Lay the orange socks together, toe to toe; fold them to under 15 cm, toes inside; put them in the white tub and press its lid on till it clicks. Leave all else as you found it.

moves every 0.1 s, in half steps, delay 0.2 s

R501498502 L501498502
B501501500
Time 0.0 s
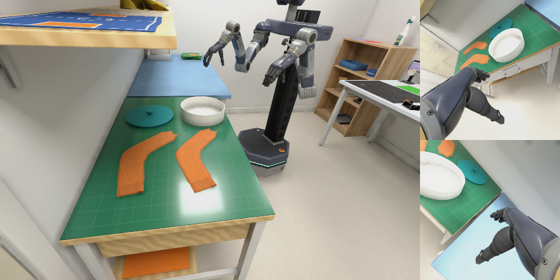C535 R514580578500600500408500460096t515488623i521606624m504606625r487607622l472604602e567590624 L587577496500600500592500540096t515512623i521394624m504394625r487393622l472396602e644593518

B502505499
B504509498
B507514498
B509519497
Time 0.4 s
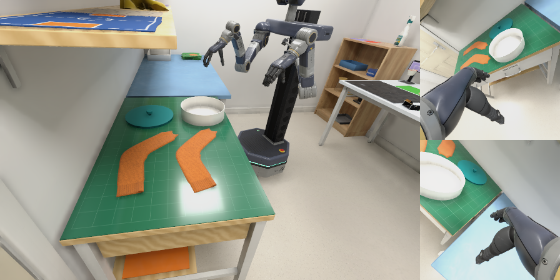C535 R513580576500600500408500460096t515488623i521606624m504606625r487607622l472604602e567590622 L586577494500600500592500540096t515512623i521394624m504394625r487393622l472396602e643593516

B511523496
B513527495
B515531495
B517535494
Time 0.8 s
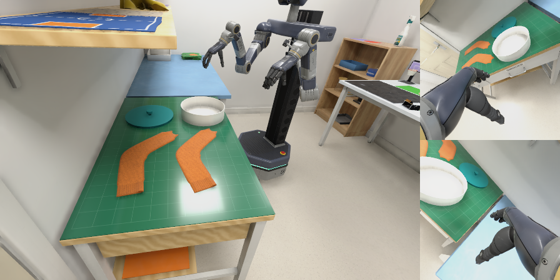C535 R512580566500600500408500461096t515488623i521606624m504606625r487607622l472604602e566590612 L584577484500600500592500539096t515512623i521394624m504394625r487393622l472396602e641593505

B518539494
B520543493
B522546492
B524549491
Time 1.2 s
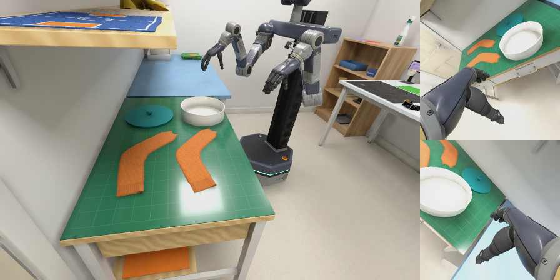C535 R510580550500600500407500463096t515488623i521606624m504606625r487607622l472604602e565590594 L580577466500600500593500537096t515512623i521394624m504394625r487393622l472396602e638593486

B525552491
B526554491
B527557491
B529559490
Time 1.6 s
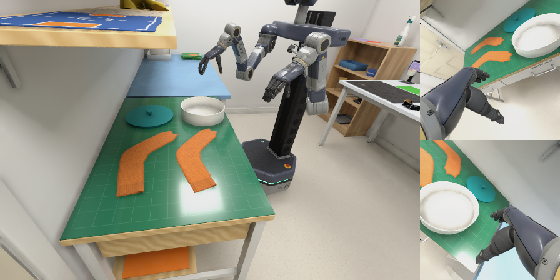C535 R506580525500600500406500466096t515488623i521606624m504606625r487607622l472604602e563590571 L574577439500600500594500534096t515512623i521394624m504394625r487393622l472396602e633593460

B530561490
B530562489
B530564489
B531565489
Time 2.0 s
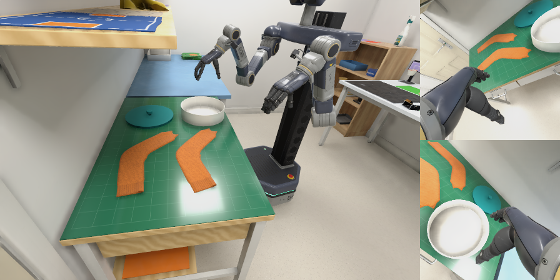C535 R502580502500600500405500469096t515488623i521606624m504606625r487607622l472604602e559590543 L567577414500600500595500531096t515512623i521394624m504394625r487393622l472396602e626593430

B532565489
B532565489
B531565489
B531564489
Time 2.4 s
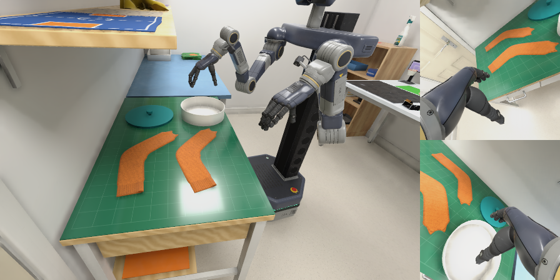C535 R495580471500600500404500472096t515488623i521606624m504606625r487607622l472604602e555590514 L557577380500600500596500528096t515512623i521394624m504394625r487393622l472396602e618593399

B531563489
B530563490
B530562490
B529560490
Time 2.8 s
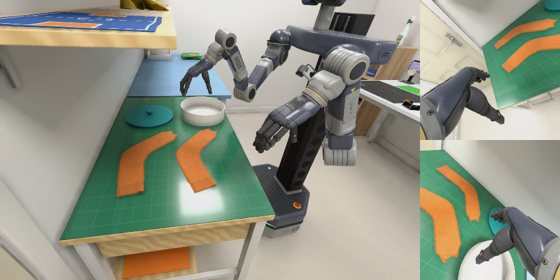C535 R489580445500600500403500475096t515488623i521606624m504606625r487607622l472604602e549590485 L547577352500600500597500524096t515512623i521394624m504394625r487393622l472396602e608593368

B528557490
B526555490
B525553491
B524550492
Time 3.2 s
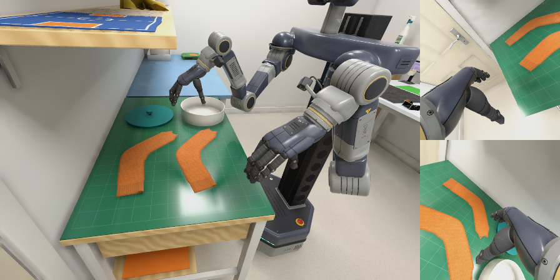C535 R483580424500600500402500478096t515488623i521606624m504606625r487607622l472604602e544590459 L538577330500600500598500522096t515512623i521394624m504394625r487393622l472396602e599593340

B523547492
B521544492
B519540493
B518536494
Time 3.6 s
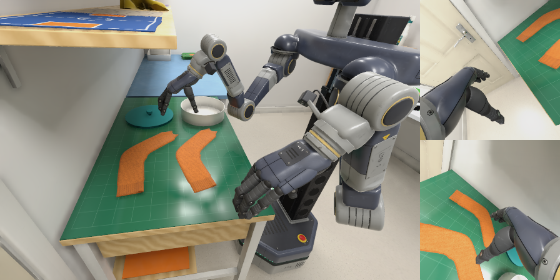C535 R476580404500600500402500481096t515488623i521606624m504606625r487607622l472604602e538590438 L530577309500600500598500519096t515512623i521394624m504394625r487393622l472396602e590593318

B516532495
B513528495
B511524496
B510520497
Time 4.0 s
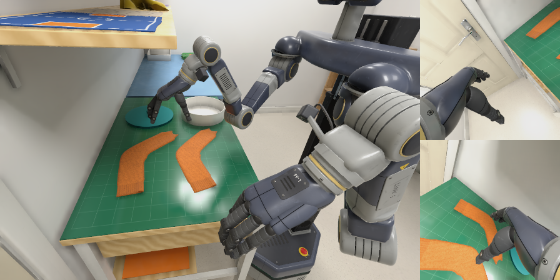C535 R471580390500600500402500483096t515488623i521606624m504606625r487607622l472604602e534590424 L523577293500600500598500517096t515512623i521394624m504394625r487393622l472396602e584593302

B508516497
B505511498
B503506499
hold
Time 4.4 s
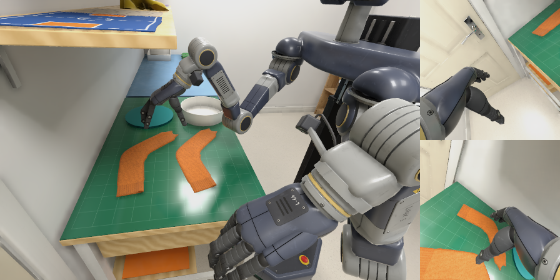C535 R469580384500600500401500483096t515488623i521606624m504606625r487607622l472604602e532590416 L520577287500600500599500517096t515512623i521394624m504394625r487393622l472396602e581593295

hold
hold
hold
hold
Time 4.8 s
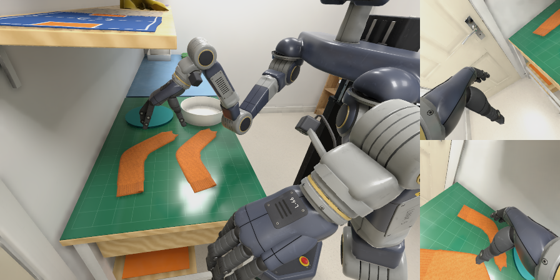C535 R469580384500600500401500483096t515488623i521606624m504606625r487607622l472604602e532590416 L520577287500600500599500517096t515512623i521394624m504394625r487393622l472396602e581593294

R501504513500504500500 L498504516500498500500e506502500
R498512529500512500500 L494510536e515504498
R495524548500522500500 L489522561499494502500e523506498
R492534564499528502500 L483530582499492502500e526504495
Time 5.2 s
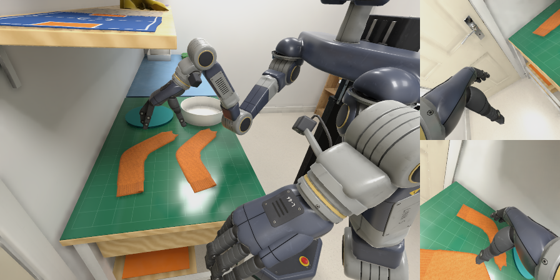C535 R469582388500600500401500490096t515488623i521606624m504606625r487607622l472604602e532592417 L519579292500600500598500518096t515512623i521394624m504394625r487393622l472396602e582593294

R492538573499532502500 L480534592500490500500e521494491
R491540574500534500500 L480536594500490500500e514484487
R491542576500534500500 L479538596499492502500e502476484
R490542578502534501500 L480538598499490502500e486470484
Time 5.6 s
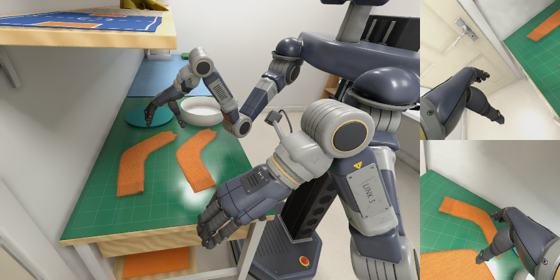C535 R466591404500600500401500515096t515488623i521606624m504606625r487607622l472604602e534599423 L514587312500600499597500525096t515512623i521394624m504394625r487393622l472396602e587592292

R491540576502534501500 L480538598502490501500e461482499
R491540576500534500500 L478538598502490501500e439500516
R491542574499534502500 L478538600501490502500e427508529
R491540574501534502500 L478538598499490502500e423508536
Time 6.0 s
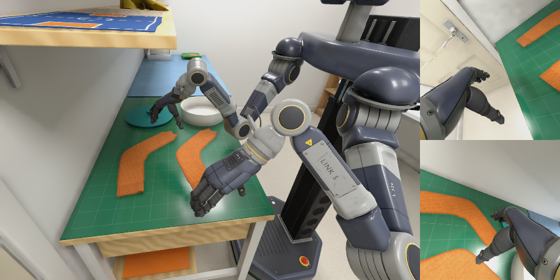C535 R464599418499600500407499537096t515488623i521606624m504606625r487607622l472604602e537606429 L509595331500600499595501532096t515512623i521394624m504394625r487393622l472396602e579588292

R492538573502534501500 L481538596500492500500e421508544
R493536569500532500500 L481536595500492500500e423508551
R494528550500522500500 L480536592499490502500e428508556
R497516532502514501500 L482534586499490502500e436506559
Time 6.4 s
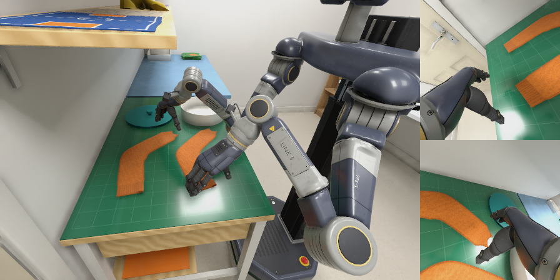C535 R461609436499600501421499562096t515488623i521606624m504606625r487607622l472604602e539610434 L504605355499600499592501539096t515512623i521394624m504394625r487393622l472396602e561590302

R500506515 L488526565
L492516541502496501500
R502498501500500500500 L496506520
L500500506500500500500
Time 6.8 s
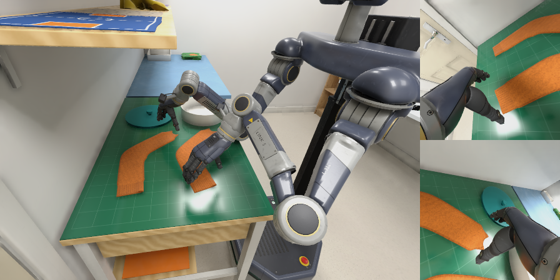C535 R461610439499600501424498565096t515488623i521606624m504606625r487607622l472604602e539611435 L501610367499600499590502544096t515512623i521394624m504394625r487393622l472396602e551591312

hold
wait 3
R504498501
L504498501
hold
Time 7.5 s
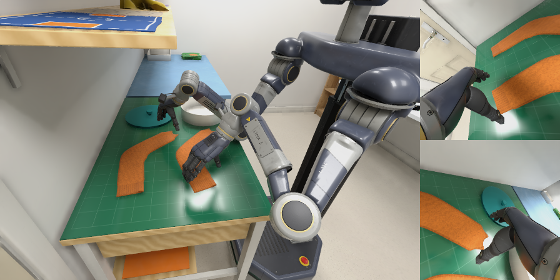C535 R461610439499600501424498565096t515488623i521606624m504606625r487607622l472604602e539611435 L501610368499600499590502544096t515512623i521394624m504394625r487393622l472396602e550591313

hold
hold
L502508501
L502520501500502500500
L501534498500504500500
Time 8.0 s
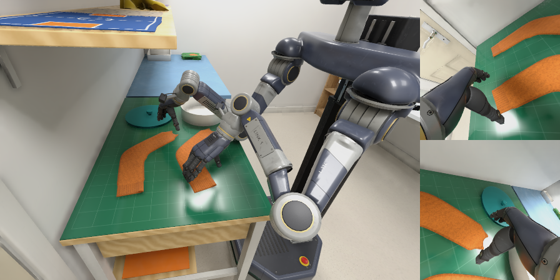C535 R461610439499600501424498565096t515488623i521606624m504606625r487607622l472604602e539611435 L501611368499600499590502544096t515512623i521394624m504394625r487393622l472396602e550592313

L501544498
L502542501499502502500e521514491
L502536501
L502528501
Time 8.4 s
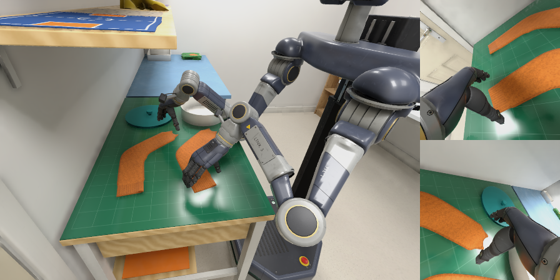C535 R461610439499600501424498565096t515488623i521606624m504606625r487607622l472604602e539611435 L501620367498600499591502541096t515512623i521394624m504394625r487393622l472396602e555595311

L502522501
L502516501
L502510501
hold
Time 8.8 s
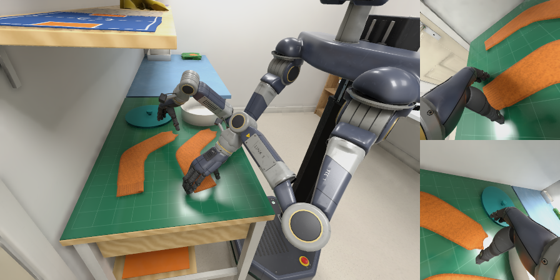C535 R461610439499600501424498565096t515488623i521606624m504606625r487607622l472604602e539611435 L501625367498600499591503541096t515512623i521394624m504394625r487393622l472396602e558597311

hold
L502502501
L502494501500502500500t500496501i500504501m500505500r500504500l500503502
Lt500490501i500510501m500506500r500510500l500507504
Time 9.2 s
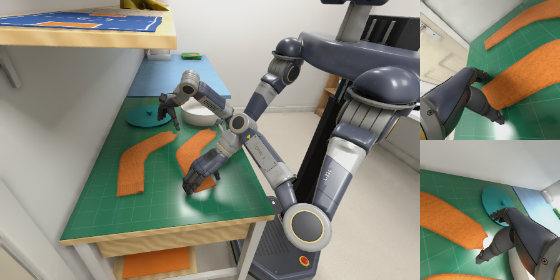C535 R461610439499600501424498565096t515488623i521606624m504606625r487607622l472604602e539611435 L501625367497600499591503541096t515513623i521394624m504394625r487393622l472396602e558597311

L502496501t500490501i500507501r500505500l500503502
Lt500489501i500508500m500509501r500507500l501505503
Lt500487501i500511500m500513501r500512500l501510504
Lt500494500m500512500
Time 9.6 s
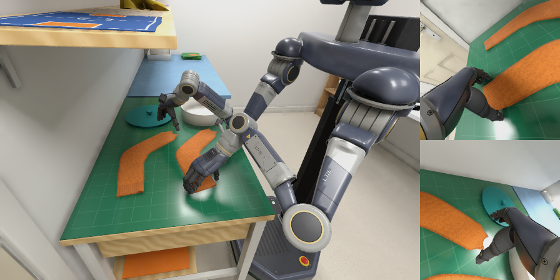C535 R461610439499600501424498565096t515488623i521606624m504606625r487607622l472604602e539611435 L501624367497600499591503541087t515504624i521403626m504400625r488400622l472401605e558597311

Lt500495500i500504500m500504500r500505500l500507502
Lt500495500i500502500m500504500r500503500l500503501
Lt500498500m500501500r500506500l500505500
Lt500493501i500503500m500502500
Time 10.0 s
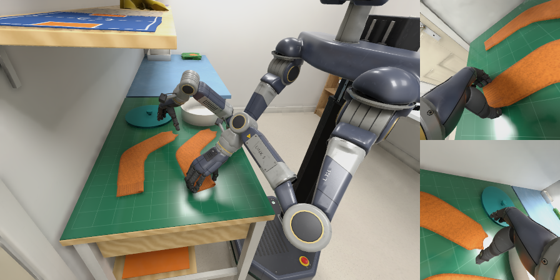C535 R461610439499600501424498565096t515488623i521606624m504606625r487607622l472604602e539611435 L501624367498600499591503541070t515497624i521413626m504412626r488412622l473412609e558597311

Lt501488500i500505500m500503499r500505500l500504500
Lt501486500i500506500
Li500505500m500503500r500502500l500502500
Lt500489499i500506499m500505500r500505500l500505500
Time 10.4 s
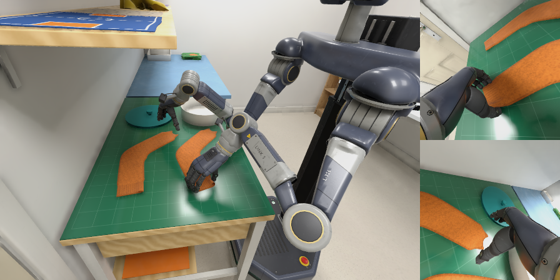C535 R461610439499600501424498565096t515488623i521606624m504606625r487607622l472604602e539611435 L501624367498600499591503541057t515489625i521418626m504416625r488418622l473416609e558597311

L502498501t500490499i500506499m500506500r500506500l500506500
L502496501t500491499i500507500m500507500r500507500l500506500
Lt500493499i500506500m500507500r500506500l500506500
Lt500494499i500506499m500506499r500506500l500506500
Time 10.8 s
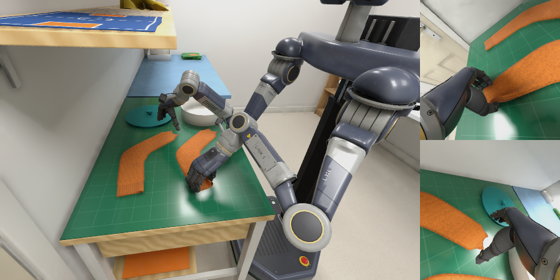C535 R461610439499600501424498565096t515488623i521606624m504606625r487607622l472604602e539611435 L501624367498600499591503541039t516478624i521426625m504422625r488424622l473423609e557597311

Lt500494499i500506499m500506499r500506500l500506500
Lt500495500i500505500m500505500r500505500l500505500
Lt500496500i500504500r500504500
Lt500496500i500504500m500504500r500504500l500503500
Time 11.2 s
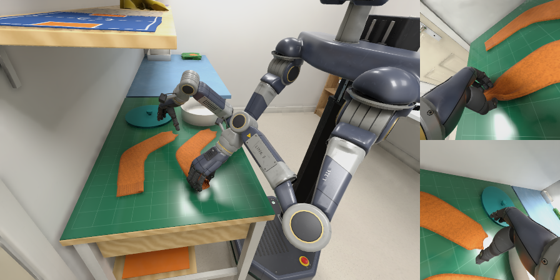C535 R461610439499600501424498565096t515488623i521606624m504606625r487607622l472604602e539611435 L501623367497600499591503541025t516471623i521433624m504430624r488432622l472430609e557597311

Lt500495499i500504499m500504499r500504500l500504500
Li500504500m500504500r500504500l500504500
Lt500496499i500503500m500503500r500503500l500504500
Li500503500m500503500r500503500l500503500
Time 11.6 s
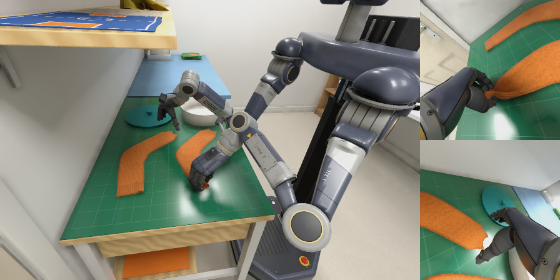C535 R461610439499600501424498565096t515488623i521606624m504606625r487607622l472604602e539611435 L501623367497600499591503541016t516467622i521437624m504434624r488436622l472434609e557597311

Lt500497500i500503500m500503500r500503500l500503500
hold
Lt500497500i500503500m500503500r500502500l500502500
Lt500497499i500503499r500503500l500503500
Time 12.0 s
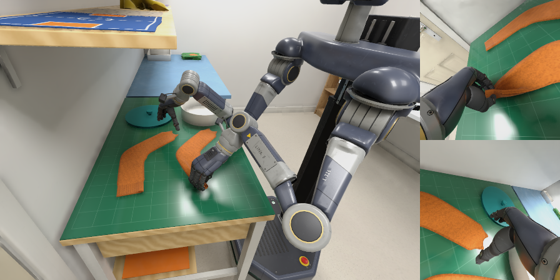C535 R461610439499600501424498565096t515488623i521606624m504606625r487607622l472604602e539611435 L501623367497600499591503541009t516463622i521441624m504437624r488440622l472438609e557597311

Lt500497499i500503499m500503499r500503500
Lt500497499i500503499r500503500l500503500
Lt500498500m500502500
hold
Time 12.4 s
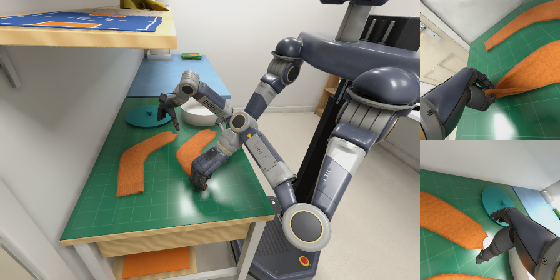C535 R461610439499600501424498565096t515488623i521606624m504606625r487607622l472604602e539611435 L501623367497600499591503541003t516461622i521444624m504441624r488444622l472443609e557597311

Lt500498500
Lt500497499i500502500m500502500r500501500l500501500
L503498497i500503500
L502496492t500497499r500502500
L505494483t500497499m500502499l501501500
L508494473t500496499i500503499
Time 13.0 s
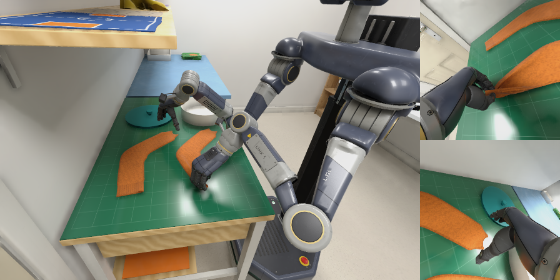C535 R461610439499600501424498565096t515488623i521606624m504606625r487607622l472604602e539611435 L501623367497600499591503541001t516460622i521444624m504442624r488445622l472443609e558597310

L509496467r500501500l500501500e524494476
L508498465m500501500l500501500e526494474
L506498473i499504499e524498482
L505498483e515498490
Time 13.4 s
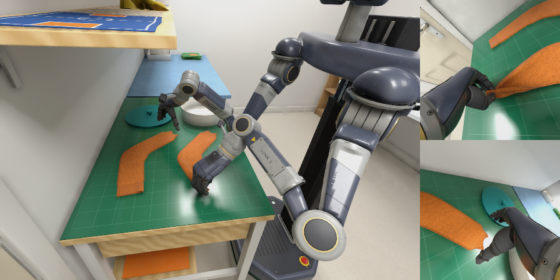C535 R461610439499600501424498565096t515488623i521606624m504606625r487607622l472604602e539611435 L502622359497600499591503541000t516460622i521445624m504444624r488447622l472445609e563596305

Lm500501500
R502500501 Lt500495499r500501500l500501500
Lm500501500
Lm500502500
Li500505499r500501500l500501500
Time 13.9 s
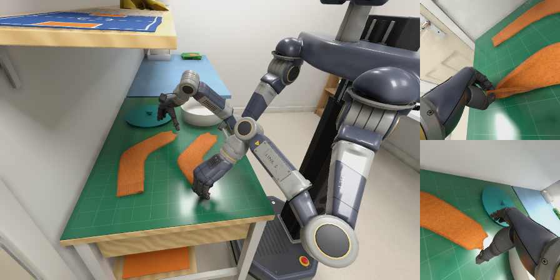C535 R461610438499600501424498565096t515488623i521606624m504606625r487607622l472604602e539611435 L503622357497600499591503541000t516460623i521445625m504445625r488448622l472446609e566596304

Lt500495498
Lt500502500i500498500m500495501r499494501l499494502
Lt499519503i501481502m500485502r499477502l497479503
Lt499534502i500473501m500473501r500466501l499467500
Lt500533501i500471500m500472500r501474499l501474498
Lt500521499i500481498l501485497
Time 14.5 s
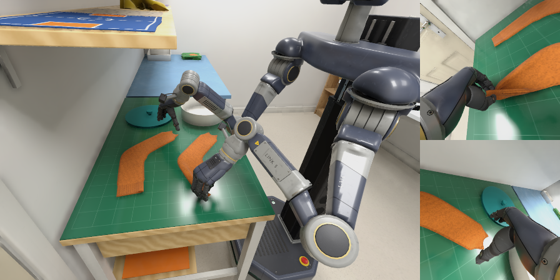C535 R461610438499600501424498565096t515488623i521606624m504606625r487607622l472604602e539611435 L503622357497600499591503541032t515476625i521429627m504430626r487427624l469426612e566596304

Li500490499m500490499r500491498l502491497
hold
hold
hold
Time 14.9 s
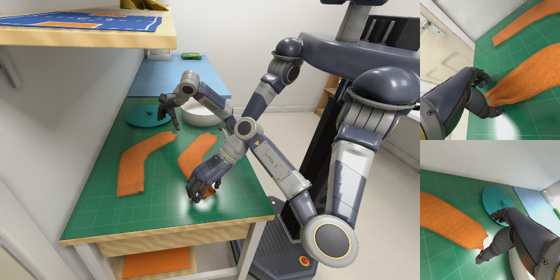C535 R461610438499600501424498565096t515488623i521606624m504606625r487607622l472604602e539611435 L503622357497600499591503541072t515497624i521410625m504410625r487410622l472408608e566596304

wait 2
L502486501t500506500i500494500m500494500r500494500l500495498
L500470500t500514499i500486499m500485500r500489500l500492496
L496454501t500514499i500486499m500485500r500486500l500492496
L485444502l500493496
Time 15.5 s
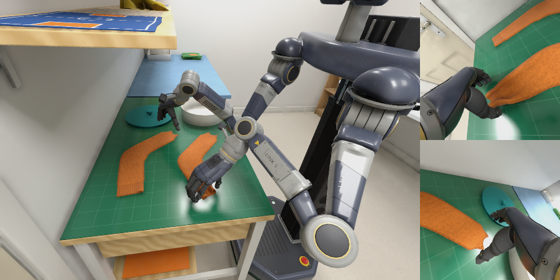C535 R461610438499600501424498565096t515488623i521606624m504606625r487607622l472604602e539611435 L503620357497600499591503541080t515501624i521406626m504406625r487405622l472404607e564595304

L460454503500502500500l499494497e459466507
L434472504500504500500e458466509
L415486505500506500500e458472515
L405496506499506502500e459476521
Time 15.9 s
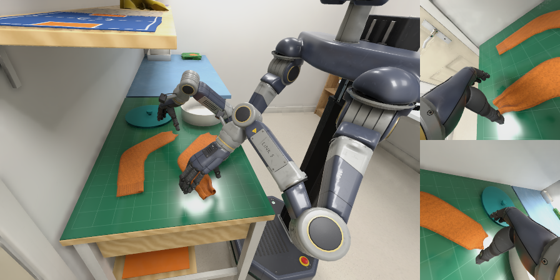C535 R461610438499600501424498565096t515488623i521606624m504606625r487607622l472604602e539611435 L496610357497600499592503540096t515512623i521396625m504394625r487394621l472398604e556589305

L398500506499506502500e459478526
L396500506499508502500e458474530
L396500506499508502500e457472534
L396500506499506502500e456472539
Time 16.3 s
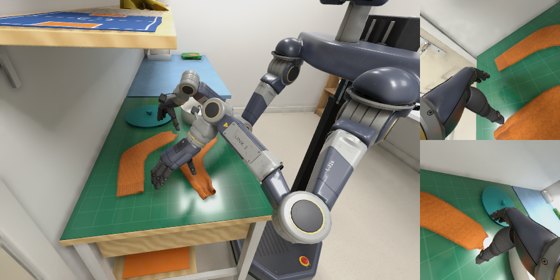C535 R461610438499600501424498565096t515488623i521606624m504606625r487607622l472604602e539611435 L474610358498600499594502535096t515512623i521396625m504394625r487394621l472396602e546583311

L401500505499506502500e459472542
L410500503499506502500e462474545
L433500502499506502500e473480536
L458500503
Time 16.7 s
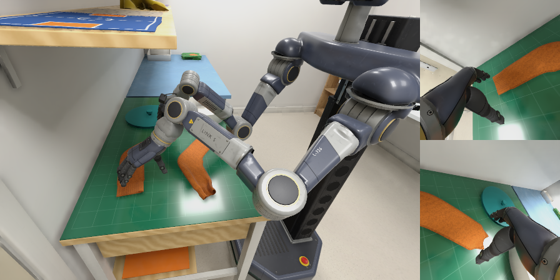C535 R461610438499600501424498565096t515488623i521606624m504606625r487607622l472604602e539611435 L451609359498600499595502530096t515512623i521396625m504394625r487394621l472396602e536576321

L481498501
hold
hold
hold
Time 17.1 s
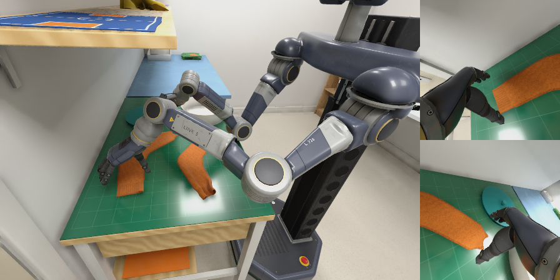C535 R461610439499600501424498565096t515488623i521606624m504606625r487607622l472604602e539611435 L443609360498600499596502528096t515512623i521396625m504394625r487394621l472396602e534574324

L502500501
hold
hold
hold
hold
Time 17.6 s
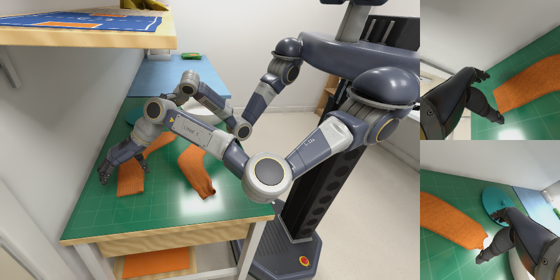C535 R461610439499600501424498565096t515488623i521606624m504606625r487607622l472604602e539611435 L443610360498600499596503528096t515512623i521396625m504394625r487394621l472396602e534574324

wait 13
R502508501 L502508501
R500520500 L500520500
R498534499500502500500 L501538498501500502500
R497544497 L501550498
R499546498499502502500 L501548498
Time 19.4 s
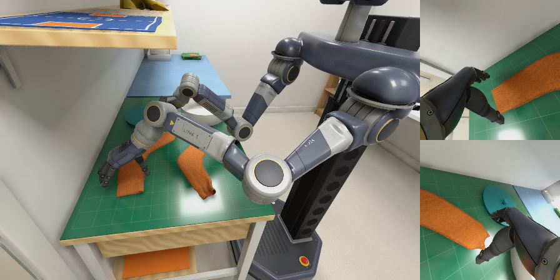C535 R461616438499600501424498565096t515488623i521606624m504606625r487607622l472604602e541612436 L442616359497600499596503528096t515512623i521396625m504394625r487394621l472396602e535577324

R500540500 L500540500
R502532501 L502532501
R502524501 L502524501
R505524504 L502516501e499502502
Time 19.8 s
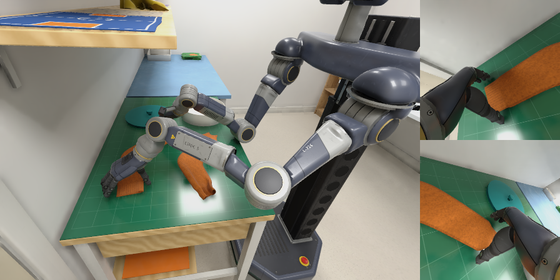C535 R460623438498600501425498566096t515488623i521606624m504606625r487607622l472604602e545615438 L442624359497600500596503528096t515512623i521396625m504394625r487394621l472396602e536581325

R509524507 L506516502
R503496503500500500500 L503496503500500500500t501496501 B500500500
hold
L501498502t501497501
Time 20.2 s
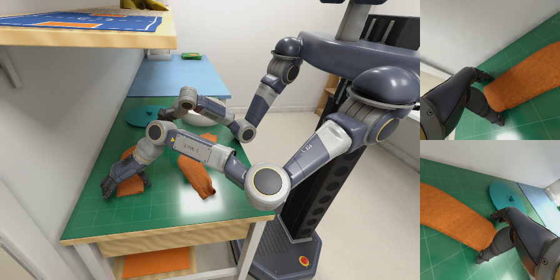C535 R459623437496600501425497566096t515488623i521606624m504606625r487607622l472604602e545615438 L442624359496600499596504528096t515513623i521396625m504394625r487394621l472396602e536581325

Lt501498501
hold
R500494500500500500500
R502488501
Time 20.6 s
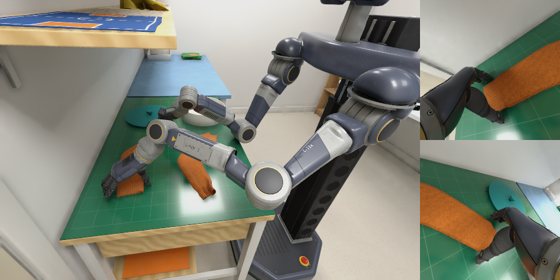C535 R459623437497600501425497566096t515488623i521606624m504606625r487607622l472604602e545615438 L442624359496600500596504528096t515512623i521396625m504394625r487394621l472396602e536581325

R502482501
R504484501
hold
hold
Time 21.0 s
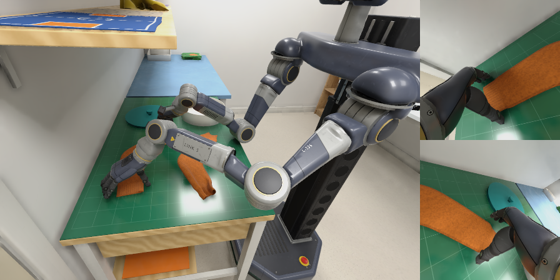C535 R459620437497600501425497566096t515488623i521606624m504606625r487607622l472604602e543614437 L441624359496600500596504528096t515512623i521396625m504394625r487394621l472396602e536581325

hold
hold
R502496501 L502498501
R502484501e498484499 L502486501e499486504
R502468501e498466499 L500468500e499468504
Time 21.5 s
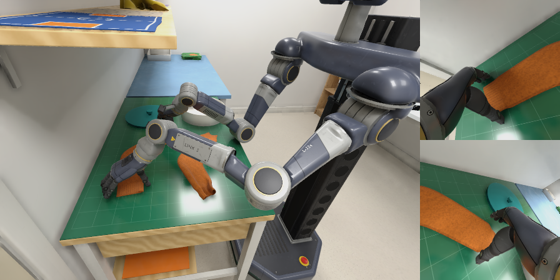C535 R459619437497600501425497566096t515488623i521606624m504606625r487607622l472604602e543614437 L441624359496600500596504528096t515512623i521396625m504394625r487394621l472396602e536581325

R502456501e498456499 L502454501t500501500e497456503
R504450501e496454499 L504450501e498454501
R502452501e496456499 L502452501e498456501
R502462501e498460499 L502460501e499460504
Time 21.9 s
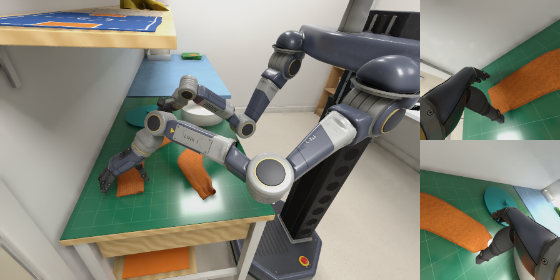C535 R459609437496600501425497566096t515488623i521606624m504606625r487607622l472604602e543606437 L441614359496600500596504528096t515512623i521396625m504394625r487394621l472396602e536572324

R502476501e504468501 L502474501e499468504
hold
hold
hold
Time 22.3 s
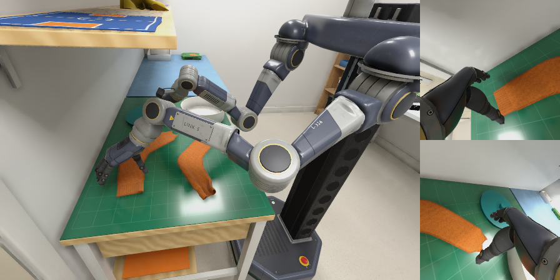C535 R459605437497600501425497566096t515488623i521606624m504606625r487607622l472604602e544599437 L441609359496600500596504528096t515512623i521396625m504394625r487394621l472396602e536566325

hold
hold
hold
R500496500499500502500
R495490495497500503500e490496506
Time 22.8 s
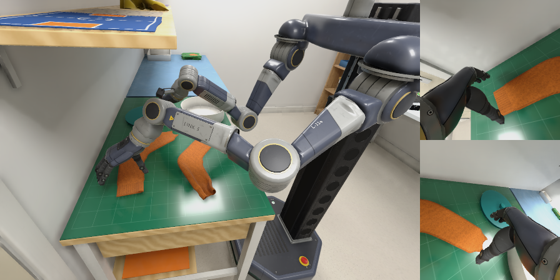C535 R459605437497600501425497566096t515488623i521606624m504606625r487607622l472604602e543599437 L441609359496600500596504528096t515512623i521396625m504393625r487394621l472396602e536566324

R491484489496498505500e484494512
R489478487496498507500e481492517
R488474482493498509500e477492523
R487474480493496509500e473490528
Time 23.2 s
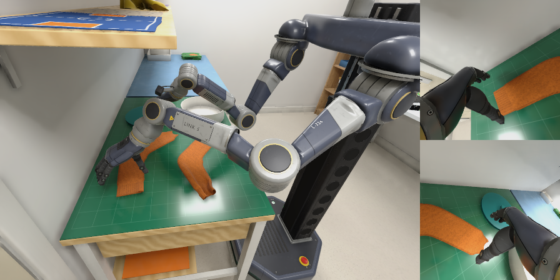C535 R457602435493600498424496565096t515488623i521606624m504606625r487607622l472604602e541598439 L441609359496600500596504528096t515512623i521396625m504393625r487394621l472396602e536566324

R487474480493496509500e472488534
R489474480493496509500e470486539
R490480483494496507500e469484543
R496488486e470482548
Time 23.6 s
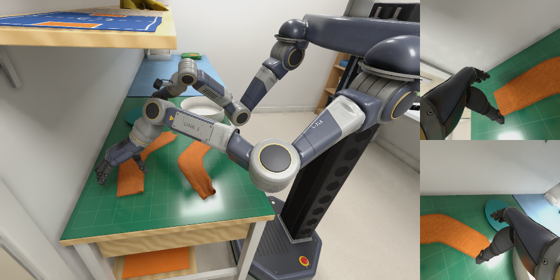C535 R453596429486599493423494563096t515488623i521606624m504606625r487607622l472604602e535596447 L441609359496600500596504528096t515512623i521396625m504394625r487394621l472396602e536566324

R500498494e473482553
R504506499500498500500e476482556
R509516505501498496500e480482557
R511522512504500493500e483480553
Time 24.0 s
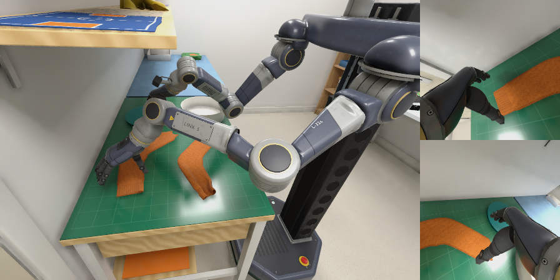C535 R453596428485599492422493562096t515488623i521606624m504606625r487607622l472604602e529592458 L441609359496600500596504528096t515512623i521396625m504394625r487394621l472396602e536566324

R515528519505502491500e487480552
R518532524505504491500e490482549
R520534526507504491500e494484544
R518530526507504490500e495484538
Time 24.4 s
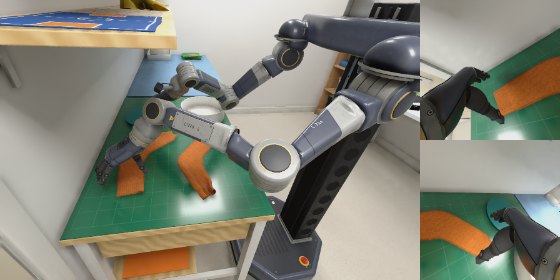C535 R456602432491600496423496563096t515488623i521606624m504606625r487607622l472604602e527589470 L441609359496600500596504528096t515512623i521396625m504394625r487394621l472396602e536566324

R516526525505506491500e498486530
R515522521504504493500e498490522
R511514513504502495500e498492514
R507504506
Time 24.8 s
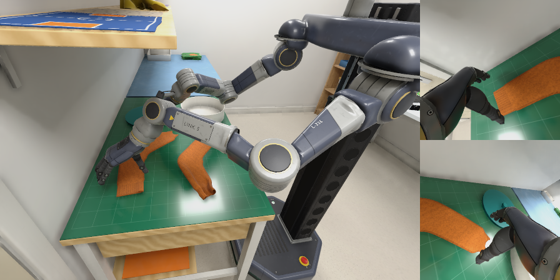C535 R459609437498600501425498566096t515488623i521606624m504606625r487607622l472604602e526586478 L441609359496600500596504528096t515512623i521396625m504393625r487394621l472396602e536566324

hold
hold
hold
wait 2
Re490484512
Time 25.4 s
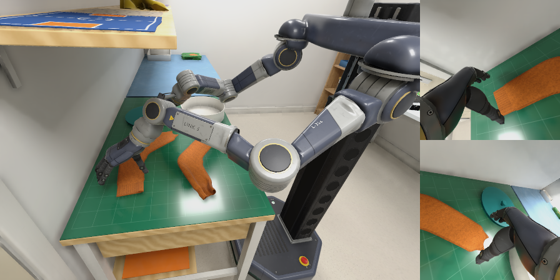C535 R460610438499600501425498566096t515488623i521606624m504606625r487607622l472604602e526586478 L441609359496600500596504528096t515512623i521396625m504394625r487394621l472396602e536566324

Re481466524
Re478458527
Re478456525
Re481456522
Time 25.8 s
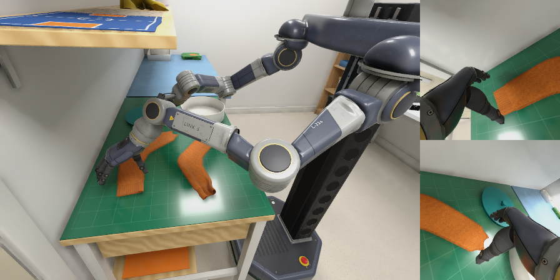C535 R460610438499600501425498566096t515488623i521606624m504606625r487607622l472604602e523580483 L441609359496600500596504528096t515512623i521396625m504394625r487394621l472396602e536566324

R502498501
hold
hold
hold
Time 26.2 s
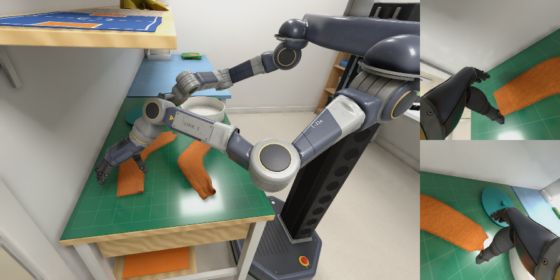C535 R460610438499600501425498566096t515488623i521606624m504606625r487607622l472604602e521574486 L441609359496600500596504528096t515512623i521396625m504394625r487394621l472396602e536566324

R502508501 L502508501
R502520499e500502500 L504520499
R502536499 L506538500499500498500
R501548498500502500500 L505550497
R502548499 L504548499
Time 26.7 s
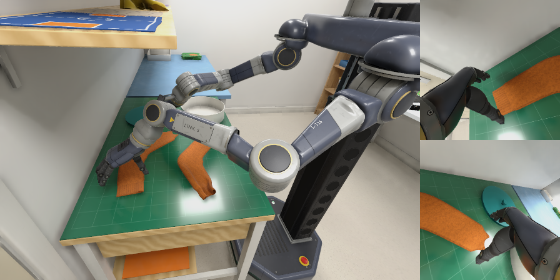C535 R460613438499600501425498566096t515488623i521606624m504606625r487607622l472604602e522576486 L442613359496600499596504528096t515512623i521396625m504393625r487394621l472396602e537568325

R502540499 L504540499
R502530501499500502500 L504530501
R504524499 L504526501
R502516501 L502516501
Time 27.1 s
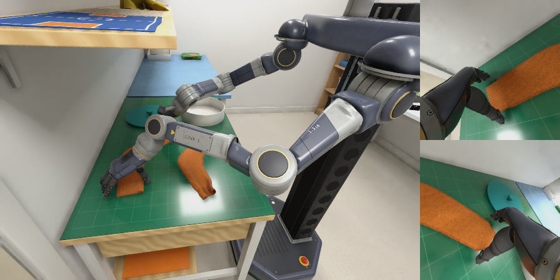C535 R460624438499600501425499567096t515488623i521606624m504606625r487607622l472604602e524580485 L442624359497600499596503528096t515512623i521396625m504393625r487394621l472396602e538572327

R502516501 L502514499
hold
hold
R502504499 L502504501
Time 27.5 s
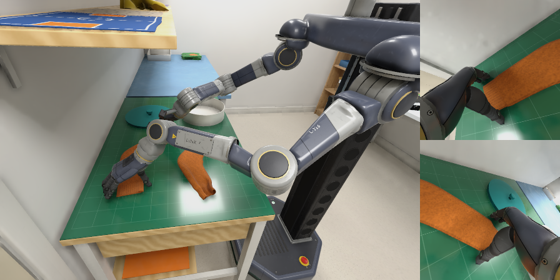C535 R460625438497600502426497567096t515487623i521606624m504606625r487607622l472604602e525580485 L442625359496600499596504528096t515513623i521396625m504393625r487394621l472396602e538572328

R502494499501500498500t500505501i500496501m500494501r500496500l500497502e495492503 L502494499t500493501i500504500m500505500r500505500l500503502
R502494501t500510501i500490501r500490500l500493504 L502492499i500505500m500511500
R504494501i500493501r500495500l500497502 Lt500492501i500503500m500505500r500505500l500503502
Ri500496500m500495500r500495500l500496502 Lm500505500r500505500l501503502
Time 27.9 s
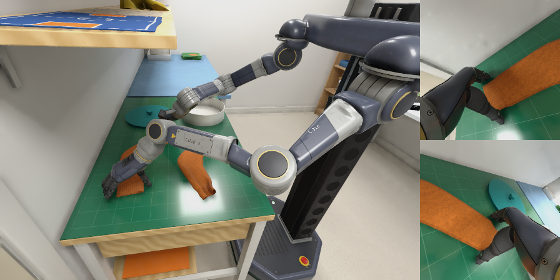C535 R460624438498600502425497567096t515491623i521600625m504602625r488602622l472601604e524579485 L442624359497600499596503528094t515509623i521402627m504399625r487398621l472398604e538572327

Ri500499500m500496500 Lr500505500l501504502
Rt500505501i500497500m500499500r500497500 Lm500503500
Rt500506501i500497500m500497500r500497500l500497501 Lt500496499i500491497m500505500r500506500l500505502
Rt500507500i500490500m500489500r500489500l500495502 Lt500491499m500511500r500511500l500510503
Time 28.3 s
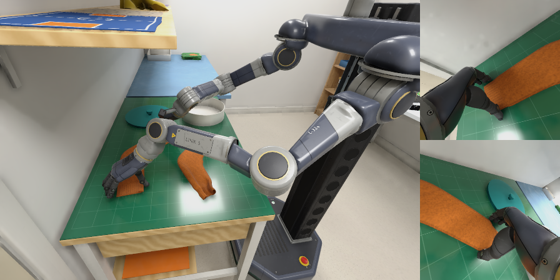C535 R460624438498600502426497567084t515497624i521596626m504597625r488597622l472597606e524579485 L442624359497600499596503528085t515504625i521405627m504403625r487403621l472402606e538572327

Rt500504500i500496500l500495502 Lt500494500i500493498m500501500r500501500l500503501
Rt500504500i500496500m500495500r500495500l500496501 Lt500495501i500501500m500501500r500501500
Rt500501500i500501500r500496500l500496500 Lt500496500i500499499m500504500r500503500l500502501
Rt500505500i500497500m500500499r500496500l500496500 Lt500495500i500506499m500505500r500505500
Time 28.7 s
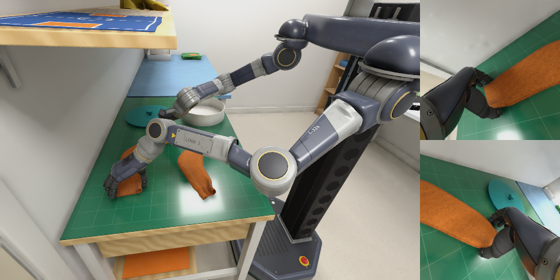C535 R460624438498600502426498567069t515504624i521589626m504587626r488587622l472589609e524579485 L442624359497600499596503528077t515497624i521401626m504408625r487408622l472408608e538572327

Rt500510500i500495500m500498500l499500499 Lt500497500m500505500r500504500
Rt501512500i500493500m500497500l499502498 Lt500498500i501505498
Rt501512500i500494500m500496500r500497500l499501498 Lt500494500i501508499m500505500r500505500l500505500
Rt501510499i500494499m500494499r500495500l500497498 Lt500489500i500511500m500511500r500511500l500511500
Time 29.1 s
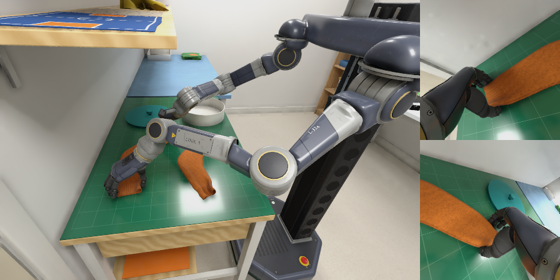C535 R460624438498600502425498567059t515511624i521584626m504586625r488583622l473583611e524579485 L442624359497600499596503528067t515493625i521408626m504414625r487413622l473412609e538572327

Rt500509499i500493500m500493500r500494500l500495499 Lt500489500i500513500m500512500r500512500l500511500
R500498500t500508499i500493500m500493500r500493500l500494500 L502498501t500489500i500512500m500512500r500512500l500511500
R501494498t500507499i500494500m500494500r500494500l500494500 L502496501t500497500i500505500m500505500r500505500l500504500
R502494499t500506499i500494499m500494499r500494500l500494500 Lt500497500i500505500m500505500r500505500l500504500
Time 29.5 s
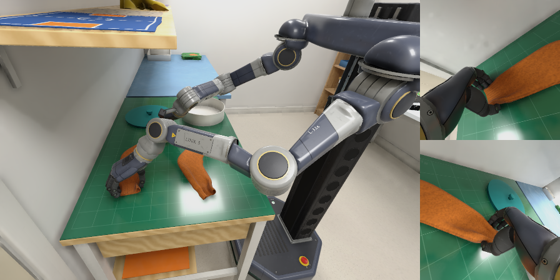C535 R460624438498600502426497567042t516522624i521577625m504580625r488578622l473579609e524579485 L442623359497600499596503528047t515485625i521421625m504425625r487425622l473423609e538572327

Rt500506499i500494499m500494499r500494500l500495500 Lt500497500i500505500m500505500r500505500l500504500
Rt500505499i500495499m500495500r500495500l500495500 L502496499t500495500m500505500
Ri500496500r500496500 Lt500495500i500505500m500505500r500505500l500505500
Rt500503500i500497500m500497500r500497500l500496500 L502498501t500494500i500505500m500505500r500505500l500505500
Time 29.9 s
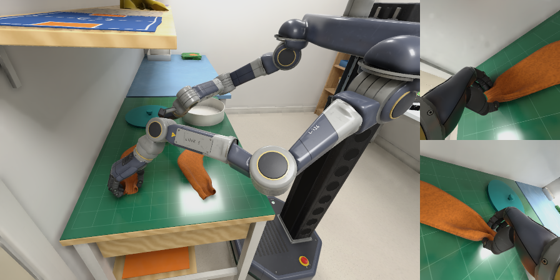C535 R460623438498600502426497567025t516530622i521569624m504571624r488569622l473572609e524579485 L442623359497600499596503528033t515479625i521429625m504433625r487433622l472430609e538572327

Rt500503500i500497500m500497500r500497500l500497500 Lt499494500i500505500m500505500r500505500l500506500
Rt500503500i500497500m500497500r500497500l500497500 Lt499494500i500505500m500505500r500505500l500506500
Rt500504500i500497500m500497500r500497500l500497500 Lt500494500i500505500m500505500r500505500l500506500
Ri500497500m500497500r500497500l500497500 Lt500494500i500505500m500505500r500505500l500506500
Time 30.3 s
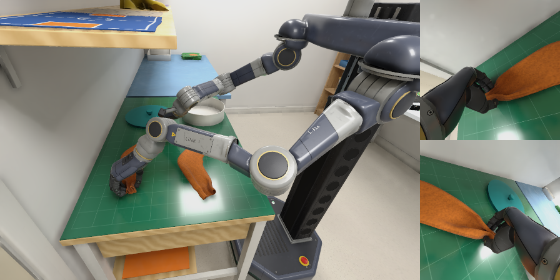C535 R460623438498600502426497567018t516533622i521565624m504568624r488565622l472567609e524579485 L442623359497600499596503528020t515472625i521435625m504439626r487439622l472437610e538572327

Rt500504500i500497500m500497500r500497500l500497500 Lt500494500i500506500m500506500r500505500l500506500
Rt500503499i500497499m500497500r500497500l500497500 Lt500494500i500506500m500506500r500505500l500506500
Rt500503499i500497499m500496500r500497500l500497500 Lt500494500i500506500m500506500r500505500l501506500
Rt500503499i500497499r500497500l500497500 Lt500493499i500506499m500506499r500505500l501506500
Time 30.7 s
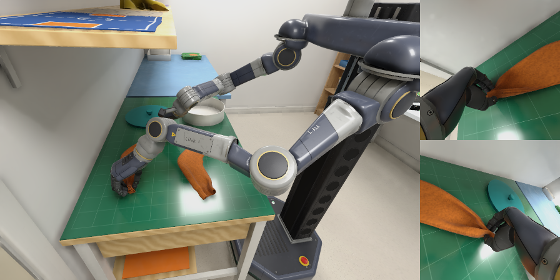C535 R460623438498600502426497567010t516537622i521561624m504564624r488562622l472564609e524579485 L442623359497600499596503528007t515466625i521441626m504446626r487445622l472444610e538572327

Ri500498500 Lt500493499i500507499m500507499r500506500l500505499
Rm500499500r500498500 Lt500491499i500507499r500505500
Rt500502500i500498500m500499500l500499500 Lt500496499m500503499
Rm500498500l500499500 Li500507498m500502498
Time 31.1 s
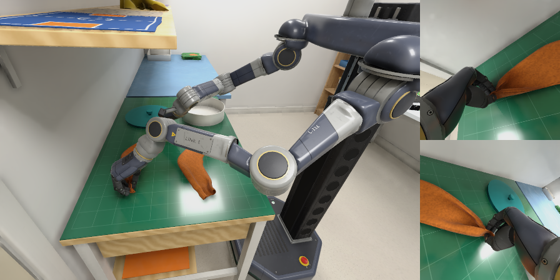C535 R460623438498600502426497567005t516540621i521559624m504561624r488559622l472561609e524579485 L442623359497600499596503528002t515464626i521446626m504449627r487452622l472451609e538572327

Rt500502500i500498500r500499500l500498500 Lt500491498i499504499m500504498
Rt500503500i500498500m500498500r500498500 Lt501486496i499505498m500506497
Ri500497500l500498500 Lt501482494i499507497m501507497
Rt500504499m500498499r500498500l500498500 Lt501481494i499508497
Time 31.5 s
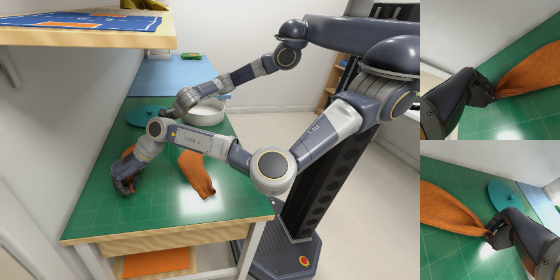C535 R460623438498600502426497567003t516541622i521558625m504559625r488556622l472558609e524579485 L442623359497600499596503528001t515463626i521446626m504449627r487453622l472451609e538572327

Ri500496499m500497499r500498500l500498500
R502496501t500504499r500498500 L502498499
R504490501 L504490499
R506478500500498500500i500496499r500499500l500499500 L508478500
R511462499500496500500t500505498r500499500 L514462502500498500500e499486487
R513448499500496500500i499495499m500498500 L519448499500496500500e496480484
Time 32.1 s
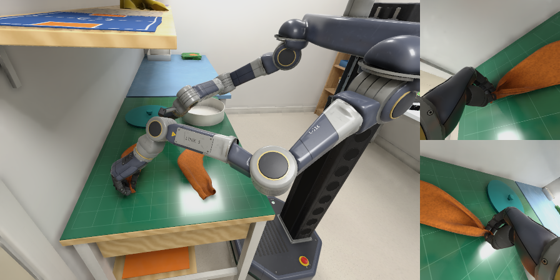C535 R460622438498600502425497566001t517541623i521557625m504557624r488554622l472556609e524579486 L443622359497600499596503528000t515463626i521446626m504449627r487453622l472451609e538572326

R515442498500496500500r500499500l501499500 L521442500500496500500
R517442499500494500500 L525440501501496498500
R521446500498494499500t500506498r500499500e493480510 L530446502501496498500
R525450499498494499500l500499500e493480510 L537450502501496498500
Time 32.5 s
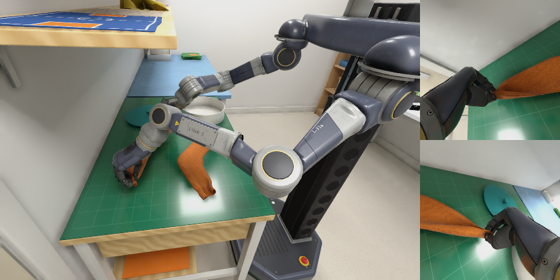C535 R463609438498600502423497563001t516541622i520557625m504556624r488553622l473555609e522575487 L447609359497600499595503531000t515463626i521446626m504449627r487453622l472451609e538568322

R529456500501494498500i500495498 L539454501501496498500
R530458498501496498500 L541458501501496498500
R532460499498496499500 L545462502501496498500
R534466499500494500500 L549466504501496498500e507492483
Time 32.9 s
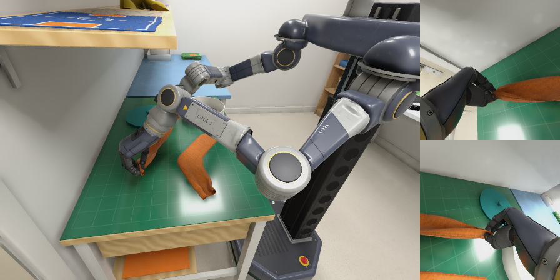C535 R468600438499600501420498560001t516541623i520556625m504556624r488553622l473554609e521572489 L454600360498600499594502534000t515463626i521446626m504449627r487453622l472451609e540566318

R538476498501494498500e499488510 L553476503501496498500e512496480
R540486497499494498500e497476518 L560486502501496498500e515506483
R542494497499494498500e497470524 L563494503501496498500e519514485
R544498498501494498500e498470522 L565498504501496498500e518516487
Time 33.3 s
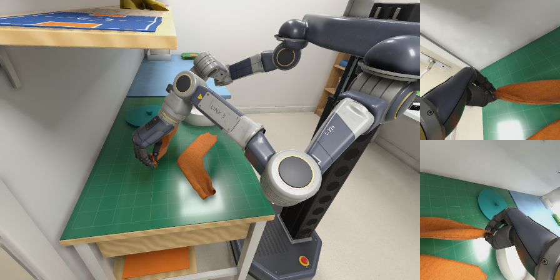C535 R477593437499600500417499556001t516541623i521557625m504556624r488553622l473554609e521569492 L467593361499600500593501537000t515463626i521446626m504449627r487453622l472451609e543566314

R544500498500494500500e498472520 L563500503501496498500e518514488
R542500499500494500500e500476515 L558500502501496498500
R529498500e499482510 L543500502
R517498499499498498500e498488506 L527500501
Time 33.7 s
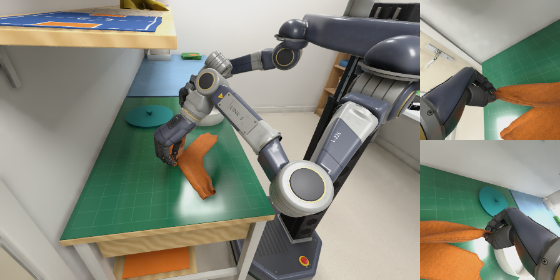C535 R485593437499600500415499553001t516541623i521557625m504556624r488553622l473554609e521563497 L479593361499600500592501539000t515463626i521446626m504449627r487453622l472451609e547570311

R509500498 L512500501
L504498501501498498500
R502498501
hold
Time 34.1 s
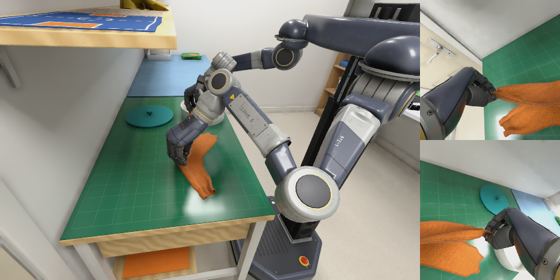C535 R489593437500600500414500552001t516541623i521557625m504556624r488553622l473554609e521561498 L484593362500600500592500540000t515463626i521446626m504449627r487453622l472451609e548571310

hold
L502500499
hold
hold
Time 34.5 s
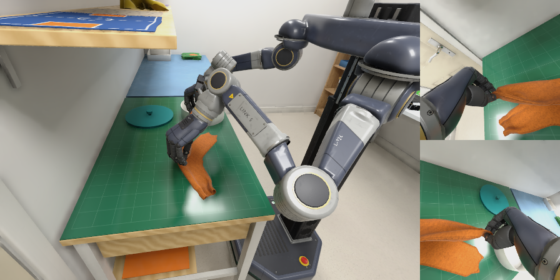C535 R489593437500600500414500552001t516541623i521557625m504556624r488553622l473554609e521561498 L484593362500600500591500541000t515463626i521446626m504449627r487453622l472451609e548571311

L502498501
hold
hold
hold
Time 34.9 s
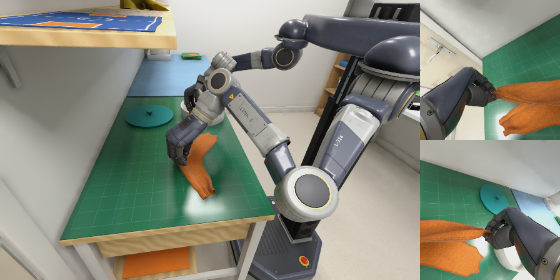C535 R489593437500600500414500552001t516541623i521557625m504556624r488553622l473554609e521561498 L484593362500600500591500541000t515463626i521446626m504449627r487453622l472451609e548571310

R506508500e501498502 L507508498499500502500
R511520499501500502500e501494504 L513522498
R517536499e500486506 L524538494499500502500
R525550501501500502500e499476510 L534552491498500501500
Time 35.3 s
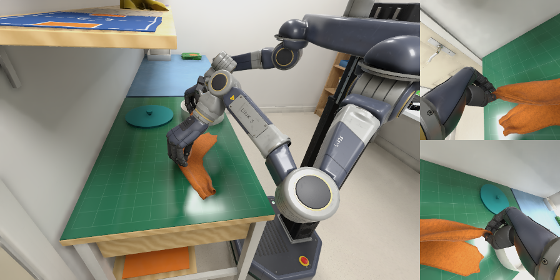C535 R490596437500600500414500552001t516541623i521557625m504556624r488553622l473554609e521561498 L485596361500600500591500541000t515463626i521446626m504449627r487453622l472451609e550572310

R535556502e497472510 L540558491497500503500
R541556501e495474505 L544558492
R543554504501500502500e494484500 L546554492499500502500
R545552504e497504495 L546550492
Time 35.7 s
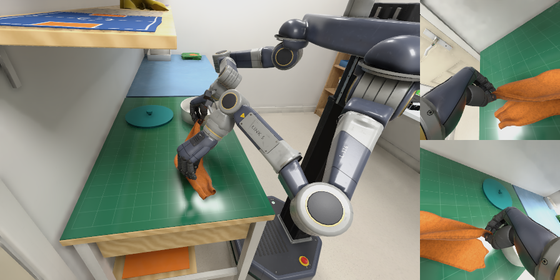C535 R496608437498600501414498552001t516541623i521557625m504556624r488553622l473554609e520555500 L493608359498600499591503541000t515463626i521446626m504449627r487453622l472451609e560580307

R543546502 L541546495
R535540502 L535542495500500500500
R525530501 L524530496
R515518500 L515518498
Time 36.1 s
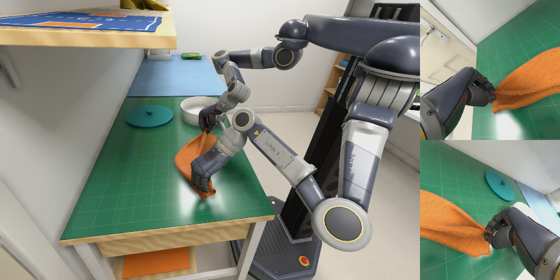C535 R505619438497600501414497552001t516541623i521557625m504556624r488553622l473554609e521559499 L502619358497600499591503541000t515463626i521446626m504449627r487453622l472451609e570586305

R506508500
hold
hold
R502498501
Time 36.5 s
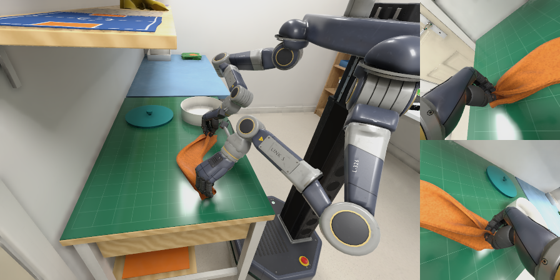C535 R507621438498600501414497552001t516541623i521557625m504556624r488553622l473554609e521560499 L504621358497600499591503541000t515463626i521446626m504449627r487453622l472451609e573587305

L502500501499500502500
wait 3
Lt502483495m500507497l500500501
Rt499494502i500506502m500509502r499511503l498510502 Lt501496499i500497501m499495501r498488503l497490503
Rt498469505i501529504m499530504r499530504l496525502 Lt500525502i501472503m499468503r496462505l495467502
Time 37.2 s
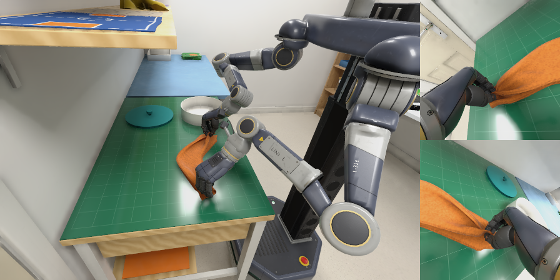C535 R507621438498600501414497552001t516541623i521557625m504556625r488553622l472554609e521560499 L504621358496600498591504541000t515463626i521446626m504448627r487453622l472451610e573587305

Rt499452502i500540502m500543502r500548500l497542496 Lt500546498i500455499m500450499r499448501l499453495
Rt500458498i500539497m500534500r501539497l501533494 Lt500547497i499460498r500457497l503462493
Rt501474495i500523495m501520497r501523496l502519494 Li499473494r503477495l504477492
Rm500510497r500510498l503510495 Lm501490497r503490497l503491496
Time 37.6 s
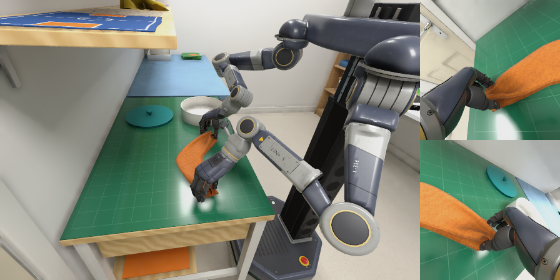C535 R507621438498600501414497552089t515495625i521599626m504599627r487600623l470596607e521560499 L504621358496600498591504541090t515506625i521402626m504401627r485400624l470403606e573587305

Ll501494497
Ll501497498
Rm500501500
Rl500501500
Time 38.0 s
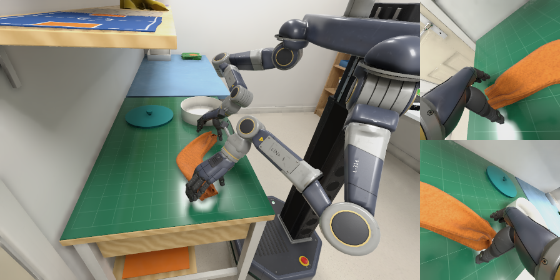C535 R507621438498600501414497552096t516488623i521604625m504606625r487607622l472603603e521560499 L504621358496600498591504541096t515512623i521398625m504394625r488394622l472397603e573587305

hold
Rl500501499
hold
hold
Rl500499501
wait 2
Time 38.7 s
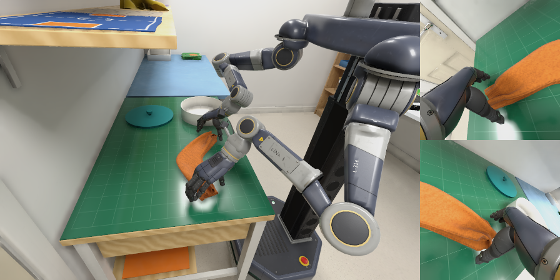C535 R507621438498600501414497552096t515488623i521604625m504606625r487607622l472604602e521560499 L504621358496600498591504541096t515512623i521398625m504394625r488394622l473398603e573587305

Rl500501500
hold
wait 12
R505500505 L502484501
R508502509 L502464499
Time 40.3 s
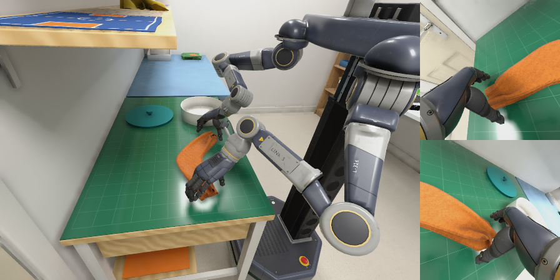C535 R507621438498600501414497552096t516488623i521604625m504606625r487607622l472603603e521560499 L504621358497600498591504541096t515512623i521398625m504394625r488394622l473398604e573587305

R509506513 L502438499e472478496
R510510515 L502420494e465470492
R507516510 L499422473e482470482
R505518505501500502500 L499436446e510472472
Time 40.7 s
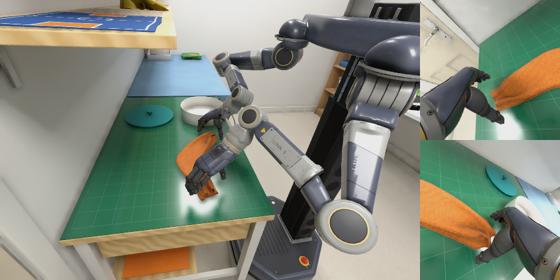C535 R508623440498600501414497552096t515488623i521604625m504606625r487607622l472603603e523560501 L504607356496600498591504540096t515512623i521398625m504394625r488394622l473398604e568583304

R504514501 L499456416e544480461
R504510499 L498474398e570486460
L498484391e577488464
Rt500501500 L496486389e573488471
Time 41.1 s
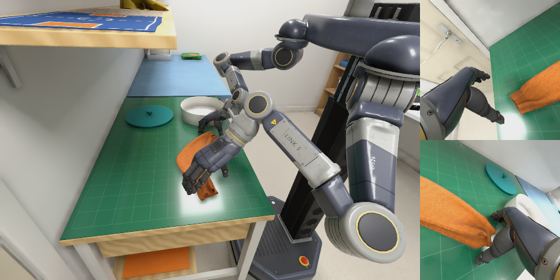C535 R508625441497600501415497552096t515487623i521604625m504607625r487607622l472603603e523561502 L503598337496600499591504540096t515512623i521398625m504394625r488394622l473398604e577579296

R504510501 L496486391e565488477
L498484391e557486483
Rt500502501 L497484393e548486486
L497486401e536486490
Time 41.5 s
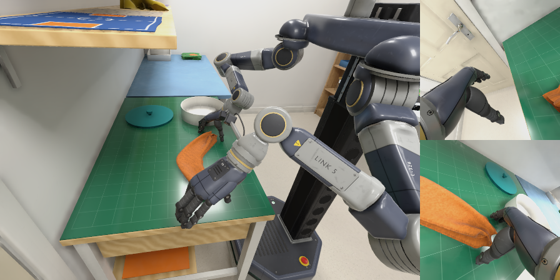C535 R508625441497600501415497552096t515487622i521604625m504607625r487607622l472603603e523561502 L502595315497600499591504540096t515512623i521398625m504394625r488394622l473398604e592576291

L497490429
Rt500502500m500499501 L499494458
Rt500503500 L501496482
Rm501499501
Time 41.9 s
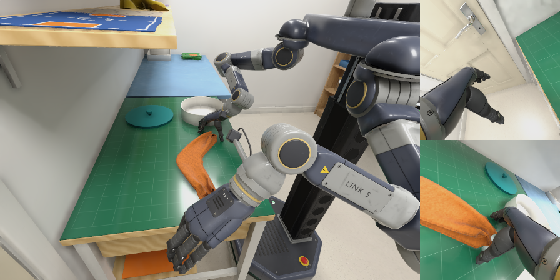C535 R508625441497600501415497552096t515487622i521604625m504607625r487607622l472603603e523561502 L502593298496600499591504540096t515512623i521398625m504394625r488394622l473398604e597574289

Rt500504501
Rt500505501 L499498502
hold
hold
R501506502m501497501
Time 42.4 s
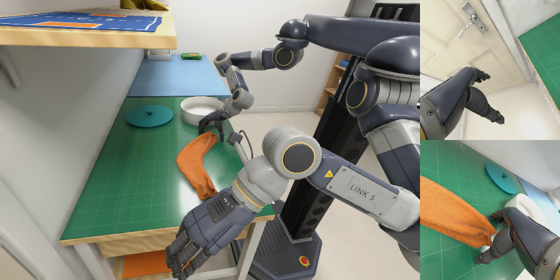C535 R509625441497600501414497552096t515488622i521604625m504608625r487607622l472603603e523561502 L502593298496600499591504541096t515512623i521398625m504394625r488394622l473398604e598574289

R501498502t500505502i500499501r500499499l500499501
R501494502t500510503i500495501m500489500r500491499l500496502
Rt500509502m499490500r500490500
R502498501i500494500m499497499r500495500l500498501
Rt500501500i500499500m500501500r500497500l500498501
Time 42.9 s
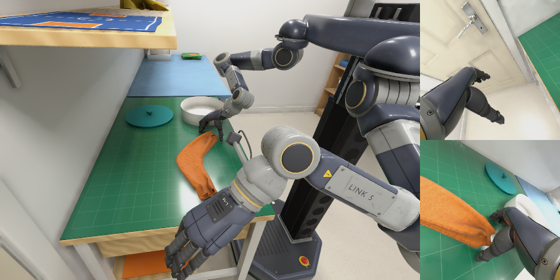C535 R509624441497600502414496552089t515495625i521600626m504599626r487599621l472600605e523561502 L502593298496600499591504541096t515512623i521398625m504394625r488394622l473398604e598574289

Rt500505501i500498501m500499500r500496500l500495502
Rt500510501i500496501m500496500r500495500
Rt500512501i500494501r500497500
R501500502500500500500t500511501
Rt500510501i500497500m500498500r500499500l500499501
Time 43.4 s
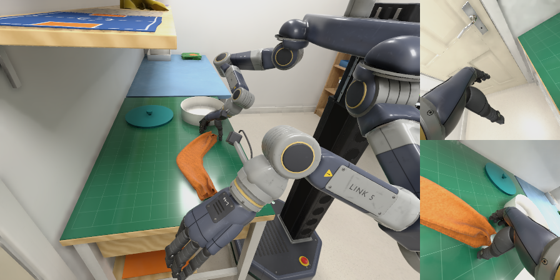C535 R509624441497600502414496551079t515501625i521594627m504596625r487593622l472595607e523561501 L502593298496600499591504541096t515512623i521398625m504394625r488394622l473398604e598574289

Rt500508500m500498500r500498500l500498501
R499502502i500498500m500498500
Rt500507500i500499500m500498500r500498500
Rt500507500i500498500m500497500r500498500l500499501
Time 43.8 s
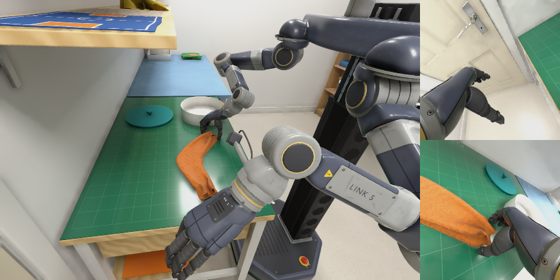C535 R509624441497600502414497551071t515506625i521591627m504593625r487592621l472592608e523561502 L502593298496600499591504541096t515512623i521398625m504394625r488394622l473398604e598574289

Ri500497500r500498500l500498501
Rt501507500m500498500r500498500
Rt501508500i500498500m500498500r500498500l501498501
Rm500498500r500498500
Ri500498499m500498500r500498500l500499500
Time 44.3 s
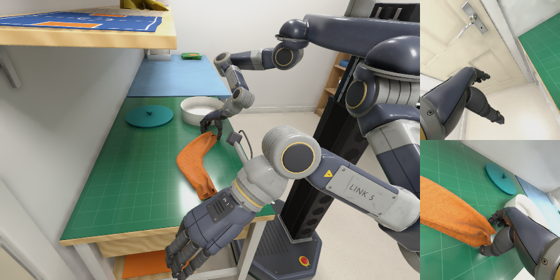C535 R509624441497600502414497551064t515509625i521586626m504589625r488588621l473589609e523561502 L502593298496600499591504541096t515512623i521398625m504394625r488394622l473398604e598574289

Rt500508499i500498499m500498500r500497500l500498500
Rt500508499i500498499m500498500l500498500
Rt500509499i500496500m500496500r500496500l500496500
Rt500508499i500495500m500494500r500494500l500494500
Rt500505500r500494500l500494500
Rt501508499i500495499m500494499r500494500l500495500
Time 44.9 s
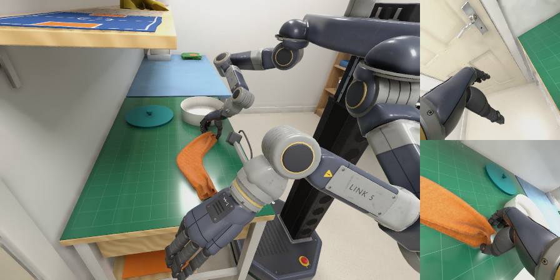C535 R509624441497600502414497551055t515514624i521583626m504586625r488584621l473585609e523561502 L502593298496600499591504541096t515512623i521398625m504394625r488394622l473398604e598574289

Rt501509499i500494499m500494499r500495500l500496500
R499500502t501510499i500494500r500495500l500496500
R501496502t500508499i500495500m500495500r500495500l500496500
R502494501t500506499i500495500m500495500r500495500l500495500
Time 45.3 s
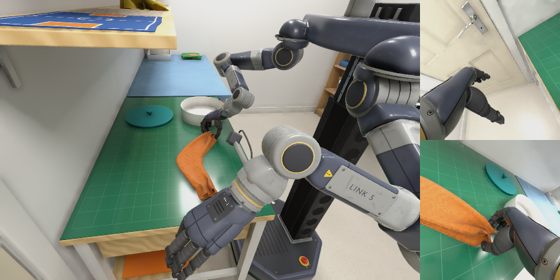C535 R509624441497600502414496552037t516524623i521575625m504578624r488576622l473578609e523561502 L502593298496600499591504541096t515512623i521398625m504394625r488394622l473398604e598574289

Rt500505499i500495499m500495500r500495500l500495500
Rt500504499i500495499m500496500r500496500l500495500
Rt500504500i500496500m500496500r500496500l500496500
Rt500504500i500497500r500497500l500497500
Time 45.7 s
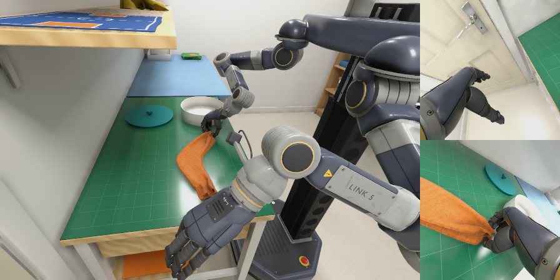C535 R509623441497600502414496552025t516531622i521569624m504572624r488570622l473572609e523560502 L502593298496600499591504541096t515512623i521398625m504394625r488394622l473398604e598574289

Ri500497500m500497500r500497500l500497500
Rt500504500i500497500m500497500r500497500l500497500
Rt500503499i500497500m500496500r500497500l500497500
Rt500504499i500497500r500497500l500497500
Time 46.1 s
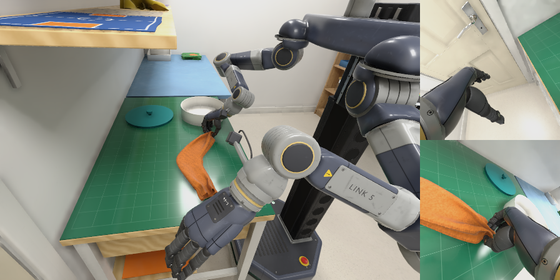C535 R509623441497600502414496552018t516534622i521566624m504569624r488566622l472568609e523560501 L502593298496600499591504541096t515512623i521398625m504394625r488394622l473398604e598574289

Rt500503499i500497499m500497500r500497500l500497500
Rt500503500r500497500l500497500
Ri500498500m500498500
Ri500498500m500498500r500498500l500498500
Rt500502500i500497500m500498500r500498500l500498500
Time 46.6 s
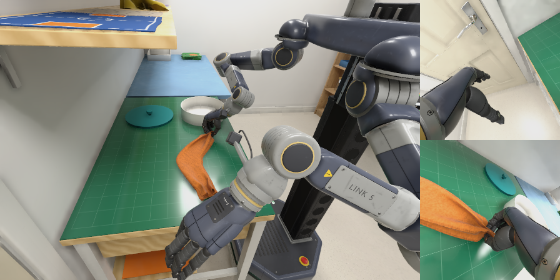C535 R509623441497600502414496552008t516539622i521561624m504563624r488561622l472563609e523560501 L502593298496600499591504541096t515512623i521398625m504394625r488394622l473398604e598574289

Rt500503500m500498500r500498500l500498500
Rt500503499i500498500m500498500r500498500l500498500
Rt500503499i500497500m500498500r500498500l500498500
Rt500503499m500498500r500498500l500498500
Rr500498500
Rt500504499i500496499m500498500r500498500l500498500
hold
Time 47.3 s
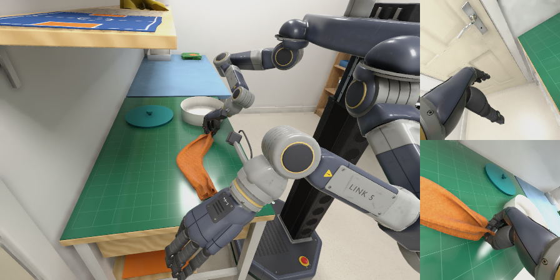C535 R509623441497600502414496552003t516541622i521559625m504559625r488556622l472558609e523560501 L502593298496600499591504541096t515512623i521398625m504394625r488394622l473398604e598574289

hold
Rt500505499i500496499m500498499r500499500
hold
Rr500499500l500499500
Rt500505498i500495498m500498499r500499500
Rr500499500
Rm500498500
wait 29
R501490498502498499500e490488491
R498478491507496498500e479482479
R497464482516494496500e459464455
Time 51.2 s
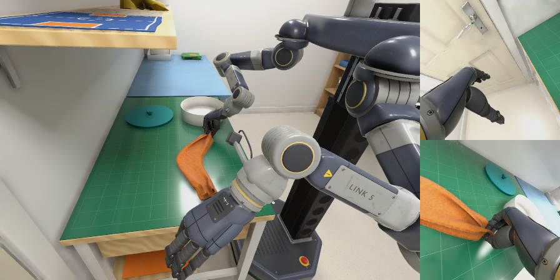C535 R509623441497600502414496551002t516541622i521558625m504558625r488555622l472557609e522559501 L502593298496600499591504541096t515512623i521398625m504394625r488394622l473398604e598574289

R495452474523490494500e444440434
R490448462527488493500e442428413
R488452455531488492500e448424398
R489460451533486493500e460422391 Le498500499
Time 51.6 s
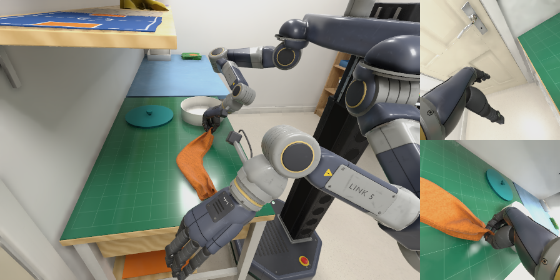C535 R507614436500599516411493545002t517541622i521558625m504558625r488555622l472557609e512548487 L502593298496600498591504541096t515512623i521398625m504394625r488394622l473398604e598574289

R489468451532486490500e477426390
R490476449532486490500i499495499e489432391 Le498496499
R490480449532486490500e500442390
R488486449534486491500e510450391
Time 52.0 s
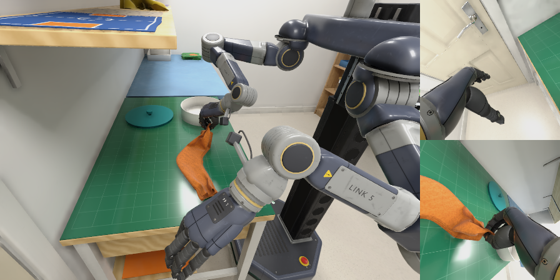C535 R505606426503592540406489533002t517541622i521558625m504558625r488555622l472557609e506532462 L502593298496600498591504541096t515512623i521398625m504394625r488394622l473398604e598574289

R488492449533484493500t500506498m500498499r500499500l501499500e520462393
R488496447531484492500e524482401
R486502446531486492500e526502410
R488510447531486492500
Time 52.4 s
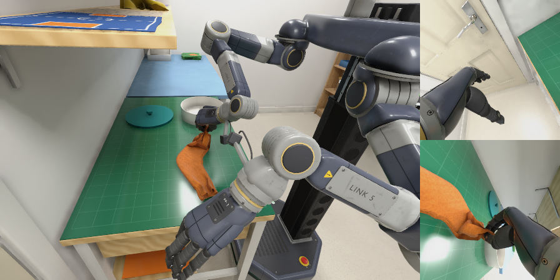C535 R502603415503578563403488519002t517541622i520558625m504558625r488554622l472556609e510523438 L502593298496600499591504541096t515512623i521398625m504394625r488394622l473398604e598573289

R488512447531486492500
R486516446531486492500
R487520442531484492500
R487522442529486492500
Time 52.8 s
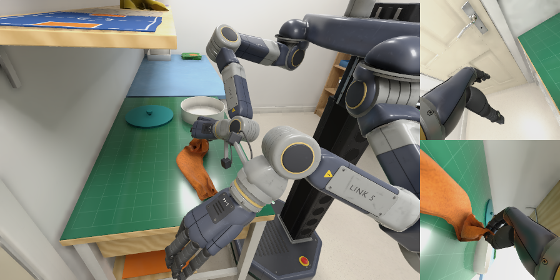C535 R498605401500557582400492505002t517541622i520559625m504558625r488554622l473556609e516531420 L502593298496600499591504541096t515512623i521398625m504394625r488394622l473398604e598573289

R488522449525488493500
R490518462518490495500
R494512477511492499500
R498504491504496499500
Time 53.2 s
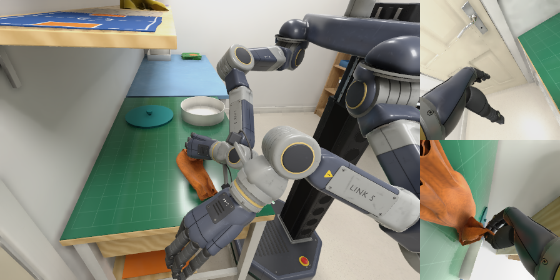C535 R495609391495541591400498496002t517541622i520559625m504558625r488554622l473556609e526542407 L502593298496600499591504541096t515512623i521398625m504394625r488394622l473398604e598573289

hold
R501500502
hold
hold
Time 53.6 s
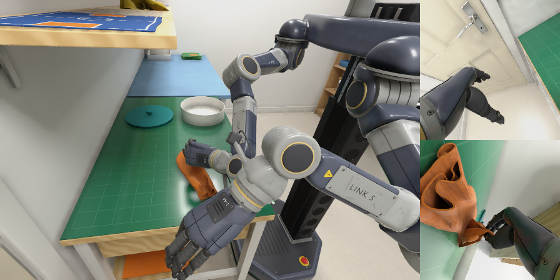C535 R495609388494537593400499494002t517541622i520559625m504558625r488554622l473556609e528543406 L502593298496600499591504541096t515512623i521398625m504394625r488394622l473398604e598573289

hold
hold
R501498504
hold
hold
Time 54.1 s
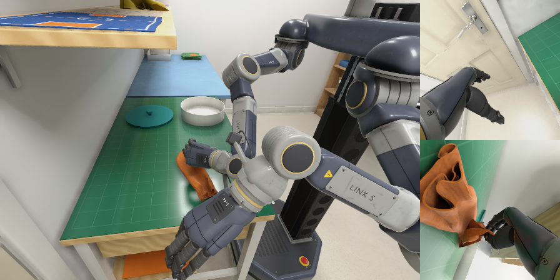C535 R495610389493537593400499493002t517541622i520559625m504558625r488554622l473556609e527543406 L502593298496600499591504541096t515512623i521398625m504394625r488394622l473398604e598573289

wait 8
Rt499497501i500502500m500505501r499507501l498507501
Rt498482502i501515501m500515501r500516501l498516502
Rt498471502i500521501m500518501r500526500l500524500
Rt499474501i500520500m500520500l501520499
Rr500513499l502513499
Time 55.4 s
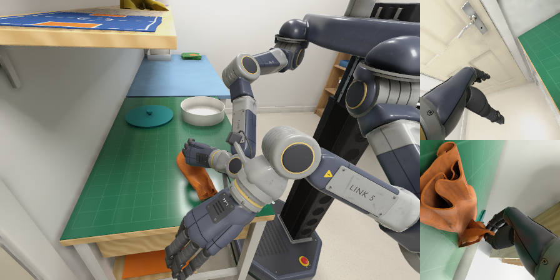C535 R495609389493537593400499493021t515532624i521567626m504567626r487565623l471567611e527543406 L502593298496600499591504541096t515512623i521398625m504394625r488394622l473398604e598573289

Rr500506499l501507499
hold
hold
hold
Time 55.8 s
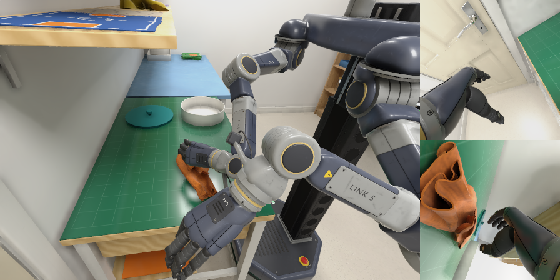C535 R495609389493537593400499493057t515511624i521583626m504583625r487583621l473585609e527543406 L502593298496600499591504541096t515512623i521398625m504394625r488394622l473398604e598573289

hold
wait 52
R503496503496500501500
R503490503488498499500
R501482504478498498500
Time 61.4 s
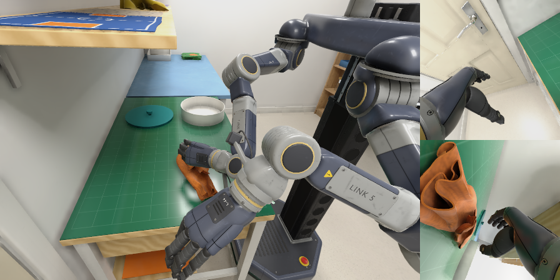C535 R495609389493539592400498493057t515511624i521583626m504583625r487583621l473586609e527542406 L502593298496600499591504541096t515512623i521398625m504394625r488394622l473398604e598573289

R500478506474498497500
R501486504482498497500e474484534
R501494502e481516522
Re489534518
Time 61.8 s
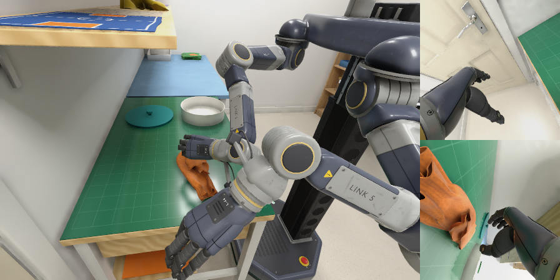C535 R495606389492553585400499491057t515511624i521583626m504583625r487583621l473586609e521536413 L502593298496600499591504541096t515512623i521398625m504394625r488394622l473398604e598573289

Re491534516
R498494514492500498500t500493500i500508500m500507500r500508500l500504500
R494486536478494496500t500484500i500516500m500516500r500514500l500510497e462468562
R486478563471490494500t500479499i500521499m500522500r500522500l500514495e451446600
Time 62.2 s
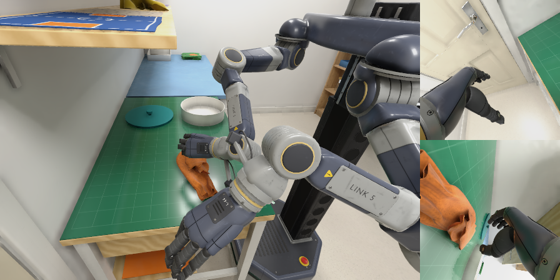C535 R494606390493557582400500491065t515507625i521587626m504587626r487588621l473589609e517541418 L502593298496600499591504541096t515512623i521398625m504394625r488394622l473398604e598573289

R478476592470486489500t500484498i500515498l499513494e450442633 L500496506e495502496
R476476607470484487500e462446656 L502500515
R475476611470484489500e482444672 L504504530
R476482614470482487500l500502499e506468683 L506514554
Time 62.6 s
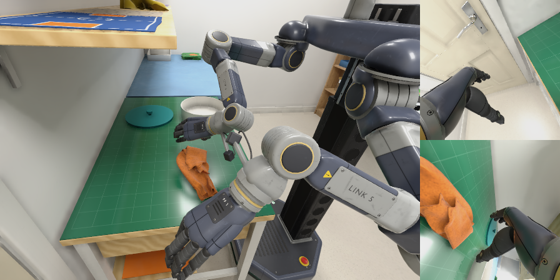C535 R488601410489575565402504479096t515488623i521603625m504606626r487607621l472603603e507528447 L502594300496600499591504541096t515512623i521398625m504394625r488394622l473398604e597573289

R476480614470482487500 L505518576
R475480611472484488500 L504522588
R476480607472484488500 L504522588
R476482606472484488500e607514664 L506522589e458514515
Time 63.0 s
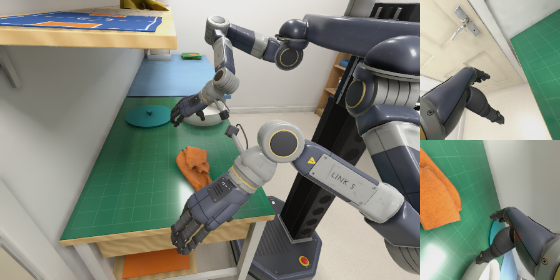C535 R483598433489589545407507464096t515488623i521602625m504606626r487607621l472605602e513521489 L502598316496600498591504541096t515512623i521398625m504394625r488394622l473398604e593577292

R473482609472484490500e625520644 L507524593e451514517
R472482613472484490500e632508614 L506526595e447518525
R472480615472484490500 L504526595e442518529
R470480614470484489500 L505524591e441516533
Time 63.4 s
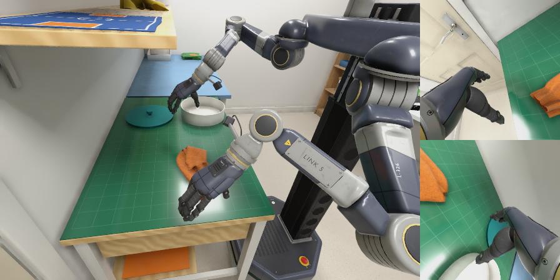C535 R477594456493597524413506451096t515488623i521602625m504606626r487607621l472605602e540523520 L503604337496600498591504541096t515512623i521398625m504394625r488394622l473398604e583582296

R470480614472482490500 L506524589e441516539
R473482603476484491500 L505520578e448514537
R483488574481488495500 L504514553
R491492545488492497500 L503508528
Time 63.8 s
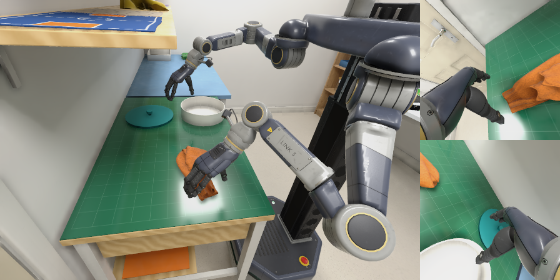C535 R470590479499600503420501441096t515488623i521602625m504606626r487607621l472605602e558530530 L504609356496600498591504540096t515512623i521398625m504394625r488394622l473398604e571585304

R499494518 L503504511
hold
hold
hold
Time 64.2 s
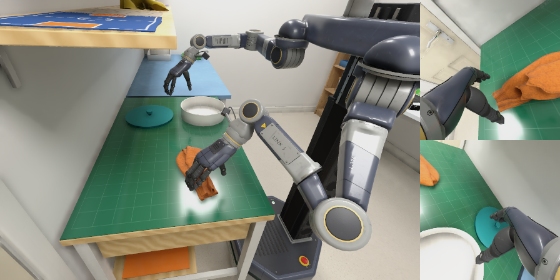C535 R469589483500600500421499438096t515488623i521603625m504606626r487607621l472605602e560535531 L504610358496600498591504541096t515512623i521398625m504394625r488394622l473398604e568586306

hold
hold
R501498496
hold
hold
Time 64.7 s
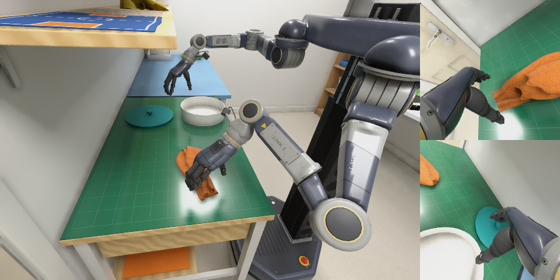C535 R469589483500600500421500439096t515488623i521603625m504606626r487607621l472605602e560535531 L504610358496600498591504541096t515512623i521398625m504394625r488394622l473398604e568586306

hold
hold
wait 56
L501508496
L501520496
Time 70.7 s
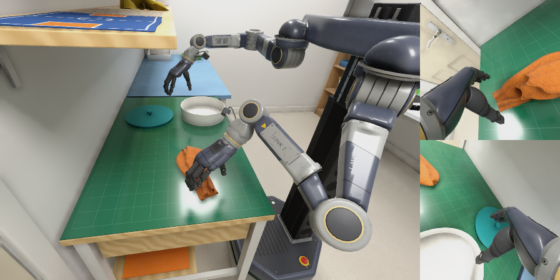C535 R469589483500600500421500439096t515488623i521604625m504606626r487607621l472605602e560535531 L504610358496600498591504540096t515512623i521398625m504394625r488394622l473398604e568586306

L504536495
L504546493
L502546494e521508498
L501538496
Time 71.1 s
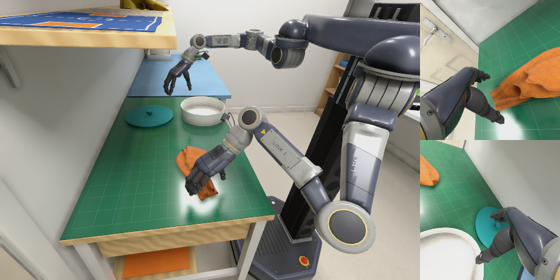C535 R469589483500600500421500439096t515488623i521604625m504606626r487607621l472605602e560535531 L504618357497600498591504541096t515512623i521398625m504394625r488394622l473398604e573589306

L503530497
L502524499
L502516499
L502510501
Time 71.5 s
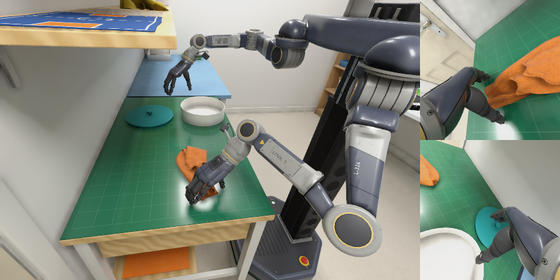C535 R469589483500600500421500439096t515488623i521604625m504606626r487607621l472605602e560535531 L504625357496600498591504541096t515513623i521398625m504394625r488394622l473398604e576590306

hold
R501500498 L504508501500500500500
hold
hold
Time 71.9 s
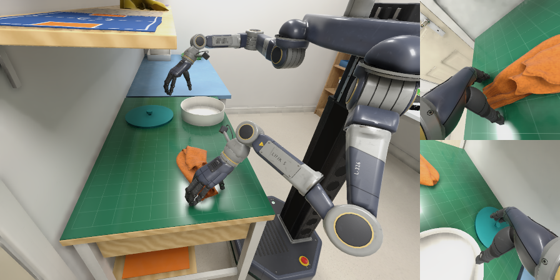C535 R469589483500600500421500439096t515488623i521604625m504606626r487607621l472605602e560535531 L504625357497600499591503541096t514513623i521398625m504394625r488394622l473398604e576590306

Lt501498501m499500501
hold
L504502499
L502496499500500500500t502498501i501499500l499500500
L502494499t501494502i500503500m500510500r500509500l500505503
Lm500511500r500510500
Lt500495501i500504500m500504500r500504499
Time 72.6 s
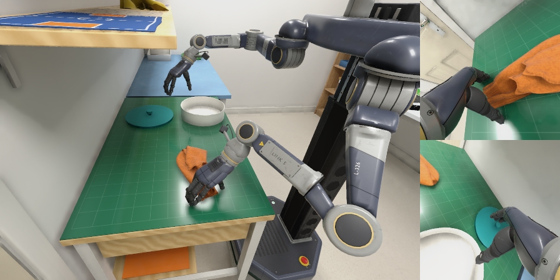C535 R469590483500600500421500439096t515488623i521604625m504606626r487607621l472605602e560535531 L504624357497600499591503541096t515511624i521399626m504396626r488396622l472400605e576590306

Lt500496500i500503500m500503500r500503500
Lt500496500
Lt500499500i500499500m500499500
Lt500495501i500503500m500501500
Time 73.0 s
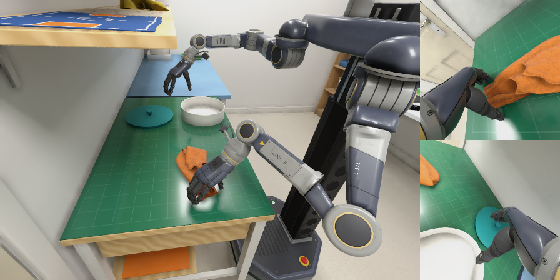C535 R469589483500600500421500439096t515488623i521604625m504606626r487607621l472605602e560535531 L504624357497600499591503541087t515505625i521403626m504403626r488402622l473403606e576590306

Lt500490502i500506501m500502500
Lt500488502i500507501m500504500
Lt500489501
Li500502500
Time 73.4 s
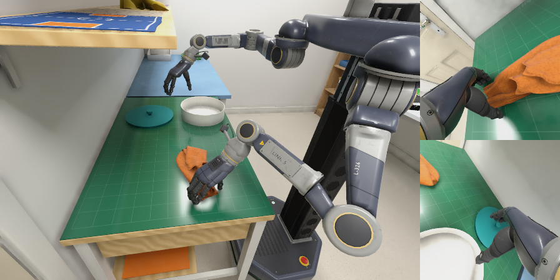C535 R469589483500600500421500439096t515488623i521604625m504606626r487607621l472605602e560535531 L504624357497600499591503541076t515499626i521409627m504406626r488404622l473403606e576590306

hold
Lt500507499i500495499r499499500l500499500
Lt500499499i500499499m500504500r499508500l500506502
L501502498t500495499r500510500l500509503
Lm500504500l500505502
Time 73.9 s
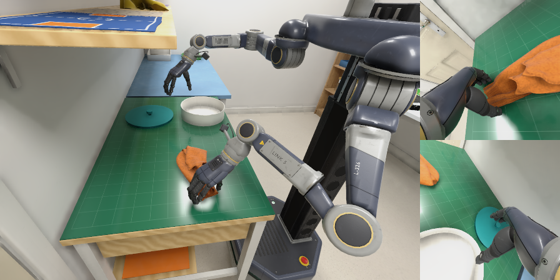C535 R469590483500600500421500439096t515488623i521604625m504606626r487607621l472605602e560535531 L504624357497600499591503541076t515498625i521408626m504407626r487405622l473405607e576590306

Lt500497500i500504500m500505500l499501500
Lt500497500
Lt500497500i500504500
Li501500500m500500499r500503500l500501499
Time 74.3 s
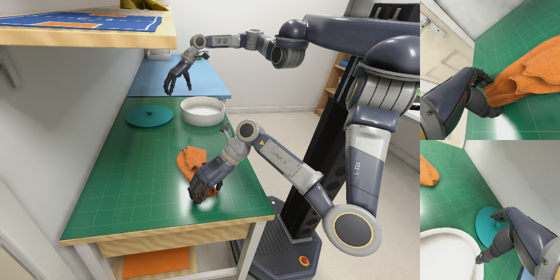C535 R469590483500600500421500439096t515488623i521604625m504606626r487607621l472605602e560535531 L504624357497600499591503541068t515496625i521412626m504413626r488413622l473414610e576590306

Lt500491500i500502500m500502499r500504500l500501499
Lt500487500i500504500m500503500l499500499
Lt500487500i500505500m500503500r500502500l499499498
Li500504500m500503500r500503500l499500498
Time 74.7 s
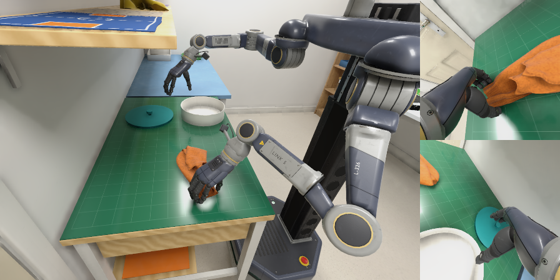C535 R469590483500600500421500439096t515488623i521604625m504606626r487607621l472605602e560535531 L504624357497600499591503541059t515490625i521416626m504416625r488417622l473419611e576590306

Li500503500m500504500r500505500l499503498
Lt501490499i500505500m500505500r500506500l499503499
Lt501489499i500506500m500505500l500503500
L501500498t501489498i500506499m500505499r500505499l500504500
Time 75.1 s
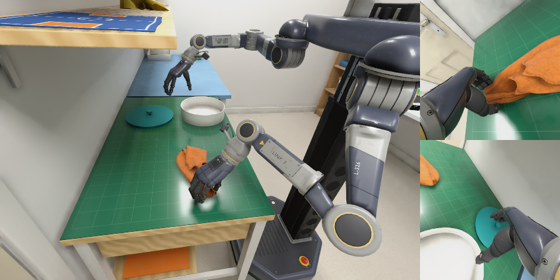C535 R469590483500600500421500439096t515488623i521604625m504606626r487607621l472605602e560535531 L504624357497600499591503541050t515485625i521420626m504420625r488422622l472421609e576590306

L501496498t500491498i500506499m500506499r500506499l500505500
Lt500493499i500506499m500506500r500506500l500506500
Lt500495500m500505500
Lt500496500i500504500m500504500r500504500l500504500
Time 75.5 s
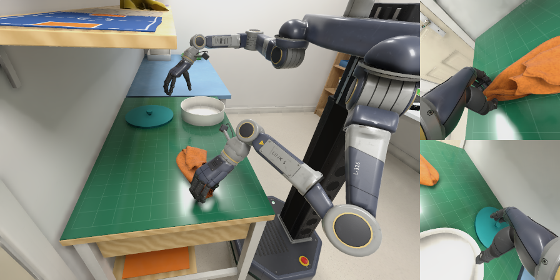C535 R469590483500600500421500439096t515488623i521604625m504606626r487607621l472605602e560535531 L504623357497600499591503541030t516473623i521428625m504427624r488429621l472427609e576590306

Lt500495500i500504500m500504500r500504500l500504500
Lt500496499i500504500m500504500r500504500l500504500
Lt500495499i500504500m500504500r500504500l500504500
Lt500496499i500504499m500504499r500504500l500504500
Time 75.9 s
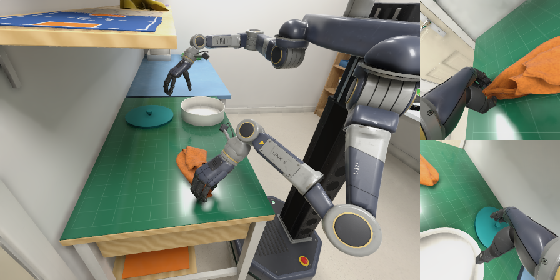C535 R469590483500600500421500439096t515488623i521604625m504606626r487607621l472605602e560535531 L504623357497600499591503541019t516467622i521434625m504433625r488434622l472432609e576590306

Lm500503500
Lt500497500i500503500m500503500r500503500l500503500
L502500499
Lt500497500i500503500m500502500r500502500l500502500
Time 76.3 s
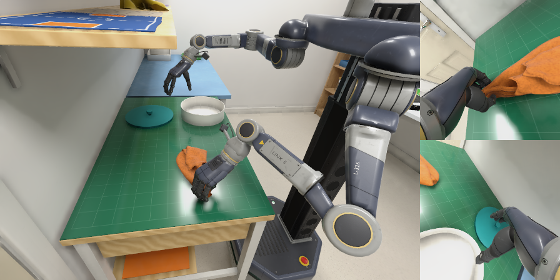C535 R469590483500600500421500439096t515488623i521604625m504606626r487607621l472605602e560535531 L504623357497600499591503541012t516464622i521437624m504437624r488438622l472436609e576590306

Lt500497499i500503499m500503499r500503500l501503500
L502500499t500497499i500503499
Lt500497499m500503500
Li500502500l500501500
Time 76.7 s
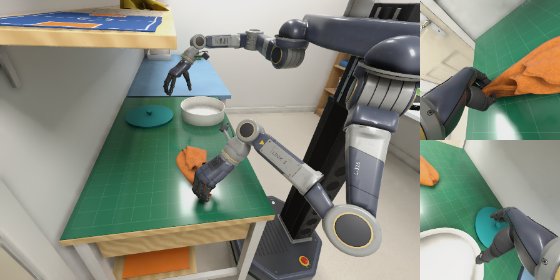C535 R469590483500600500421500439096t515488623i521604625m504606626r487607621l472605602e560535531 L504624357497600499591503541007t516462622i521439624m504439624r488441622l473439609e576590306

Lr500501500
Lt500497500i500502500l500501500
Li500502500m500502500r500502500l500501500
Lt500496499i500503499l500501500
Lt500496499m500503499r500502500l500502500
Lt500495499i500504499m500503499
hold
Ll500501500
Lm500503499r500501500l500501500
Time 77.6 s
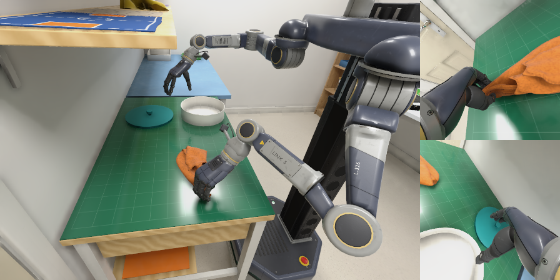C535 R469590483500600500421500439096t515488623i521604625m504606626r487607621l472605602e560535531 L504623357497600499591503541004t516461623i521441624m504441625r488445622l472443609e576590306

Lt500495498
Ll500501500
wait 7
L501490502496500499500
L500478506492500498500
L496464513489502495500e445480511
L492450523481504493500
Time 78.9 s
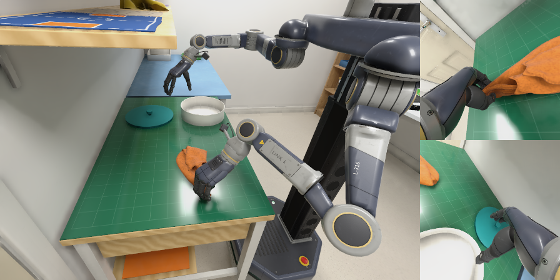C535 R469590483500600500421500439096t515488623i521604625m504606626r487607621l472605602e560535531 L504621357498600496591504541004t516461622i521441624m504442625r488445622l472444609e573589307

L489446532476504491500
L489450538474504490500
L489460538473504492500e410454551
L489468538473504492500e407420542
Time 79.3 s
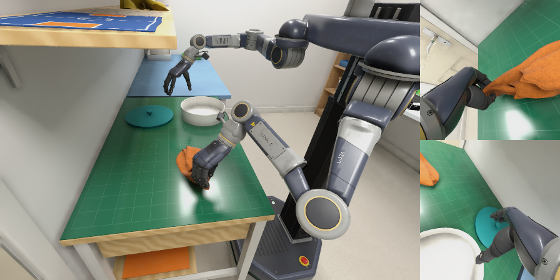C535 R469590483500600500421500439096t515488623i521604625m504606626r487607621l472605602e560535531 L501610363504598479593504537004t516461622i521441624m504442625r488445622l472444609e554582315

L489472540474504490500e399372542
L487476544470504489500e404356560
L484480548468504489500e426382585
L483484551468504489500e448410604
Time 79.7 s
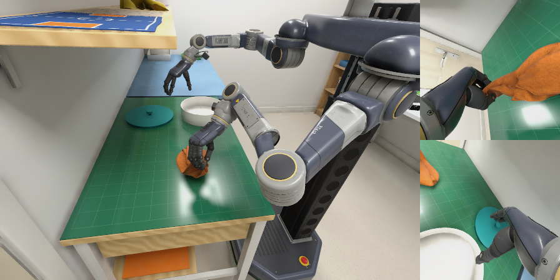C535 R469589483500600500421500439096t515488623i521604625m504606626r487607621l472605602e560535531 L499604371509591460594505534004t517461622i521441624m504442625r488445622l472444609e532558326

L483488551466504488500e465430609
L483494551468504489500e480448609
L485498554468506489500e492466610
L484502556466506488500e504478618
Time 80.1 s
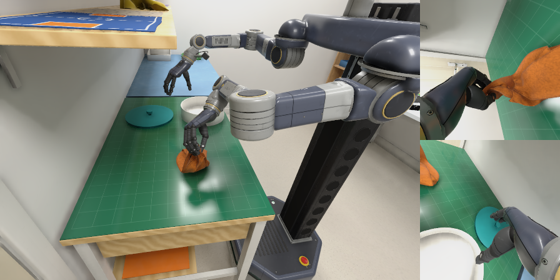C535 R469590483500600500421500439096t515488623i521604625m504606626r487607621l472605602e560535531 L494601383516574435595505530004t517460622i521441624m504442625r488445622l472444609e524542350

L482504555468504489500e514490618
L482506555469504491500e525510617
L482508555469506491500
L483506553472506490500
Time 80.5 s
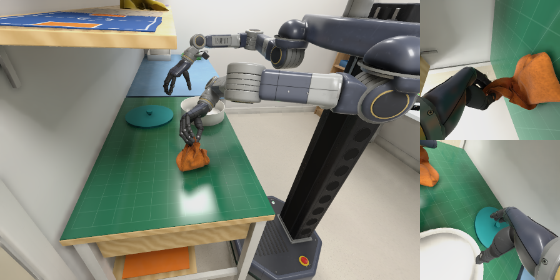C535 R469590483500600500421500439096t515488623i521604625m504606626r487607621l472605602e560535531 L490601395520554418597503525004t517460622i521441624m504442625r488445622l472444609e526540376

L484506548475504493500
L488504534483504495500
L495502519488502497500
hold
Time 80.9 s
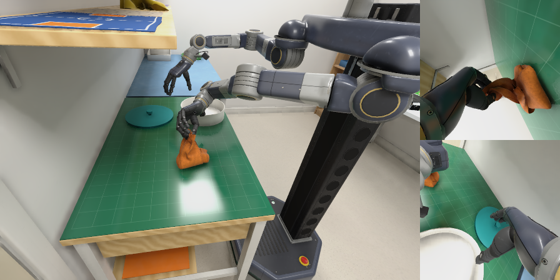C535 R469590483500600500421500439096t515488623i521604625m504606626r487607621l472605602e560535531 L487602405520537409597501522004t517460622i521441624m504442625r488445622l472444609e537549397

hold
hold
hold
hold
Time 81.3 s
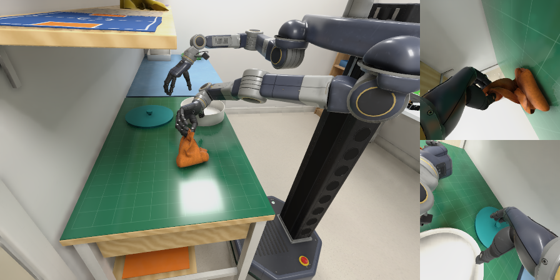C535 R469590483500600500421500439096t515488623i521604625m504606626r487607621l472605602e560535531 L486602407520534408598501522004t517460622i521441624m504442625r488445622l472444609e539551399

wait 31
Ll500499500
Lt499505501i500496501m500494501r499492501l499492501
Lt499519502i500484501m500483501r499484501l499483502
Lt499527502i500478501m500477501r500474500l499479501
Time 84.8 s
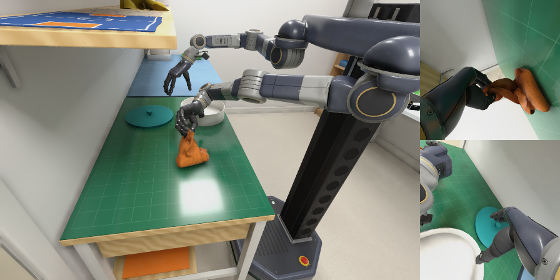C535 R469590483500600500421500439096t515488623i521604625m504606626r487607621l472605602e560535531 L486602407520534408598501522009t516463623i521439625m504439625r487441622l472439610e539551399

Lt499523501i500481500l500484500
Lm500490500r500487499l501487498
hold
hold
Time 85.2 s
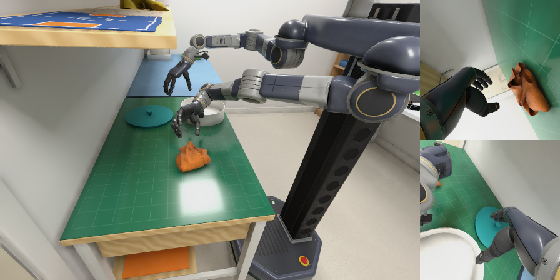C535 R469590483500600500421500439096t515488623i521604625m504606626r487607621l472605602e560535531 L486602407520534408598501522056t515488624i521417625m504418626r487417622l472418610e539551399

hold
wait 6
L503494497506500502500
L503490497512502503500
L504482495522502504500
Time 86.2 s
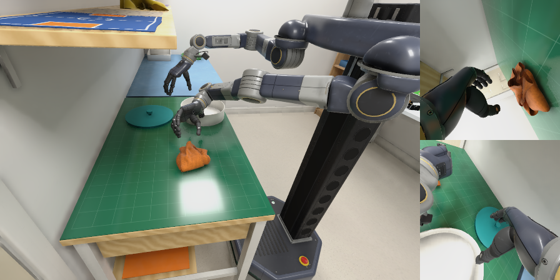C535 R469590483500600500421500439096t515488623i521604625m504606626r487607621l472605602e560535531 L486602407520536409598501522057t515489624i521417625m504417626r487416622l472415609e538550398

L504478493530500504500t500503500i500497500m500497500r500497500l500496500
L505476481534502504500t500512500i500489500m500488500r500488500l500490498
L508478465534506504500t500519500i500481500m500480500r500481500l500485495
L511480445533510501500t500519498m500481499l500486493
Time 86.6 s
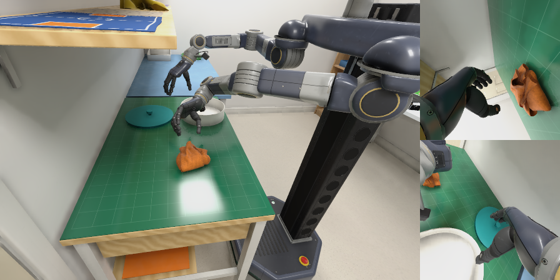C535 R469590483500600500421500439096t515488623i521604625m504606626r487607621l472605602e560535531 L486599406517551416598500520061t515491624i521415625m504415626r487415622l472412609e529540385

L516484428532514499500r501491500l500492496
L519486418532514497500i500496499r501494500l500495497
L520486416532514497500r500496500e504468354
R505498491 L518486414532516497500t500501500e521470352
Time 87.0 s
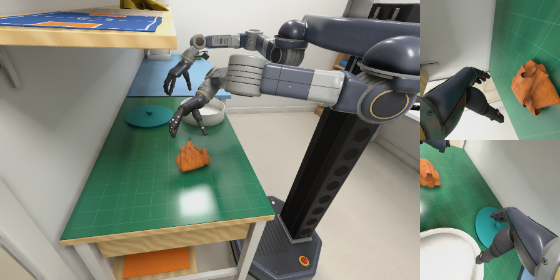C535 R469590483500600500421500439096t515488623i521604625m504606626r487607621l472605602e560535531 L488596394510571430599497511096t515511623i521397625m503395625r487396622l472398604e524532355

R508500479500502500500 L519488412532516497500e540474351
R514502452500506500500 L519488412532516497500l499497498
R517502424502510501500 L518488414532516497500
R522500408502512501500e468462487 L519488412532516497500
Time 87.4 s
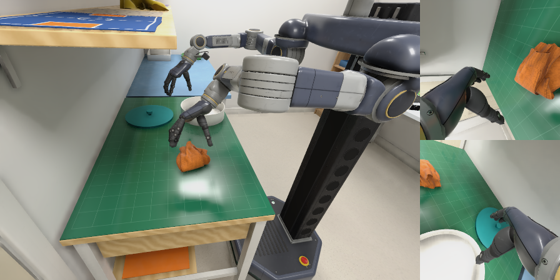C535 R470590478500600499420500440096t515488623i521604625m504606626r487607621l472605602e559534531 L492593373503588452600494495096t515512623i521396625m504394625r487393622l473399604e532526321

R525502403500514500500e460454480 L518490407532516497500
R527504399500514500500e449456473 L517490409532516499500
R525504399500514500500 L518490414532514499500
R524504401498514501500e435506467 L518490416532514497500e636526431
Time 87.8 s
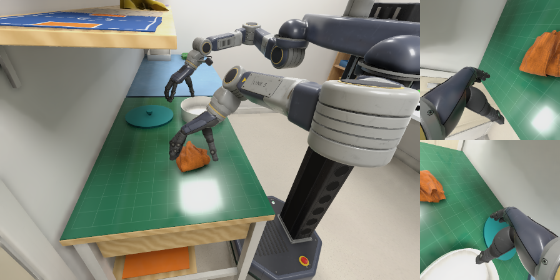C535 R474591459500600501415500447096t515488623i521604625m504606626r487607621l472605602e550524526 L495592357501596472598494483096t515512623i521396625m504394625r487393622l472399604e558528293

R524504401498514501500e429524463 L515490419530514498500e624526452
R525504399500514500500e419516448 L509492438523510500500e587526473
R525504399500514500500e415508432 L507496460515508500500e549520489
R524506403498514499500e420504423 L504498480507504498500
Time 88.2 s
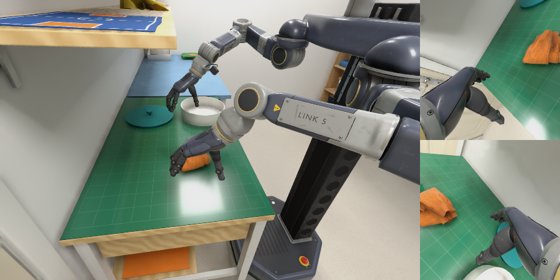C535 R480592434500600501409500458096t515488623i521604625m504606626r487607621l472605602e535526517 L499590339499600497596500470096t515512623i521396625m504394625r487393622l472399604e584534282

R521504410498514499500
R517502434500510500500 L502498501500500500500
R511502460500506500500 L503498503
R507500481
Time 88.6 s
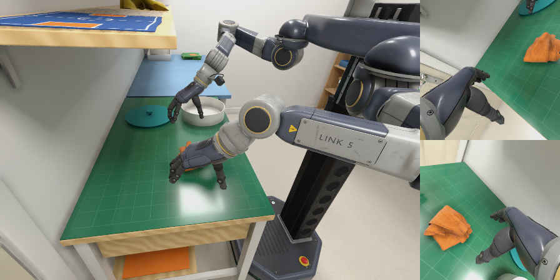C535 R484593416500600500406500466096t515488623i521604625m504606626r487607621l472605602e519527501 L499589336500600500595500469096t515512623i521396625m504394625r487393622l472399604e587535281

hold
hold
hold
R502500501
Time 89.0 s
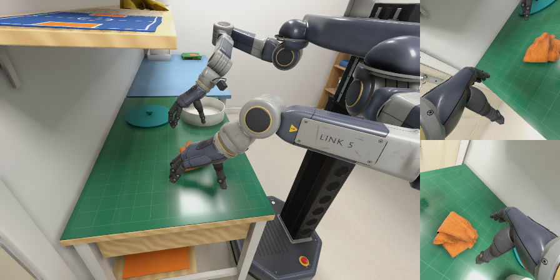C535 R485593412500600500405500468096t515488623i521604625m504606626r487607621l472605602e518528499 L499589337500600500595500469096t515512623i521396625m504394625r487393622l472399604e587535281

hold
L501500502
hold
hold
L501498502
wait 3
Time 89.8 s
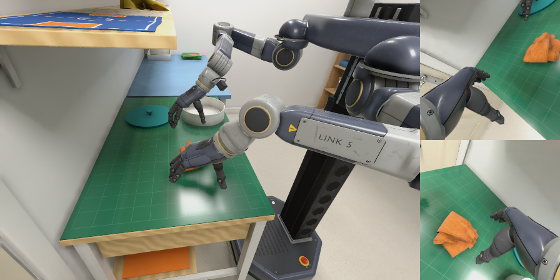C535 R485593412500600500405500468096t515488623i521604625m504606626r487607621l472605602e518528499 L499589337500600500595500469096t515512623i521396625m504394625r487393622l472399604e587535281

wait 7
Rt500499500i500504499
Rt501493497i500511495m500505497r500502499
Rt498485492i500516491m500511493r500509495l500505497
Rt499481487i500519486m500520486r500513492l499511492
Rt498484488i500515487m500515489r500520485l498517485
Rt501490491i500510491m500510492
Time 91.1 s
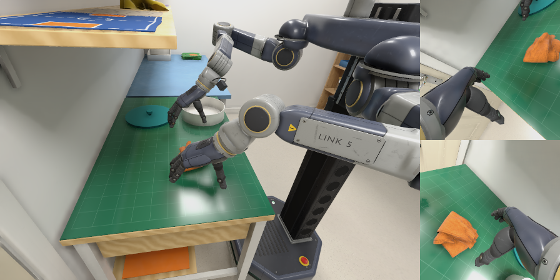C535 R485593412500600500405500468096t514477618i521617618m504614621r487612618l472607601e518528499 L499589337500600500595500469096t515512623i521396625m504394625r487393622l472399604e586535281

Rm500506495r500510492
Rt501498497l499504495
Rt501501500i500499501m500501500r500500501l500502497
R506502493t500503502m500498501r500498502
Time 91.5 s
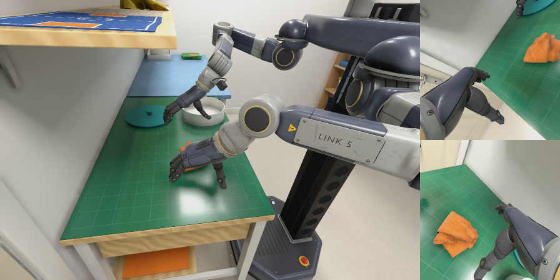C535 R485593412500600500405500468096t514464607i521630607m504629610r487630605l470621588e518528499 L499589337500600500595500469096t515512623i521396625m504394625r487393622l472399604e586535281

R509508482t500506505i500497502m500497502
R517520461499500502500t500500501i500499501m500499501
R525532441499500504500t500502502i500497502m500499501e465522440
R527546433499500504500t500498498i501500500m500501499e464532429
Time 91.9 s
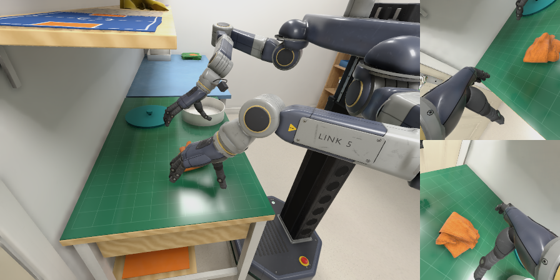C535 R487595409500600500405500468096t515468610i521628609m504627610r487629607l471621588e515530494 L499589337500600500595500469096t515512623i521396625m504394625r487393622l472399604e586535281

R526556439499500504500t500499499e470538431
R520564460
R511570482
R505566495i499500500e498542487
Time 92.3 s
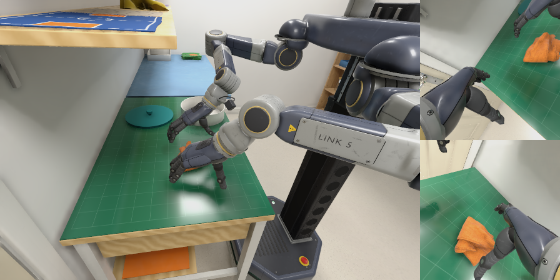C535 R492608394497600500405497468096t515466609i522627609m504628610r487629607l471621588e508538480 L499589337500600500595500469096t515512623i521396625m504394625r487393622l472399604e586535281

R502554501m500500501e500530494
R501538502e501522496
R501522502
R502510501
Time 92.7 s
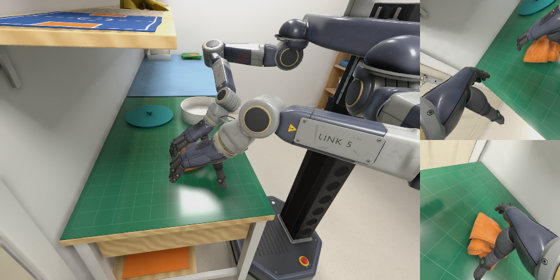C535 R493620394497600499405497468096t515466609i521627609m504629610r487629607l471621588e508546477 L499589337500600500595500469096t515512623i521396625m504394625r487393622l472399604e587535281

hold
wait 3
R501498502
R501498504
hold
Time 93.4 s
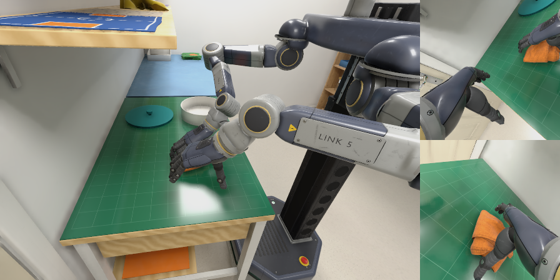C535 R493622394497600499405497468096t515466609i521627609m504628611r487629607l471621588e508547477 L499589337500600500595500469096t515512623i521396625m504394625r487393622l472399604e587535281

hold
Rm500498501r500498501l500501500
Rt500508506i500491507m500490507r500490508l501494506
Rt500512509i500489509m500487509r500488509l501495505
Rt500511508i500489509m500492506r500493506
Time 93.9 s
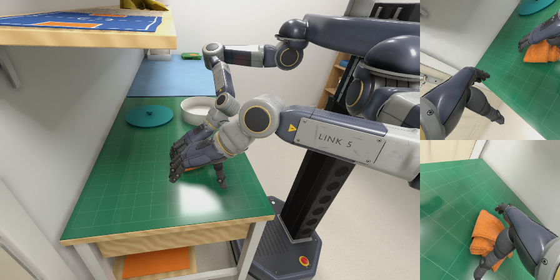C535 R493622394497600499405497468096t515470612i521623613m504623615r487623612l471618591e508547478 L499589337500600500595500469096t515512623i521396625m504394625r487393622l472399604e587535281

Ri500495503m500495503r500495503l500496504
Rt500499500i500499500m500499500
Rt500498498i500497501m500498501
Rt500498499i500499501m500499501
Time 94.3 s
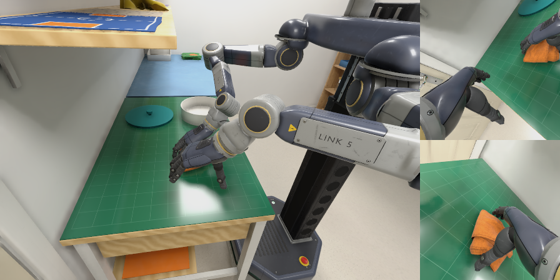C535 R493622394497600499405497468096t515478618i521615618m504616619r487616616l471614595e508547478 L499589337500600500595500469096t515512623i521396625m504394625r487393622l472399604e587535281

Rt500502501i500501500m500501500
Rt500504502i500499501m500499501
Rt500501501i501499501r500499501l500499501
Rt500509505i501490506m500490506r500491505l500492506
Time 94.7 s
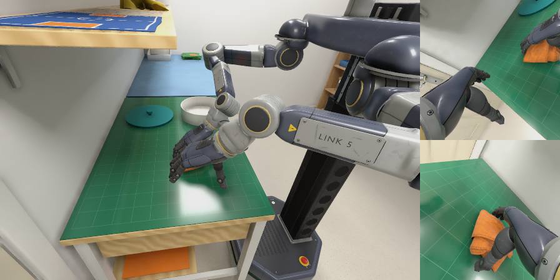C535 R493622394497600499405497468096t515479618i521615619m504616620r487616616l471613596e508547478 L499589337500600500595500469096t515512623i521396625m504394625r487393622l472399604e587535281

Rt500510506i500488506m500488505r500488505l501490507
Rt500513505i500487504m500488503r500488504
Rt500506502i500494502m500496501r500497501l500495503
Ri500497500m500496500r500496500l500497502
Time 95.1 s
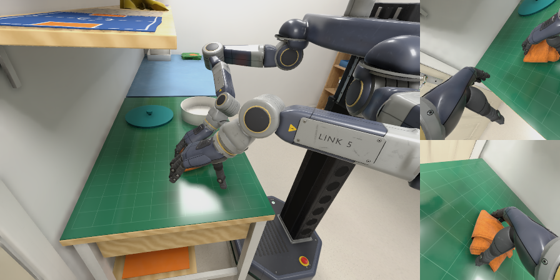C535 R493622394497600499405497468096t515490624i521600626m504602625r488603622l472603603e508547478 L499589337500600500595500469096t515512623i521396625m504394625r487393622l472399604e587535281

Ri500500499l500497502
Rt500507501i500494499m500489500r500488500l501491504
Rt500513500m500488500r500488500l500490504
R501498502t500513500i500496498m500488500r500488500l500489503
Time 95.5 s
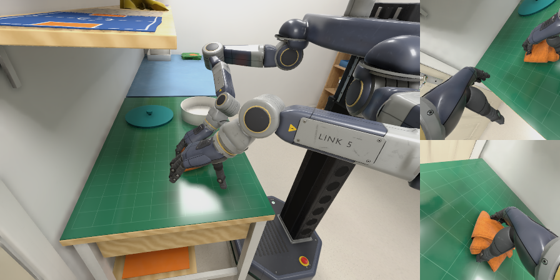C535 R493622394497600499405497468089t515492624i521595627m504598625r488598622l472597606e508547478 L499589337500600500595500469096t515512623i521396625m504394625r487393622l472399604e587535281

R501494502t500507500i500499499m500492500r500493500l500490501
Rt500505500i500497500m500495500r500495500l500498500
Rt500505500i500495500m500495500r500495500
Rm500495500r500495500l499499499
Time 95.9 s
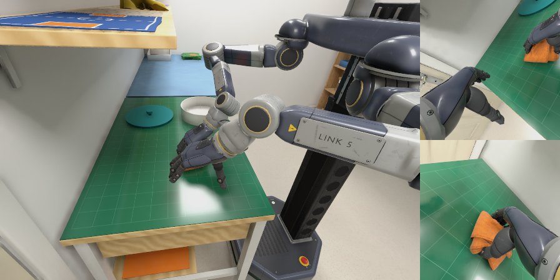C535 R493621394497600499405497468068t515505624i521591626m504585625r488586622l473583610e508546478 L499589337500600500595500469096t515512623i521396625m504394625r487393622l472399604e587535281

Rt500505500i500496500m500495500r500495500
Rt500505500i500495500m500495500r500495500
Rt500505500m500495500r500495500l500496500
Rt500504500i500495500m500495500r500495500l500495500
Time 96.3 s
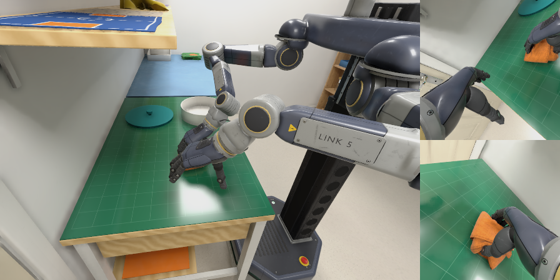C535 R493621394497600499405497468056t515511624i521585626m504580625r488580622l472582609e508546478 L499589337500600500595500469096t515512623i521396625m504394625r487393622l472399604e587535281

Rt500504500i500495500m500495500r500495500l500495500
Rt500504500i500495500m500495500r500495500l500495500
Rt500504500i500495500m500495500r500495500l500495500
Rt500505500i500495500m500495500r500495500l500495500
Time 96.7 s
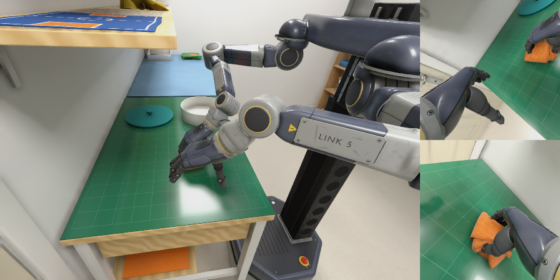C535 R493621394497600499405497468046t515515624i521579626m504573625r488573622l472576609e508546478 L499589337500600500595500469096t515512623i521396625m504394625r487393622l472399604e587535281

Rt500505500i500495500m500495500r500495500l500495500
Rt500505500i500494500m500495500r500495500l500495500
Rt500505500i500494500m500495500r500495500l500495500
Rt500505500i500494500m500495500r500495500l500495500
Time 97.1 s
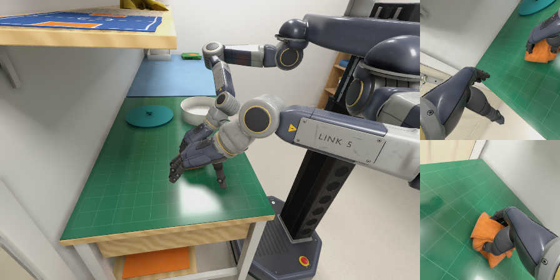C535 R493621394497600499405497468035t515520624i521573626m504567625r488567622l472569609e508546478 L499589337500600500595500469096t515512623i521396625m504394625r487393622l472399604e587535281

Rt500505500i500494500m500495500r500495500l501495500
Rt500506500i500494500m500495500r500495500l501495500
Rt500506500i500493500m500494500r500495500l500495500
Rt501507500i500493500m500494500r500495500l500495500
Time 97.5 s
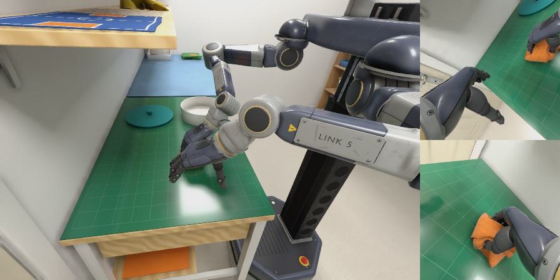C535 R493621394497600499405497468023t515525625i521566626m504561626r488560622l473562609e508546478 L499589337500600500595500469096t515512623i521396625m504394625r487393622l472399604e587535281

Rt500507499i500492499m500494499r500495500l500495500
Rt500508499i500492499m500493499r500495500l500495500
Rt500503499i500492499m500493499r500494500l500495500
Ri500493499r500494500l500495500
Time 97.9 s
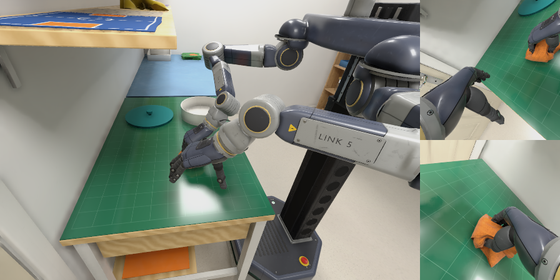C535 R493621394497600499405497468015t514528625i521559626m504556626r488555622l472556609e508546478 L499589337500600500595500469096t515512623i521396625m504394625r487393622l472399604e587535281

Ri500492499m500493499r500494499l500494500
Ri500492499m500493499r500495499
Ri500492499m500493499
Rt501506499m500496498
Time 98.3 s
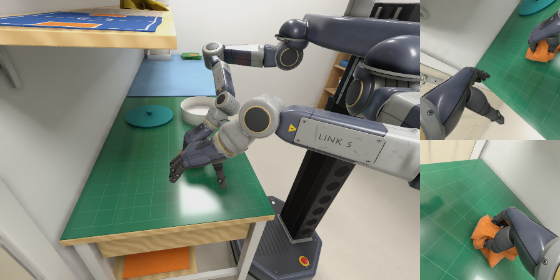C535 R492621394497600499405497468014t514524625i521555627m503551627r487548622l472550609e508546478 L499589337500600500595500469096t515512623i521396625m504394625r487393622l472399604e587535281

R504500501t501514498i499493498m501496498
Rt502520496i499491497m501494497
Rt502524494i499489496m501493497
hold
Rm501492496
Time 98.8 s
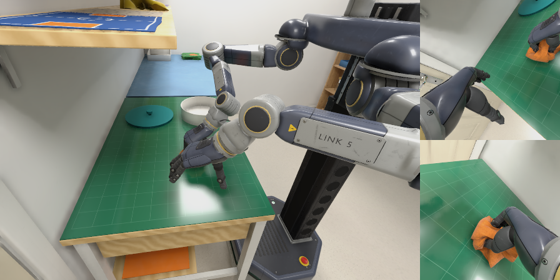C535 R493621394497600499405497468011t514526625i522553626m504551627r487548622l472549609e508546478 L499589337500600500595500469096t515512623i521396625m504394625r487393622l472399604e587535281

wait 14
R501498502
R501490502
R502478501
R501460502
R502444507e500462508
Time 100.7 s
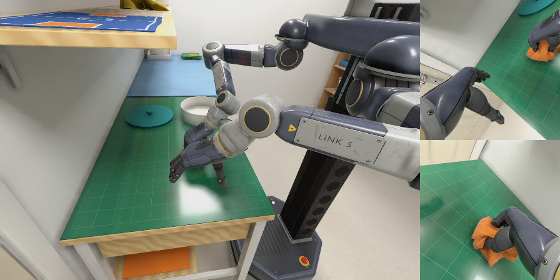C535 R493619394497600499406497467011t515526625i522553626m504551627r487548622l472549609e508545478 L499589337500600500595500469096t515512623i521396625m504394625r487393622l472399604e587535281

R503434520500502500500e503454520
R502430536500506500500e512458539
R504428553500508500500e520452555
R504426566500508500500e529448565
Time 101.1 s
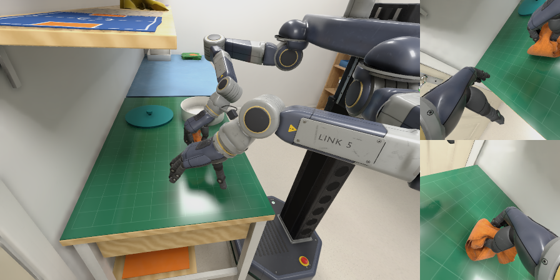C535 R493605398497600499405497470010t515526625i522553626m504551627r487548622l472549609e510536483 L499590337500600500595500469096t515512623i521396625m504394625r487393622l472399604e587535281

R506428573500508500500e539454569 L501500502
R506434574501510498500e546458573
R504450587501512498500e557468577
R508470598501512498500e569498586
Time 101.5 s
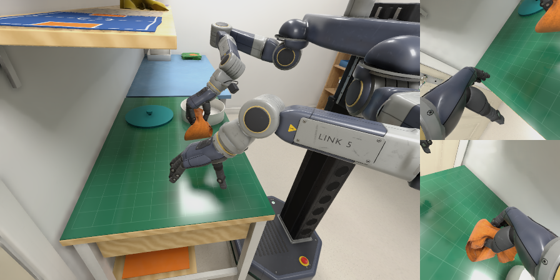C535 R494590414497600499403497476010t514526625i522553626m504551627r487548622l472549609e518526499 L499589337500600500595500469096t515512623i521396625m504394625r487393622l472399604e586535281

R509486607501514498500e580526591
R508496610500514500500e594522587
R508498612500514500500e607508578
R508500612501516498500e612504565
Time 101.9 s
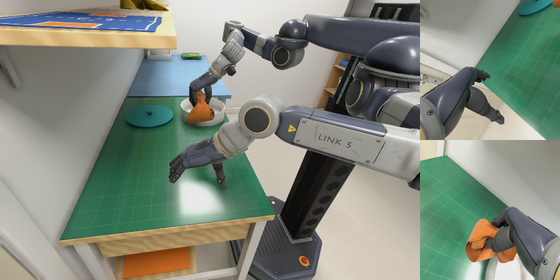C535 R495586437498600499401498486010t513526625i522553626m504551627r487548622l472549609e536528519 L499589337500600500595500469096t515512623i521396625m504394625r487393622l472399604e586535281

R508500610501516498500e616504552
R508500610501516498500e618504540
R508498610501516498500e617504529
R508498612501514498500e610502515
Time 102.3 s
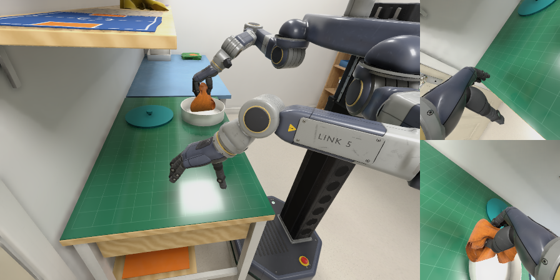C535 R497586465499600500400499499010t513527625i522553626m504551627r487548622l472549609e563529531 L499589337500600500595500469096t515512623i521396625m504394625r487393622l472399604e586535281

R508498612502514501500e604504507
R507498608502514501500e591502501
R507500591501510498500e568504496
R505500570500506500500e549506495
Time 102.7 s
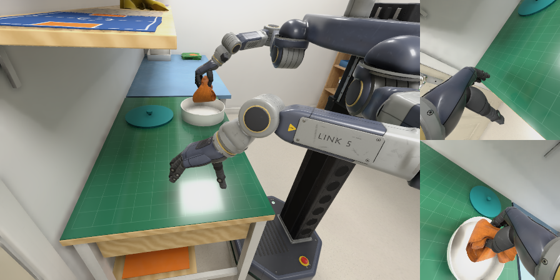C535 R498585489500600500400500510010t512527625i522552626m504551627r487548622l472549609e587530533 L499589337500600500595500469096t515512623i521396625m504394625r487393622l472399604e586535281

R504498538e524498494
Re505496497
R502498501i498489496
hold
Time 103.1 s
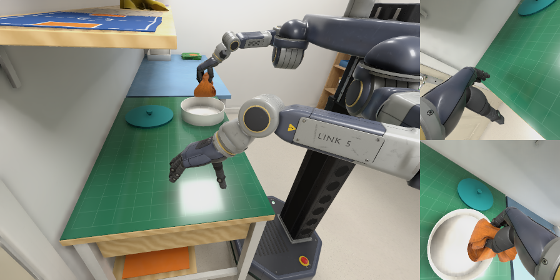C535 R498586496500600500401500511010t512527625i522552626m504551627r487548622l472549609e594530532 L499590337500600500595500469096t515512623i521396625m504394625r487393622l472399604e586536281

hold
hold
Ri500489496
hold
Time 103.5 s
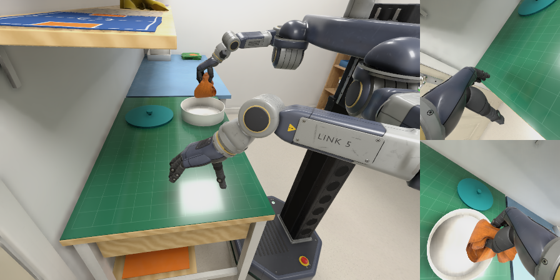C535 R498586496500600500401500511010t512526625i521552626m504551627r487549622l472549609e594530532 L499589337500600500595500469096t515512623i521396625m504394625r487393622l472399604e586536281

hold
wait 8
R502514499
R501532496
R500552494
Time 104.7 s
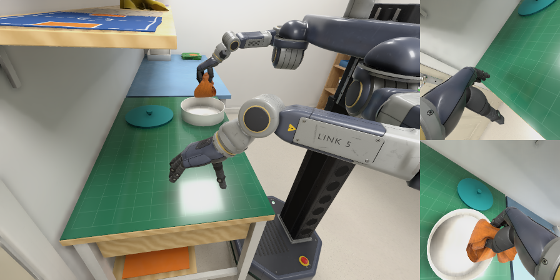C535 R498587496500600500401500511010t512526625i522552626m504551627r487549622l472549609e593531532 L499589337500600500595500469096t515512623i521396625m504394625r487393622l472399604e586536281

R500568492
R500572485
R498566477e477544502
R498556470
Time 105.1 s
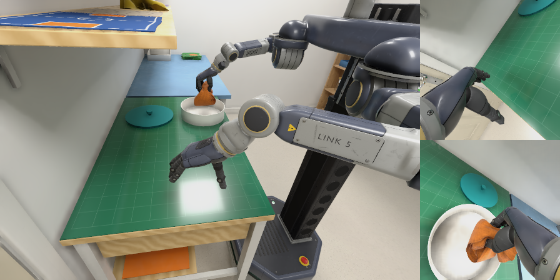C535 R498601494500600500401500511010t512526625i522552626m504551627r487549622l472549609e591541533 L499589337500600500595500469096t515512623i521396625m504394625r487393622l472399604e586536281

R497548466
R499542466
R498540470
R498536477
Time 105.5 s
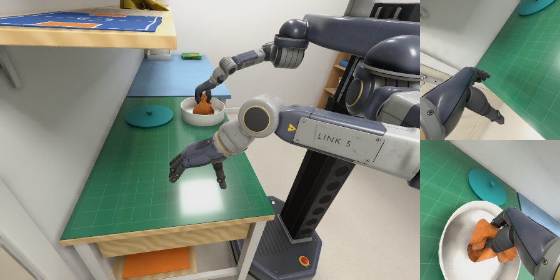C535 R497613487500600500401500511010t512526625i522552626m504551627r487549622l472549609e585550533 L499590337500600500595500469096t515512623i521396625m504394625r487393622l472399604e586535281

R501530482
R501522490
R501514496
R502506499
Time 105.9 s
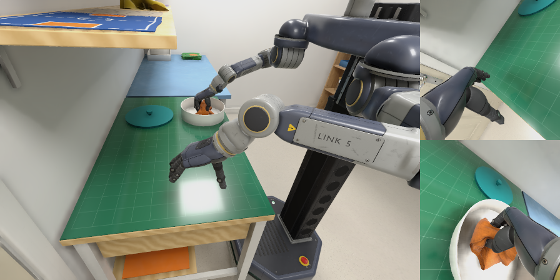C535 R496620483499600500401499511010t512526625i522552626m504551627r487549622l472549609e583558531 L499589337500600500595500469096t515512623i521396625m504394625r487393622l472399604e586535281

hold
R502500499
hold
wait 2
Rt504518496i499494498m500496498r500503501l499503501
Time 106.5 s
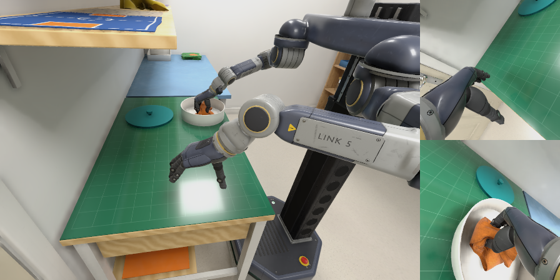C535 R496620482500600500401500511010t512526625i522552626m504551627r487549622l472549609e583558531 L499589337500600500595500469096t515512623i521396625m504394625r487393622l472399604e586535281

Rt503499500i500514502m499516501r499518503l496517503
Rt503479501i500534502m499539501r499536502l497537501
Rt503471499i499539499m500539499r499540499l501539497
Rt502470498i499531497m501525497r501528497l503526495
Rt501483497i499516497m501512497r502513497l502512496
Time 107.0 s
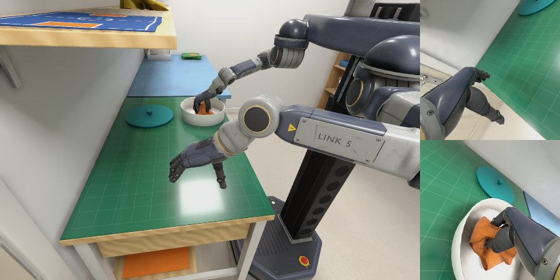C535 R496620482500600500401500511043t514516626i522571629m503577629r486575625l468576612e583558531 L499589337500600500595500469096t515512623i521396625m504394625r487393622l472399604e586535281

Rt500495499i500508498r501506498l502506497
Rt500502500i500503499
Rr500502500
hold
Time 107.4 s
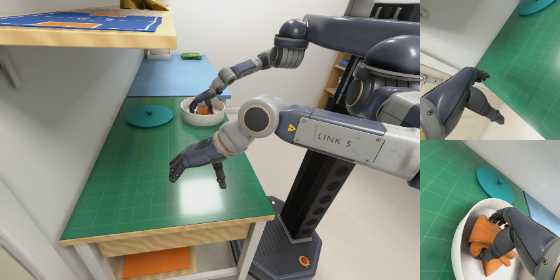C535 R496621482500600500401500511085t515495624i521596626m504596625r487596621l473593608e583558531 L499589337500600500595500469096t515512623i521396625m504394625r487393622l472399604e586535281

hold
R502492501t500497500i500503500m500504500r500503500l499506497
R502482501t500493500i500507500m500508500r500507500l499509496e493482504
R501470502l499509496
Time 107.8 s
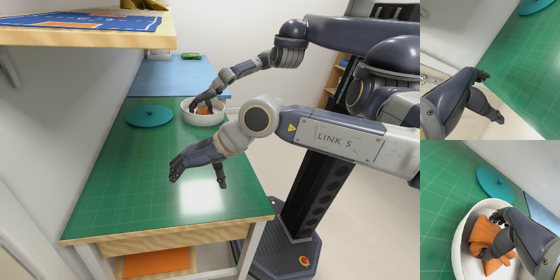C535 R496620482499600500401500511085t515496624i521597625m504597625r487598622l473594607e583558531 L499589337500600500595500469096t515512623i521396625m504394625r487393622l472399604e586535281

R503456505
R504440516i500501500
R504430528
R506428539
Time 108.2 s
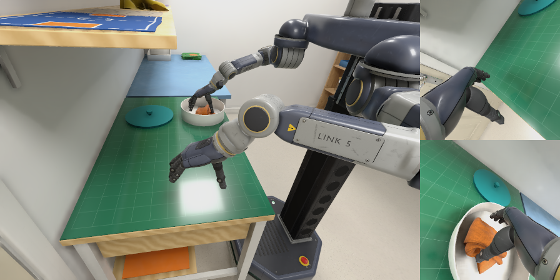C535 R496608485499600500401499511096t515490624i521603625m504604625r487604622l472603603e583551533 L499590337500600500595500469096t515512623i521396625m504394625r487393622l472399604e586535281

R507432541e532436503
R505448533
R505468520
R504486509
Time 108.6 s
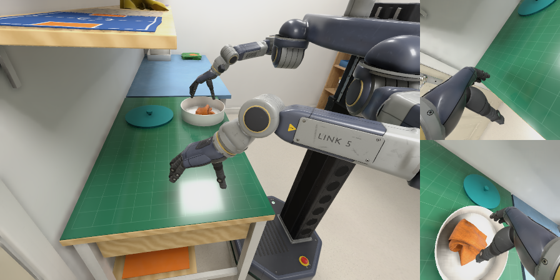C535 R497596492499600500401499511096t515490624i521603625m504604625r487604622l472603603e590538533 L499589337500600500595500469096t515512623i521396625m504394625r487393622l472399604e586535281

R501496504
hold
hold
hold
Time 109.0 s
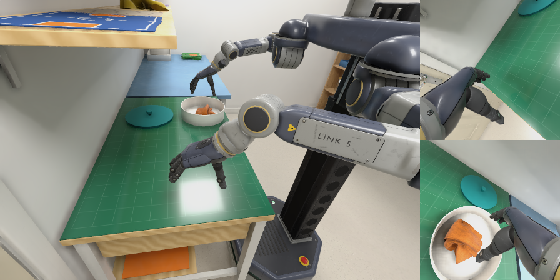C535 R497595494500600500401500511096t515490624i521603625m504604625r487604622l472603603e591537533 L499589337500600500595500469096t515512623i521396625m504394625r487393622l472399604e586535281

hold
hold
R503500497
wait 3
R484500498t500510501i500493500m500492500r500492500l500494503
R460502495500498500500t500514501i500490500m500488500r500489500l500491504
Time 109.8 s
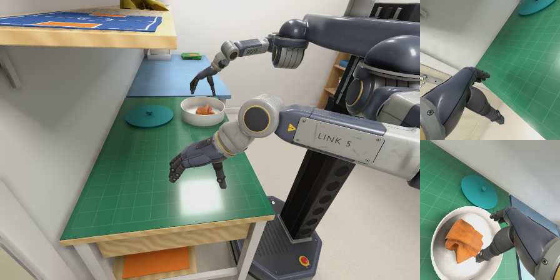C535 R498595493500600500401500511096t515490624i521603625m504604625r487604622l472603603e591537533 L499589337500600500595500469096t515512623i521396625m504394625r487393622l472399604e586535281

R428506490500496500500i500489500m500488500r500489500l500491504
R404510487500494500500t499509500i500490500m500488500r500489500l501493503e395506497
R392510484500494500500t499500500i500499500m500499500r500494500l501495502e387504489
R392510484500494500500t500506500i500497500m500498500r500494500l500494501e395506483
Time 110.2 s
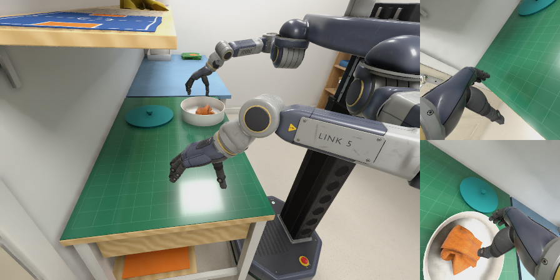C535 R482596491500600500400500508070t515504625i521590626m504589625r487591622l472593608e574539534 L499589337500600500595500469096t515512623i521396625m504394625r487393622l472399604e586535281

R395510483499494502500t500502500i500497500m500497500e399510473
R394512484501496502500l500498500e404514466
R394518484t500498500i500501500m500499500e406518459
R394524484t500505500i500499500m500499500e410520451
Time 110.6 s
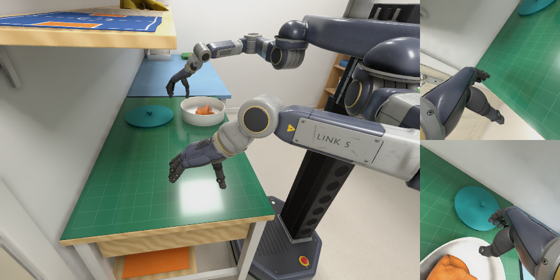C535 R461599488501600500400501505064t515508625i521586626m504586625r487585622l472587609e551541528 L499589337500600500595500469096t515512623i521396625m504394625r487393622l472399604e586535281

R394526484499500502500t500500499e414522444
R400524486t500501500i500499500e418522437
R428518490t500506500i500495500m500497500e443518451
R458512494t500502500i500500499m500499500e466508467
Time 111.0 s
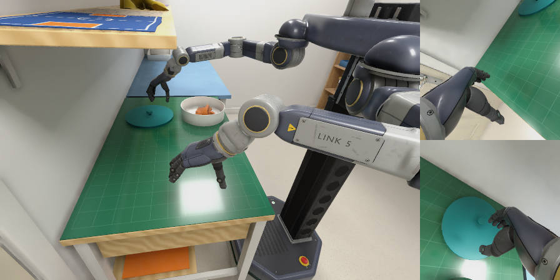C535 R437605484501600499400501504061t515509625i521585626m504585625r487585622l473587609e532545516 L499590337500600500595500469096t515512623i521396625m504394625r487393622l472399604e586535281

R482504499501500502500t500507500i500498500m500498500e484504483
Rt500497500i500502500m500501500e492504491
hold
hold
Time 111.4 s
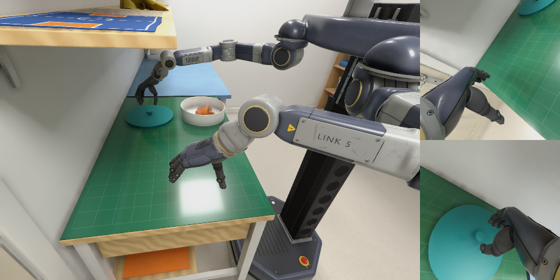C535 R428607483501600500400501504055t515514625i521584625m504583626r487585622l473587609e527546511 L499589337500600500595500469096t515512623i521396625m504394625r487393622l472399604e587535281

R500508500t500504500i500496500m500495500r500496500l500496500
R501516498t500503500r500495500l500495500
R503528497t500504500i500495500m500495500r500495500l500495500
R502538499t500500499i500499500m500499500r500496500l500497500
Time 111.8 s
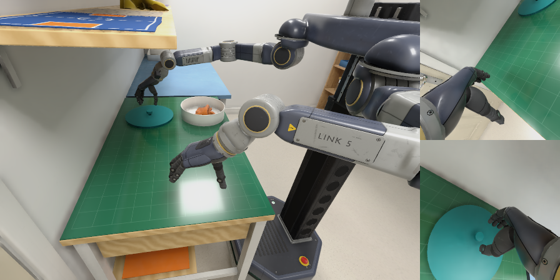C535 R428609483500600500400500504055t515512625i521582626m504581626r487583622l473584609e527548511 L499590337500600500595500469096t515512623i521396625m504394625r487393622l472399604e586535281

R502538499t500505499i500498499m500499499
R502532501t500502500i500498500m500499500
R502522501t500504500i500497500m500498500
R502512501t500499500i500500501m500501500
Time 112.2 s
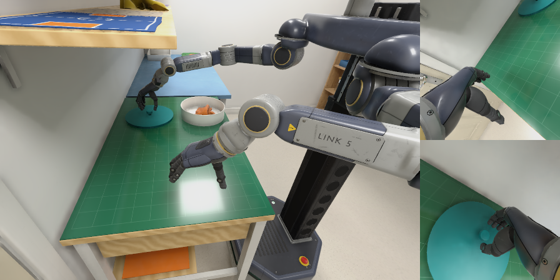C535 R428617482500600500400501504047t515517624i521578625m504578625r487578622l473580609e527552509 L499589337500600500595500469096t515512623i521396625m504394625r487393622l472399604e586535281

Rt500499500i500499500m500499500
Rt500499500
Rm500499500
hold
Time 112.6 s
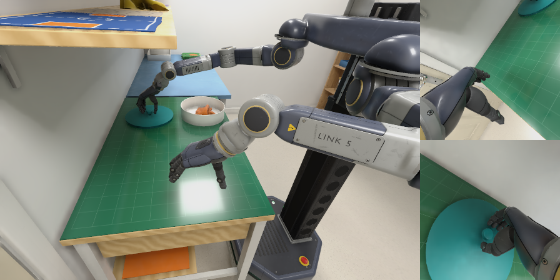C535 R428619483500600500400500504046t515516624i521577625m504577625r487578622l473580609e527553509 L499589337500600500595500469096t515512623i521396625m504394625r487393622l472399604e586535281

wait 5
Rt500508500i500492500m500492500r500491500l500492500
Rt500503500i500498500m500499500r500494500l500493500
Rt501514498i500493499m500496499r500494500l500494500
Rt500504500i500495500m500495500r500495500l500496500
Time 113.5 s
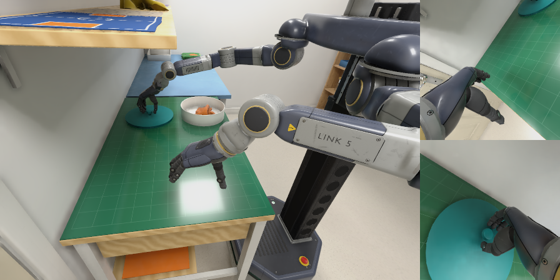C535 R428619483500600500400500504037t515521624i521573625m504573625r487571622l473574609e527553509 L499589337500600500595500469096t515512623i521396625m504394625r487393622l472399604e586535281

Ri500496500m500496500l500495500
Rt499495501i500497501m500496501
Rt500505499i500497499m500499499
Rt501520495i500490498m500495499
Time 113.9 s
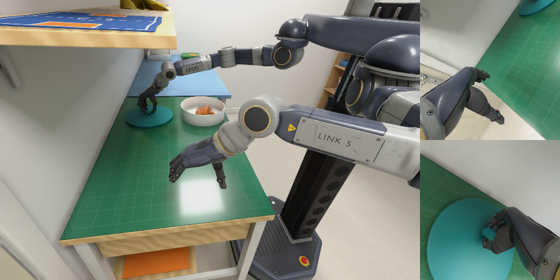C535 R428619482500600500400500504030t515523624i521568626m504569625r487567622l472569609e527553509 L499589337500600500595500469096t515512623i521396625m504394625r487393622l472399604e586535281

Rt503531489i500485495m500493497r500497500l500497500
Rt502522493i500487497m500495499
Rt503523491i499483494m500495498
Rt503523491
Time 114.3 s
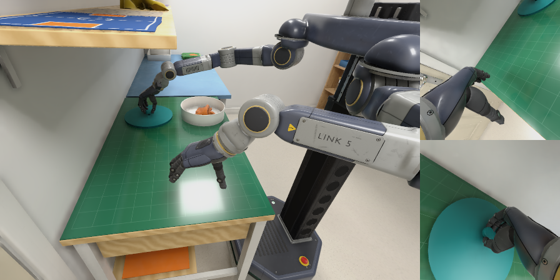C535 R428619483500600500400500504021t515530623i522568625m504566624r487565622l472566609e527553509 L499589337500600500595500469096t515512623i521396625m504394625r487393622l472399604e586535281

Rt503526491i499480494m500492498r500497500l500497500
Ri499480494
hold
hold
R502484501t503521493i499483495m501495498e496486501
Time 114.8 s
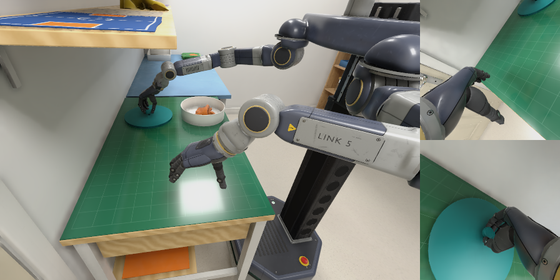C535 R428619482500600500400500504021t515530624i521567626m504565625r487561622l472563609e527553509 L499589337500600500595500469096t515512623i521396625m504394625r487393622l472399604e586535281

R502468501
R508444500t503522492i499482494m500494498
R520428502
R540424507t503526490i499480493m500493497e528460533
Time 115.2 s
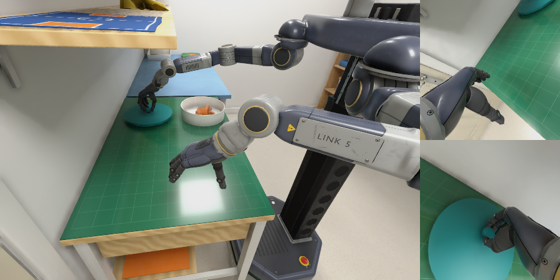C535 R429613482500600500400500504021t515530624i521567626m504565625r487561622l472563609e528549511 L499590337500600500595500469096t515512623i521396625m504394625r487393622l472399604e586535281

R558434508t504529488i499478493m501492497e542458541
R576454509t504530487i499478492e554470544
R592474512e566486546
R602490514i500477492e580494548
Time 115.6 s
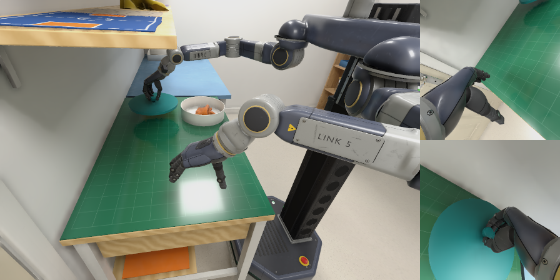C535 R443598485500600500400500504021t515531624i520568626m504565625r487561622l472563609e537541520 L499589337500600500595500469096t515512623i521396625m504394625r487393622l472399604e587535281

R606498516e584494542
R608502514e589494538
R608498514e591496530
R608500514e593500522
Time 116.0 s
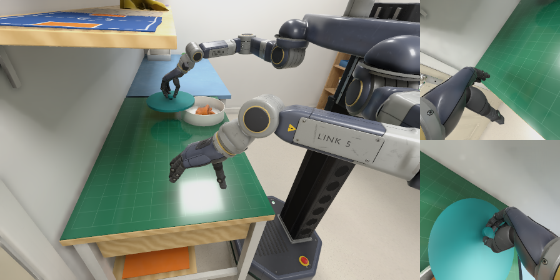C535 R466598488499600500400499504020t515531624i522567626m504565625r487561622l472563609e556540530 L499590337500600500595500469096t515512623i521396625m504394625r487393622l472399604e586535281

R608500514e598498515
R604500513e603494511
R596500513e596496500
R573500508e575494499
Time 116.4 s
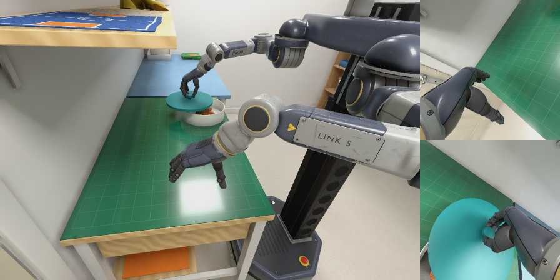C535 R489598492500600500400500504020t515531624i522567626m504565625r487561622l472563609e579539534 L499590337500600500595500469096t515512623i521396625m504394625r487393622l472399604e586535281

R546500505
R522500502
R506498502
hold
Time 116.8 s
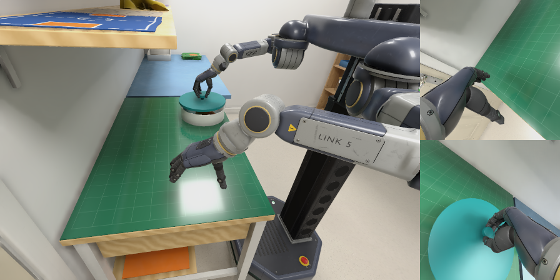C535 R498598493500600500400500504020t515531624i522567626m504565625r487561622l472563609e591538533 L499589337500600500595500469096t515512623i521396625m504394625r487393622l472399604e586535281

Rt504529488m500491496
R504498499
R508504500499500504500
R508508500500500508500e518506497 Le498502499
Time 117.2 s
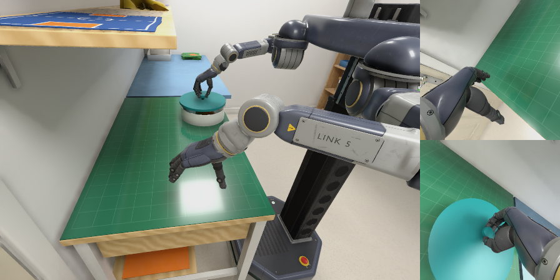C535 R498598493500600500400500504020t515531624i522567626m504565625r487561622l472563609e591538533 L499589337500600500595500469096t515512623i521396625m504394625r487393622l472399604e586535281

R508510500501500511500e509450498
R511514499501500511500e493404496
R511514497e489436495
R507510496e494486498
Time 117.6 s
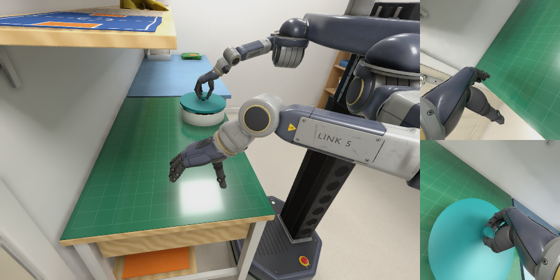C535 R500601493493600501400493504020t515531624i522567626m504565625r487561622l472563609e593529532 L499590337500600500595500469096t515512623i521396625m504394625r487393622l472399604e586536281

R502508501
R499506502
R498502501
R496500501
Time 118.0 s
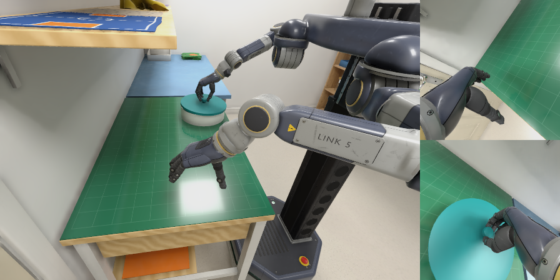C535 R499603493493600500400493504020t515531624i522567626m504565625r487561622l472563609e592528532 L499589337500600500595500469096t515512623i521396625m504394625r487393622l472399604e586536281

R494500498501500498500
R496502499
R498504499499500496500
R500506500500500494500
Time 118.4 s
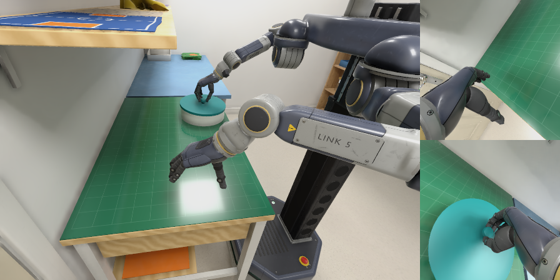C535 R498604493494600500400494504020t515531624i522567626m504565625r487561622l472563609e590528533 L499589337500600500595500469096t515512623i521396625m504394625r487393622l472399604e586536281

R500508500499500496500
R502510501499500498500
R502514499
R502518499
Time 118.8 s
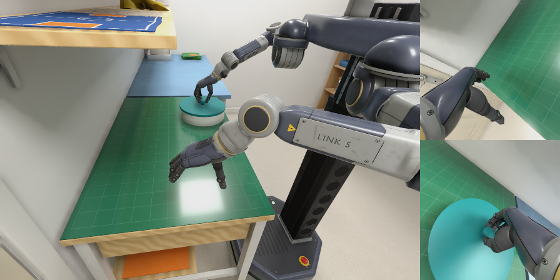C535 R498606493497600500400497504020t515531624i522567626m504565625r487561622l472563609e588527533 L499589337500600500595500469096t515512623i521396625m504394625r487393622l472399604e586536281

R502524499501500498500
R502528499t504531486i499480493m501492497
hold
hold
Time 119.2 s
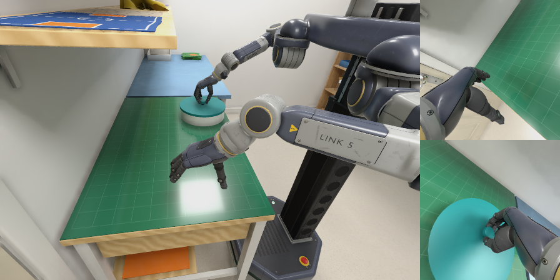C535 R498606493497600501400497504020t515531623i522567625m504565624r487561622l472563609e587529533 L499589337500600500595500469096t515512623i521396625m504394625r487393622l472399604e586536281

hold
R502514499
R502502499
R502492499e497482497
R502484499e501474498
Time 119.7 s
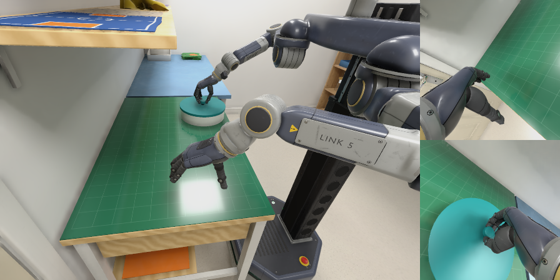C535 R498606493497600500400497504020t515531623i522568625m504566624r487561622l472563609e588528533 L499590337500600500595500469096t515512623i521396625m504394625r487393622l472399604e586536281

R503484497
hold
hold
hold
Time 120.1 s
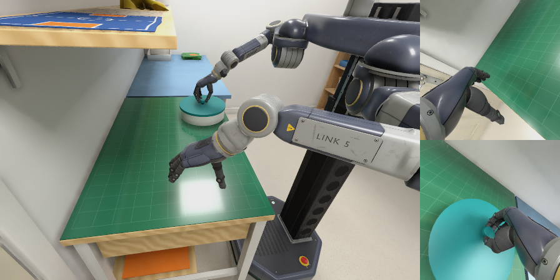C535 R498604493498600500400498504020t515531623i523568626m505566625r487561622l472563609e587525533 L499589337500600500595500469096t515512623i521396625m504394625r487393622l472399604e586536281

R500496500
hold
hold
hold
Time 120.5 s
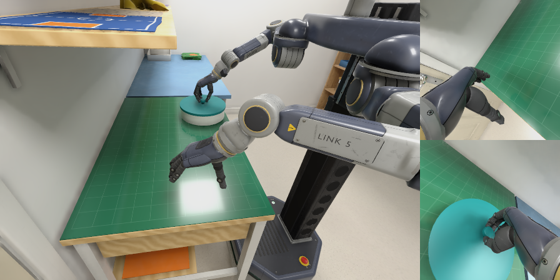C535 R498604493498600500400498504020t515531623i523568626m505566625r487561622l472563609e587525533 L499589337500600500595500469096t515512623i521396625m504394625r487393622l472399604e586536281

hold
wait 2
R502504501
R502510499
R502506499
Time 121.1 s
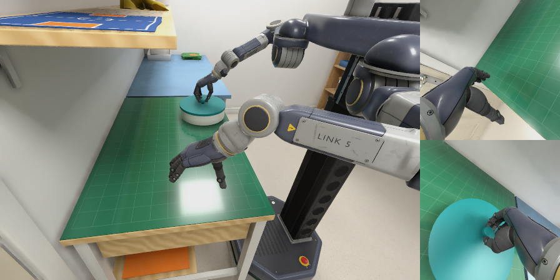C535 R498605493498600500400498504020t515531623i523568626m505566625r487561622l472563609e587525533 L499589337500600500595500469096t515512623i521396625m504394625r487393622l472399604e586536281

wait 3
Rt503523492i498484496m500493498
Rt501508498i499495499m500498499
Rt500499500i500501500m500501500r500501500l500501500
Rt500498500i501502500m500502500r500503500l500503500
Rt500497500i501503500m500503500r500504500l500504500
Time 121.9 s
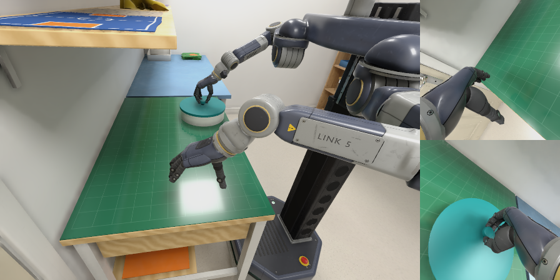C535 R498606493498600500400498504022t515530624i522568626m504567625r487561622l472563609e587527533 L499589337500600500595500469096t515512623i521396625m504394625r487393622l472399604e586536281

Rt500497500i500504500m500504500r500505500l500505500
Rt500487500i499511499m500512500r500514500l500513500
R502500501t500486500i499509499l500513500
Rr500511500l501511500
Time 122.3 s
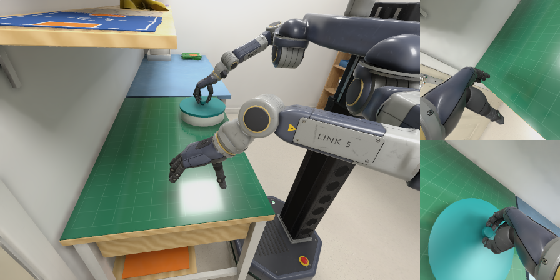C535 R498606493498600500400498504034t515525624i523575626m504573625r487569622l472570610e587527533 L499589337500600500595500469096t515512623i521396625m504394625r487393622l472399604e586536281

Rt500495501i499501500r500506500l500506500
hold
hold
hold
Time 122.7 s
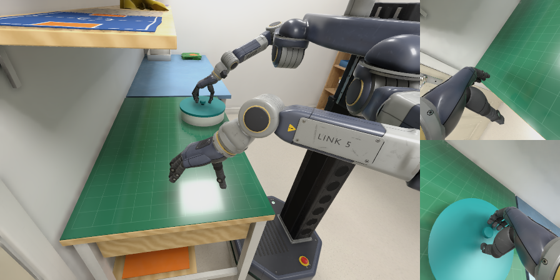C535 R498606493498600500400498504052t514513624i521580625m504580625r487580622l472582610e587527533 L499589337500600500595500469096t515512623i521396625m504394625r487393622l472399604e586536281

hold
R502486499
R502468499
R501444496e510466493
R502424492e521480493
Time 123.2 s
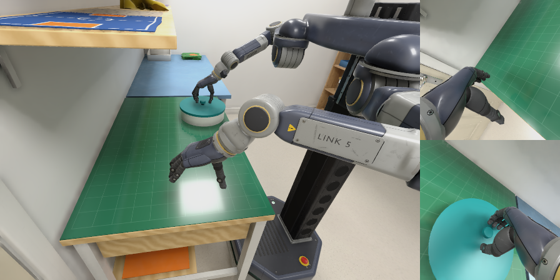C535 R498604493498600500400498504052t514513625i521580625m504580625r487581622l472582610e588524532 L499589337500600500595500469096t515512623i521396625m504394625r487393622l472399604e586536281

R504416485e518492495
R506420479e512510501
R505438481e502508501
R504460487e498506501
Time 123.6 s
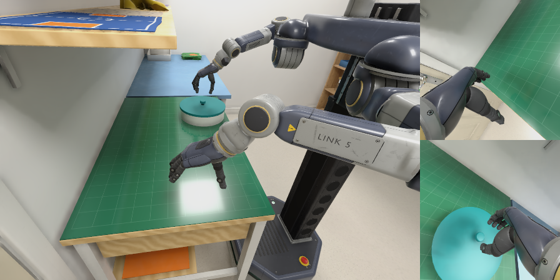C535 R499585490498600500400498504052t514513625i521580625m504580625r487581622l472582610e592522531 L499589337500600500595500469096t515512623i521396625m504394625r487393622l472399604e586536281

R502480492e497508503
hold
hold
hold
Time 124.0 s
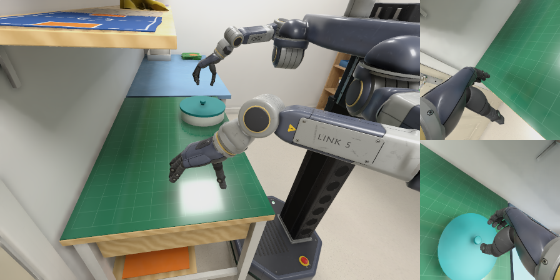C535 R499579488498600500400498504052t515513625i521580625m504580625r487581622l472582610e592523532 L499589337500600500595500469096t515512623i521396625m504394625r487393622l472399604e586536281

hold
hold
hold
hold
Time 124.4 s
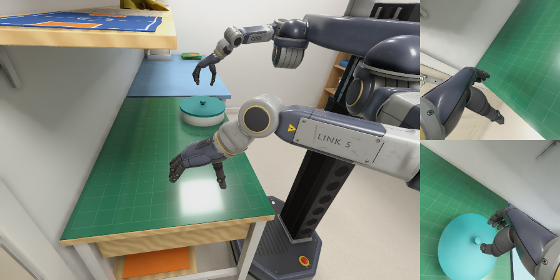C535 R499580488498600500400498504052t515513625i521580625m504580625r487581622l472582610e592523532 L499589337500600500595500469096t515512623i521396625m504394625r487393622l472399604e586536281

hold
hold
hold
hold
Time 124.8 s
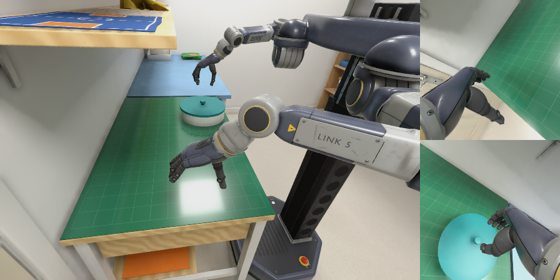C535 R499580488498600500400498504052t515513625i521580625m504580625r487581622l472582610e592523532 L499589337500600500595500469096t515512623i521396625m504394625r487393622l472399604e586536281

done
